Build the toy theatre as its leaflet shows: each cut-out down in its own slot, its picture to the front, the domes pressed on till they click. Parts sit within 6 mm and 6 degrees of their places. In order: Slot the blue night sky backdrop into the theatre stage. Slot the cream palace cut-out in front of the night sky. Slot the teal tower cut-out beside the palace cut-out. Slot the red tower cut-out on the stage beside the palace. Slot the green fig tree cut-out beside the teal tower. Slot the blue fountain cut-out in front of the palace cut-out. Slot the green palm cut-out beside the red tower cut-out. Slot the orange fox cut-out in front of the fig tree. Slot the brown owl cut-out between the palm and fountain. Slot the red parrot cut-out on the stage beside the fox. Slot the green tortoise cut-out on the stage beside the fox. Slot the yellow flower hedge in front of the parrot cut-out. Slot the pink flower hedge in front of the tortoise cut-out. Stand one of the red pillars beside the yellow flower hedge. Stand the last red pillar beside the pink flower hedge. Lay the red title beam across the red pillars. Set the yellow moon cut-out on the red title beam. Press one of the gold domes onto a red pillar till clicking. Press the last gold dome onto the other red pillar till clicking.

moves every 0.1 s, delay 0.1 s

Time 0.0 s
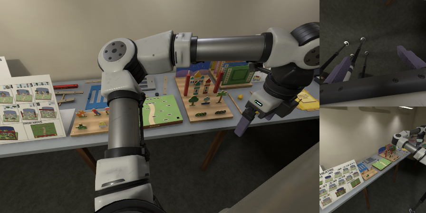C547 R567591313500600500588499547110e479549325 E472546

hold
E510501
E535505
E567509
E591512
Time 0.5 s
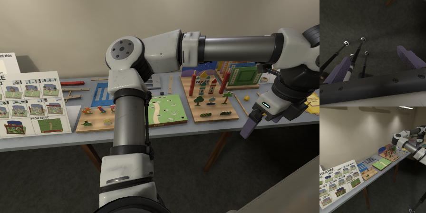C548 R573590308500600500591499540110e486549326 E476547

E596513
E578511
hold
hold
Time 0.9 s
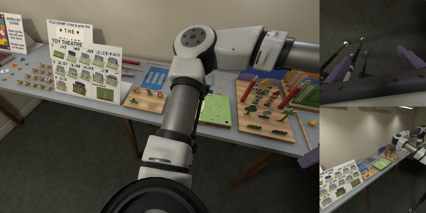C551 R598589277501600500600499505110e523548325 E497550

hold
hold
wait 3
B501499499
B504495495
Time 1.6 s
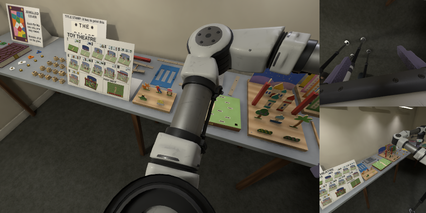C551 R600589272501600500600499500110e528548324 E500550

B508489489
B513481483
B517475477
B521469472
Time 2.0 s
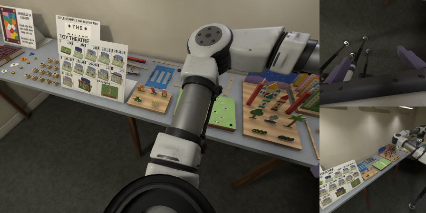C551 R600589272501600500600499500110e528548324 E500550

B524464467
B527461464
B528459462
B529457461
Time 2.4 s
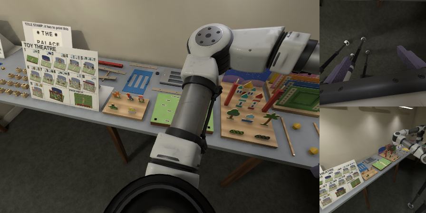C551 R600589272501600500600499500110e532548325 E500550

B528457461
B528458462
B526461464
B524464467
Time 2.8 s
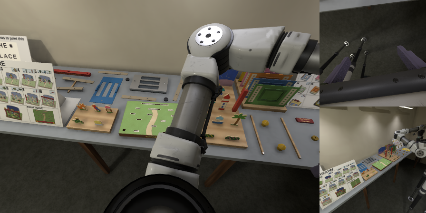C551 R600589272500600500600500500110e528547324 E500550

B521469471
B518475476
B513481482
B508488489
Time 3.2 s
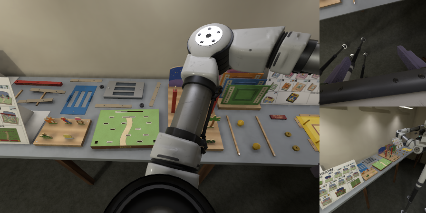C551 R600589272500600500600500500110e527547324 E500550

B504495495
hold
hold
hold
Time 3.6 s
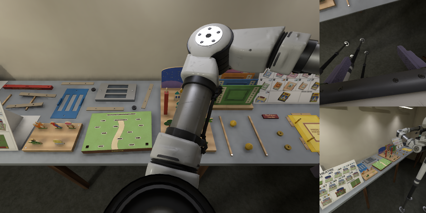C551 R600589272500600500600500500110e528547324 E500550

hold
R496501509500497500460
R490502520500494500460
R484505534500489500460
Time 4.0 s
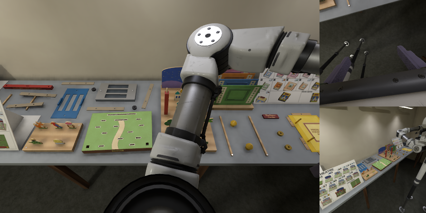C551 R600589273501600500600499502110e527548325 E500550

R479506544500486500500
R476507551500484500500
R475506552500483500460
R475507552500483501460
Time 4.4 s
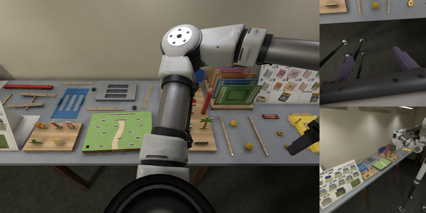C551 R590592293501600500597499523077e506551330 E500550

R476507552500483501460
R476507553501483500460
R475507552501483500460
R475507552500484500473
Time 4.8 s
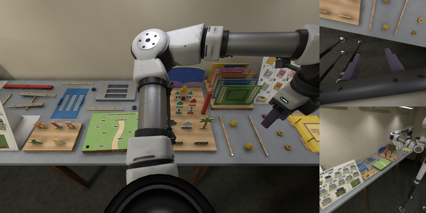C551 R580595315501600500588499547042e490554330 E500550

R476507552500484501500
R476506553501483501500
R476506552501483500500
R475507552500483500500
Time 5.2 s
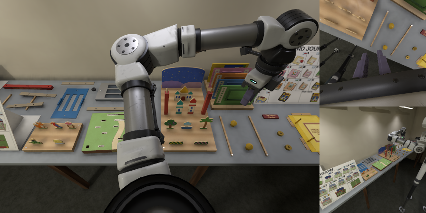C551 R569597338500600500574500567022e480556329 E500550

R475507552500483500500
R476507552501483500500
R476507552501484500500
R476507552501484500500
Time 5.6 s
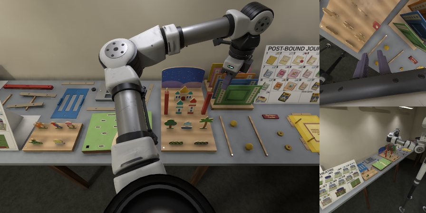C551 R560600357500600500558500581022e476558329 E500550

R476507553501483500500
R476506553501483500500
R476506553501483500500
R476506553501484500500
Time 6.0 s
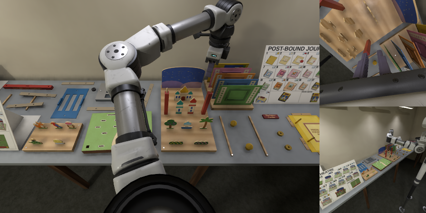C551 R548603382500600500534500594022e477560329 E500550

R476507552501484500500
R477506552501483501500
R478506550501484501500
R483504540501488500500
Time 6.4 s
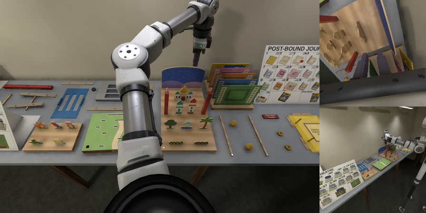C551 R539606401500600499513501599022e483561331 E500550

R489503527501492500500
R495500514501496500500
hold
hold
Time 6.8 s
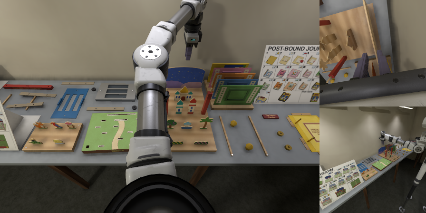C551 R533608413500600499500501600022e494563333 E500550

R501500500
R501501500
R499508501
R497517501
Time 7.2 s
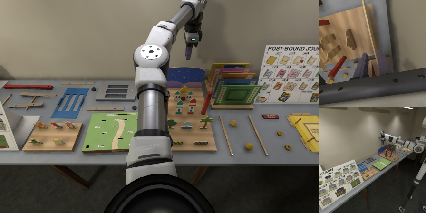C551 R534608413500600500500500600022e494563333 E500550

R495525501
R495530500
R496531500500501500500
R498530500
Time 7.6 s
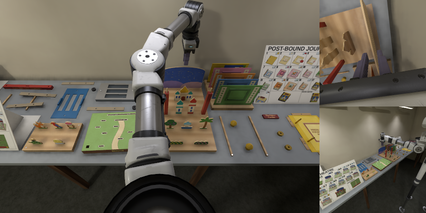C551 R532617413500600500500500600022e491567333 E500550

R500525500
R500520500
R500511500
hold
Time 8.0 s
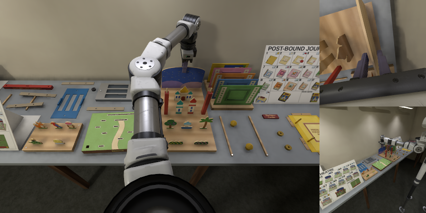C551 R531628413500600500501500600022e489572333 E500550

hold
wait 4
R499500500
hold
hold
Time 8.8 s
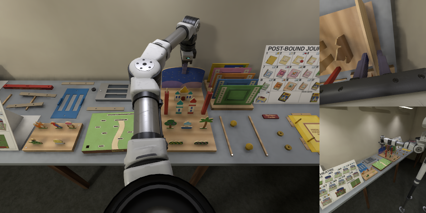C551 R531629413500600500501500600022e489573333 E500550

hold
R500500500500500500478
hold
hold
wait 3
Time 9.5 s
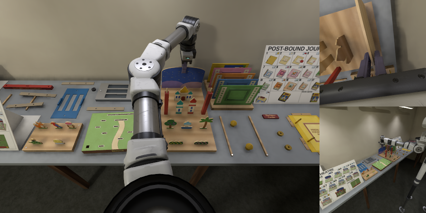C551 R531629413500600500501500600004e489573333 E500550

R500497500
R500493500
R500487500
R500482500
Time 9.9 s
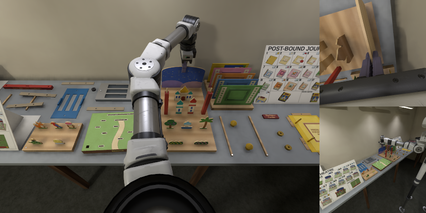C551 R531627413500600500501500600004e489572333 E500550

R500481501
R501483501
R501489500
hold
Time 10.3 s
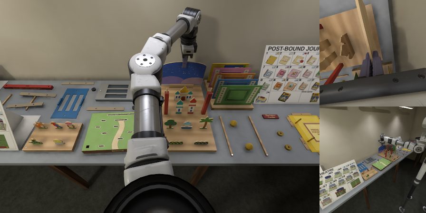C551 R531620413500600500501500600004e490568333 E500550

hold
R500499500
hold
R495499499
R485498497
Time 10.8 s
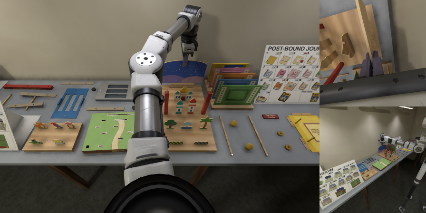C551 R531619413500600500501500600004e490568333 E500550

R471495495500499500500
R457493491
R448492487500499500500
R445492484e448499483
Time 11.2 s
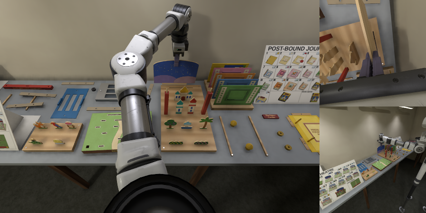C551 R517617411500600500500500600004e479567331 E500550

R446491481499499500500
R448492477
R449491474499499500500
R450491472
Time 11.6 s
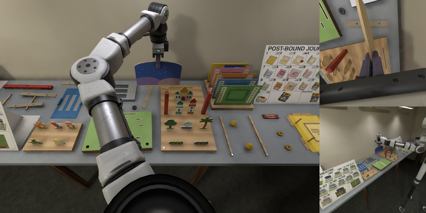C551 R495613402500600500499500600004e458566323 E500550

R452491469500499499500
R454491466500498499500
R456491463499498500500
R459491461
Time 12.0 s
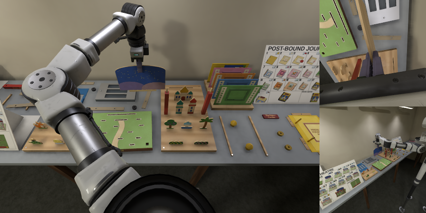C551 R473609387500600501496499600004e435564305 E500550

R461492459
R463495457499499500500
R468506458
R474522463
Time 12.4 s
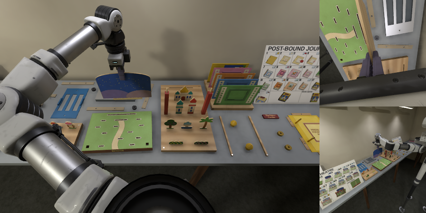C551 R457608369500600501495499600004e422563287 E500550

R482531473e483521472
R491529486e491520486
R498520495e496513494
R500509499500499500500e499503498
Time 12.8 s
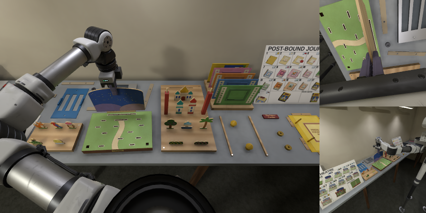C551 R452618362500600500495500600004e417570279 E500550

hold
hold
hold
R498502502500501500500
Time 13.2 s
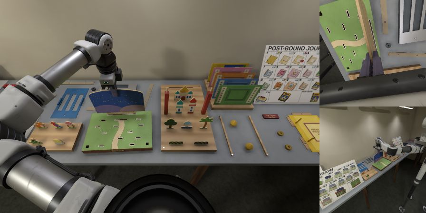C551 R452619362500600500494500600004e417570279 E500550

R497504504
R498504503
hold
hold
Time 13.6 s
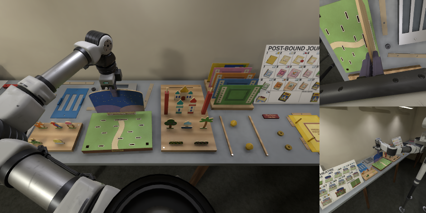C551 R451621363500600500495500600004e417571279 E500550

hold
R500503500
R500507500
R500509500
R500508500
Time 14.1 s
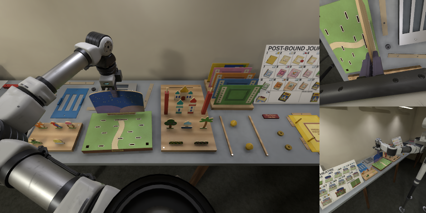C551 R451622363500600500495500600004e417571279 E500550

R500508500
R500507500
R500505500
hold
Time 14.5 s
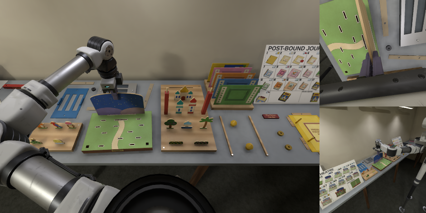C551 R451625363500600500495500600004e417573279 E500550

R500502500
hold
R500502500500500499518
hold
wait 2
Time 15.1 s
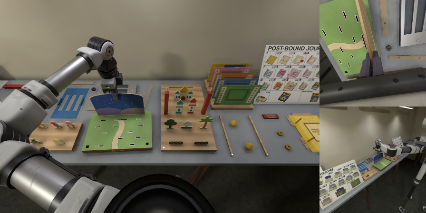C551 R451625363500600500495500600004e417573279 E500550

hold
R500500500500500500500
R500499500
R500492500
R500482500
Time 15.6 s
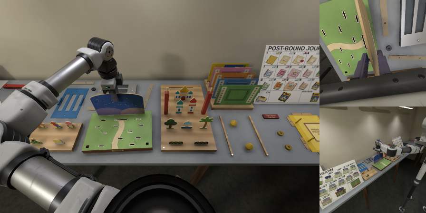C551 R451626363500600500495500600022e417573279 E500550

R501468501
R504458502
R515455505
R528461509
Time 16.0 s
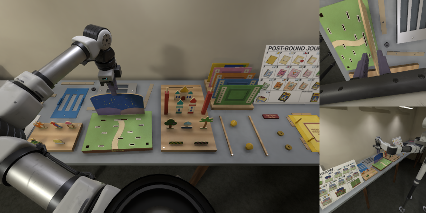C551 R452614363500600500495500600022e418567280 E500550

R541477513500501500500
R549494516
R552506517500501500500
R552510516500501500500
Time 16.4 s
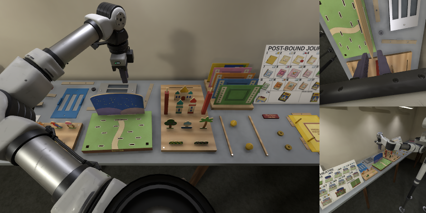C551 R468603368500600500496500600022e424561290 E500550

R552511516500501500500
R553511517500501500500
R553512517500501500500
R552512517
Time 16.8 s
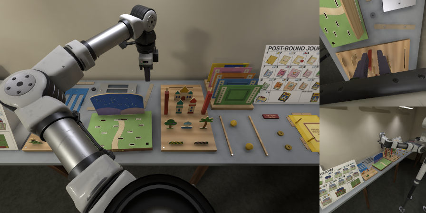C551 R490608375500600500498500600022e435561304 E500550

R551512517501501500500
R552513517501502500500
R552515516
R549519516
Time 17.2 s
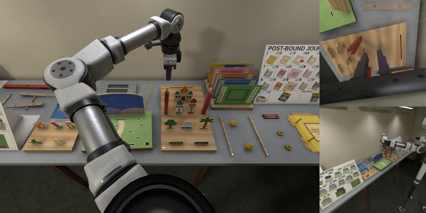C551 R512613382500600500499500600022e449563317 E500550

R541528513
R531537509500501499500
R517541505
R506538502
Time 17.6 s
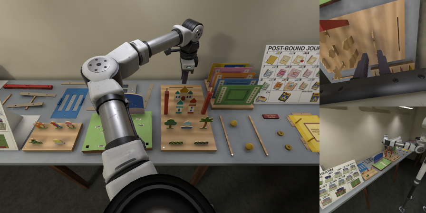C551 R529624388500600499500501600022e463568326 E500550

R500530500501500500500
R500522500
R499512500
R500504500
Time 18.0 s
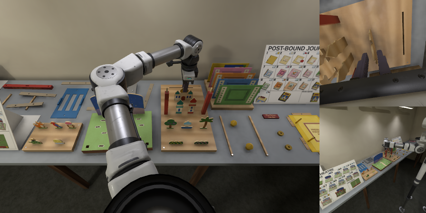C551 R531638388500600500501500600022e464575327 E500550

hold
hold
R500500501
R500500502
R500500502
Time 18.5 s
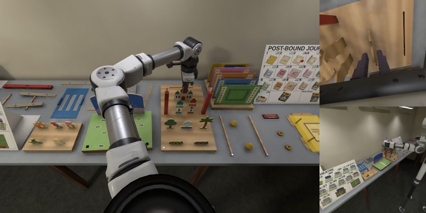C551 R531639388500600500501500600022e464575327 E500550

hold
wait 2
R500500500500500500478
hold
hold
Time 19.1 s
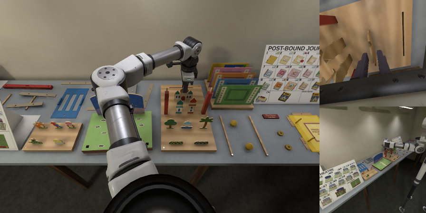C551 R531639389500600500501500600022e465575327 E500550

hold
hold
hold
R500496500
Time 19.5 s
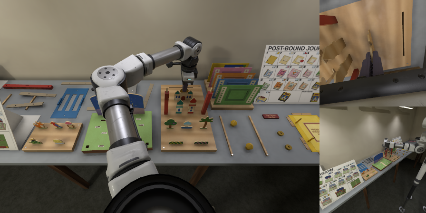C551 R531639389500600500501500600003e465575327 E500550

R500489500e498498501
R499477500
R497464500
R488457500
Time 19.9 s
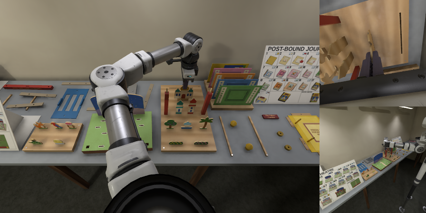C551 R531633389500600500501500600003e464575327 E500550

R473457500
R460463498500499500500
R452470494
R450473489499499500500
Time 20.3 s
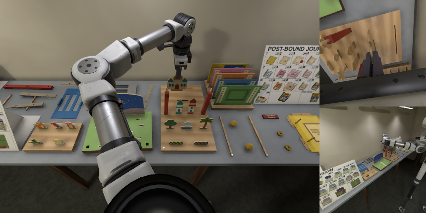C551 R518616388500600501500499600003e458566323 E500550

R450474485
R451474481499499500500
R453474478
R454474476500499501500
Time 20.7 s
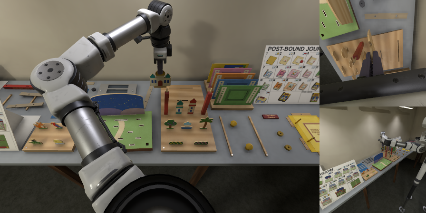C551 R497605381501600500499500600003e443561312 E500550

R455474474
R455478472499499500500
R455485471e474486460
R454492471499499500500e476487458
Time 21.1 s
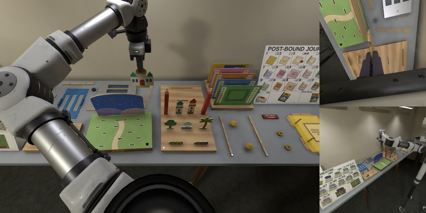C551 R476594368500600500498500600003e428554294 E500550

R452497470
R453507472500499500500
R457521476
R468536483499499500500
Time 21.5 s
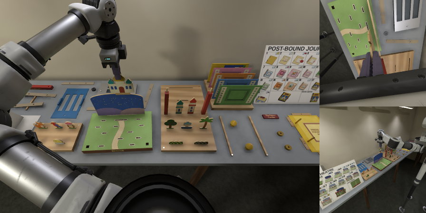C551 R459595358500600501496499600003e420554280 E500550

R482548491
R493555497
R498557499
R500550500
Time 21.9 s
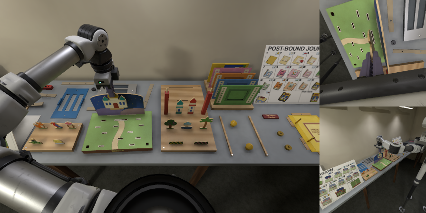C551 R451616354500600499496501600003e415563272 E500550

R501537500
R501522500
R500509500
hold
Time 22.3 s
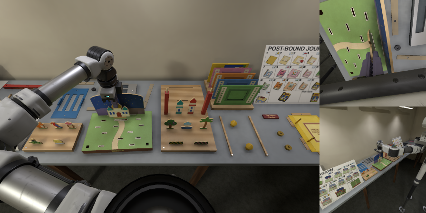C551 R452630354500600500496500600003e414571272 E500550

hold
hold
R500505500
R501511500500499500500
R501513500
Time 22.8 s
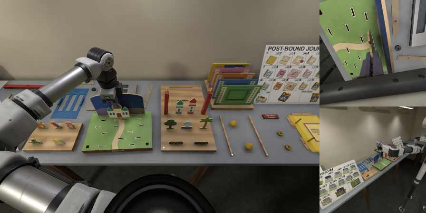C551 R452631354500600500495500600003e414572272 E500550

R500511500
R500510499
R500509500
R500506500
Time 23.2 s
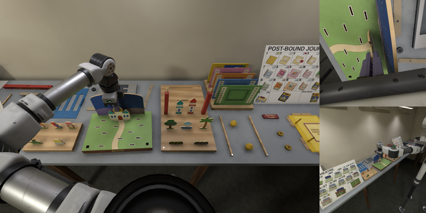C551 R452636354500600500495500600003e414575272 E500550

R500502500
hold
hold
R500502500500500500519
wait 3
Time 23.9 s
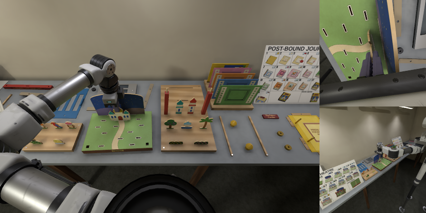C551 R452636355500600500495500600004e414575273 E500550

hold
hold
R500495500
R500487500
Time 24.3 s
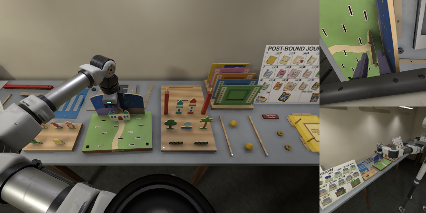C551 R452637354500600500495500600022e414575272 E500550

R501474500
R502459500
R511454502
R525457505
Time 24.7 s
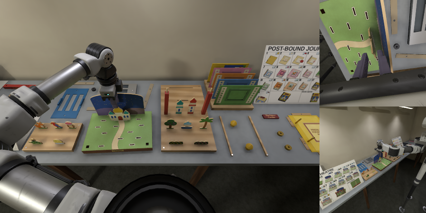C551 R452624354500600500495500600022e414570272 E500550

R540469507500501500500
R551482509
R556492509500501500500
R557496509500502500500
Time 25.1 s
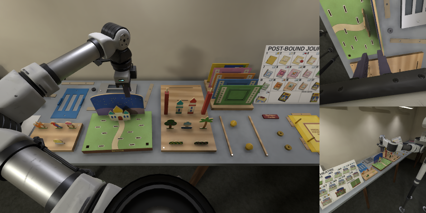C551 R470612358500600500496500600022e419562281 E500550

R557496509
R558496510500501500500
R558497510500501500500
R558498510500502500500
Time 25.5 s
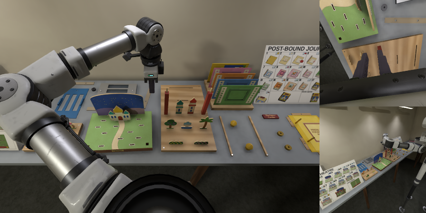C551 R495611362499600500498500600022e429559297 E500550

R556503509500502499500
R553512509
R543526507
R528541504500501500500
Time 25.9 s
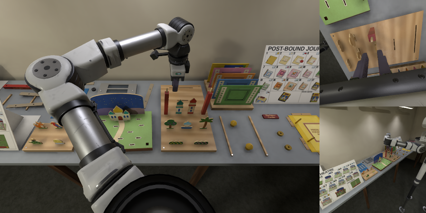C551 R518614365500600500500500600022e443558311 E500550

R514548502
R505546501e502526506
R501538500
R500529500
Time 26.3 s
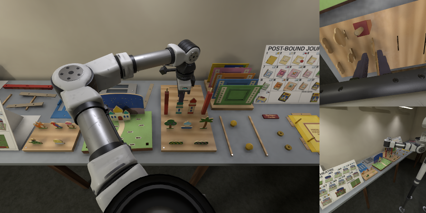C551 R523634366500600499501501600022e448569317 E500550

R500518500
hold
hold
hold
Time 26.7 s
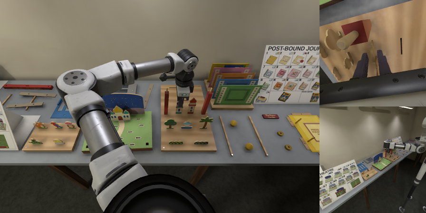C551 R523639366500600500501500600022e448572318 E500550

R500500500500500500478
R500500501
hold
hold
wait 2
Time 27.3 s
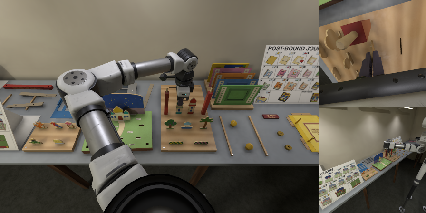C551 R523639367500600500501500600004e448572318 E500550

R500497500
R500490500
R499480500
R499469499
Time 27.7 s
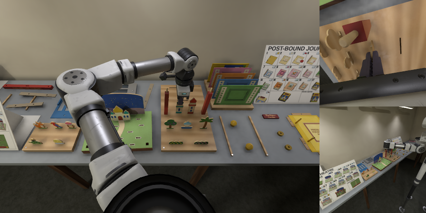C551 R523637367500600500501500600003e448571318 E500550

R495463494
R488460485
R478466476500499500500
R468476470500498500500
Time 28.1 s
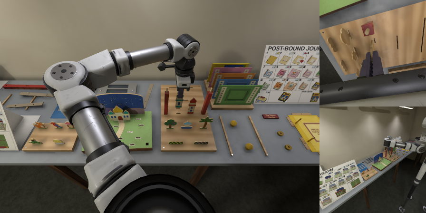C551 R521623364500600500501500600003e445563314 E500550

R461485471
R456490475499499500500
R452494482499499500500
R449499490499498500500e471508463
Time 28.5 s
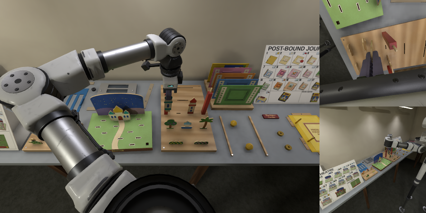C551 R506615352500600501499499600003e432559300 E500550

R448506499e476511467
R449511508500499500500
R455518513500499501500
R464527513
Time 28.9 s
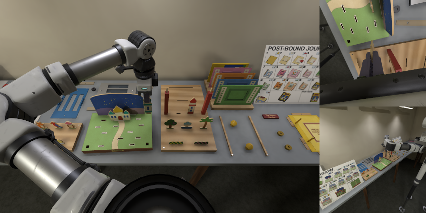C551 R482617352500600500497500600003e420564284 E500550

R476531511500499500500
R488527506
R496517502
R499508500
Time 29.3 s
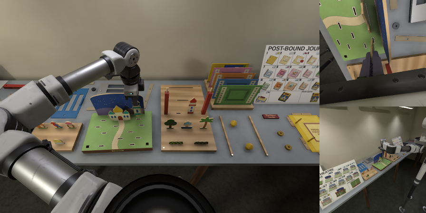C551 R473628355500600499495501600003e419569283 E500550

hold
hold
hold
R501505501
R501511501
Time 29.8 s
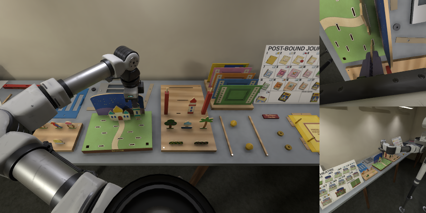C551 R473630355500600500495500600003e419570283 E500550

R500513501
R500511500
R500510500
R500510500
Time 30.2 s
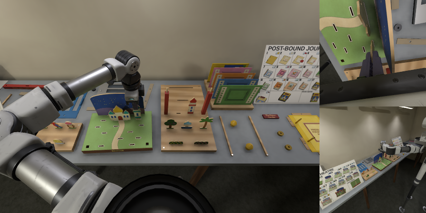C551 R473635356500600500495500600003e419572283 E500550

hold
hold
R500502500500500500519
hold
hold
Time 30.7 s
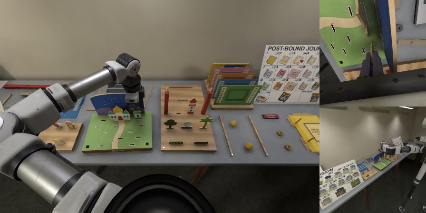C551 R473636356500600500495500600003e419573284 E500550

hold
hold
hold
R500498500
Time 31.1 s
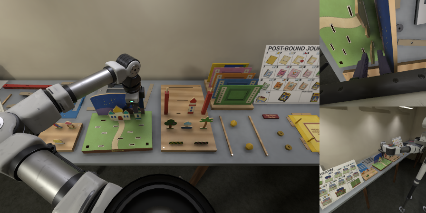C551 R473637356500600500495500600022e419573284 E500550

R500493500
R500484500
R501471500
R503459501
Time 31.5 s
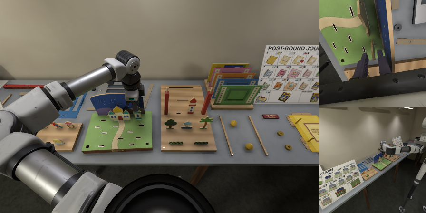C551 R473632356500600500495500600022e419572283 E500550

R512456502
R524459504
R537470507500501500500
R546481508
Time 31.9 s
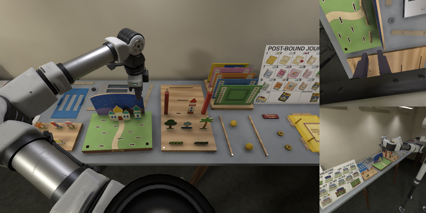C551 R480615357500600500496500600022e421563286 E500550

R551489509500501500500
R553493509500502500500
R553496509
R553499509500501500500
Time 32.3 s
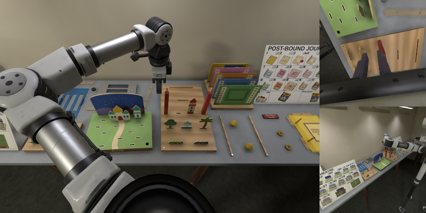C551 R502610360500600500498500600022e432558300 E500550

R553503508500501500500
R552506508501501500500
R551510509501501500500
R548516508
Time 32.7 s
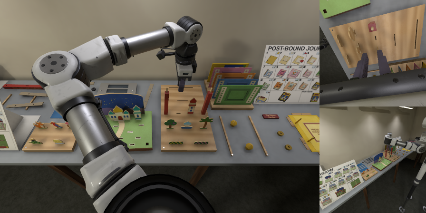C551 R524612364500600500499500600022e446557313 E500550

R538529506500501500500
R526540504
R513541502500501499500
R504536501
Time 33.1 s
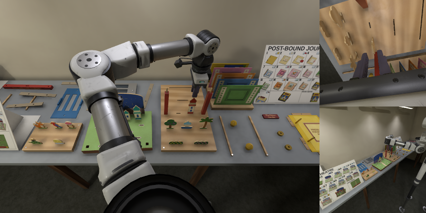C551 R538625366499600500500500600022e459562323 E500550

R500528500e499517502
R500520500e498515501
R500511500e500508501
hold
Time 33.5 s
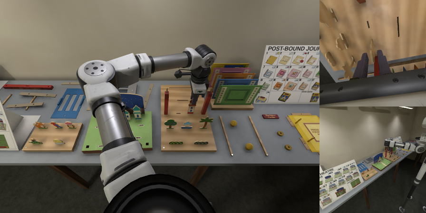C551 R539636367500600500501500600022e459570324 E500550

hold
hold
R500500500500500500478
R500500499
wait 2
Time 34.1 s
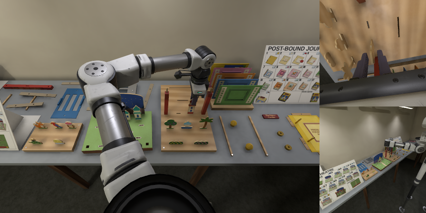C551 R539636366500600500501500600022e459570324 E500550

hold
hold
R500496500
R500489500
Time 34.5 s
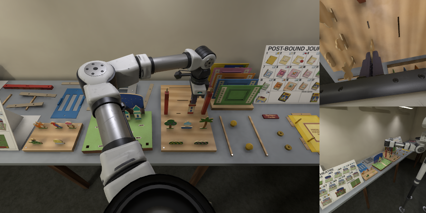C551 R539636366500600500501500600003e459569324 E500550

R499477500
R498465499
R490459495
R476460488
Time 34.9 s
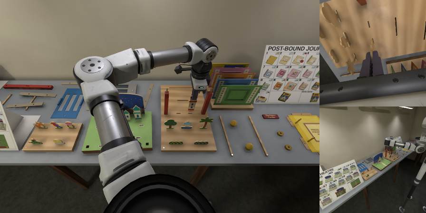C551 R538625366500600500501500600003e457563322 E500550

R463467483500499500500
R454475481
R449484480
R447492481
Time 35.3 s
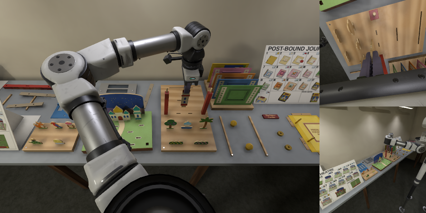C551 R524613360500600501500499600003e446558314 E500550

R445498483499499500500
R444501485
R444502487
R444502488500499501500
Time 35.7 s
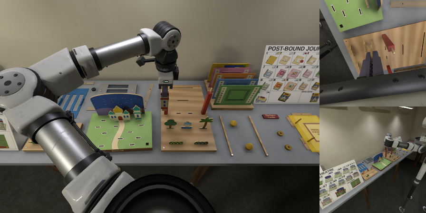C551 R499611352501600500499500600003e426559293 E500550

R443503489
R443503491e477510459
R443503493499499500500
R443502494
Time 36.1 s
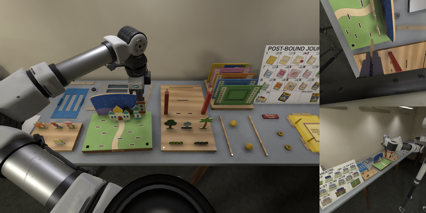C551 R477612348500600501498499600003e418561280 E500550

R443502496500499500500
R443502499
R443503503
R443505507500499501500
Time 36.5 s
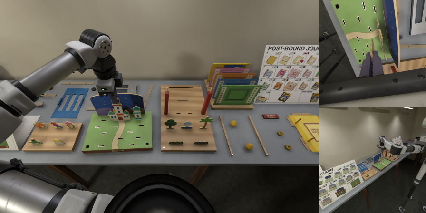C551 R450613346501600500497500600003e412565264 E500550

R451513512
R464524517
R478530517
R491528512
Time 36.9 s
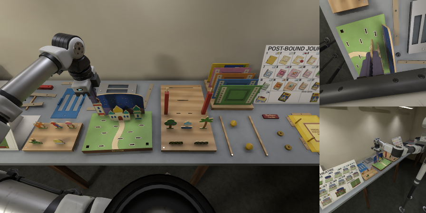C551 R432620352500600499496501600003e412570264 E500550

R499520505
R501509502
hold
hold
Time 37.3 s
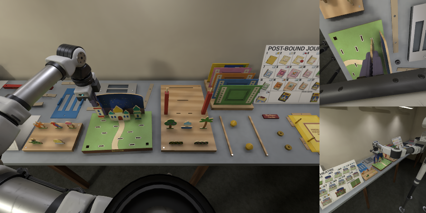C551 R430627354500600500496500600003e412572265 E500550

hold
R501506499
R501511497
R500513498
R500512499
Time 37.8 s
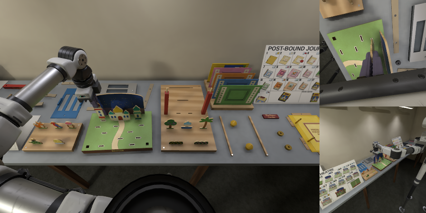C551 R431629353500600500496500600003e412573265 E500550

R500511500
R500510500
R500506500
hold
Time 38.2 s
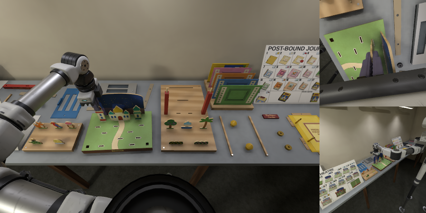C551 R431633353500600500496500600003e412575265 E500550

hold
R500503500500500500519
hold
hold
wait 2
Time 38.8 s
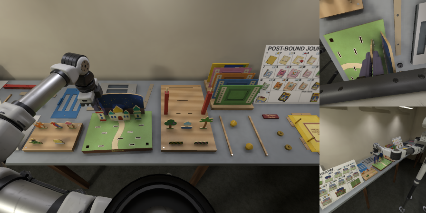C551 R431634353500600500496500600012e412575265 E500550

hold
R500495500
R499488500
R500476500
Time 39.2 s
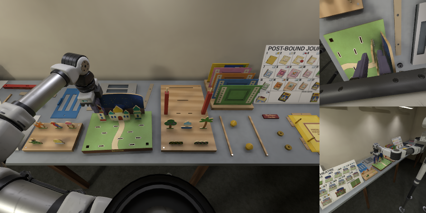C551 R431633353500600500496500600022e412575265 E500550

R501463500
R508455499
R520456498
R534467497
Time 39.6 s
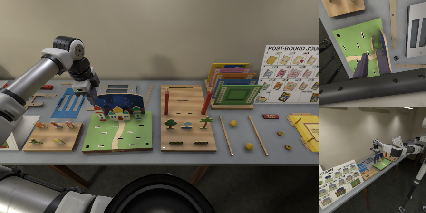C551 R433617353500600500496500600022e412568265 E500550

R545483495e504493511
R551498494499501500500
R554508494
R554512494500501499500
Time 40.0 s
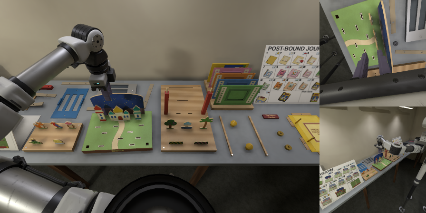C551 R452612351499600500497500600022e414564269 E500550

R554513493500501499500
R553512493
R554512494500501500500
R553512494
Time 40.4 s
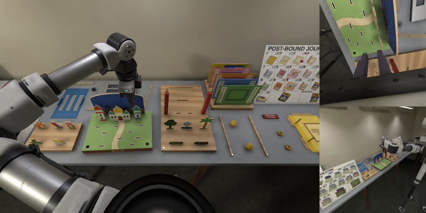C551 R475617348500600500498500600022e417564277 E500550

R553512494500501499500
R553513493500502499500
R553514494
R548521494
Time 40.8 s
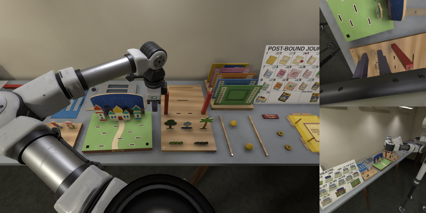C551 R500623345500600500500500600022e426565294 E500550

R539532495
R525539496
R512538499
R503532500
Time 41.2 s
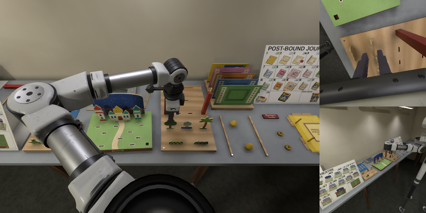C551 R511636344500600500500500600022e431569302 E500550

R500525500500501500500
R500517500
hold
hold
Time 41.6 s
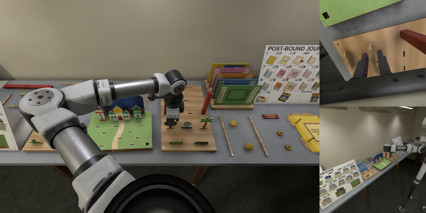C551 R512646344500600500501500600022e432575304 E500550

hold
R500500500500500500478
hold
hold
hold
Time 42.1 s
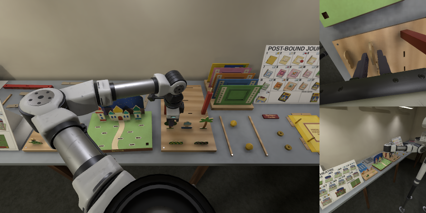C551 R512645344500600500501500600018e432575304 E500550

hold
hold
R500497499
R500490500
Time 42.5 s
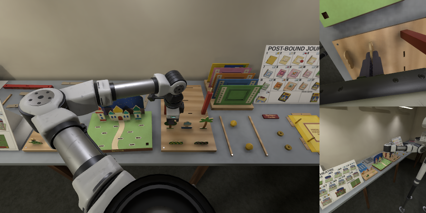C551 R512645344500600500501500600003e432575304 E500550

R500480500e498495498
R499470500e498489497
R493464500500499500500
R482460502
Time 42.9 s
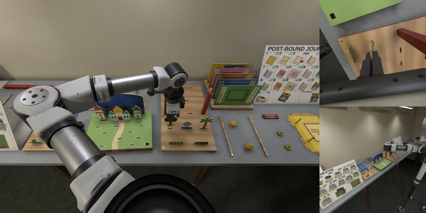C551 R512636344500600500501500600003e431572303 E500550

R469466503500499500500
R458478503500498500500
R451490503
R449499503499498500500
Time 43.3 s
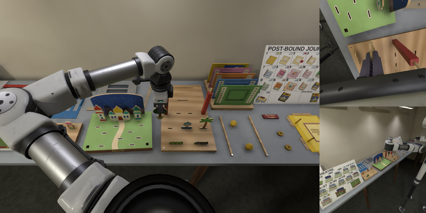C551 R497624345500600501499499600003e425565294 E500550

R454511503500498500500
R462525502500498500500
R475531501
R488527501
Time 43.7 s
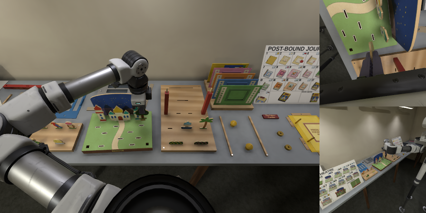C551 R479632346501600500496500600003e417570280 E500550

R496517501
R499507500
hold
hold
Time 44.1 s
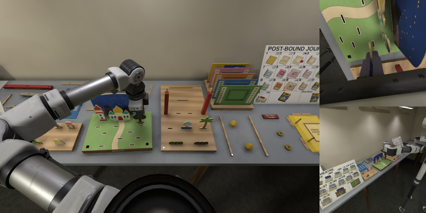C551 R477636346500600500496500600003e417572279 E500550

hold
R500506501
R501511502
R501513502
R500511501e501510502
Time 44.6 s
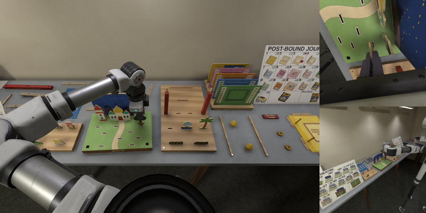C551 R478639347500600500496500600003e417573280 E500550

R500511500
R500510500
R500506500
hold
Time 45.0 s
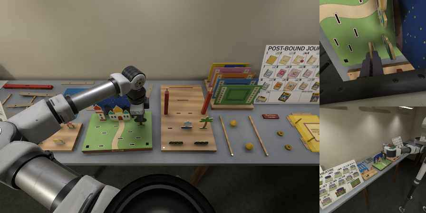C551 R478643347500600500496500600003e417577280 E500550

hold
R500502500500500500519
hold
hold
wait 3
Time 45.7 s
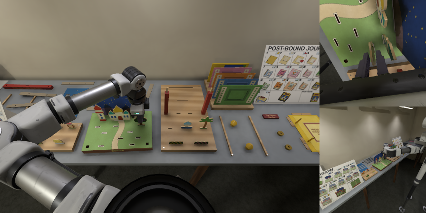C551 R478643347500600500496500600022e417577280 E500550

R500495500
R499488500
R500475500
R503460500
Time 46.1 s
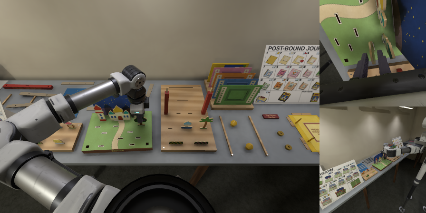C551 R477641347500600500496500600022e417575280 E500550

R512454500
R527458499
R541473498500501500500
R550490497500502500500
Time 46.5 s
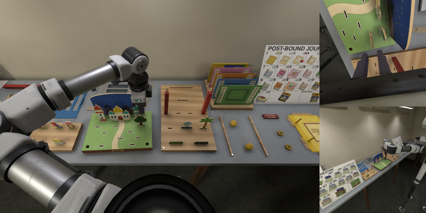C551 R485622347500600501496499600022e421565286 E500550

R555504497
R556511497499501500500
R556513497499502500500
R556514497
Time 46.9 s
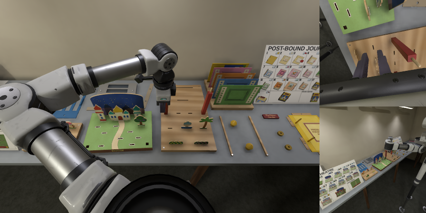C551 R508624345500600500498500600022e432564302 E500550

R552520497501502499500
R544530498
R531537498500501500500
R516539499e513523513
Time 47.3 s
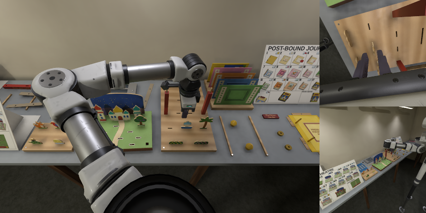C551 R527632344500600500501500600022e442567313 E500550

R505535500
R500528500
R500518500
hold
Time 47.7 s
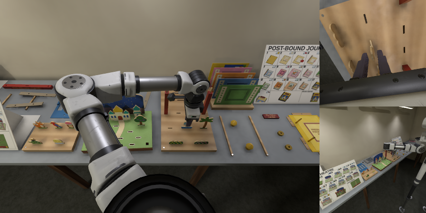C551 R531648344500600500501500600022e446576317 E500550

R500501500
hold
hold
R500500500500500500478
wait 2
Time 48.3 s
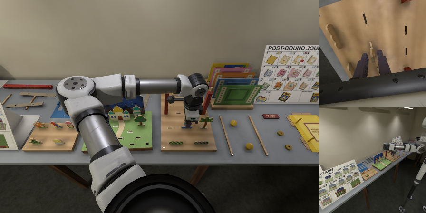C551 R531648344500600500501500600022e446576317 E500550

hold
hold
hold
R500496500
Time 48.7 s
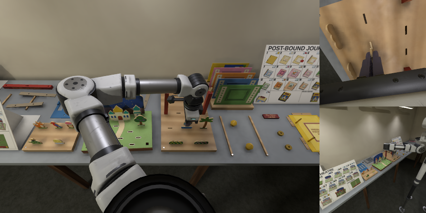C551 R531648344500600500501500600004e446576317 E500550

R500490500
R500479500
R499467500
R491460500
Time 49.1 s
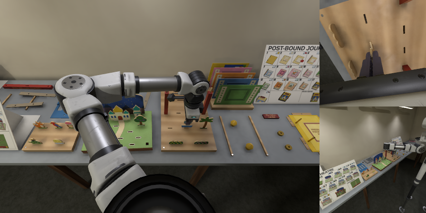C551 R531644344500600500501500600003e446574316 E500550

R478460499
R463469498500499500500
R453482496
R447493494499499500500
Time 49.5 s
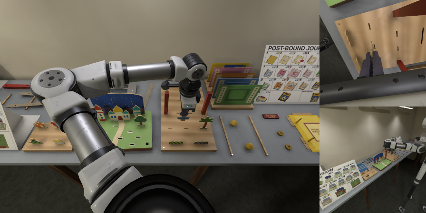C551 R520628344500600501500499600003e435565305 E500550

R446498492499499500500e465504458
R446499492e466506455
R446499493500499500500
R445499493
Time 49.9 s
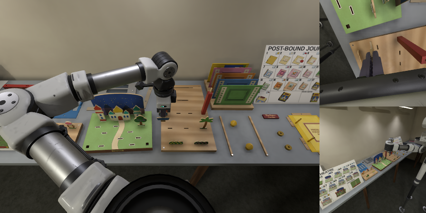C551 R500627341501600500499500600003e424567291 E500550

R445499495500499501500
R445499498
R445500502500499500500
R445501506500498500500
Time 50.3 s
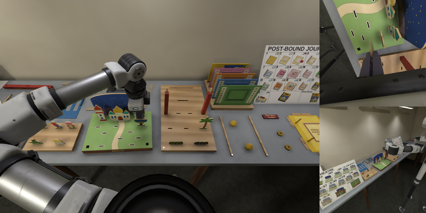C551 R477626339500600500498500600003e415567273 E500550

R446503511
R452511514
R461524515
R474531512
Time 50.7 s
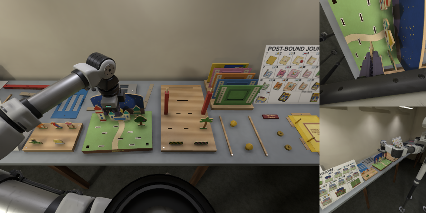C551 R452630343501600500496500600003e411571262 E500550

R487528506
R497519502
hold
hold
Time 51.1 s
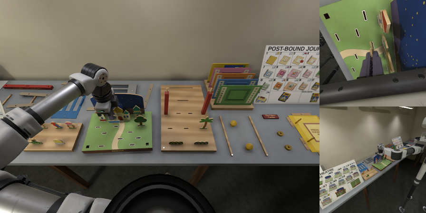C551 R447639345500600500496500600003e411575263 E500550

R500500500500499500500
hold
hold
R500506499
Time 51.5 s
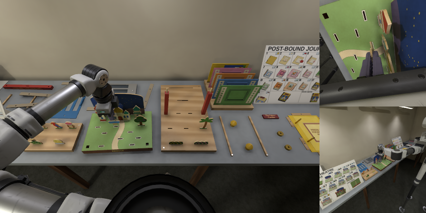C551 R447640346500600500495500600003e411575263 E500550

R500511498
R500513499
R500511500e499509500
R500511500
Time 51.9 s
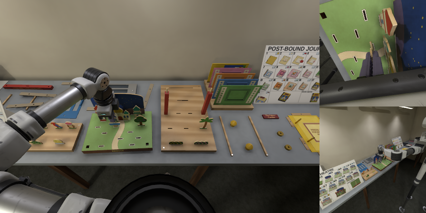C551 R447644345500600500495500600003e411578262 E500550

R500510500
R500506500
hold
hold
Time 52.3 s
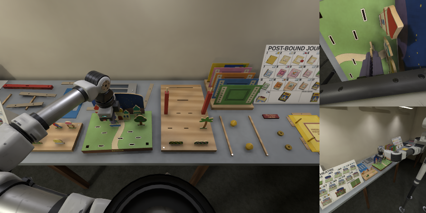C551 R447646345500600500495500600003e411579263 E500550

R500503500500500500519
hold
hold
hold
hold
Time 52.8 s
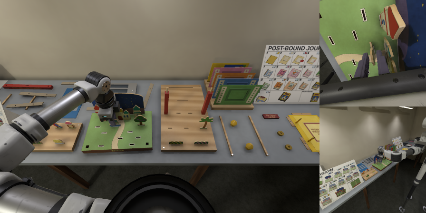C551 R447647345500600500495500600022e411579263 E500550

hold
R500495500
R500488500
R501477500
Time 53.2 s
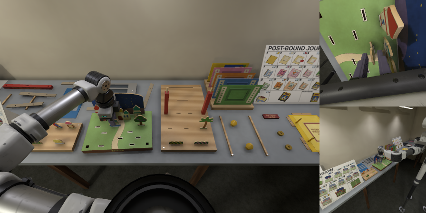C551 R447644345500600500495500600022e411578262 E500550

R502464500
R510457500
R522459500
R536469500500501500500
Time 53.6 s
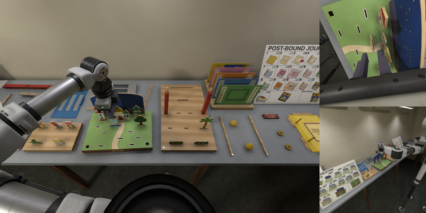C551 R450630345500600500495500600022e412571263 E500550

R547482500
R553491499
R554495499499501499500
R554496499
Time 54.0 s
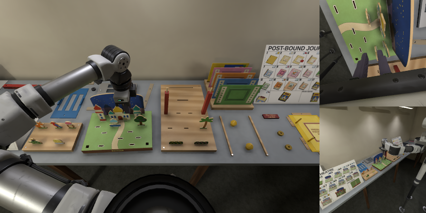C551 R473623345500600500497500600022e416565275 E500550

R554496499500501500500e515497535
R554496499e518498537
R554496500500501500500
R554496500
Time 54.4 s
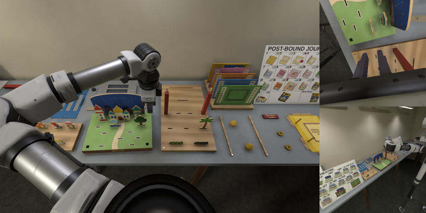C551 R495622345499600500498500600022e423564290 E500550

R554496499
R554496499500501499500
R554496500
R554496500500501500500
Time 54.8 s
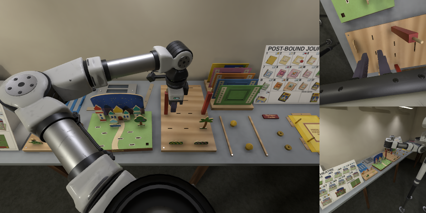C551 R518620344500600500499500600022e437561306 E500550

R554496500
R553499499
R552505499501501499500
R545517500
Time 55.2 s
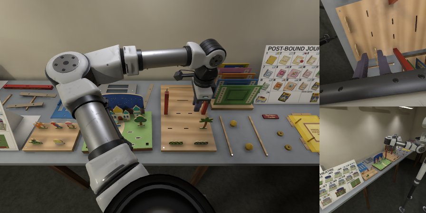C551 R541620344500600500500500600022e454559320 E500550

R534533500500501500500
R521540500
R509539499
R502532499
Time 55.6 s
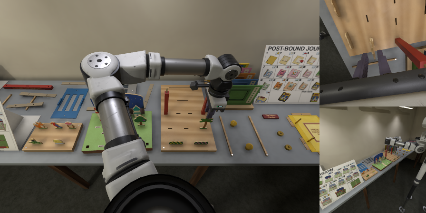C551 R551635344499600500501500600022e463566326 E500550

R500525499
R499517500
hold
hold
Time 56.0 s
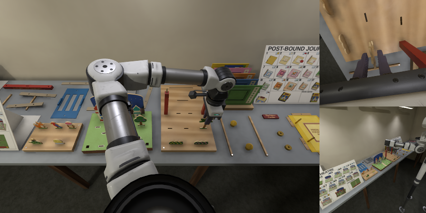C551 R551642344500600500501500600022e464570326 E500550

hold
R500500500500500500478
hold
hold
hold
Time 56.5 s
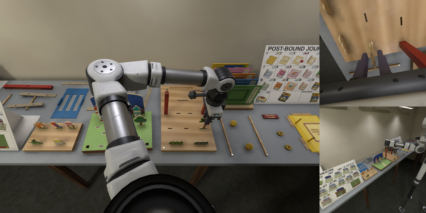C551 R551642344500600500501500600017e464570326 E500550

hold
hold
R500496500
R500489500
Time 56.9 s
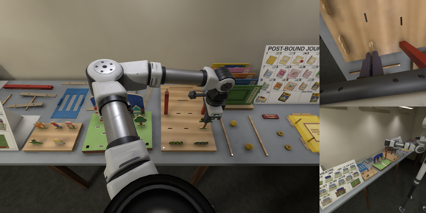C551 R551642344500600500501500600003e464570326 E500550

R499477500
R498464500
R488458500
R473460501
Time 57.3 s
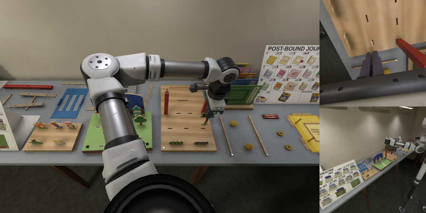C551 R550631344500600500501500600003e463565325 E500550

R458469501500499500500e463489477
R449481500
R444489500499499500500
R443491500
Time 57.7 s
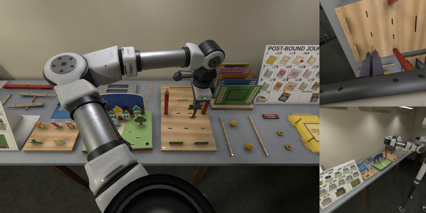C551 R532619344500600501500499600003e449560316 E500550

R442492500
R442492500
R443493500500499500500
R443494500
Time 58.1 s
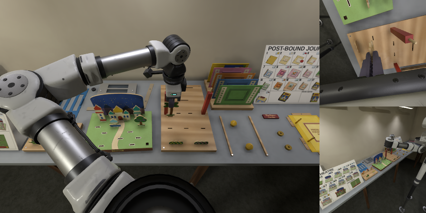C551 R505615344501600500499500600003e428560296 E500550

R442496501
R442498501500499501500
R442500501
R442500500500499500500
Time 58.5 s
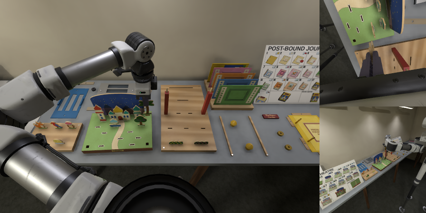C551 R483614344500600500498500600003e420561283 E500550

R442501500
R442501501
R442502501500499501500
R442503501
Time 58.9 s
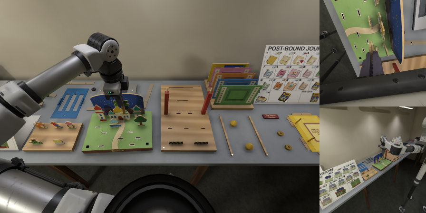C551 R458614344501600500497500600003e414564268 E500550

R442505500
R443509500
R450519501500499500500e496516487
R462533501
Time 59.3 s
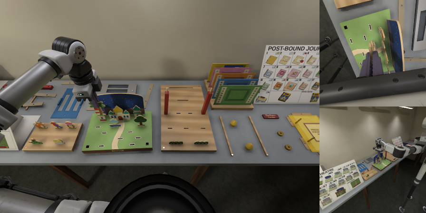C551 R434617344501600500496500600003e411567258 E500550

R477539500
R490534500
R498521500
R501509500
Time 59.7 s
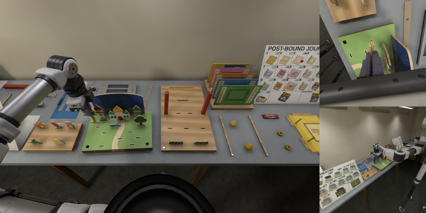C551 R426632344501600500496500600003e410575255 E500550

hold
hold
R500505499
R500511498
R500513499
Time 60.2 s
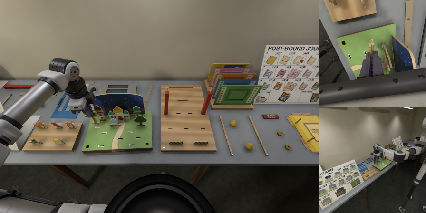C551 R426634344500600500496500600003e410576255 E500550

R500511500
R500510500
R500510500
R500506500
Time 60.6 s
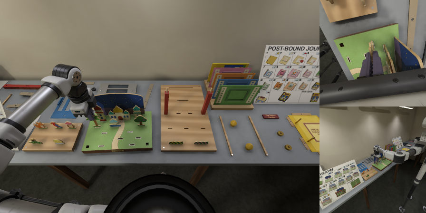C551 R426639344501600500496500600003e410579255 E500550

hold
hold
R500503500500500500519
hold
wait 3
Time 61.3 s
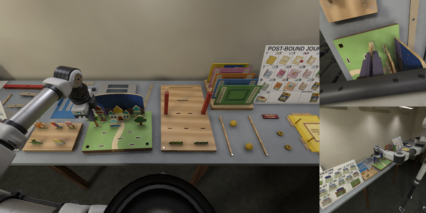C551 R426640344500600500496500600009e410580255 E500550

R500500500
hold
hold
R500496500
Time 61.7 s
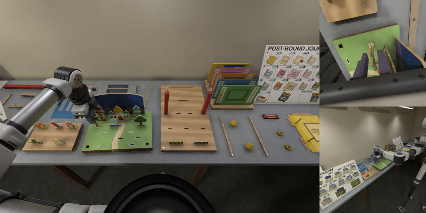C551 R426640344500600500496500600022e410580255 E500550

R500488500
R500476500
R499462500
R492455500
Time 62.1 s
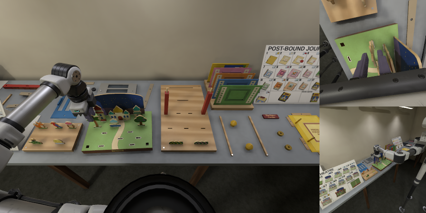C551 R426633344500600500496500600022e410574255 E500550

R479456501
R465468501
R454485500500501500500
R449502500
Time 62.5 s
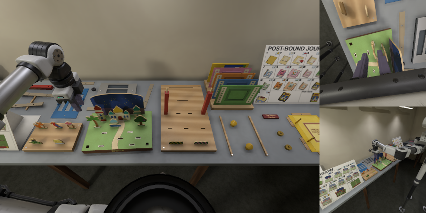C551 R418618344500600500496500600022e410568254 E500550

R448515500500501501500
R449522501500501501500
R449524501500501501500
R449524501500501501500
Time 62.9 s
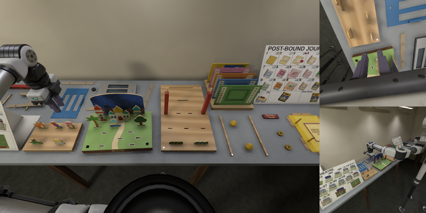C551 R396622344501600500497500600022e410571255 E500550

R449524500500501501500
R450524500500502501500
R450524500
R457520501
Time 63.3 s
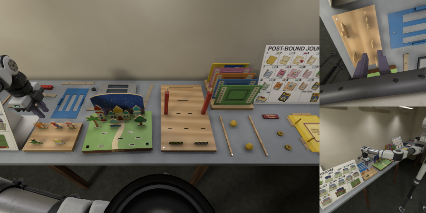C551 R375632344501600500499500600022e411575261 E500550

R468515501501501501500
R481509500
R492505500
hold
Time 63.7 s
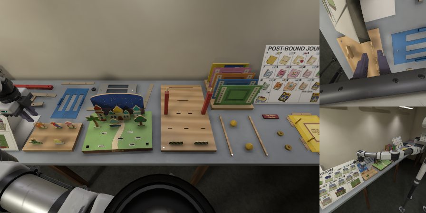C551 R362638344501600500500500600022e413579269 E500550

hold
hold
R500507499
R501514499
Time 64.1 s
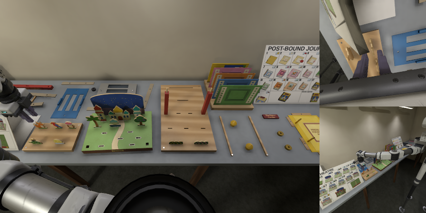C551 R361639344500600500501500600022e413579270 E500550

R501521499
R501524500
R500523500
R500518500
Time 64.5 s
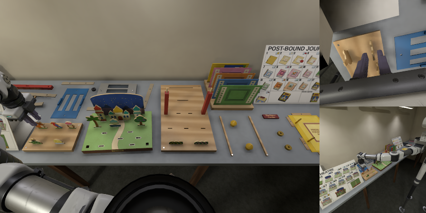C551 R361647343500600500500500600022e413583269 E500550

R500510500
hold
hold
hold
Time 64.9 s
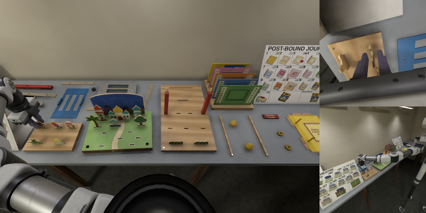C551 R361651344500600500500500600022e413585270 E500550

R500500500500500500478
hold
hold
hold
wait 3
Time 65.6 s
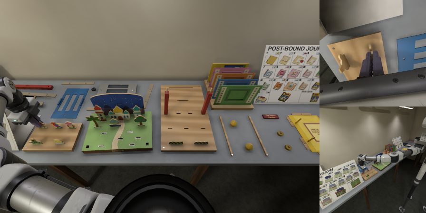C551 R361652343500600500500500600004e413585270 E500550

hold
R500496500
R500490500
R500479500
R501468500
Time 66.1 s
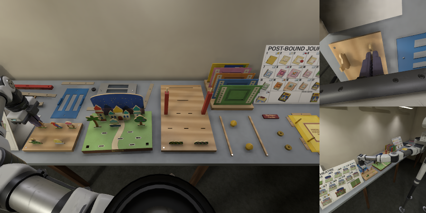C551 R361649343500600500500500600004e413583269 E500550

R508461499
R519459498
R533467496e494488475
R545480494499499499500e495494470
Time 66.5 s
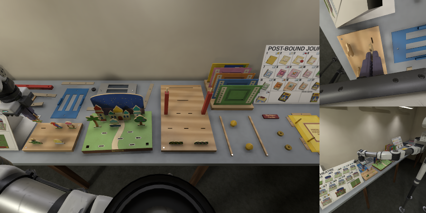C551 R367633343499600501500499600004e411575262 E500550

R551492492
R554498490
R555500490500499499500
R555501489
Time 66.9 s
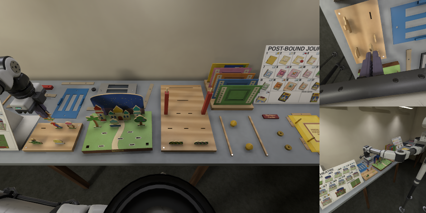C551 R388629339499600500499500600004e410574250 E500550

R555501489
R554500490500499498500
R554500491
R555500491
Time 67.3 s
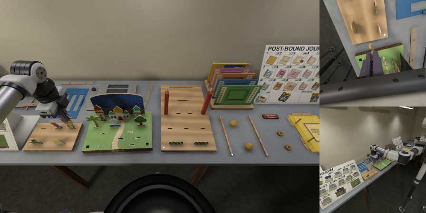C551 R410629335499600501498499600004e409574244 E500550

R555500493499499499500e500502502
R555500495
R555500498
R555500500
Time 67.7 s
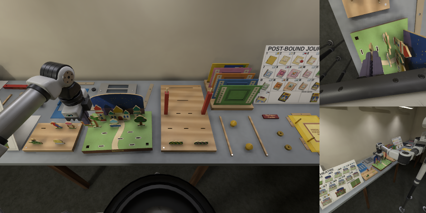C551 R430629333500600500497500600004e409574245 E500550

R555501503500499500500
R553503507
R548512509
R539525509
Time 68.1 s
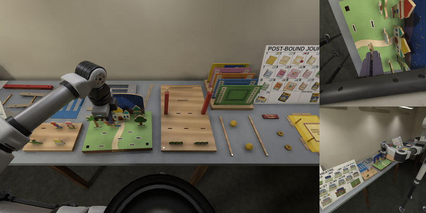C551 R455629335499600500496500600004e411574258 E500550

R527530507
R514527504
R505518501
R501508500e500508500
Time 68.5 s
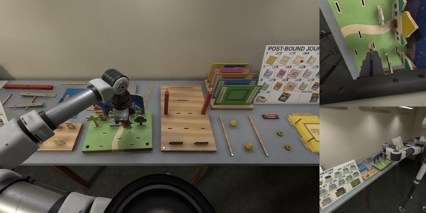C551 R465641337500600500496500600004e412579264 E500550

hold
hold
hold
R500506501
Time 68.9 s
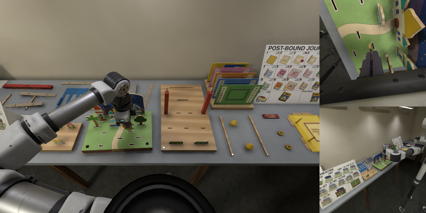C551 R465641337500600500496500600004e412579264 E500550

R500512501
R500513501
R500511501
R500510500
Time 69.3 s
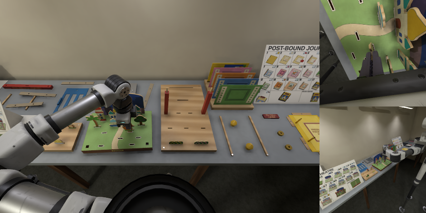C551 R465646338500600500496500600004e412582265 E500550

R500510500
R500506500
R500502500
hold
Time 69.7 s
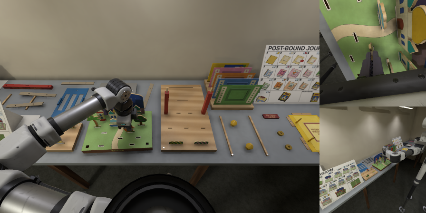C551 R465648338499600500496500600004e412583265 E500550

hold
R500502500500499499519
hold
hold
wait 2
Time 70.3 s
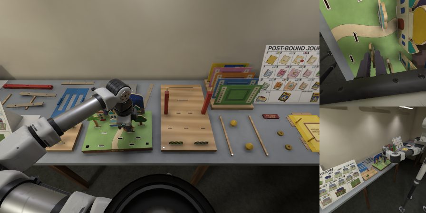C551 R465649338500600500495500600023e412583265 E500550

hold
R500495500
R500489500
R499477500
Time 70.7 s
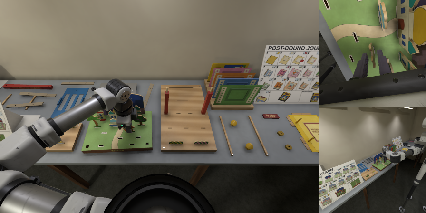C551 R465648338500600500495500600023e412582265 E500550

R499464500
R492457501
R480458502e499480491
R466467503499501500500e497486484
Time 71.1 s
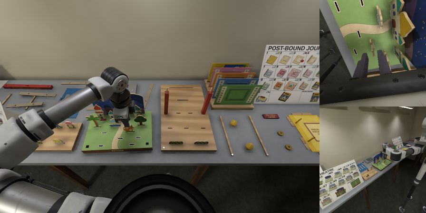C551 R463633338500600500495500600023e411574262 E500550

R455482504e497496483
R449494505500501500500e497501482
R447501505
R446503505500501501500
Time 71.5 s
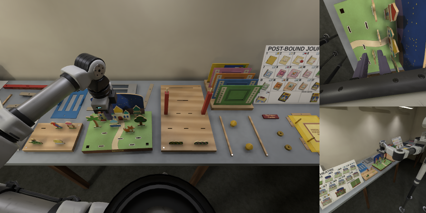C551 R444626339501600500497500600023e410574255 E500550

R446503505500501501500
R446503505500502501500
R446503504
R447506504
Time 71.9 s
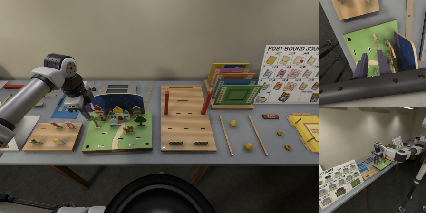C551 R424627341500600500498500600023e410574252 E500550

R448510505501501501500
R453519505
R462531504
R476538502500501500500
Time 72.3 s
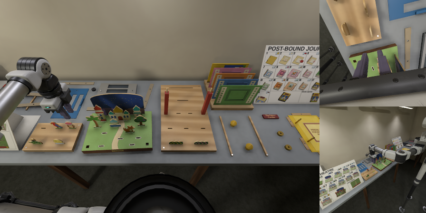C551 R403632343500600500500500600023e410576253 E500550

R489538501
R497532501
R500525501
R501516500
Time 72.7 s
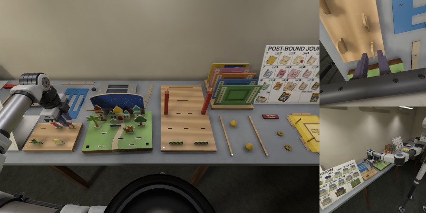C551 R396647343501600500501500600023e410583254 E500550

R501508500
hold
hold
hold
R500499500500500500478
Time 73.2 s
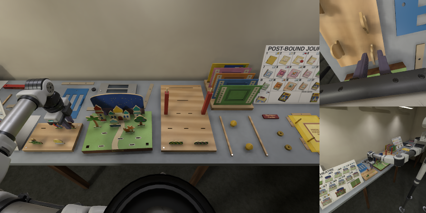C551 R396651343500600500501500600023e410585254 E500550

hold
R500500501
hold
hold
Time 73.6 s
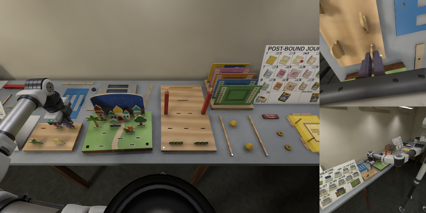C551 R396651344500600500501500600004e410585254 E500550

hold
R500497500
R500491500
R500481499
R500471499e499487499
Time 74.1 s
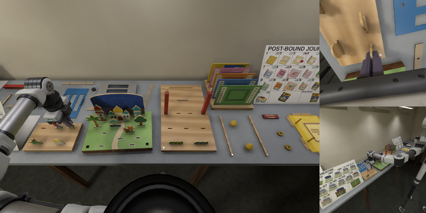C551 R396648344500600500501500600004e410583254 E500550

R504463495500499500500e498484494
R510460488e498484486
R520465481
R531477479500499500500
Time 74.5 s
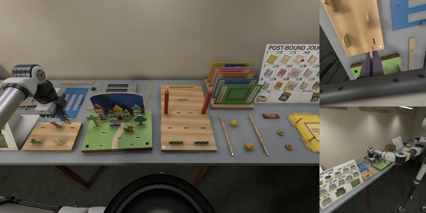C551 R398634341500600500500500600004e410577251 E500550

R542490483499498499500
R548495493499498499500
R551499501
R551504505500498499500
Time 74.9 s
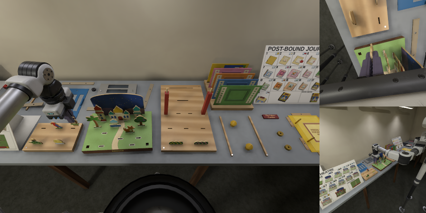C551 R414629335500600500498500600004e409575245 E500550

R546513505
R537526503
R525530500500499500500
R513526499
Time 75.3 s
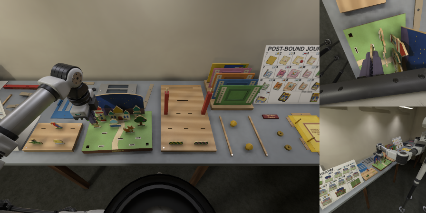C551 R433634337500600500496500600004e409577249 E500550

R505517499500500500500
hold
hold
R499500500
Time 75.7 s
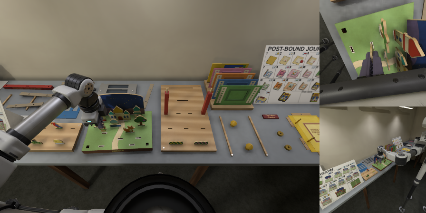C551 R436642336500600500495500600004e410581250 E500550

hold
hold
R500506499
R501511498
R501513499
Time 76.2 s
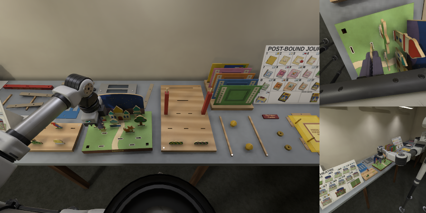C551 R436643336500600500495500600004e409582250 E500550

R500511500
R499511500
R500510500
R500506500
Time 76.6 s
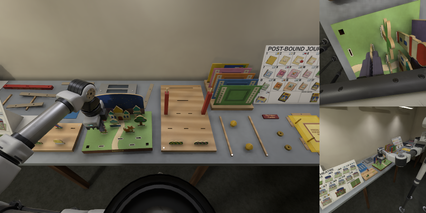C551 R436648336500600500495500600004e410584250 E500550

hold
hold
R500503500500500500519
hold
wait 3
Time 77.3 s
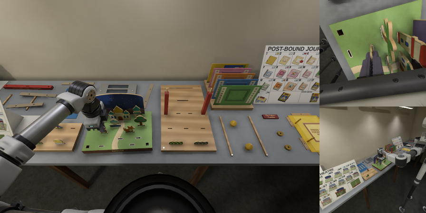C551 R436649336500600500495500600009e410584250 E500550

hold
hold
hold
R500496500
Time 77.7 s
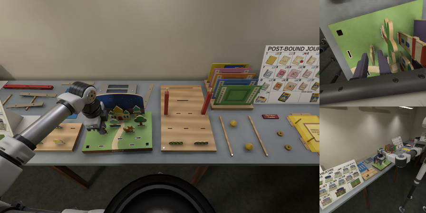C551 R436649336500600500495500600023e410584250 E500550

R500489500
R499477500e500492501
R499464500
R492457501
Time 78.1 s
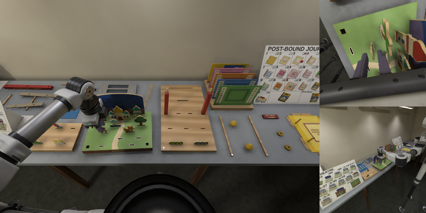C551 R436640336500600500495500600023e409581249 E500550

R480458503
R466468505500501500500
R456482507
R450495508500501500500
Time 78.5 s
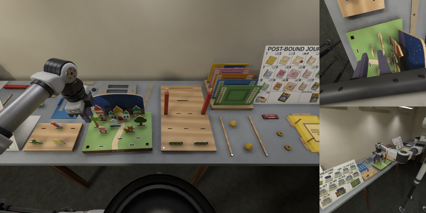C551 R423627338500600500496500600023e409574248 E500550

R447502508500501500500
R446505508500502501500
R446505508500502501500
R447507508
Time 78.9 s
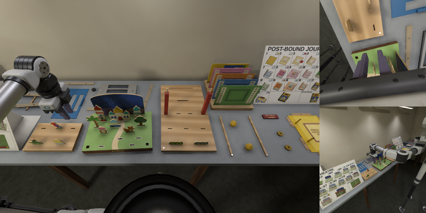C551 R401628341500600500499500600023e410574251 E500550

R448510507500501501500
R454519507
R464532505500501501500
R477540503
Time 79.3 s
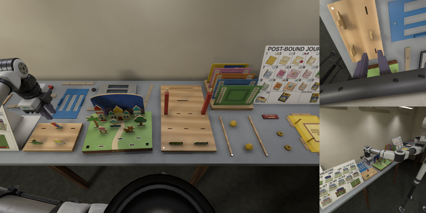C551 R384634343500600500500500600023e410576256 E500550

R489539502
R497533501e501519502
R500525500e501517500
R501517500e501510498
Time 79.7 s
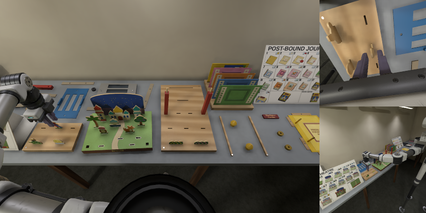C551 R379648344500600500500500600023e411583259 E500550

hold
R500502500
hold
hold
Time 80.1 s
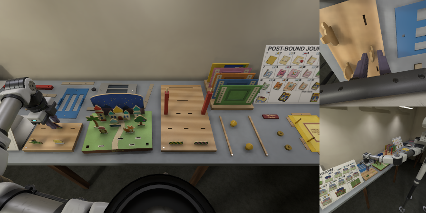C551 R379651344500600500500500600023e411586259 E500550

R500500500500500500478
hold
hold
hold
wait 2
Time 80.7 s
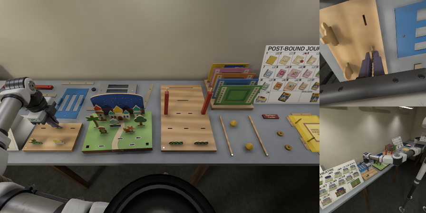C551 R379651344500600500500500600004e411586259 E500550

hold
hold
R500496500
R500489500
R500478500
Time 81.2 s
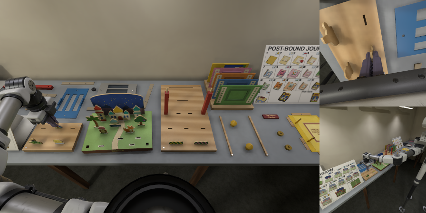C551 R379650344500600500500500600004e411585259 E500550

R501467499
R508461495
R519459489
R532468483
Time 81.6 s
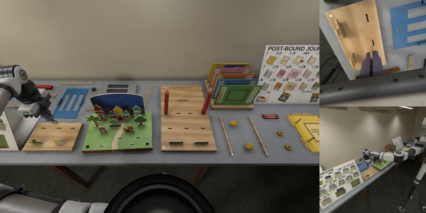C551 R383634341499600500500500600004e410577255 E500550

R543482480
R551493481500499499500
R554498484e499504479
R555500487499499498500e501504486
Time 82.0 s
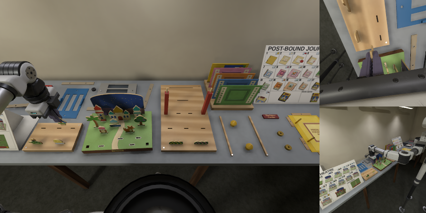C551 R400629335499600500499499600004e409574246 E500550

R556501491e500502492
R557502494499499499500
R557498497
R557500497500499499500
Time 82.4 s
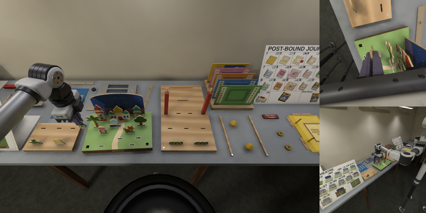C551 R423629331499600500498500600004e409575242 E500550

R557500499
R557500500500499499500
R556499500
R556500499
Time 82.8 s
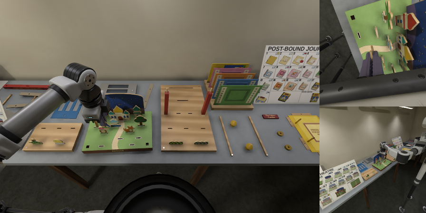C551 R447629331500600500497500600004e409574247 E500550

R555502498500499500500e504502531
R550511497
R542524497
R529531497
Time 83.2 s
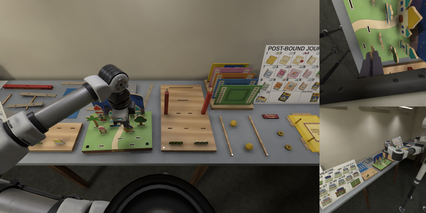C551 R470633330499600500496500600004e411575262 E500550

R516528498500500499500
R505519499
hold
R500502500
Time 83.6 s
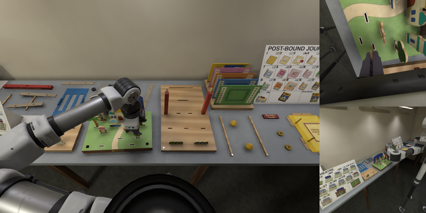C551 R475642330500600500496500600004e412579265 E500550

hold
hold
R500505501
R501511501
R501513501
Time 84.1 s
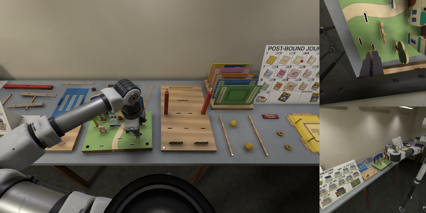C551 R475643330500600500496500600004e412580265 E500550

R500511501
R500510500
R501510500
R501507500
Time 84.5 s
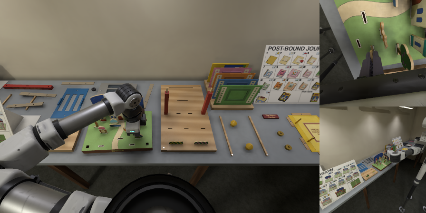C551 R475648330500600500496500600004e412582265 E500550

hold
hold
R500502500500500499519
hold
hold
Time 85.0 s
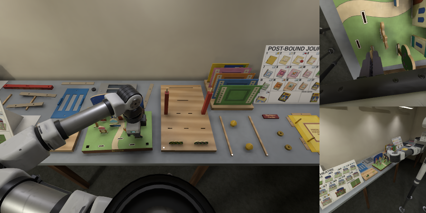C551 R475649330500600500496500600004e412583266 E500550

hold
hold
hold
R500495500
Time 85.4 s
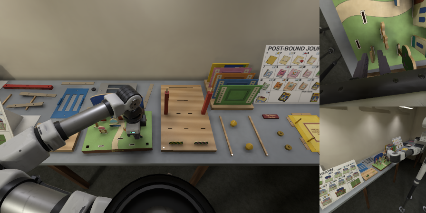C551 R475649330500600500496500600023e412583265 E500550

R500488500
R499476500
R498462500
R489456499
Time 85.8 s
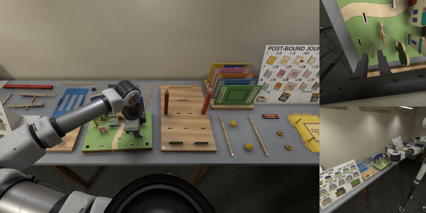C551 R475642330500600500496500600023e412580265 E500550

R475459499e496484480
R460470498e495491470
R450486498e496496467
R445498497499501500500e496501465
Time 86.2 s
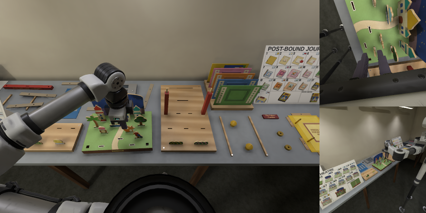C551 R463627329500600500496500600023e410573257 E500550

R444502497e498504470
R443503497500501501500e499504473
R443504497
R444504497
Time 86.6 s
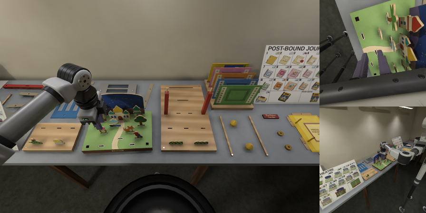C551 R439627328500600500497500600023e409574244 E500550

R444504497500501500500
R443503498
R443503497
R444504497501501501500
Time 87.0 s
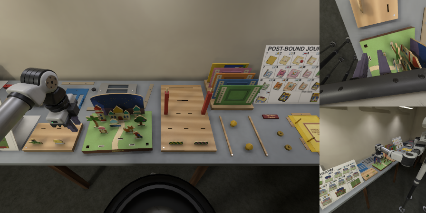C551 R415629327501600500498500600023e410575237 E500550

R444504497
R443503497
R443503498
R444504498500501501500
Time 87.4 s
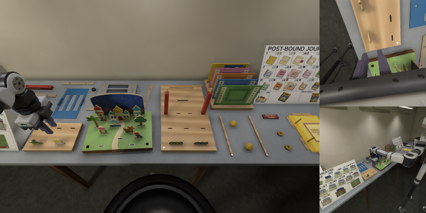C551 R391631325501600500499500600023e410576236 E500550

R444506498
R450515498
R460530498
R473539499500501501500
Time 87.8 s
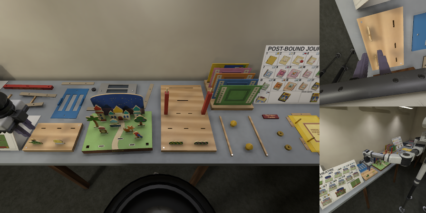C551 R369635324501600500500500600023e409577242 E500550

R487540501
R497535501
R501527501e501518502
R501518501e501512501
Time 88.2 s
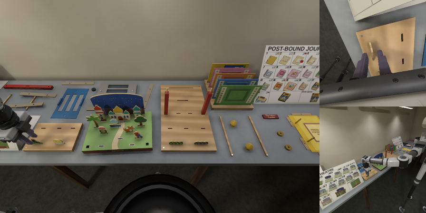C551 R364651323501600500501500600023e410585246 E500550

Re501505499
hold
hold
R500500500
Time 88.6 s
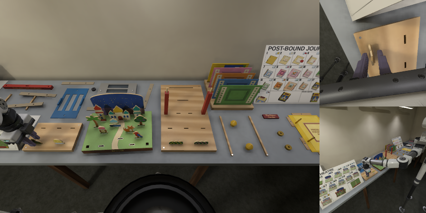C551 R364654324500600500501500600023e410588246 E500550

R500500500500500500478
hold
hold
hold
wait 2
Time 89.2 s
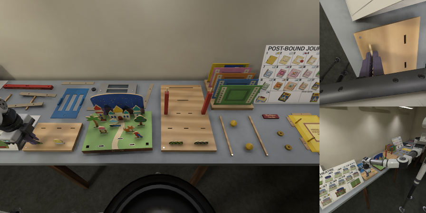C551 R364654324500600500501500600004e410588246 E500550

R500496500
R500489500
R500478500
R502465500
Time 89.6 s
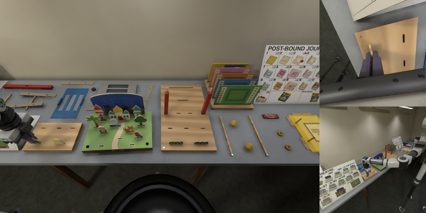C551 R364651323500600500501500600004e410587246 E500550

R511458500
R526459501500499500500
R540470502
R551484504
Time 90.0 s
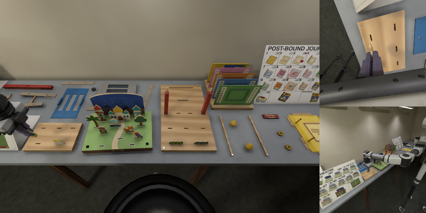C551 R374633324499600500500500600004e409577240 E500550

R556495504499499499500
R558499503
R559500503500499499500e500504494
R559500503500499499500
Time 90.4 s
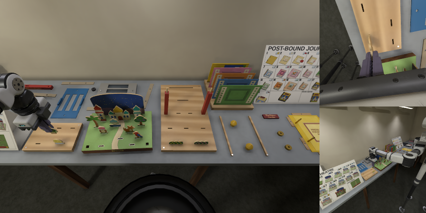C551 R395632325499600500499500600004e410576237 E500550

R559500504
R559501504500499499500
R559500504
R558500503500499499500
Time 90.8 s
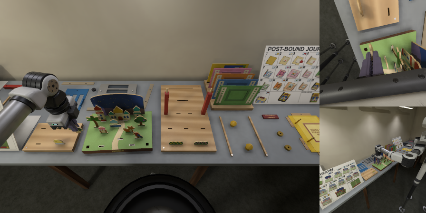C551 R419632327499600500498500600004e410577237 E500550

R558500503
R558502503500499499500
R553510504e500507524
R545524503500499499500
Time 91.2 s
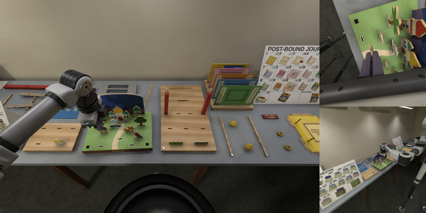C551 R446633329499600500496500600004e409577246 E500550

R533531502
R517528501
R506519500
R502509500
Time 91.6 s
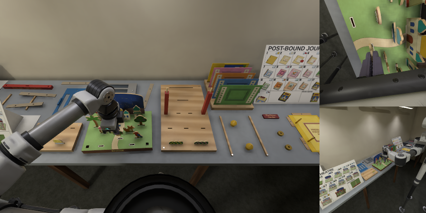C551 R455644329500600500495500600004e410583251 E500550

hold
hold
hold
R499506499
R498511498
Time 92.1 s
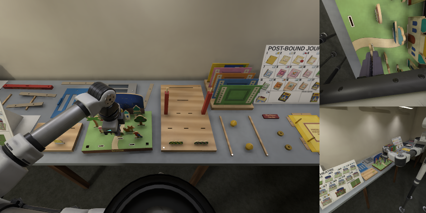C551 R455645329500600500496500600004e410583251 E500550

R499513498
R500511499
R500510500
R500510500
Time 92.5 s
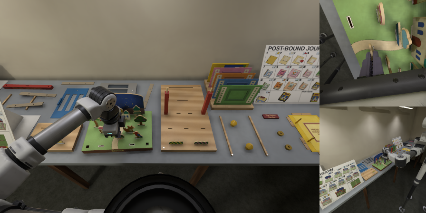C551 R455650329500600501496499600004e410586250 E500550

R500506500
hold
hold
R500503500499500500518
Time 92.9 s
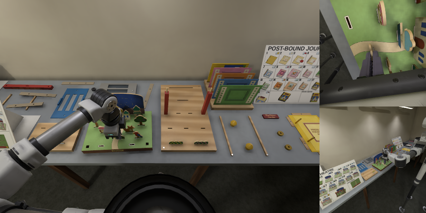C551 R455651329500600501496499600004e410586250 E500550

hold
hold
hold
hold
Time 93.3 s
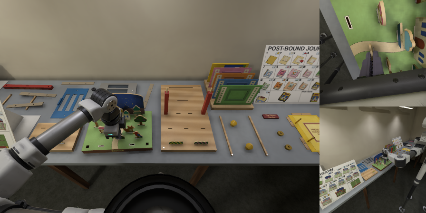C551 R455652329500600500496500600013e410586251 E500550

R500501500
hold
hold
R500495500
R500488500e499498497
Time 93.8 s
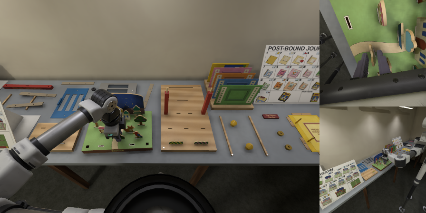C551 R455651329500600500496500600022e410586251 E500550

R500476500
R501464501
R509457502
R522458504500501500500
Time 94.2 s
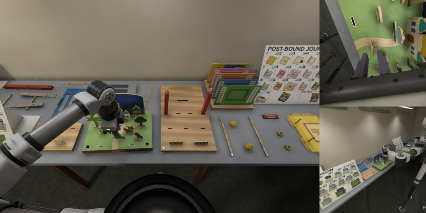C551 R456638329500600500496500600022e410580252 E500550

R535470507
R545488509500501500500
R549506509
R548519509500501500500
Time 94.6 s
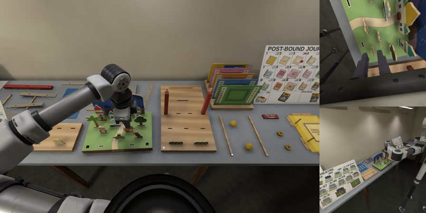C551 R471631332500600500497500600022e411576262 E500550

R546526509500502499500
R545528508500502499500e516517541
R539525507e517518536
R529518505500501500500
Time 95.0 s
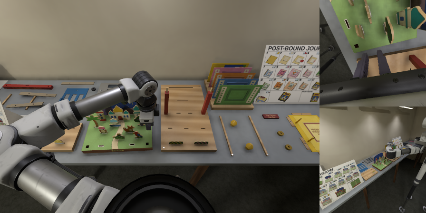C551 R492642336500600500499500600022e418582283 E500550

R517510503
R507505501
hold
hold
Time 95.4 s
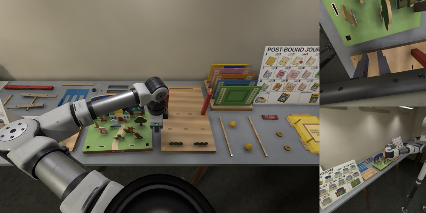C551 R496646337500600500500500600022e421584287 E500550

hold
B496500500
B485497500
B469494500
B455491500
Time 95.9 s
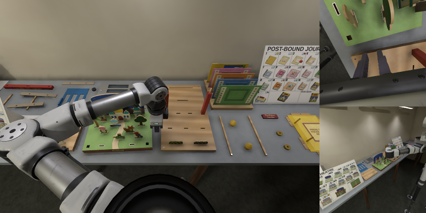C552 R496647337500600499500501600022e422584284 E500550

B447489500
B445489500
B449490500
B458492500
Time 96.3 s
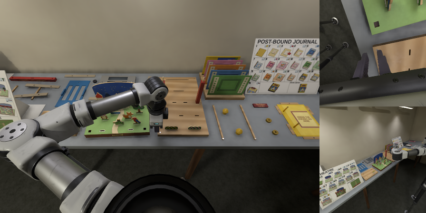C551 R496646337500600500500500600022e421585287 E500550

B472494500
B488497500
hold
hold
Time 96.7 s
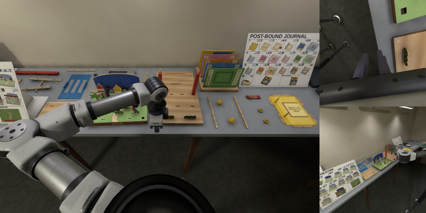C551 R496646337500600500500500600022e421585288 E500550

hold
hold
hold
hold
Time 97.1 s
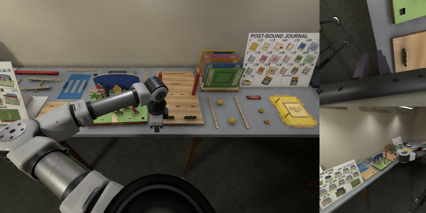C551 R496646337500600500500500600022e421585287 E500550

R504500506
R509500514
R515501525
R520502534500501500500
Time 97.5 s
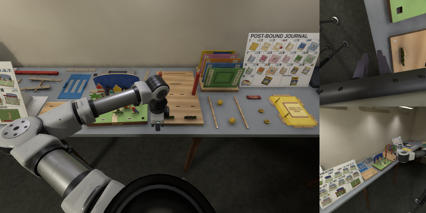C551 R499646341500600500500500600022e424585293 E500550

R524502538
R523502537
R518501529
R512500520
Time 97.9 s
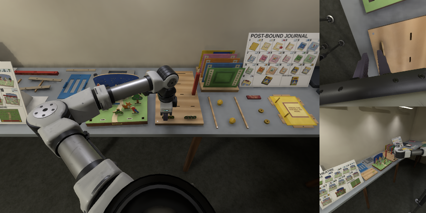C551 R507647354500600499501501600022e432585304 E500550

R506500510
hold
hold
hold
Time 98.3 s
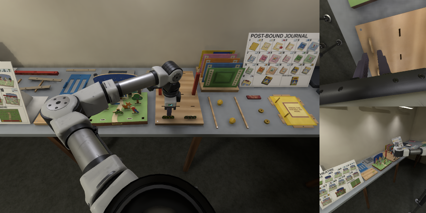C551 R510647360500600499500501600022e436585308 E500550

R499506499
R498512499500501500500
R498517499
R499520500
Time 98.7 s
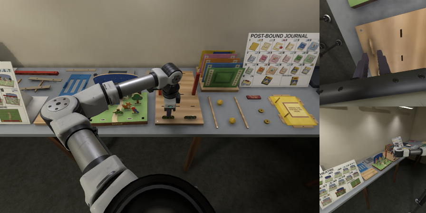C551 R510650360500600499501501600022e436586308 E500550

R500519499
R501515499
R500508500
hold
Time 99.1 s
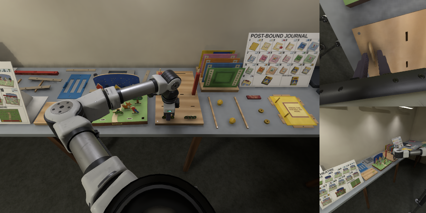C551 R510658359500600499501501600022e436590307 E500550

hold
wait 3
R501500501
hold
hold
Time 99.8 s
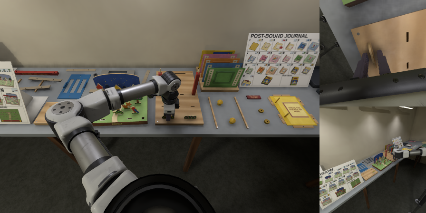C551 R510658360500600500501500600022e437590307 E500550

hold
R500500500500500500478
hold
hold
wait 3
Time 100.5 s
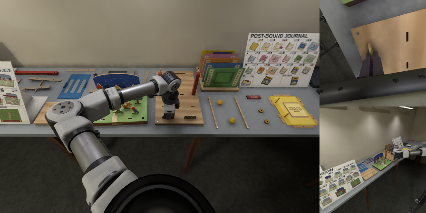C551 R510658360500600500501500600004e437590308 E500550

R500496500
R500490500e500499500
R500479500
R499468500
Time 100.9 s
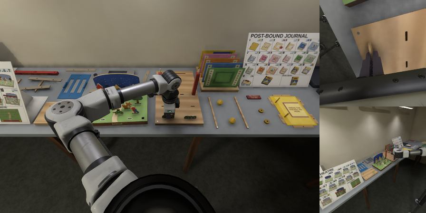C551 R510655360500600500501500600004e436588307 E500550

R491461500
R480460499500499500500
R467467499
R455480498500498500500
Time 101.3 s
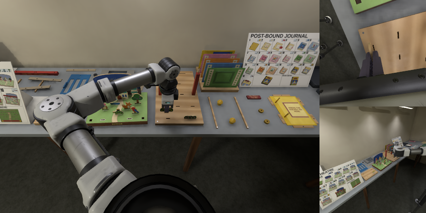C551 R506641359500600500501500600004e433582305 E500550

R449491498e476497469
R446496498500498500500e477500467
R446500498e480503468
R446503497500498501500
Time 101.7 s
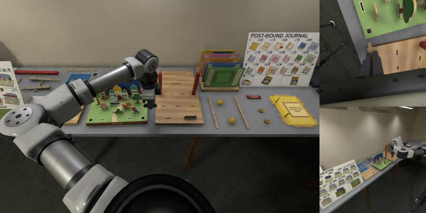C551 R486635359501600500499500600004e424579292 E500550

R451512497500498501500
R460525498
R473531499500499500500
R486528499
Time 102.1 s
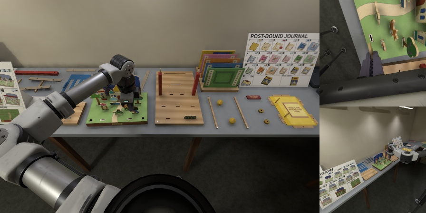C551 R465640357500600500496500600004e417582281 E500550

R495518500
hold
hold
hold
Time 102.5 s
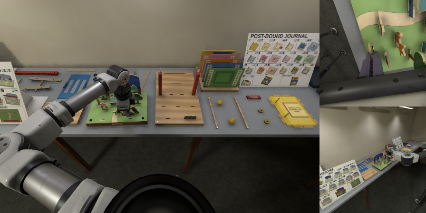C551 R461649357500600500496500600004e417586279 E500550

R501506500
R502511499
R501513499
R501511500
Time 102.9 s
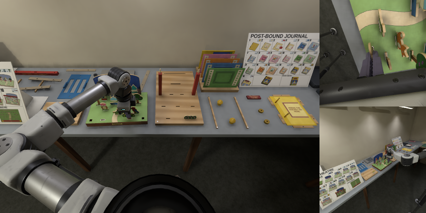C551 R462651357500600500496500600004e417587279 E500550

R500510500
R500510500
R500506500
R500502500
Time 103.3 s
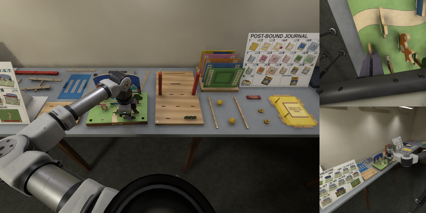C551 R462655357500600500496500600004e417589279 E500550

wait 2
R500501500499500500519
hold
R500501500500500500500
hold
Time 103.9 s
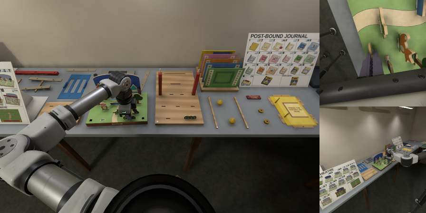C551 R462655357500600500496500600004e417589279 E500550

R500501500
hold
R500496500
R500489500
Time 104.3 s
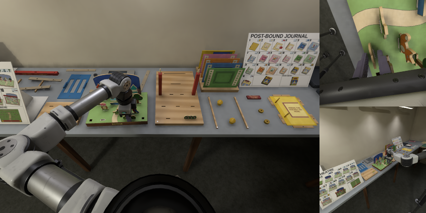C551 R462656357500600500496500600023e417589279 E500550

R501476500
R503463500
R512459500e502484507
R527462501
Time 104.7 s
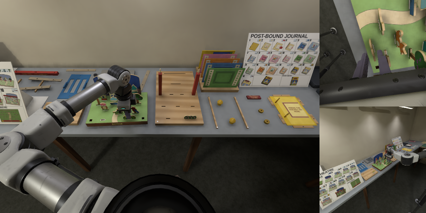C551 R463644357500600500495500600023e417582280 E500550

R540474502500501500500
R549488502
R553498501499501500500
R555502501499501500500
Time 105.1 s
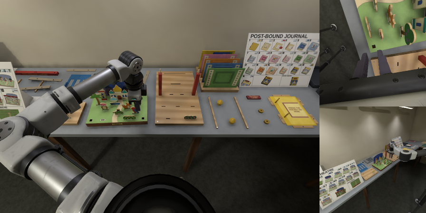C551 R478635358500600500496500600023e421579287 E500550

R555503501500501500500
R555503502500501500500
R554503502500502500500
R554503502
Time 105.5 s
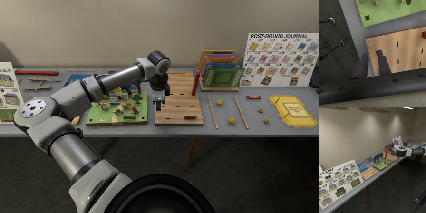C551 R501636358500600500498500600023e431579302 E500550

R554504502e533504531
R554505502501501499500e535506529
R550513501e535508526
R543526500500501500500e532515521
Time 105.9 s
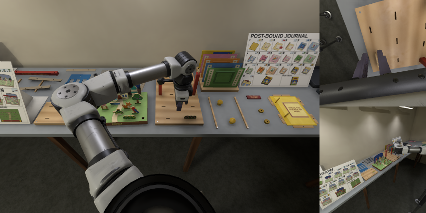C551 R527639359500600500500500600023e448581318 E500550

R529535500e524520514
R515535501
R504532500
R501525500
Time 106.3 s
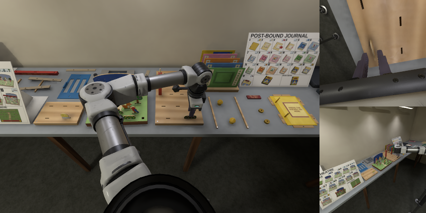C551 R537652360499600499500501600023e455588322 E500550

R500517500
R500508500
hold
hold
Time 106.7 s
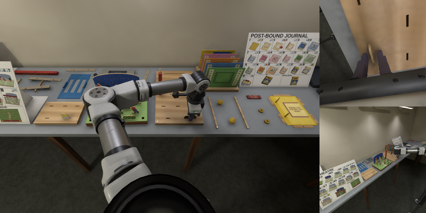C551 R537658360500600500500500600023e456590322 E500550

hold
R500500500500500500478
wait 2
R500500501
hold
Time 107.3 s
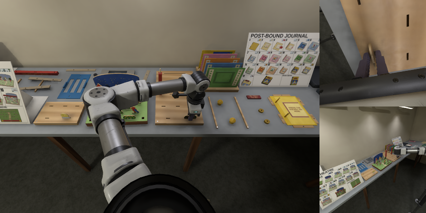C551 R537658359500600500500500600008e456590322 E500550

hold
R500496500
R500489500
R500479500
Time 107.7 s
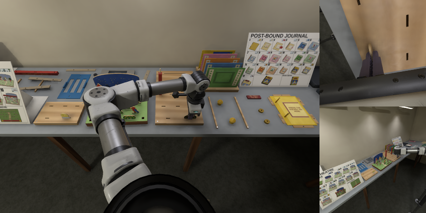C551 R537656360500600500500500600004e456589322 E500550

R499467500
R491460500
R478459500
R464468499
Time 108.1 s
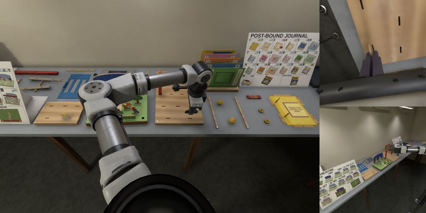C551 R536645360500600500501500600004e454583322 E500550

R453481498e466494476
R447493498499499500500
R445498498
R445499499500499500500
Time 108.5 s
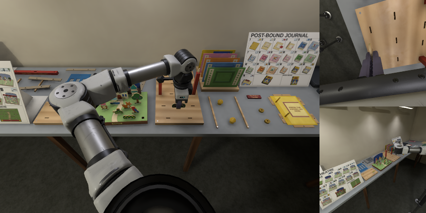C551 R515635359500600500500500600004e437578308 E500550

R445500498
R445500498500499500500
R444500498
R445500499500499501500
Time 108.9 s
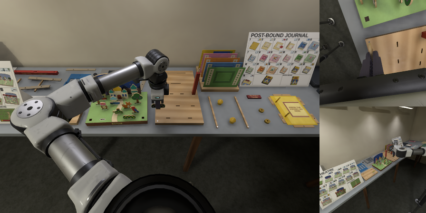C551 R491634358501600500499500600004e424578294 E500550

R445500498
R445499498500499500500
R444499498
R444499499500499500500
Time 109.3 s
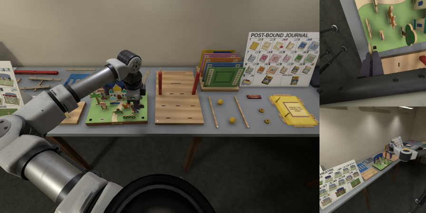C551 R471634357500600500498500600004e418577283 E500550

R445500499
R445501499500499501500
R445503498
R450511498
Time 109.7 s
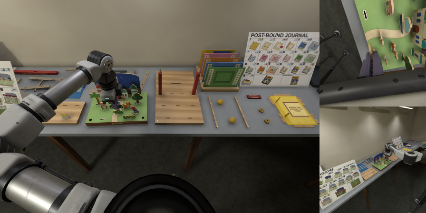C551 R445634356500600500496500600004e413577270 E500550

R458524499500499500500e497517488
R471531499e499520494
R486529499e500516496
R496519500e500509498
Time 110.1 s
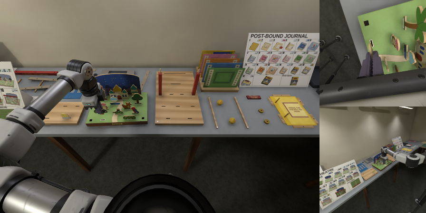C551 R430644356501600499495501600004e413583267 E500550

R499508500e500504499
Re500502499
hold
hold
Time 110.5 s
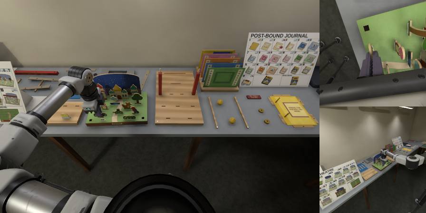C551 R428648356500600500495500600004e413586267 E500550

R500506499
R501511498
R500513499
R500512500
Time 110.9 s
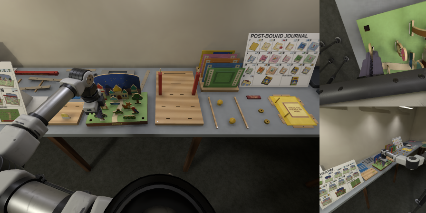C551 R428651355500600500495500600004e413587266 E500550

R500511500
R500510500
R500506500
hold
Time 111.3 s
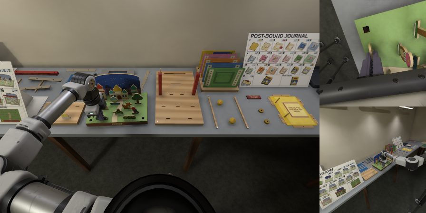C551 R428655355500600500495500600004e413589267 E500550

hold
R500502500500500500533
hold
hold
hold
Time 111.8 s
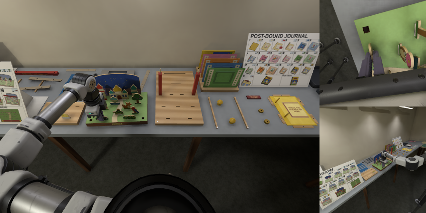C551 R428656355500600500495500600013e413589267 E500550

hold
hold
R500495500
R500488500
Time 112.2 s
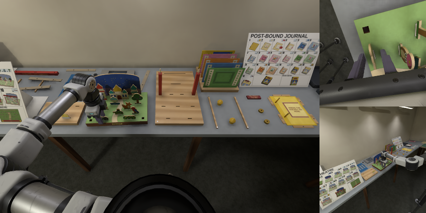C551 R428655355500600500495500600037e413589267 E500550

R501476501
R503462502
R512457508
R524461516
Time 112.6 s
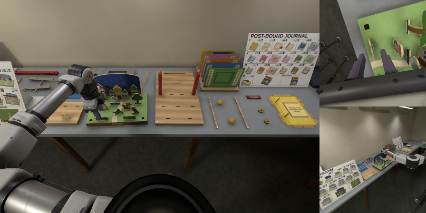C551 R429644356500600500495500600037e413584267 E500550

R535469523500501500500
R540475527
R543477528500501500500
R544479528
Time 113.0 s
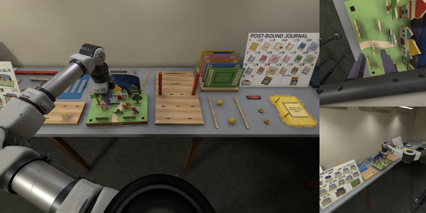C551 R444631366500600500496500600037e416577278 E500550

R544479529500501500500
R543479529
R543479529500501500500
R543479529
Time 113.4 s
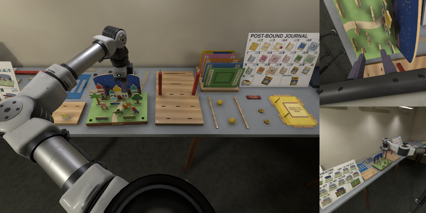C551 R465621379500600499498501600037e427570298 E500550

R543479529500501500500
R543479529501501500500
R543479529501501500500
R543478529501501500500
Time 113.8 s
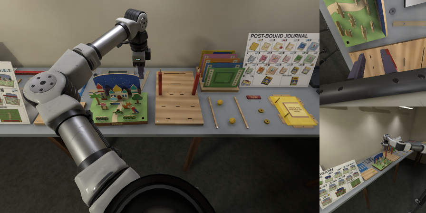C551 R481613390500600500499500600037e438566309 E500550

R541484527500501500500
R536493524
R527510518501501500500
R516528511
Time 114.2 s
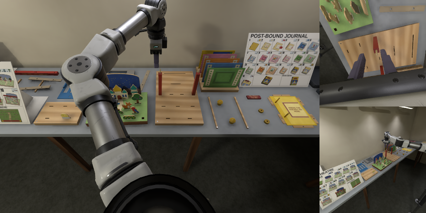C551 R497608401500600499500501600037e455563321 E500550

R507539505
R502540501
R501535500
R500527500e498518501
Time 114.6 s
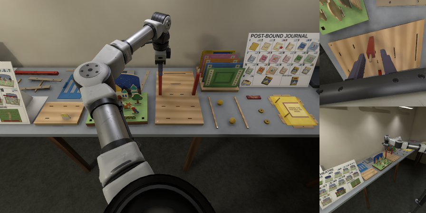C551 R500625403500600500501500600037e457571323 E500550

R500517500500500500500
hold
hold
hold
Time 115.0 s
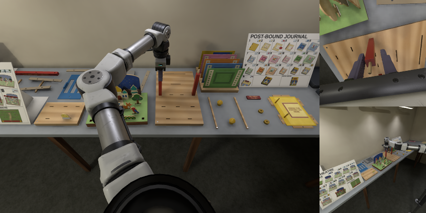C551 R500630403500600500501500600037e457575323 E500550

hold
R500500498
R500500496
hold
hold
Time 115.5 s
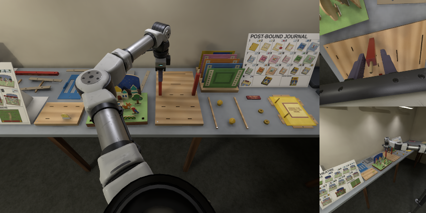C551 R500630402500600500501500600037e456575323 E500550

hold
R500500500500500500464
hold
hold
hold
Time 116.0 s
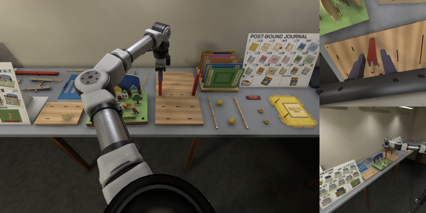C551 R500630402500600500501500600035e456575323 E500550

hold
hold
R500499500
R500494500
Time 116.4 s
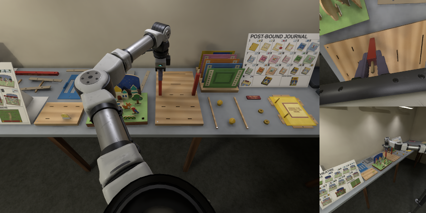C551 R500630402500600500501500600017e456575323 E500550

R500485500
R500473499
R498463497
R493459487
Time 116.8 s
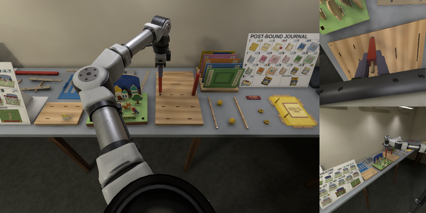C551 R500622401500600500501500600017e456572323 E500550

R487462475499499500500
R482474463
R478486455499498500500
R476495451
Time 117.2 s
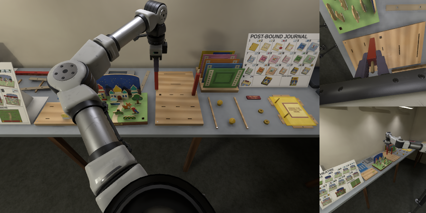C551 R494608390500600500500500600017e448565317 E500550

R475498450499498499500
R475501450
R476505452499498500500
R480518459
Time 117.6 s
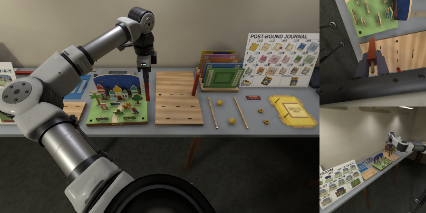C551 R484608369500600501497499600017e431564301 E500550

R485530467499499500500
R491532480
R496524491
R499513497
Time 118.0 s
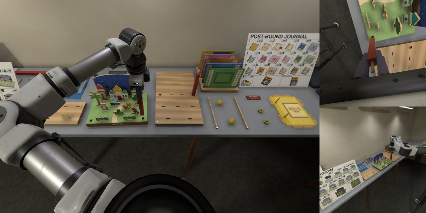C551 R478618358500600500496500600017e422570289 E500550

hold
hold
R500500500
R500501501e500506500
R501506502e501509502
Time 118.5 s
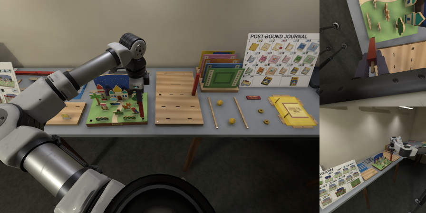C551 R478620357500600500496500600017e421572288 E500550

R501511502e501507502
R501511502
R500512500
R500511500
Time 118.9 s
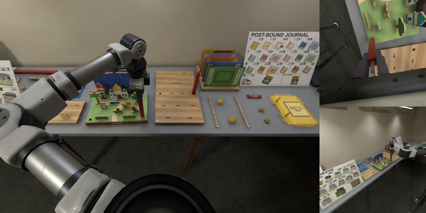C551 R479623358500600500496500600017e421573289 E500550

R500510500
hold
R500503500
hold
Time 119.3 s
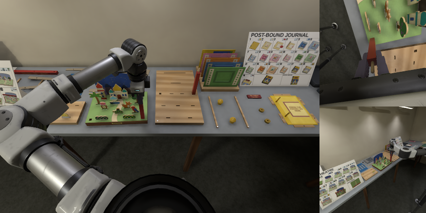C551 R479625358500600500496500600017e421574289 E500550

hold
R500503500500500499519
hold
hold
hold
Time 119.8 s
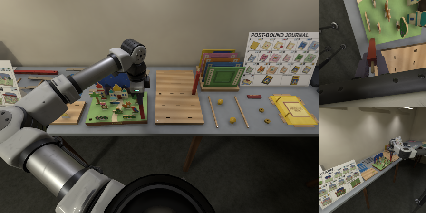C551 R479625358500600500496500600018e421574289 E500550

R500502500500500500500
hold
R500495500
R500488500
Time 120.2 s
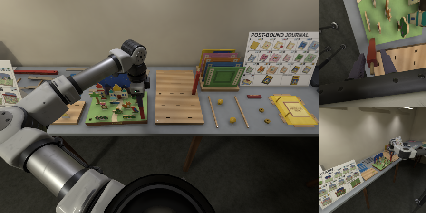C551 R479626358500600500496500600036e421574288 E500550

R500476501
R500463501
R502453502
R506449504e509465505
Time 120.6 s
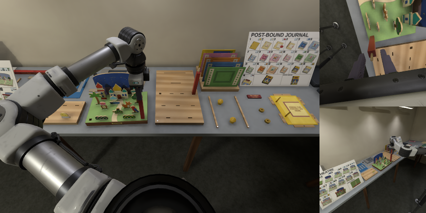C551 R479611358500600500496500600036e422566289 E500550

R515454510e516459511
R528464518
R539479524500501500500
R544493528
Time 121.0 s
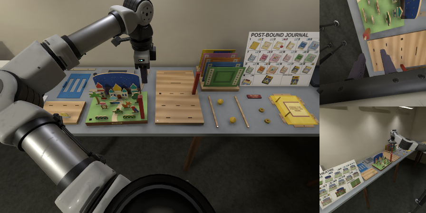C551 R487596364500600500496500600036e428555294 E500550

R546501529500501500500
R547503529
R547503530501501500500
R547503530
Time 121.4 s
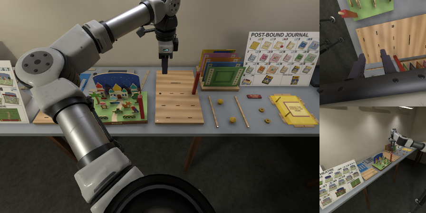C551 R507596376500600499498501600036e443553310 E500550

R547503530501501500500
R547502530
R547503530501501500500
R547503530501501500500
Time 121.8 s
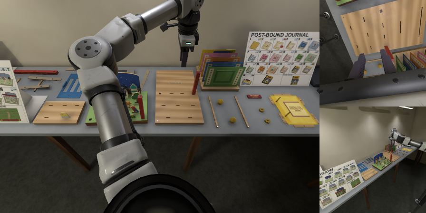C551 R527597388501600499499501600036e462553322 E500550

R544509529501501500500
R540520526501501500500
R530534520
R517546512501501500500
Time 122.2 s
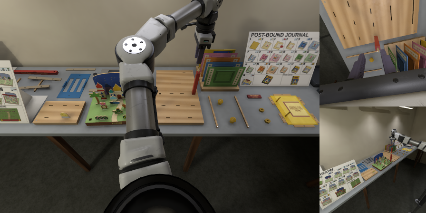C551 R546605400500600499500501600036e488559331 E500550

R506549505
R501545502
R500535500
R500526500
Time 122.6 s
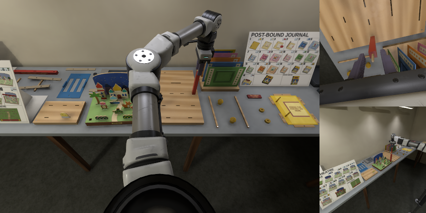C551 R548623401500600500501500600036e489568333 E500550

R500517500
hold
hold
hold
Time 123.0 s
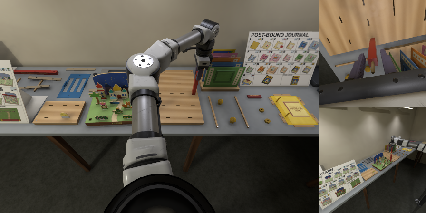C551 R548628401500600500501500600036e488570333 E500550

R500500500500500500464
hold
hold
hold
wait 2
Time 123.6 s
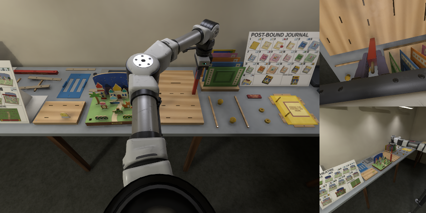C551 R548628401500600500501500600018e488570333 E500550

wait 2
R500498501
R500493500
R500487500
R500482500
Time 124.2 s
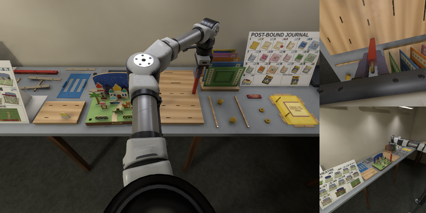C551 R548625401500600500501500600017e488568333 E500550

R500481501
R500484500
R500489500
hold
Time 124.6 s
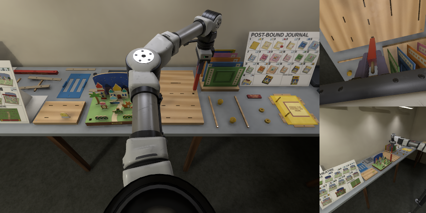C551 R548619401500600500501500600017e489566333 E500550

hold
hold
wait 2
R500497500
R500493500
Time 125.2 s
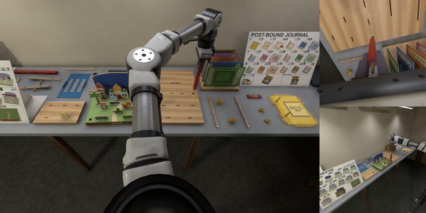C551 R548618401500600500501500600017e489565333 E500550

R500491500
R500492500
hold
hold
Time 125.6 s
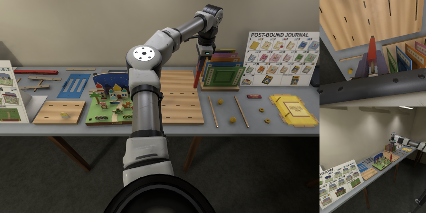C551 R548615401500600500501500600017e489564332 E500550

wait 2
B501502500
B501504500
B502507500
R499499500 B502509500
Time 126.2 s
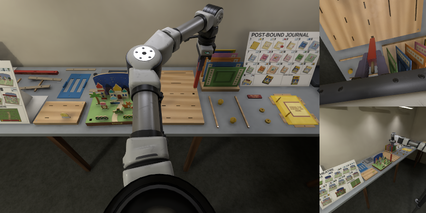C551 R548615401500600500501500600017e489564332 E500550

B502512500
B503513500
B503515500
B504518500
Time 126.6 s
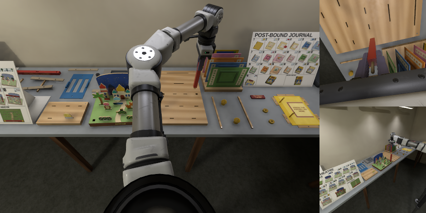C551 R548615402500600500501500600017e489563333 E500550

B504520500
B505522500
B505524500
B505526500
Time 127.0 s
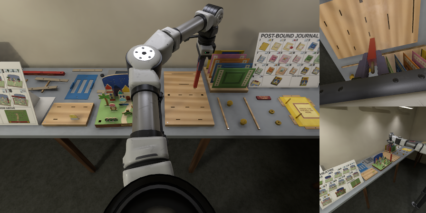C551 R548615401500600500501500600017e489563332 E500550

B505528500
B506529500
B507531499
B507533499
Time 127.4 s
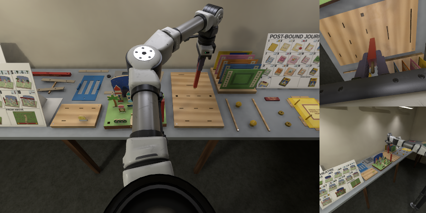C551 R548615401500600500501500600017e489563333 E500550

B507535500
B507536500
B508538500
B508539500
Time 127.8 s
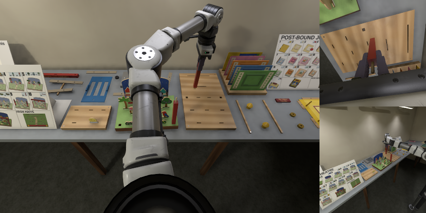C551 R548615401500600500501500600017e489563332 E500550

B508541500
B508542500
B509543500
B509543500
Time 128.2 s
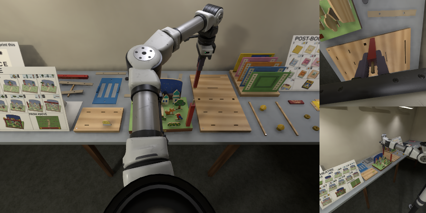C551 R548615401500600500501500600017e489563332 E500550

B509544500
B510545500
B510546499
B510547499
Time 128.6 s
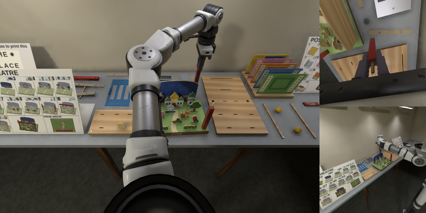C551 R548615402500600500501500600017e487563333 E500550

B509548500
B509548500
B510548500
B510548500
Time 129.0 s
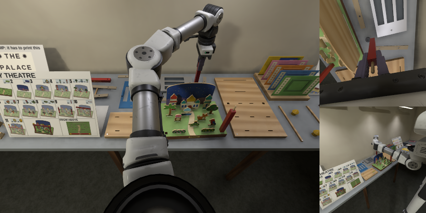C551 R548615401500600500501500600017e489563332 E500550

B510548500
B510547500
B510547500
B510547500
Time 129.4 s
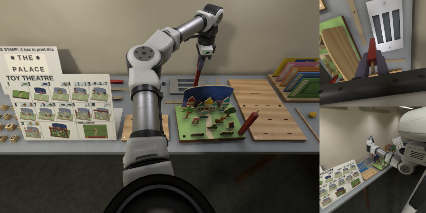C551 R548615401500600500501500600017e487563333 E500550

B510548499
B509547499
B509546500
B509545500
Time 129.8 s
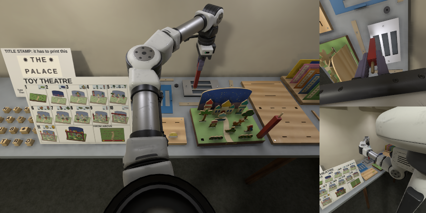C551 R548615401500600500501500600017e487563333 E500550

B509544500
B509544500
B509543500
B509541500
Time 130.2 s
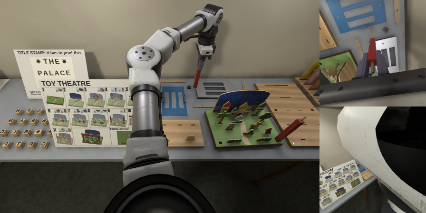C551 R548615401500600500501500600017e487563333 E500550

B508540500
B508539500
B508538499
B508536500
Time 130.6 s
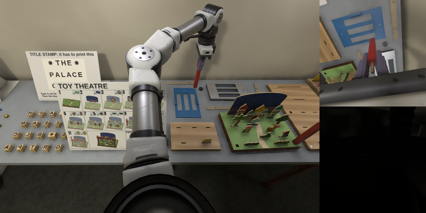C551 R548615401500600500501500600017e488563333 E500550

B507534500
B506532500
B506531500
B506529500
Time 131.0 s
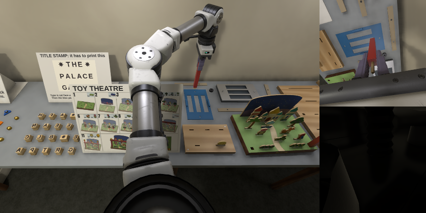C551 R548615401500600500501500600017e489563332 E500550

B506527500
B505526500
B505524500
B504521500
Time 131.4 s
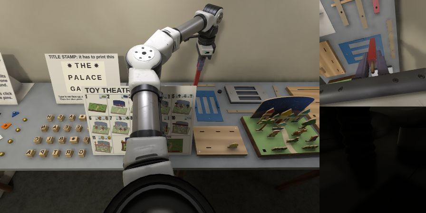C551 R548615401500600500501500600017e489563332 E500550

B504519500
B504517499
B503515499
B503513500
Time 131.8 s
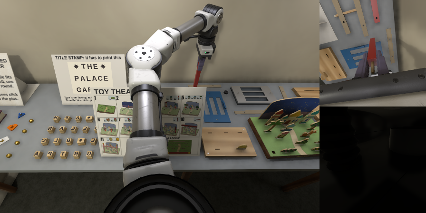C551 R548615401500600500501500600017e489563332 E500550

B502511501
B502509500
B501506500
B501503500
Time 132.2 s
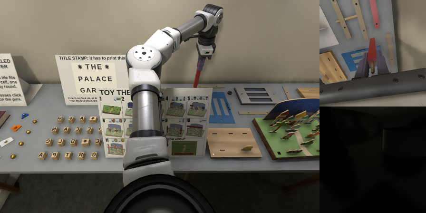C551 R548615401500600500501500600017e490563332 E500550

hold
hold
hold
hold
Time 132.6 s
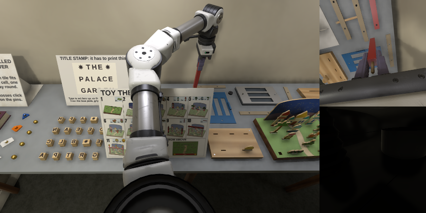C551 R548615401500600500501500600017e489563332 E500550

R506499493
R513498484
R523496473
R531495464500499500500
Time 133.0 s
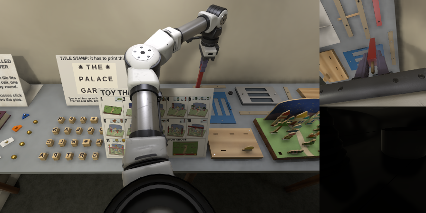C551 R553614395500600500501500600017e488562332 E500550

R536495459
R536495458499499500500
R536495457
R536495457
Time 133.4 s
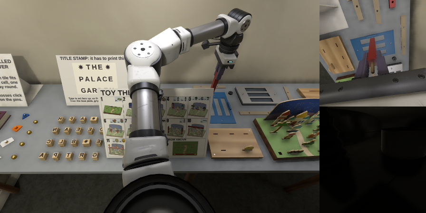C551 R566612380500600500500500600017e489560332 E500550

R537494458500499500500
R537494458
R536494458499499499500
R536495458
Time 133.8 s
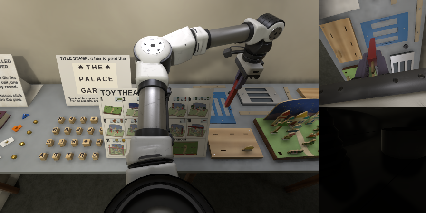C551 R581610362500600500498500600017e495558332 E500550

R536495458500499500500
R536494457
R536494458
R536495458
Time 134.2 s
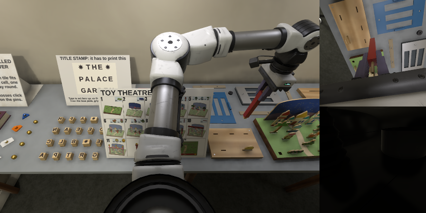C551 R597607344500600500497500600017e506555331 E500550

R536495458500499500500
R536495458
R536497459
R535502460499499499500
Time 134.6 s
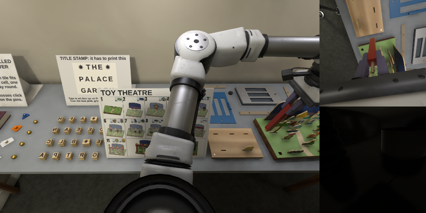C551 R612605327500600500496500600017e520553328 E500550

R531516465
R524528472
R514530483
R506524493
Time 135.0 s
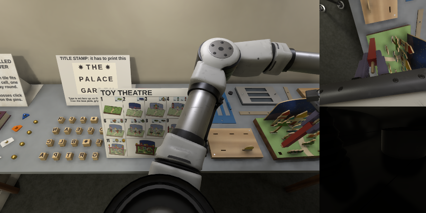C551 R624613313500600500496500600017e533555325 E500550

R502513498
hold
R500500500
hold
R500501500
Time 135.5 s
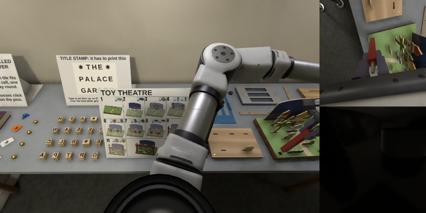C551 R625618312501600500496500600017e535558325 E500550

R502506499
R503511498
R502513499
R501512500
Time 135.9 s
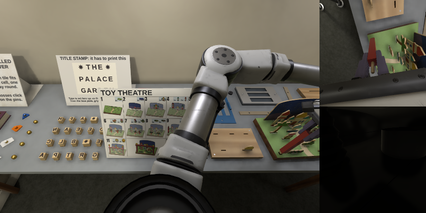C551 R625621312500600500496500600017e535560325 E500550

R500511500
R500511500
R500507500
hold
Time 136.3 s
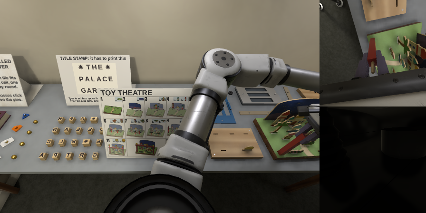C551 R626625312501600500496500600017e536562325 E500550

hold
R500503500500500500519
hold
hold
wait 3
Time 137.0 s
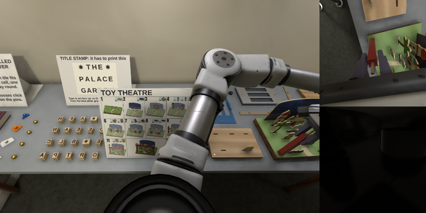C551 R626626312500600500495500600036e536562325 E500550

R500495500
R500487500
R500474501
R500459501
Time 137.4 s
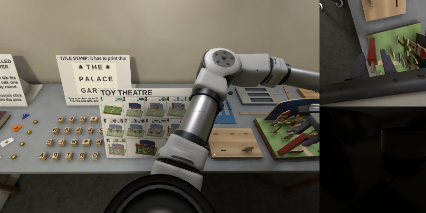C551 R626622312501600500496500600036e536560325 E500550

R497450503
R492447506
R481455514
R469470524
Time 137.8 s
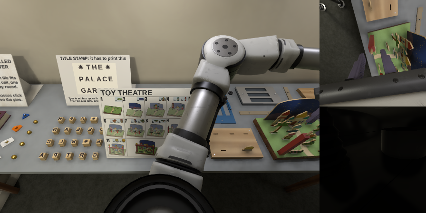C551 R623602314501600500496500600036e531550324 E500550

R459487531
R456501534500501501500
R455509534
R455511534
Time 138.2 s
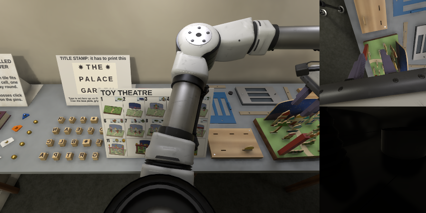C551 R609597325501600500496500600036e518548327 E500550

R454511534
R454511535500501500500
R455511535
R455511534
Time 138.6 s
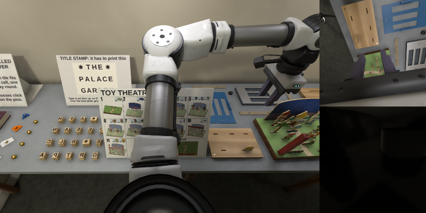C551 R589601339501600500497500600036e499551330 E500550

R455512534500501501500
R454511535
R455511535e466511496
R455511535e469513496
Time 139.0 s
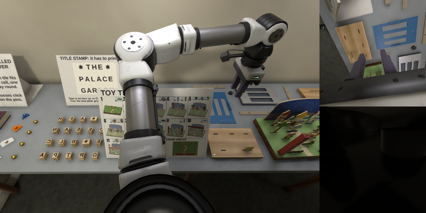C551 R568606356500600500498500600036e480556329 E500550

R455511535500501500500
R455511535
R455513534
R456516533
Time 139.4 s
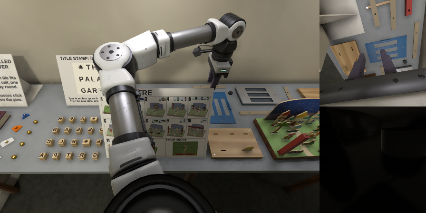C551 R551611369500600500499500600036e471560327 E500550

R457520533500501500500
R458522533
R458522533
R457522533
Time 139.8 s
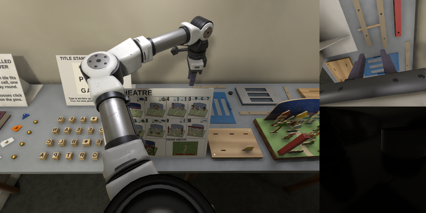C551 R533619383501600499500501600036e463565325 E500550

R457522533501501501500
R458523533
R458522532
R458522532
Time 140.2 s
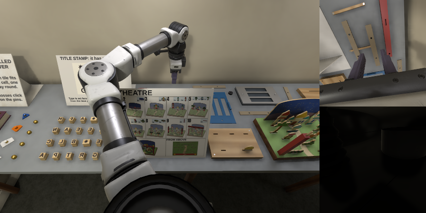C551 R512629398500600500501500600036e460572325 E500550

R464519528501501500500
R474514521
R485507513
R494503505
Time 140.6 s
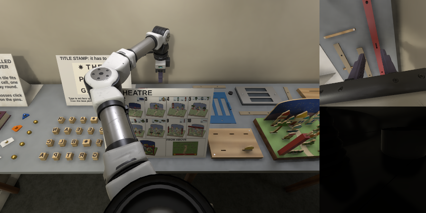C551 R500636408501600500502500600036e461575326 E500550

R499501501
hold
R500500500
Re501494501
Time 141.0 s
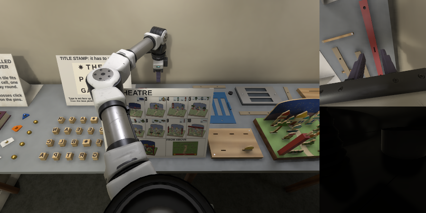C551 R498637409500600500502500600036e462576326 E500550

Re502484500
Re504477500
Re506477501
R500500500e508476501
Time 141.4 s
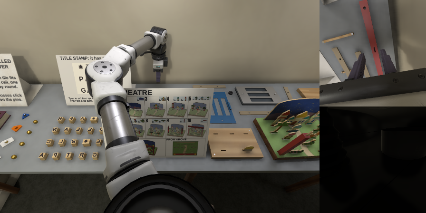C551 R498637409500600500502500600036e463570326 E500550

R499500500e509477501
Re510477500
Re512479501
R500499500500499500500
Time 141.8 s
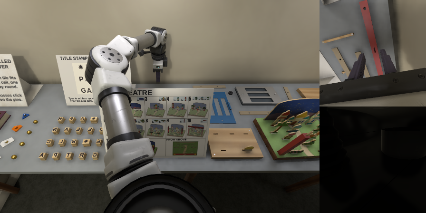C551 R498637409500600500502500600036e466560326 E500550

R499500500
hold
hold
hold
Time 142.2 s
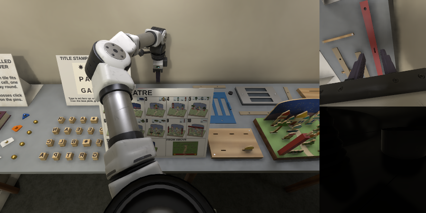C551 R498637409500600500501500600036e468557326 E500550

R500509500
R500519500e503507503
R500528500
R500529500
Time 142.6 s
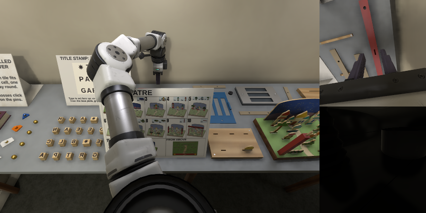C551 R498644409500600500502500600036e469560327 E500550

R500517500
R500498500
R500479500
R500471500
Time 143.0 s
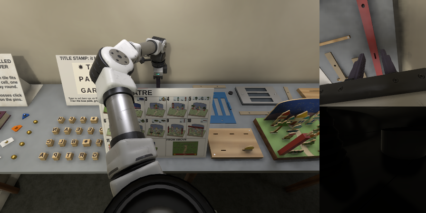C551 R498646409500600500502500600036e469562327 E500550

R500480500
R500499500
R500521500
R500534500
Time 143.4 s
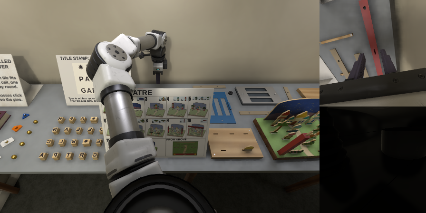C551 R498643409500600500502500600036e469560327 E500550

R500535500
R500526500
R500513500
R500504500
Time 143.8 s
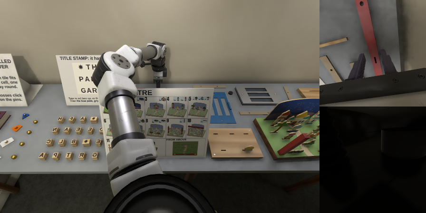C551 R498654409500600500501500600036e469566328 E500550

hold
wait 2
R501507500500501500500
R501514501
R501518502500502500500
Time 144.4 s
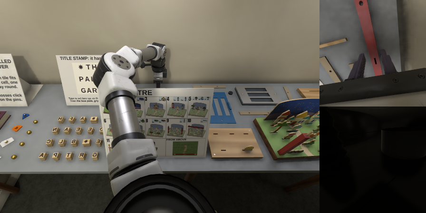C551 R498655409500600500502500600036e469567328 E500550

R500516502
R500510501
hold
hold
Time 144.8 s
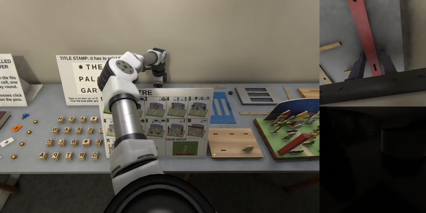C551 R498662410500600500504500600036e471572329 E500550

hold
R500500500500500500464
hold
hold
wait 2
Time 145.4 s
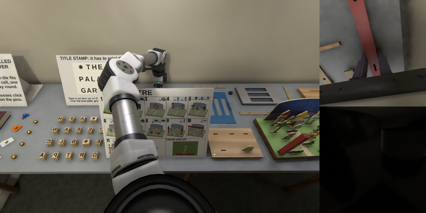C551 R498661410500600500504500600022e471572329 E500550

hold
R499497500
R499492500
R500485500
R501478500
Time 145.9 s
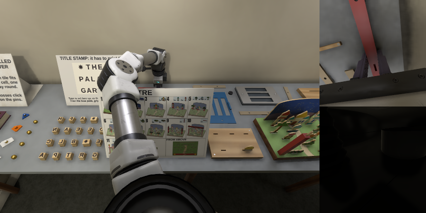C551 R498659410500600500504500600021e470570329 E500550

R500475500
R500478500
R500486500
R501494500
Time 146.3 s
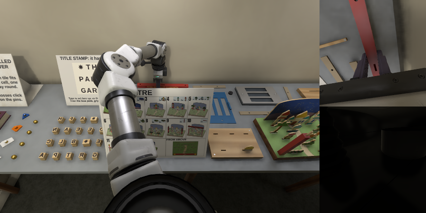C551 R498651410500600501504499600021e469565328 E500550

hold
hold
hold
R507497495e501492499
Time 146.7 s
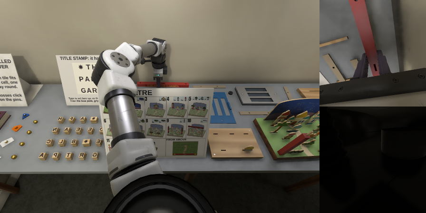C551 R498649410500600500504500600021e469565328 E500550

R516493489
R529486482
R539482477499499500500e501482496
R544480474e502485497
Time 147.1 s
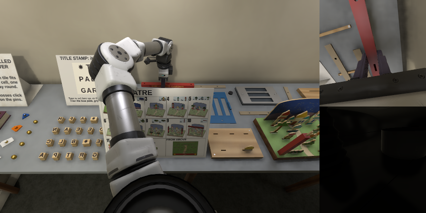C551 R507645404500600501504499600021e470559327 E500550

R545480474e505484497
R546479474500499499500
R547479474e508488499
R547479475e511492501
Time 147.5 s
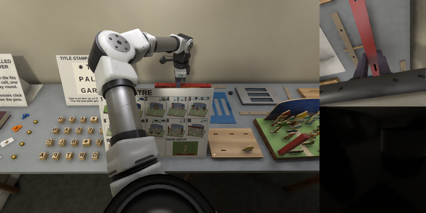C551 R526637393500600501502499600021e472552326 E500550

R546480475499499500500e515492502
R547480476e516496503
R547479475e518497504
R547480476e518500504
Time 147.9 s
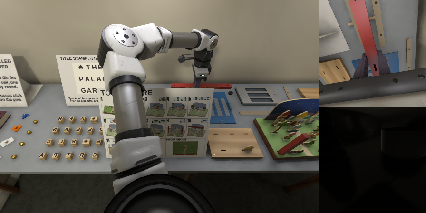C551 R548627382500600500501500600021e479548327 E500550

R547479476500499500500e521501505
R547480476
R547480475e526500504
R547480475e527503504
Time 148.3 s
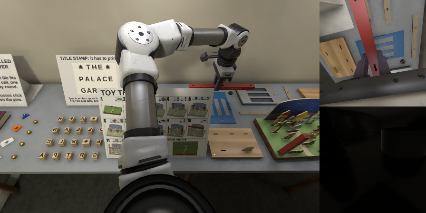C551 R566620373500600500500500600021e486548328 E500550

R547481475
R547483474500499500500
R547484473
R547484473500499499500
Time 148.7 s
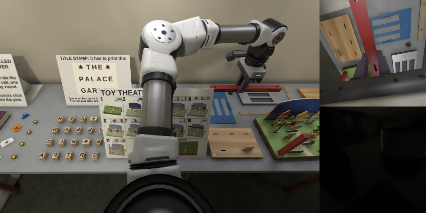C551 R585612362500600500499500600021e499548329 E500550

R547484472e537502497
R547485472e538507497
R547486471500499500500e540505494
R546485471
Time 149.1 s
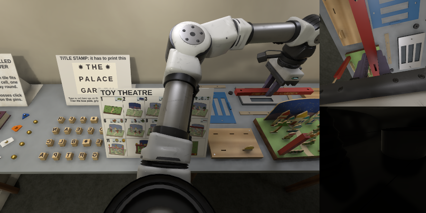C551 R605605350500600500498500600021e515548328 E500550

R545485469
R544485468
R544485468501499499500
R543485467
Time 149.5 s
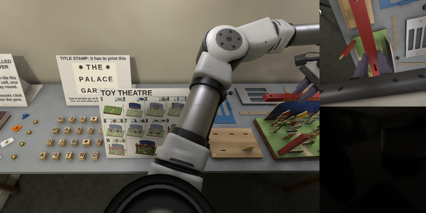C551 R626599335500600500497500600021e537547320 E500550

R543485466
R542489464
R540497464500499500500
R534514468
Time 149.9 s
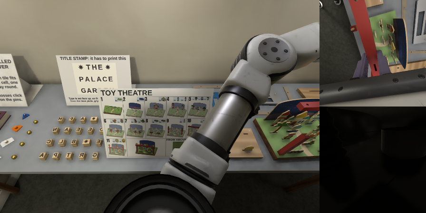C551 R642594322500600500496500600021e550547312 E500550

R527528474
R516531485
R507525494
R501514499
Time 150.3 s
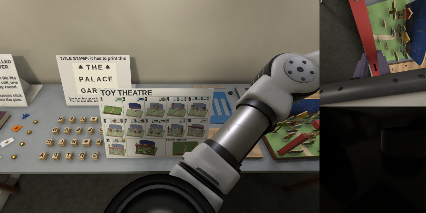C551 R651606313500600500496500600021e562554305 E500550

hold
hold
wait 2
R498501498500499500500
R496503497500498500500
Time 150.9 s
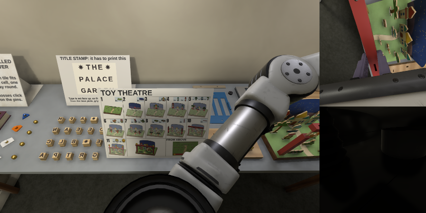C551 R651607313500600500495500600021e561554306 E500550

R497505498
R499506499
R500507500
R500506500
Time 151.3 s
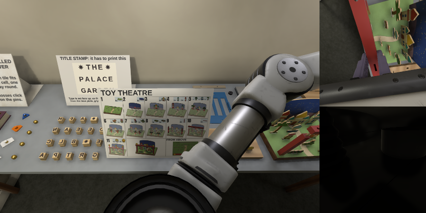C551 R650609312500600500494500600021e560555307 E500550

hold
hold
R500506500
R500511500
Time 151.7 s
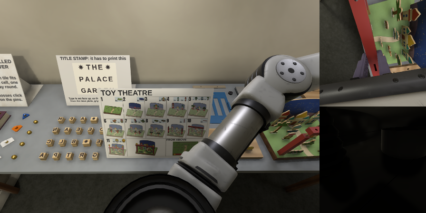C551 R650610312500600500494500600021e560556307 E500550

R500516500
R500521501
hold
R500521501
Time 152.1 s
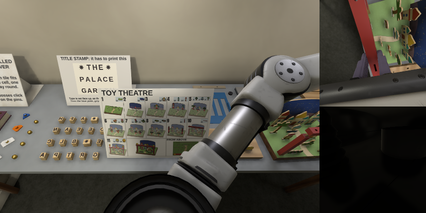C551 R651612312501600501494499600022e561556308 E500550

hold
hold
R500513501
R500508501
R500502501
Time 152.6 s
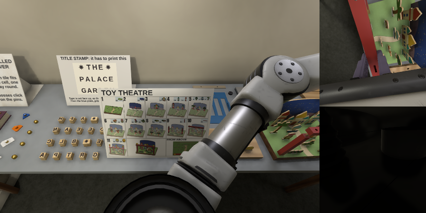C551 R651611312501600500494500600021e560556308 E500550

R499496501
R499491500
R500488500
R500492500
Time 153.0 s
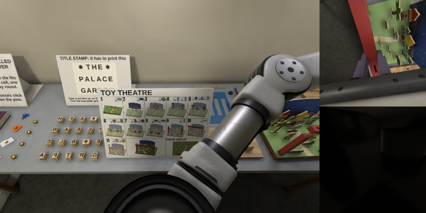C551 R650608312500600500494500600021e560555307 E500550

R500497500
hold
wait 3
R501501500
hold
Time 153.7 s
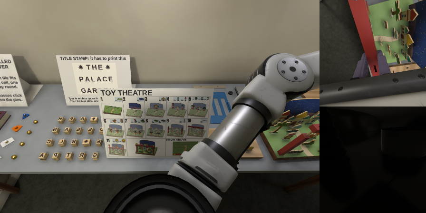C551 R650608312500600500494500600021e560554307 E500550

hold
hold
R501502500500501499500
R503505501
R502504501500501499500
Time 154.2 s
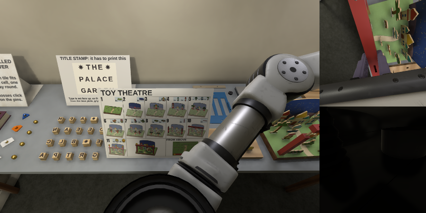C551 R651608312500600500494500600021e560555307 E500550

hold
hold
hold
hold
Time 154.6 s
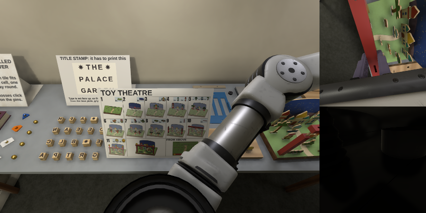C551 R651609312501600500495500600021e560555307 E500550

R500504500500499500500
R500508500
R500510500
R500508500
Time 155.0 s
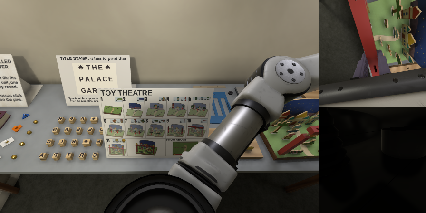C551 R651611312501600500494500600021e560556307 E500550

hold
hold
hold
R501507500
R501512500
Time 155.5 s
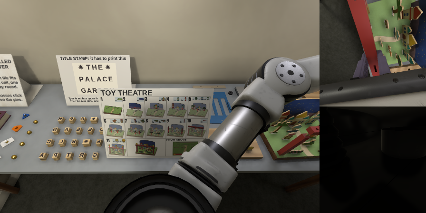C551 R651613312500600500494500600021e561557307 E500550

R501515500
R500516500
R500516501
R499506501
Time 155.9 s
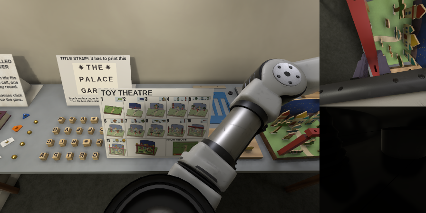C551 R652617312502600500494500600022e560559309 E500550

hold
hold
hold
R500501500500500501515
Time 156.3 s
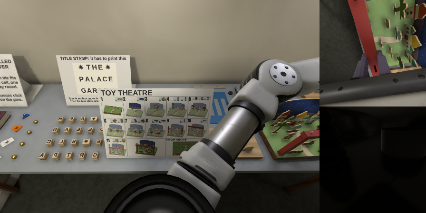C551 R651618312503600500494500600021e559559309 E500550

R500501500500500501512
hold
hold
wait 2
R500498499
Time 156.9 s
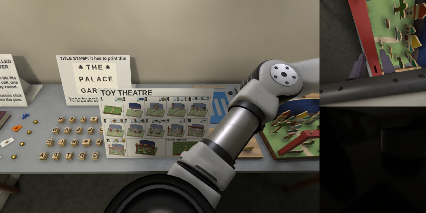C551 R651618312502600500494500600033e560559309 E500550

R500493500
R500484500
R498471500
R494461500
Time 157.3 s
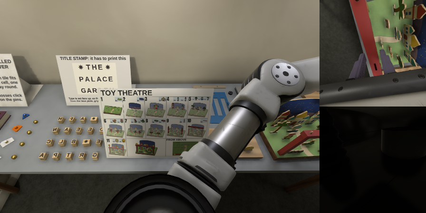C551 R651615312502600500494500600033e560558308 E500550

R481460502
R468467502500501501500
R457484503
R452501503499501501500
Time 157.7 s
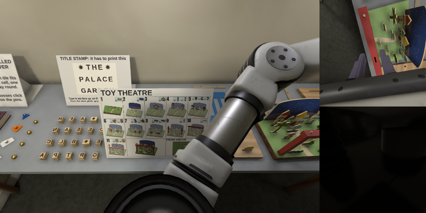C551 R644600313502600500495500600033e553549311 E500550

R450515503499501501500e452503529
R451522502499502501500e455509526
R455527502e458509521
R460530502e463510517
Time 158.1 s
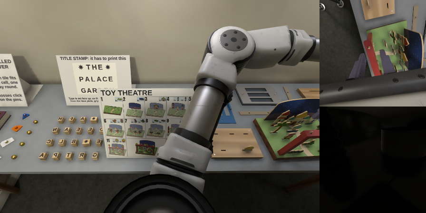C551 R624604314501600500497500600033e533548322 E500550

R465536501500501501500
R468542501
R469545501499501501500
R469544502499501500500
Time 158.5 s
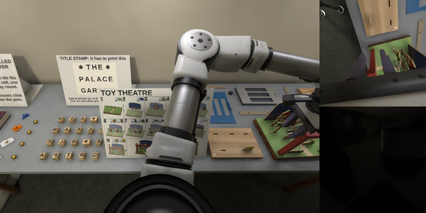C551 R607621315500600501498499600033e517555329 E500550

R470542501
R472540501500501500500
R479531501
R486521500
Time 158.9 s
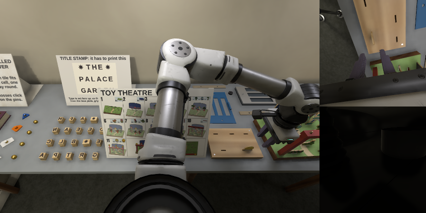C551 R595638316501600500500500600033e508561332 E500550

R493510500
hold
hold
R500500500
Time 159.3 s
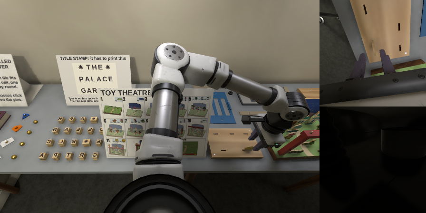C551 R593642316501600500500500600033e506562333 E500550

R500501500
R501506502
R503512503
R503519502500501500500
R501522500
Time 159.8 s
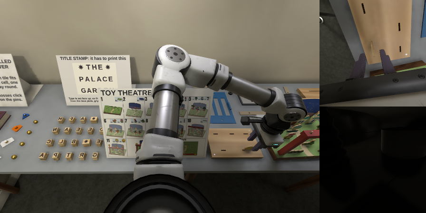C551 R594647316500600500500500600033e507565333 E500550

R500521500
R500516500
R500509501
hold
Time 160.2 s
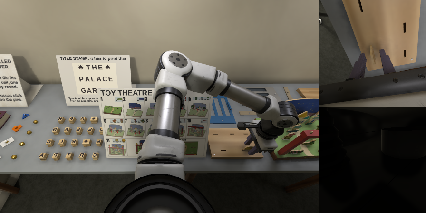C551 R594653316500600500501500600033e508568333 E500550

R500500500
hold
R500500500500500500467
hold
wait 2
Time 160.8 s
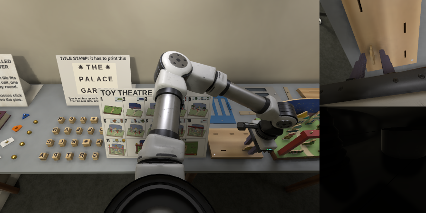C551 R594654316500600500501500600025e508569333 E500550

hold
hold
hold
R500496500
R500491500
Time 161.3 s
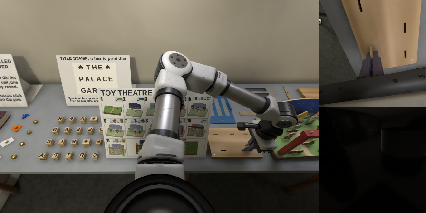C551 R594654316500600500501500600004e508568333 E500550

R500484500
R500481500
R500483500
R500487500
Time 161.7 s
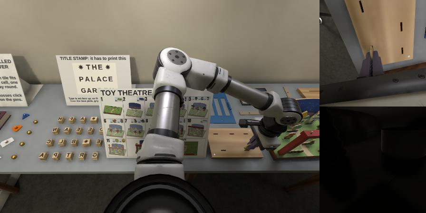C551 R594647317501600500501500600004e507565333 E500550

R500492500
hold
hold
hold
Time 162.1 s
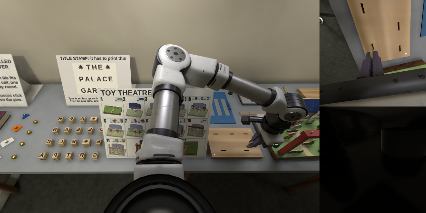C551 R593644316500600500501500600004e507564333 E500550

R493495498
R484488496
R471480494
R461475493499499501500
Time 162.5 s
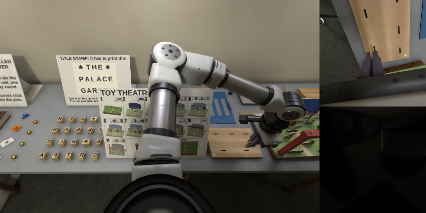C551 R589641315501600501501499600004e504562333 E500550

R455472494
R452472496
R450475498
R449477501
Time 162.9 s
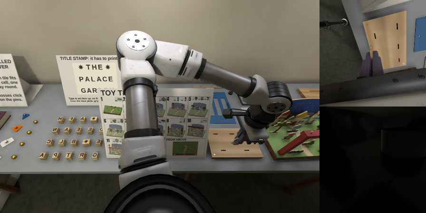C551 R567628313500600500500500600004e480552328 E500550

R448478504
R448478506
R449479507499499500500e444497470
R449480508e446500467
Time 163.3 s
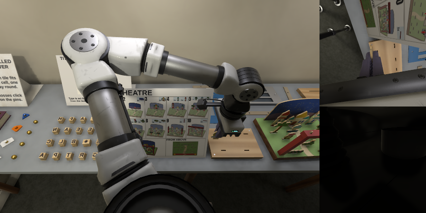C551 R548620315500600500500500600004e462548320 E500550

R449480510e449502464
R449480511
R449481511
R449482512
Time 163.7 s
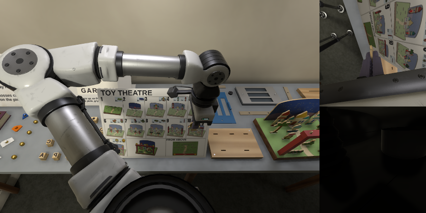C551 R524611320500600500499500600004e436549301 E500550

R449484512
R448486511500499500500
R447492510
R445497509
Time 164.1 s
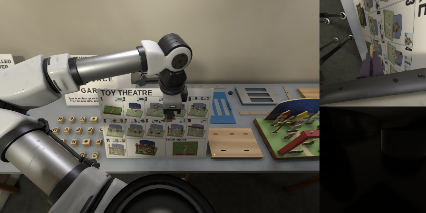C551 R505605323501600500498500600004e425552287 E500550

R445500507
R445500504
R445500501
R445500499
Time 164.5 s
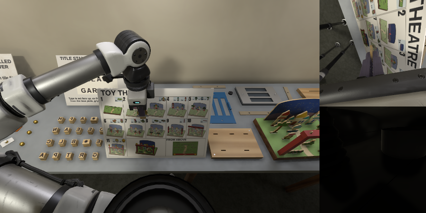C551 R479605326501600500498500600004e413560264 E500550

R446502495
R448506492500499501500e495498455
R451514488e497498454
R454521485e497510456
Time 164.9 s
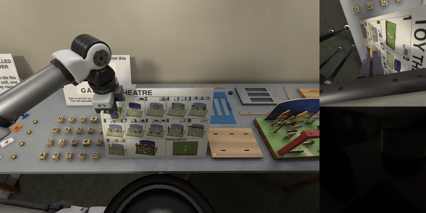C551 R459607323500600499497501600004e411562250 E500550

R457526483e498519460
R460526482500500500500
R470521484
R480514488
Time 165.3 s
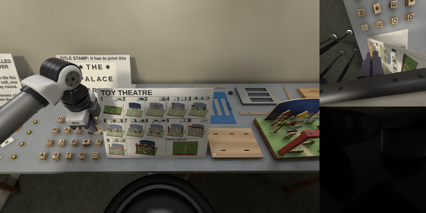C551 R440618315500600500497500600004e411569230 E500550

R490507494
hold
R500501500
hold
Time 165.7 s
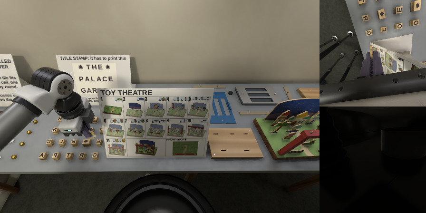C551 R437620314500600500497500600004e411570228 E500550

R500500500
B500499500
B500497500
B499496500
B499494500
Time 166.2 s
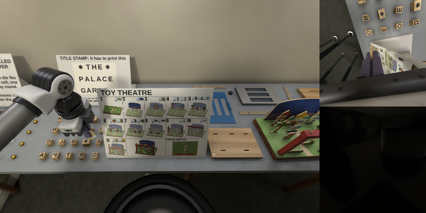C551 R437620314500600499497501600004e411571228 E500550

B499492500
B499490500
B498489500
B497487500
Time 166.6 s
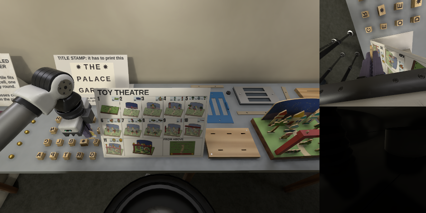C551 R437620313500600499497501600004e412570228 E500550

B497485500
B498483500
B498482500
B497480500
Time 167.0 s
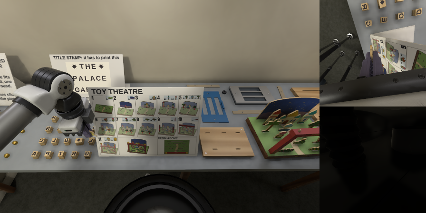C551 R437620314500600500497500600004e411571228 E500550

B496479500
B496477500
B496475500
B496474500
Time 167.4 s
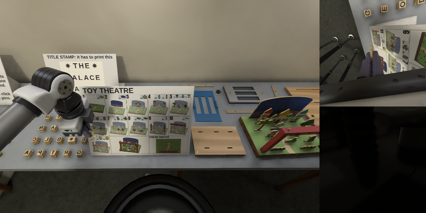C551 R437620314500600500497500600004e411571228 E500550

B496472500
B495471500
B495469500
B495468500
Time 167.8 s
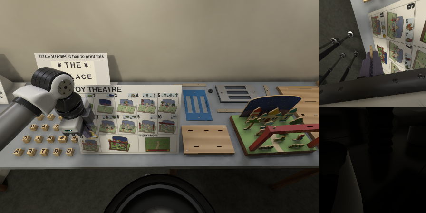C551 R437620314500600499497501600004e411570228 E500550

B495467500
B494466500
B494464500
B494463500
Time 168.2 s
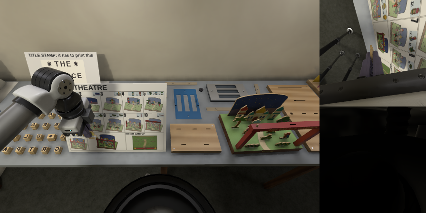C551 R437620313500600499497501600004e411570228 E500550

B494462500
B494461500
B494459500
B494458500
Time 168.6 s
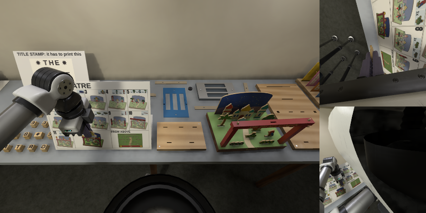C551 R437620314500600499497501600004e411570228 E500550

B493458500
B493457500
B493456500
B493455500
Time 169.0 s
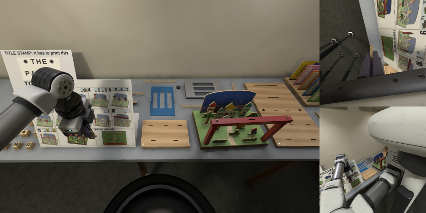C551 R438620314500600500497500600004e414571228 E500550

B493455500
B493454500
B492454500
B492453500
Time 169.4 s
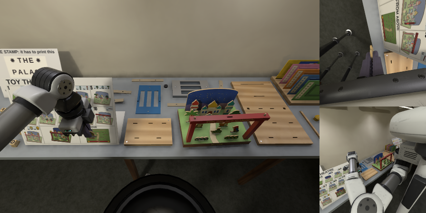C551 R437620314500600500497500600004e411570228 E500550

B492453500
B493452500
B493452500
B492452500
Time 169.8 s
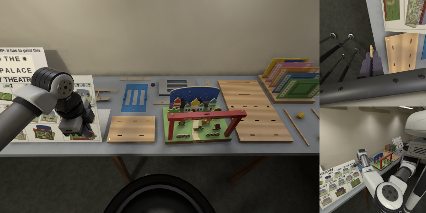C551 R437620314500600500497500600004e414570228 E500550

B492452500
B492451500
B493451500
B492451500
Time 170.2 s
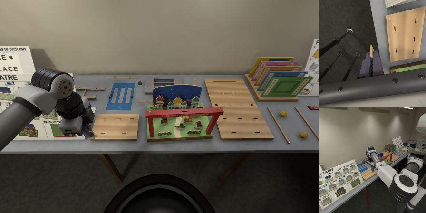C551 R437620314500600500497500600004e414570228 E500550

B492452500
B492452500
B493452500
B493452500
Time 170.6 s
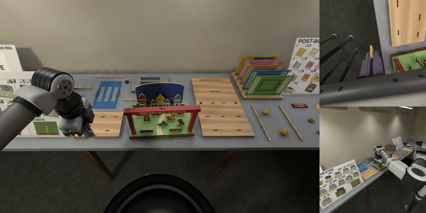C551 R437620314500600500497500600004e414571228 E500550

B493453500
B492453500
B492454500
B493454500
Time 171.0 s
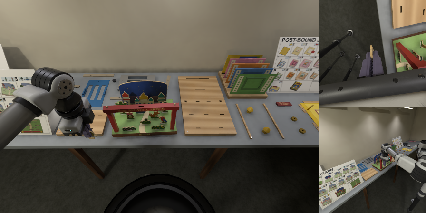C551 R437620314500600499497501600004e411570228 E500550

B493455500
B493455500
B493456500
B493457500
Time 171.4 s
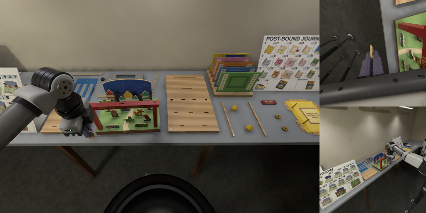C551 R437620314500600499497501600004e413570228 E500550

B493458500
R500500500 B493459500
B494460500
B494461500
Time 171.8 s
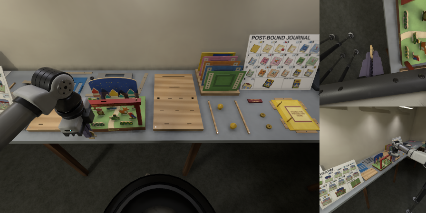C551 R437620314500600499497501600004e413570228 E500550

B494462500
B494463500
B494464500
B495465500
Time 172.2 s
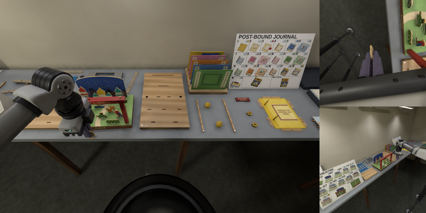C551 R437620314500600500497500600004e413570228 E500550

B495467500
B495468500
B495470500
B495471500
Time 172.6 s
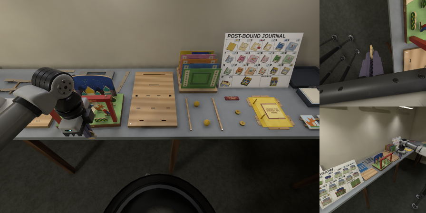C551 R438620314500600499497501600004e413570228 E500550

B496473500
B496474500
B496475500
B496477500
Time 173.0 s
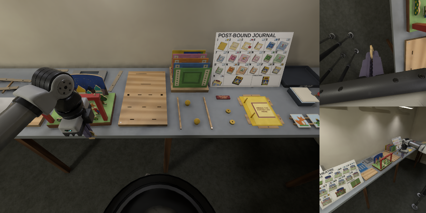C551 R437620314500600500497500600004e411570228 E500550

B497479500
B497480500
B497482500
B497484500
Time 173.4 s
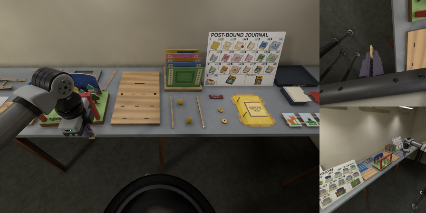C551 R438620313500600499497501600004e412570228 E500550

B498485500
B498487500
B498489500
B498491500
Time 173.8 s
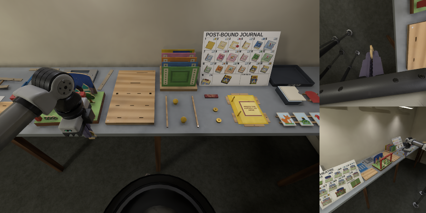C551 R437620313500600499497501600004e411570228 E500550

B499492500
B499494500
B500496500
hold
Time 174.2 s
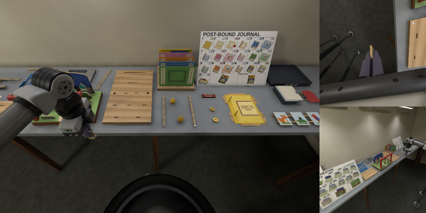C551 R437620313500600499497501600004e411570228 E500550

hold
hold
hold
R493496505
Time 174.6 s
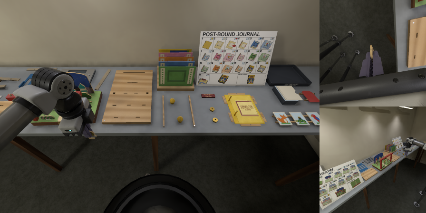C551 R438620314500600499497501600004e411570228 E500550

R483492512
R471487521
R463484528
R458481532
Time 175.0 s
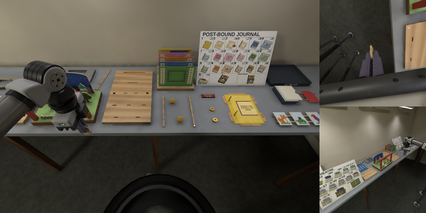C551 R431617318500600499497501600004e411569231 E500550

R456480533500499501500
R456480533
R456480533
R455480532
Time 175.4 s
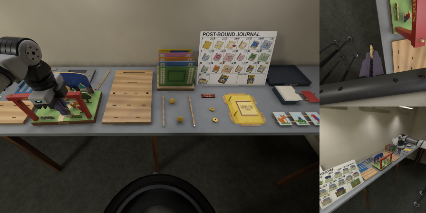C551 R413608332501600499496501600004e410565243 E500550

R455480533
R456480533
R457481532501499502500
R460488529
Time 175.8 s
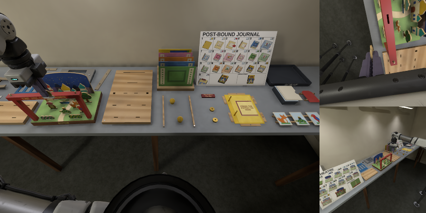C551 R393599347501600499496501600004e414559264 E500550

R466499524
R478511516
R488517508
R495513503
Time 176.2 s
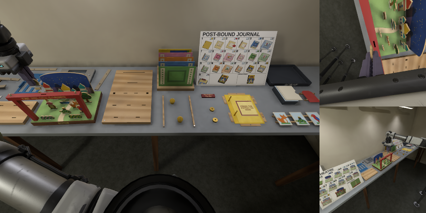C551 R381600355500600499496501600004e417560275 E500550

hold
hold
hold
hold
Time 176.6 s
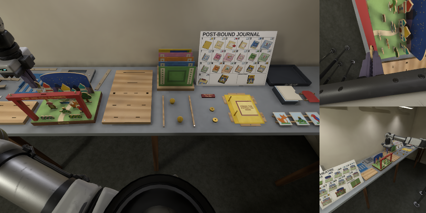C551 R380602356500600500496500600003e417561275 E500550

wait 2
R502503500500500506500
R504507499499500511500
R505508499499500514500
R505508500500500513500
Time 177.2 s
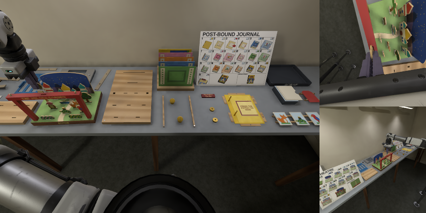C551 R381604356487599499495501600003e415560271 E500550

R503507500500500508500
R502506500
R502503500500500497500
R502502500500500494500
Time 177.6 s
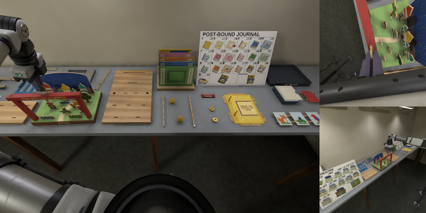C551 R383606356480598499495500600003e415560269 E500550

R499503500500500490500
R497505500501500488500
R496507500501500489500
R497507500500500492500
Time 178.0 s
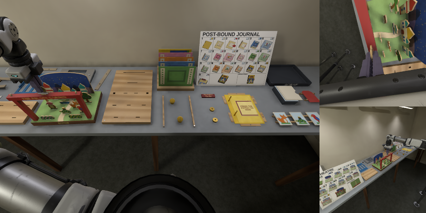C551 R382608355496600500495500600003e415563272 E500550

R498505500500500496500
hold
hold
hold
R500502500500500500540
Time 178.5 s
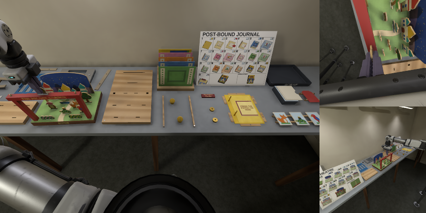C551 R381609356500600500495500600004e415565273 E500550

R500502500500500500540
R500502500500500500540
R500502500500500500540
R500502500500500500540
R500501500500500501537
hold
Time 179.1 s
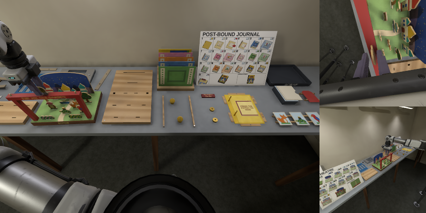C551 R381610355500600500495500600028e415565273 E500550

hold
hold
hold
R500495500
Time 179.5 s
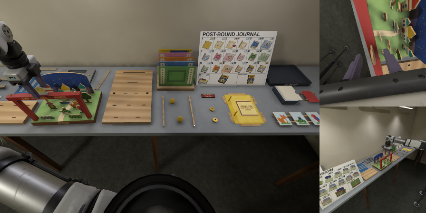C551 R381610355499600500495500600050e415565272 E500550

R500488501
R501477501
R504467500
R512468500
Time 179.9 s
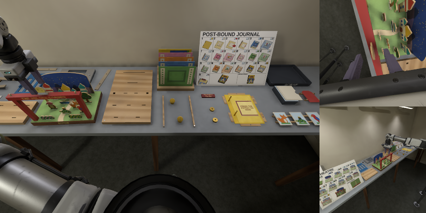C551 R382603356500600500495500600050e416562273 E500550

R524479500
R536495500499500499500
R546508500
R551516500
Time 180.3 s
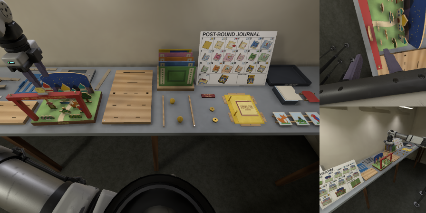C551 R396597356500600499495501600050e415558270 E500550

R554518500
R554518500
R554519500
R554519500
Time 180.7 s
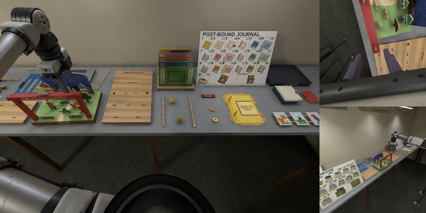C551 R415603356499600499495501600050e414560267 E500550

R554519500
R553519500e501511510
R552521500
R552522500
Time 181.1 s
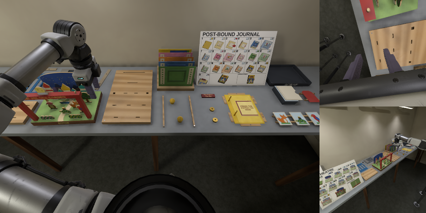C551 R438611356499600499495501600050e414563269 E500550

R552522500
R551523500
R551523500
R551523500
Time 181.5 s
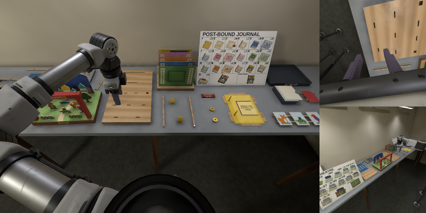C551 R459621356499600499495500600050e416567276 E500550

R552522500
R551522500
R551522500
R551523500
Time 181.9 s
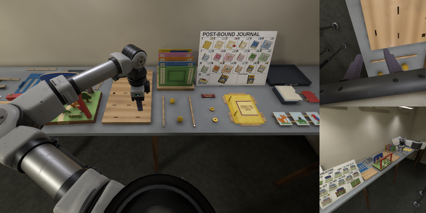C551 R484632356499600499495501600050e422571290 E500550

R551523500
R551523500e523515532
R551522500
R551522500500499500500
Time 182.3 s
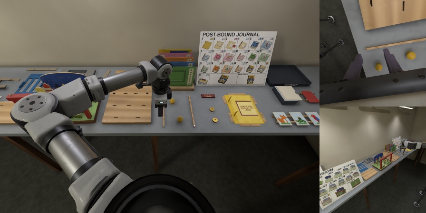C551 R503641356500600499495501600050e429576301 E500550

R550522500
R543519500
R531514500
R518507500
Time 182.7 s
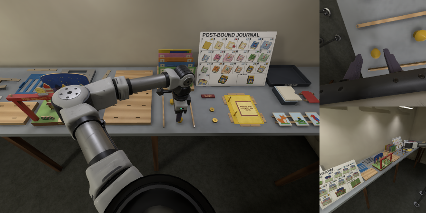C551 R523650356499600499494501600050e444582315 E500550

R508503500
hold
hold
hold
hold
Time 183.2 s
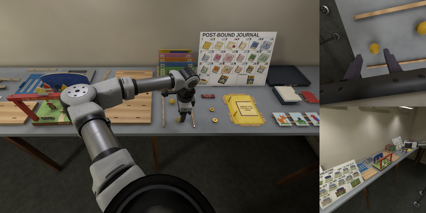C551 R525651357499600499494501600050e446582316 E500550

R499505502
R498511504
R498518504
R499521502
R500520500
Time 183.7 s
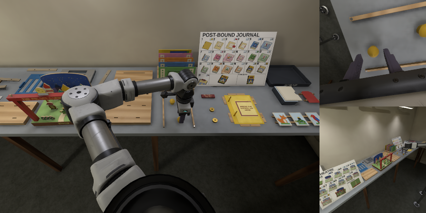C551 R525655358499600499494501600050e446584316 E500550

R500516499
R500509500
hold
hold
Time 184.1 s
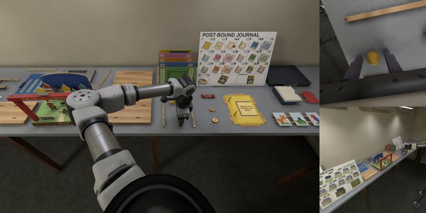C551 R525662358499600499494501600050e446588316 E500550

hold
R500499500500500500460
R500500500500500500460
R500500500500500500460
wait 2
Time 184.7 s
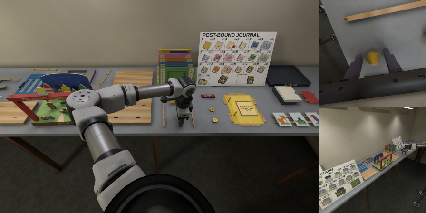C551 R525662358499600499494501600039e446588316 E500550

R500500500500500500461
hold
hold
R500497500
R500492500
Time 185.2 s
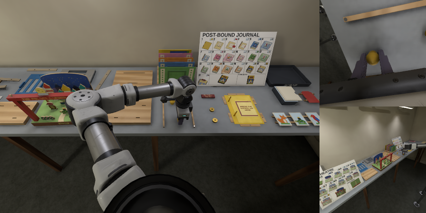C551 R525662358499600499494501600028e446588316 E500550

R500485500
R500478500
R500476501e497492499
R500479500
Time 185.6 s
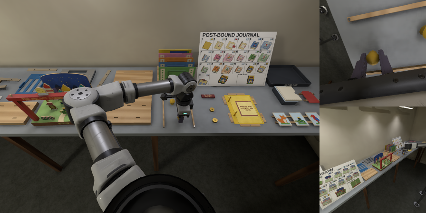C551 R525656358500600500494500600028e446585316 E500550

R500486500
hold
hold
hold
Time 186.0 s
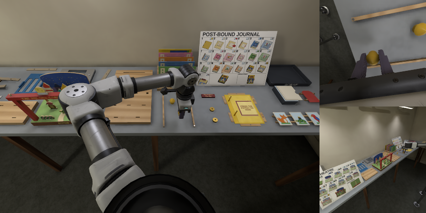C551 R525649358499600499494501600028e445582316 E500550

R491496500
R480491500
R466484500
R455479500
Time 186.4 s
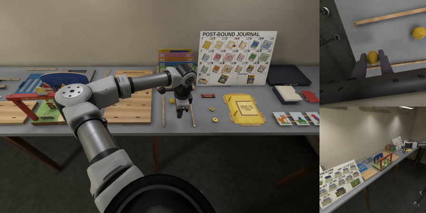C551 R519647358500600500494500600028e440579311 E500550

R449476500
R447475500
R447475500
R448476500
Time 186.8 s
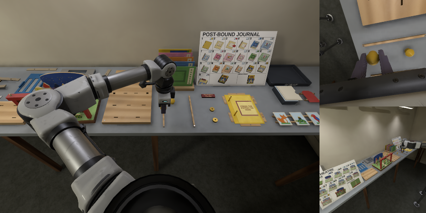C551 R498636358500600500494500600028e427573298 E500550

R447476501e479492468
R447476501500500500500
R447476500
R447476500
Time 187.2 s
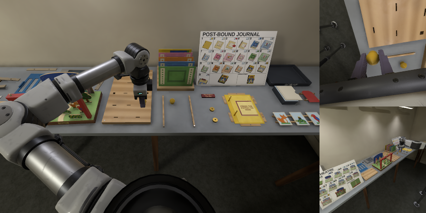C551 R475626358500600500495500600028e419569284 E500550

R448475500
R448475501
R447476501
R447476500
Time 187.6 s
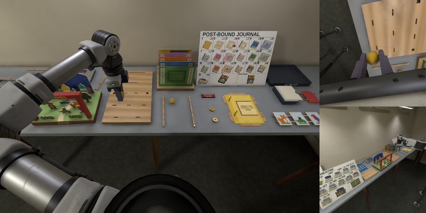C551 R456617357500600500495500600028e416566277 E500550

R447476500
R447476500
R447476500
R448477501
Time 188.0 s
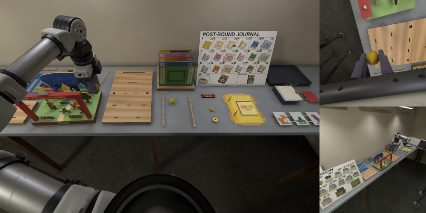C551 R434607357500600499495501600028e415562270 E500550

R453486500
R460498500
R473511500
R486517500
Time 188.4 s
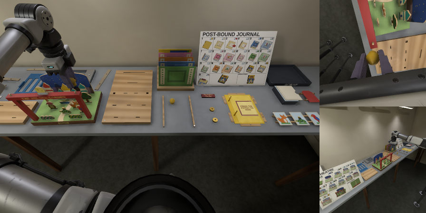C551 R414601357500600499495501600028e415560269 E500550

R495513500
hold
hold
hold
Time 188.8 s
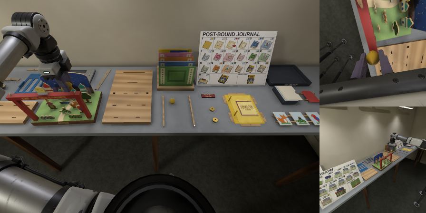C551 R410605357500600499495501600028e414562269 E500550

R506501500
R510503500
R510503500
R507504500
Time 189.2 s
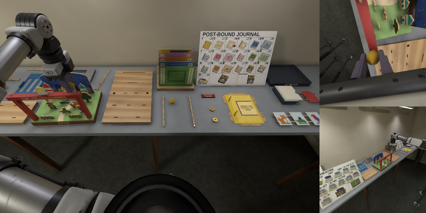C551 R413606357500600499495501600028e414562268 E500550

R503505501
R498507501
R496508501
R496508501
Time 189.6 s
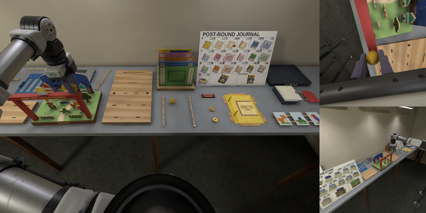C551 R413609357500600499495501600028e414563268 E500550

R498507500
R500506500
R501505500
R501505500
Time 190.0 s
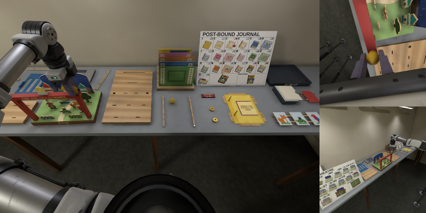C551 R413612358500600499495501600028e414565268 E500550

hold
hold
R500502500
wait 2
R500500500
R500498500
hold
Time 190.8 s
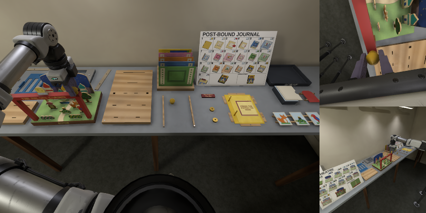C551 R413612358500600499494501600028e414565268 E500550

hold
hold
R500499500
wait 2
R500498500
hold
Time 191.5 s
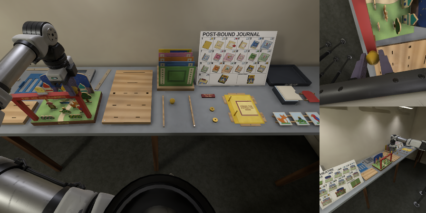C551 R413611358500600499495501600028e414565268 E500550

hold
hold
R500502500
R500504500
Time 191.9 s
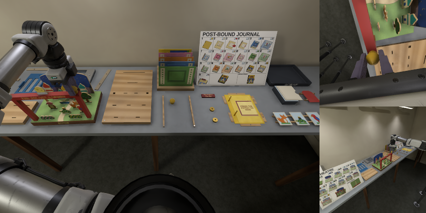C551 R413611358500600499495501600028e414565268 E500550

R500504500
hold
hold
R500501500500501500523
hold
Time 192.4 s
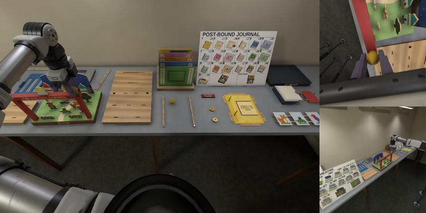C551 R413612358500600499495501600028e414565268 E500550

R500501500500500500500
hold
hold
hold
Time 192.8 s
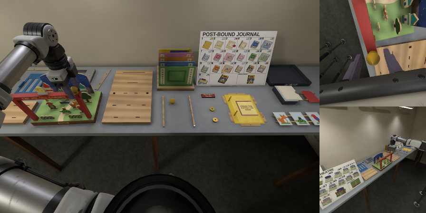C551 R413612358500600499495501600051e414565268 E500550

R500496500
R500488500
R501475500
R502463500
R509463501
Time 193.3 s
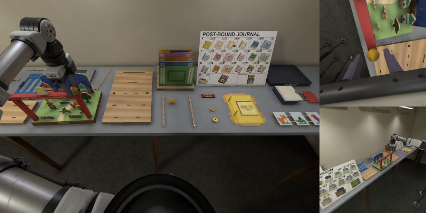C551 R413605358500600500495500600051e415561269 E500550

R520474503
R532495504e505485504
R539515505e503493504
R543528504
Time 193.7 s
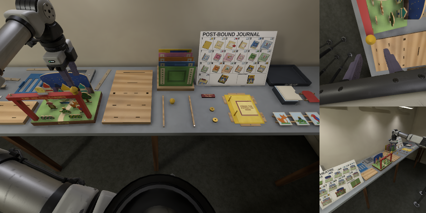C551 R421597359500600500495500600051e416556270 E500550

R545533505
R539530504
R529522503
R517513502
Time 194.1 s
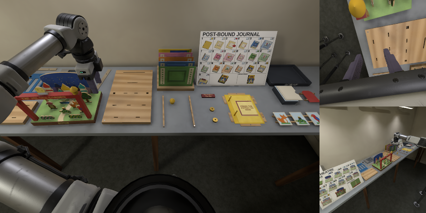C551 R438609361499600499495501600051e417559274 E500550

R507505501
hold
R500500500
hold
hold
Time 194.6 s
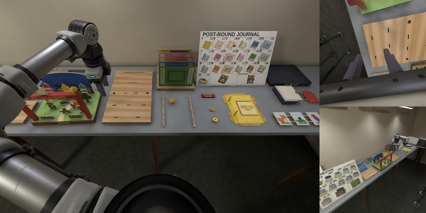C551 R443612361500600500495500600051e417560275 E500550

hold
R500501500
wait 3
B503503500
B510510500
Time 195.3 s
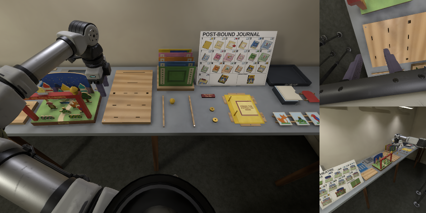C551 R443613361500600500495500600051e416560275 E500550

B520520501
B528527501
B531530501
B527526501
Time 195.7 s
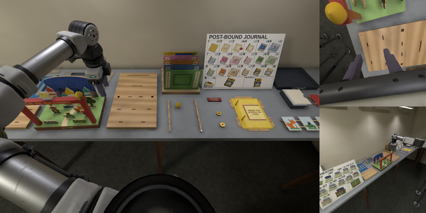C551 R443613361500600500495500600051e419560273 E500550

B519518501
hold
hold
hold
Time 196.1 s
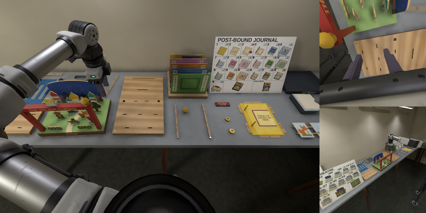C551 R443613361500600499495501600051e417560275 E500550

hold
hold
hold
hold
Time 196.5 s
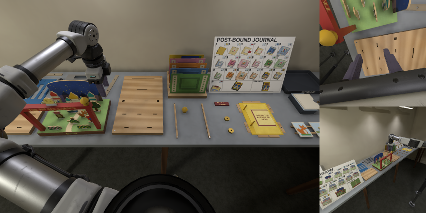C551 R443613361500600500495500600051e417560275 E500550

R508503501
R518508502
R531513503
R541517504
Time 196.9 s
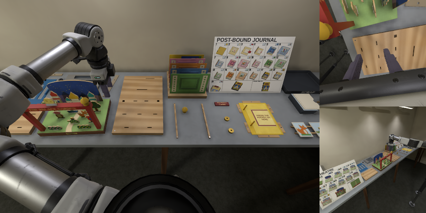C551 R450616362500600500495500600051e418561278 E500550

R547520505
R549520506
R549520506
R549520505
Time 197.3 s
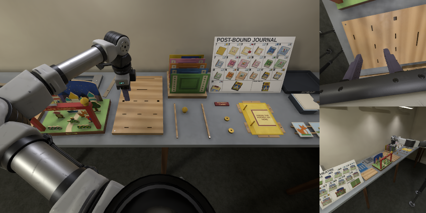C551 R467623364499600499495501600051e421563285 E500550

R549520505
R549520505
R549520506
R549521505
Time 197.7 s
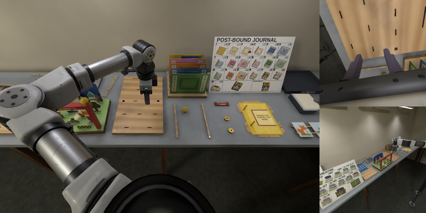C551 R491633367499600499495500600051e430567301 E500550

R549520505
R549520506
R549520506
R549521506
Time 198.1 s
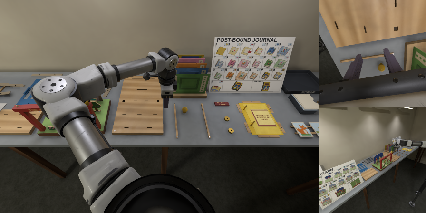C551 R511641369500600499495501600051e442572313 E500550

R548520505
R545518505
R535514504
R524509503
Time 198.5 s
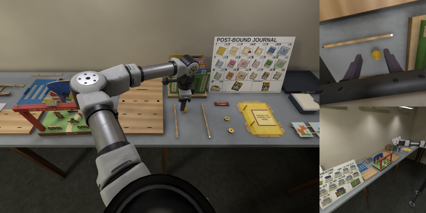C551 R530649371500600499495501600051e455576322 E500550

R512505501
hold
hold
hold
R498505502
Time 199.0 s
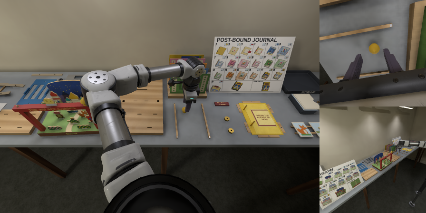C551 R533650372500600500495500600051e458577324 E500550

R498511504
R498518503
R500521501
R500520500
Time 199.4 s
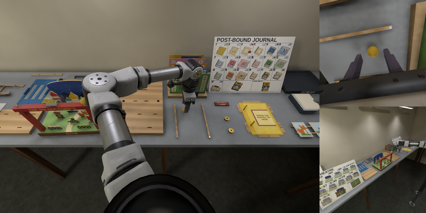C551 R532654373500600499495501600051e458579324 E500550

R500515500
R500508500
R500503500
hold
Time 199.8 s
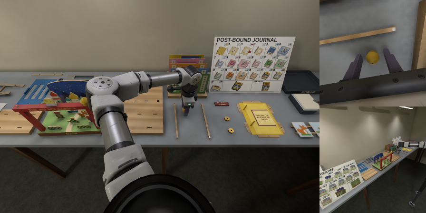C551 R532661373500600500495500600051e459583324 E500550

hold
R500500500500500500460
R500500500500500500460
R500500500500500500460
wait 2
R500500500500500500462
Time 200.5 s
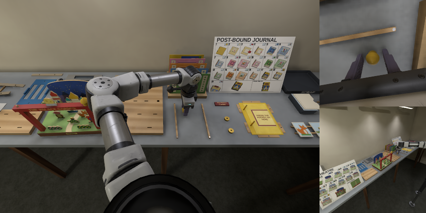C551 R532661373500600500495500600038e459583324 E500550

hold
hold
R500497500
R500492500e498499499
R500485500e498497499
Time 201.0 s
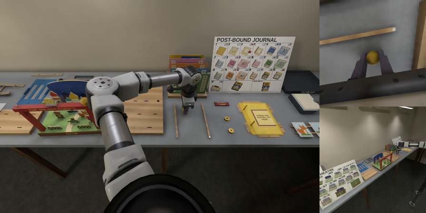C551 R532661373500600500495500600028e459582324 E500550

R500478500e499491500
R500476500
R500479500
R500486500
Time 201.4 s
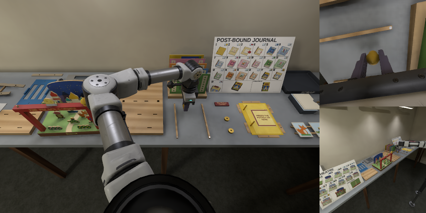C551 R532653373500600500495500600028e458579324 E500550

R500494500
hold
hold
hold
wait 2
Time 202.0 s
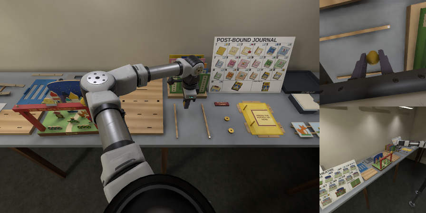C551 R532649373500600500495500600028e457577324 E500550

R501500500
hold
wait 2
R491496498
R480492496
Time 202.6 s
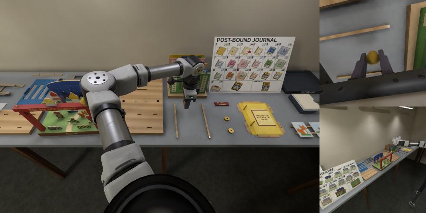C551 R532649373500600500495500600028e457577323 E500550

R465486494
R454482492
R448479492
R447479492
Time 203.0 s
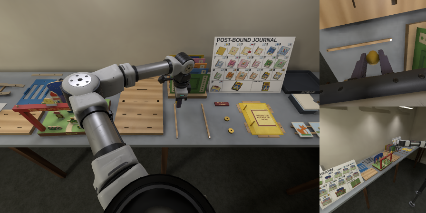C551 R516643370500600500495500600028e443572314 E500550

R447479493
R446479494
R447478494
R446478494
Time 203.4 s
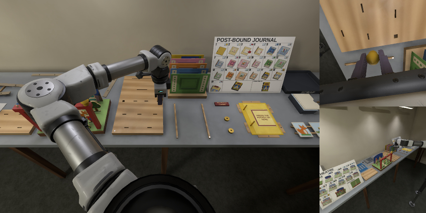C551 R494634367500600500495500600028e430567300 E500550

R447479495e478493468
R446479495e481495470
R446479495
R447479495
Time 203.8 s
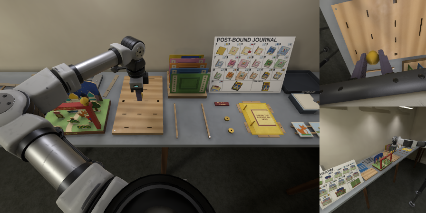C551 R471624365500600500495500600028e421564287 E500550

R447479495
R446479494
R446478494
R446478493
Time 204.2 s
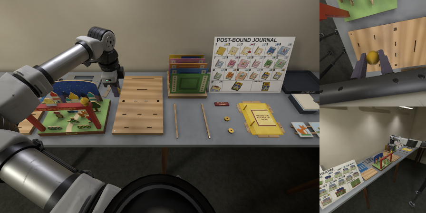C551 R449615362500600500495500600028e417561276 E500550

R446480493
R446481492
R446482492
R446482491
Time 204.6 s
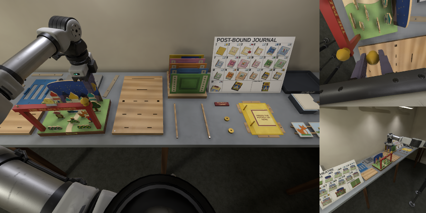C551 R426607359500600500495500600028e415558269 E500550

R446483490
R445483488
R445484487
R446485486
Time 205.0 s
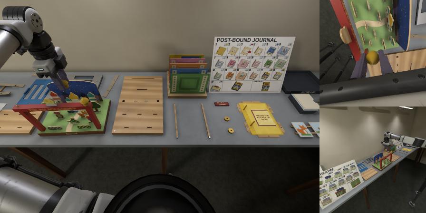C551 R406601355500600499495501600028e415557266 E500550

R446485485
R446486484
R446489482
R448495481
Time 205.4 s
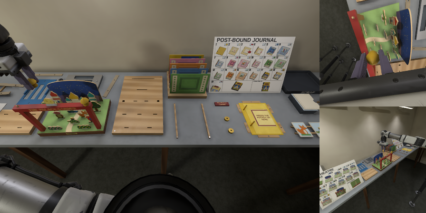C551 R383594348501600500495500600028e415555266 E500550

R455512482
R463528485
R477532490
R490526496
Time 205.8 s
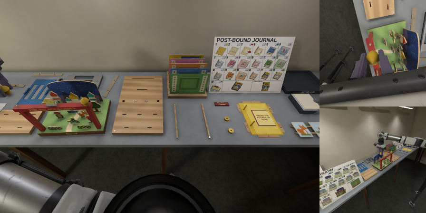C551 R363600340501600500495500600028e415559269 E500550

R498514499
R500505500
hold
hold
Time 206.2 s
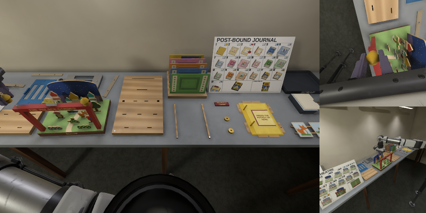C551 R361605339500600499495501600028e414561268 E500550

R506502499
R512505498
R512505498
R509505499
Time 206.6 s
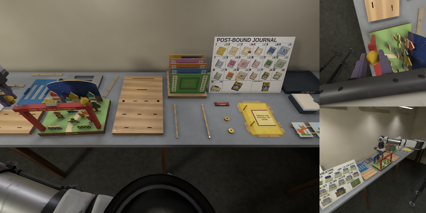C551 R365607339500600499495501600028e413562264 E500550

R503506500
R498507500
R496507501
R496508501
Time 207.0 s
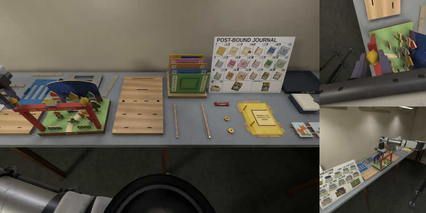C551 R365609339500600500495500600028e413563264 E500550

R498507500
R500506499
R501506499
R501505500
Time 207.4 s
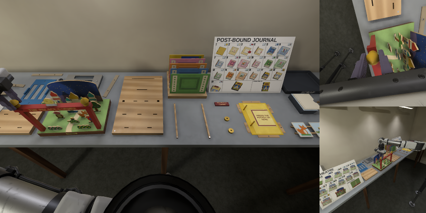C551 R365612339500600499495501600028e413564264 E500550

R500503500
R500503500
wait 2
R500500500
R500498500
hold
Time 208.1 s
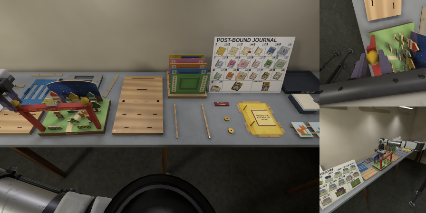C551 R365612339500600500495500600028e412564263 E500550

hold
hold
hold
R500502500
R500504500
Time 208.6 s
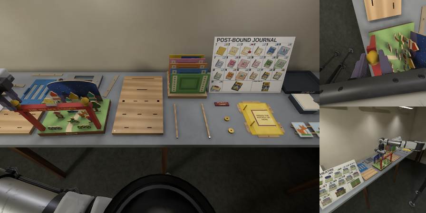C551 R365612339500600500495500600028e412564263 E500550

hold
hold
R500503500500500500522
hold
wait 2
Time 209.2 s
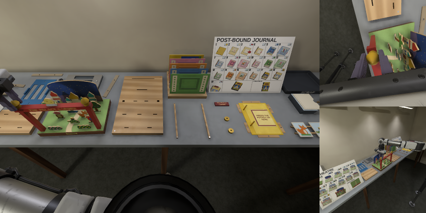C551 R365612339500600500495500600028e412565263 E500550

hold
hold
R500495500
R500490500
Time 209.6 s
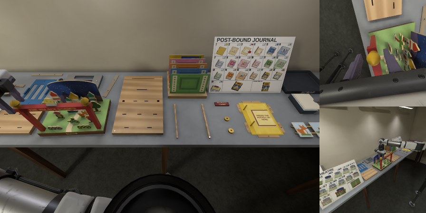C551 R365613339500600500495500600050e412564263 E500550

R500480500
R500468500
R500462495
R500463487
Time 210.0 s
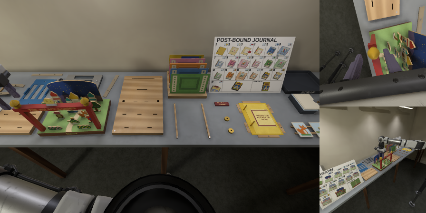C551 R365603339500600500495500600050e414559264 E500550

R500470475
R500477465
R500485464
R500491472
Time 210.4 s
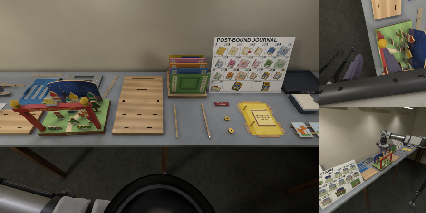C551 R365592330500600500495500600050e413554256 E500550

R500495484
R500498494
hold
hold
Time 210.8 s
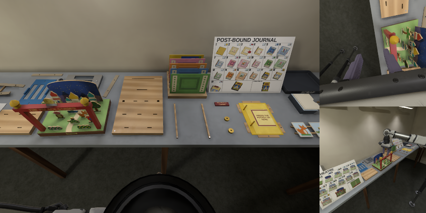C551 R365589322500600500495500600050e413553248 E500550

hold
R500500500
hold
hold
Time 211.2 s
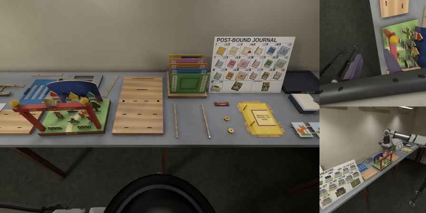C551 R365589322500600500495500600050e413553249 E500550

hold
hold
hold
hold
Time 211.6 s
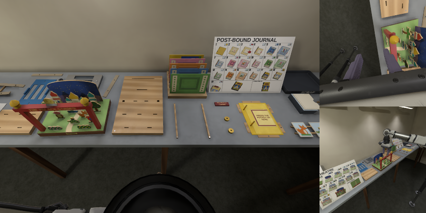C551 R365589322500600500495500600050e413553249 E500550

done
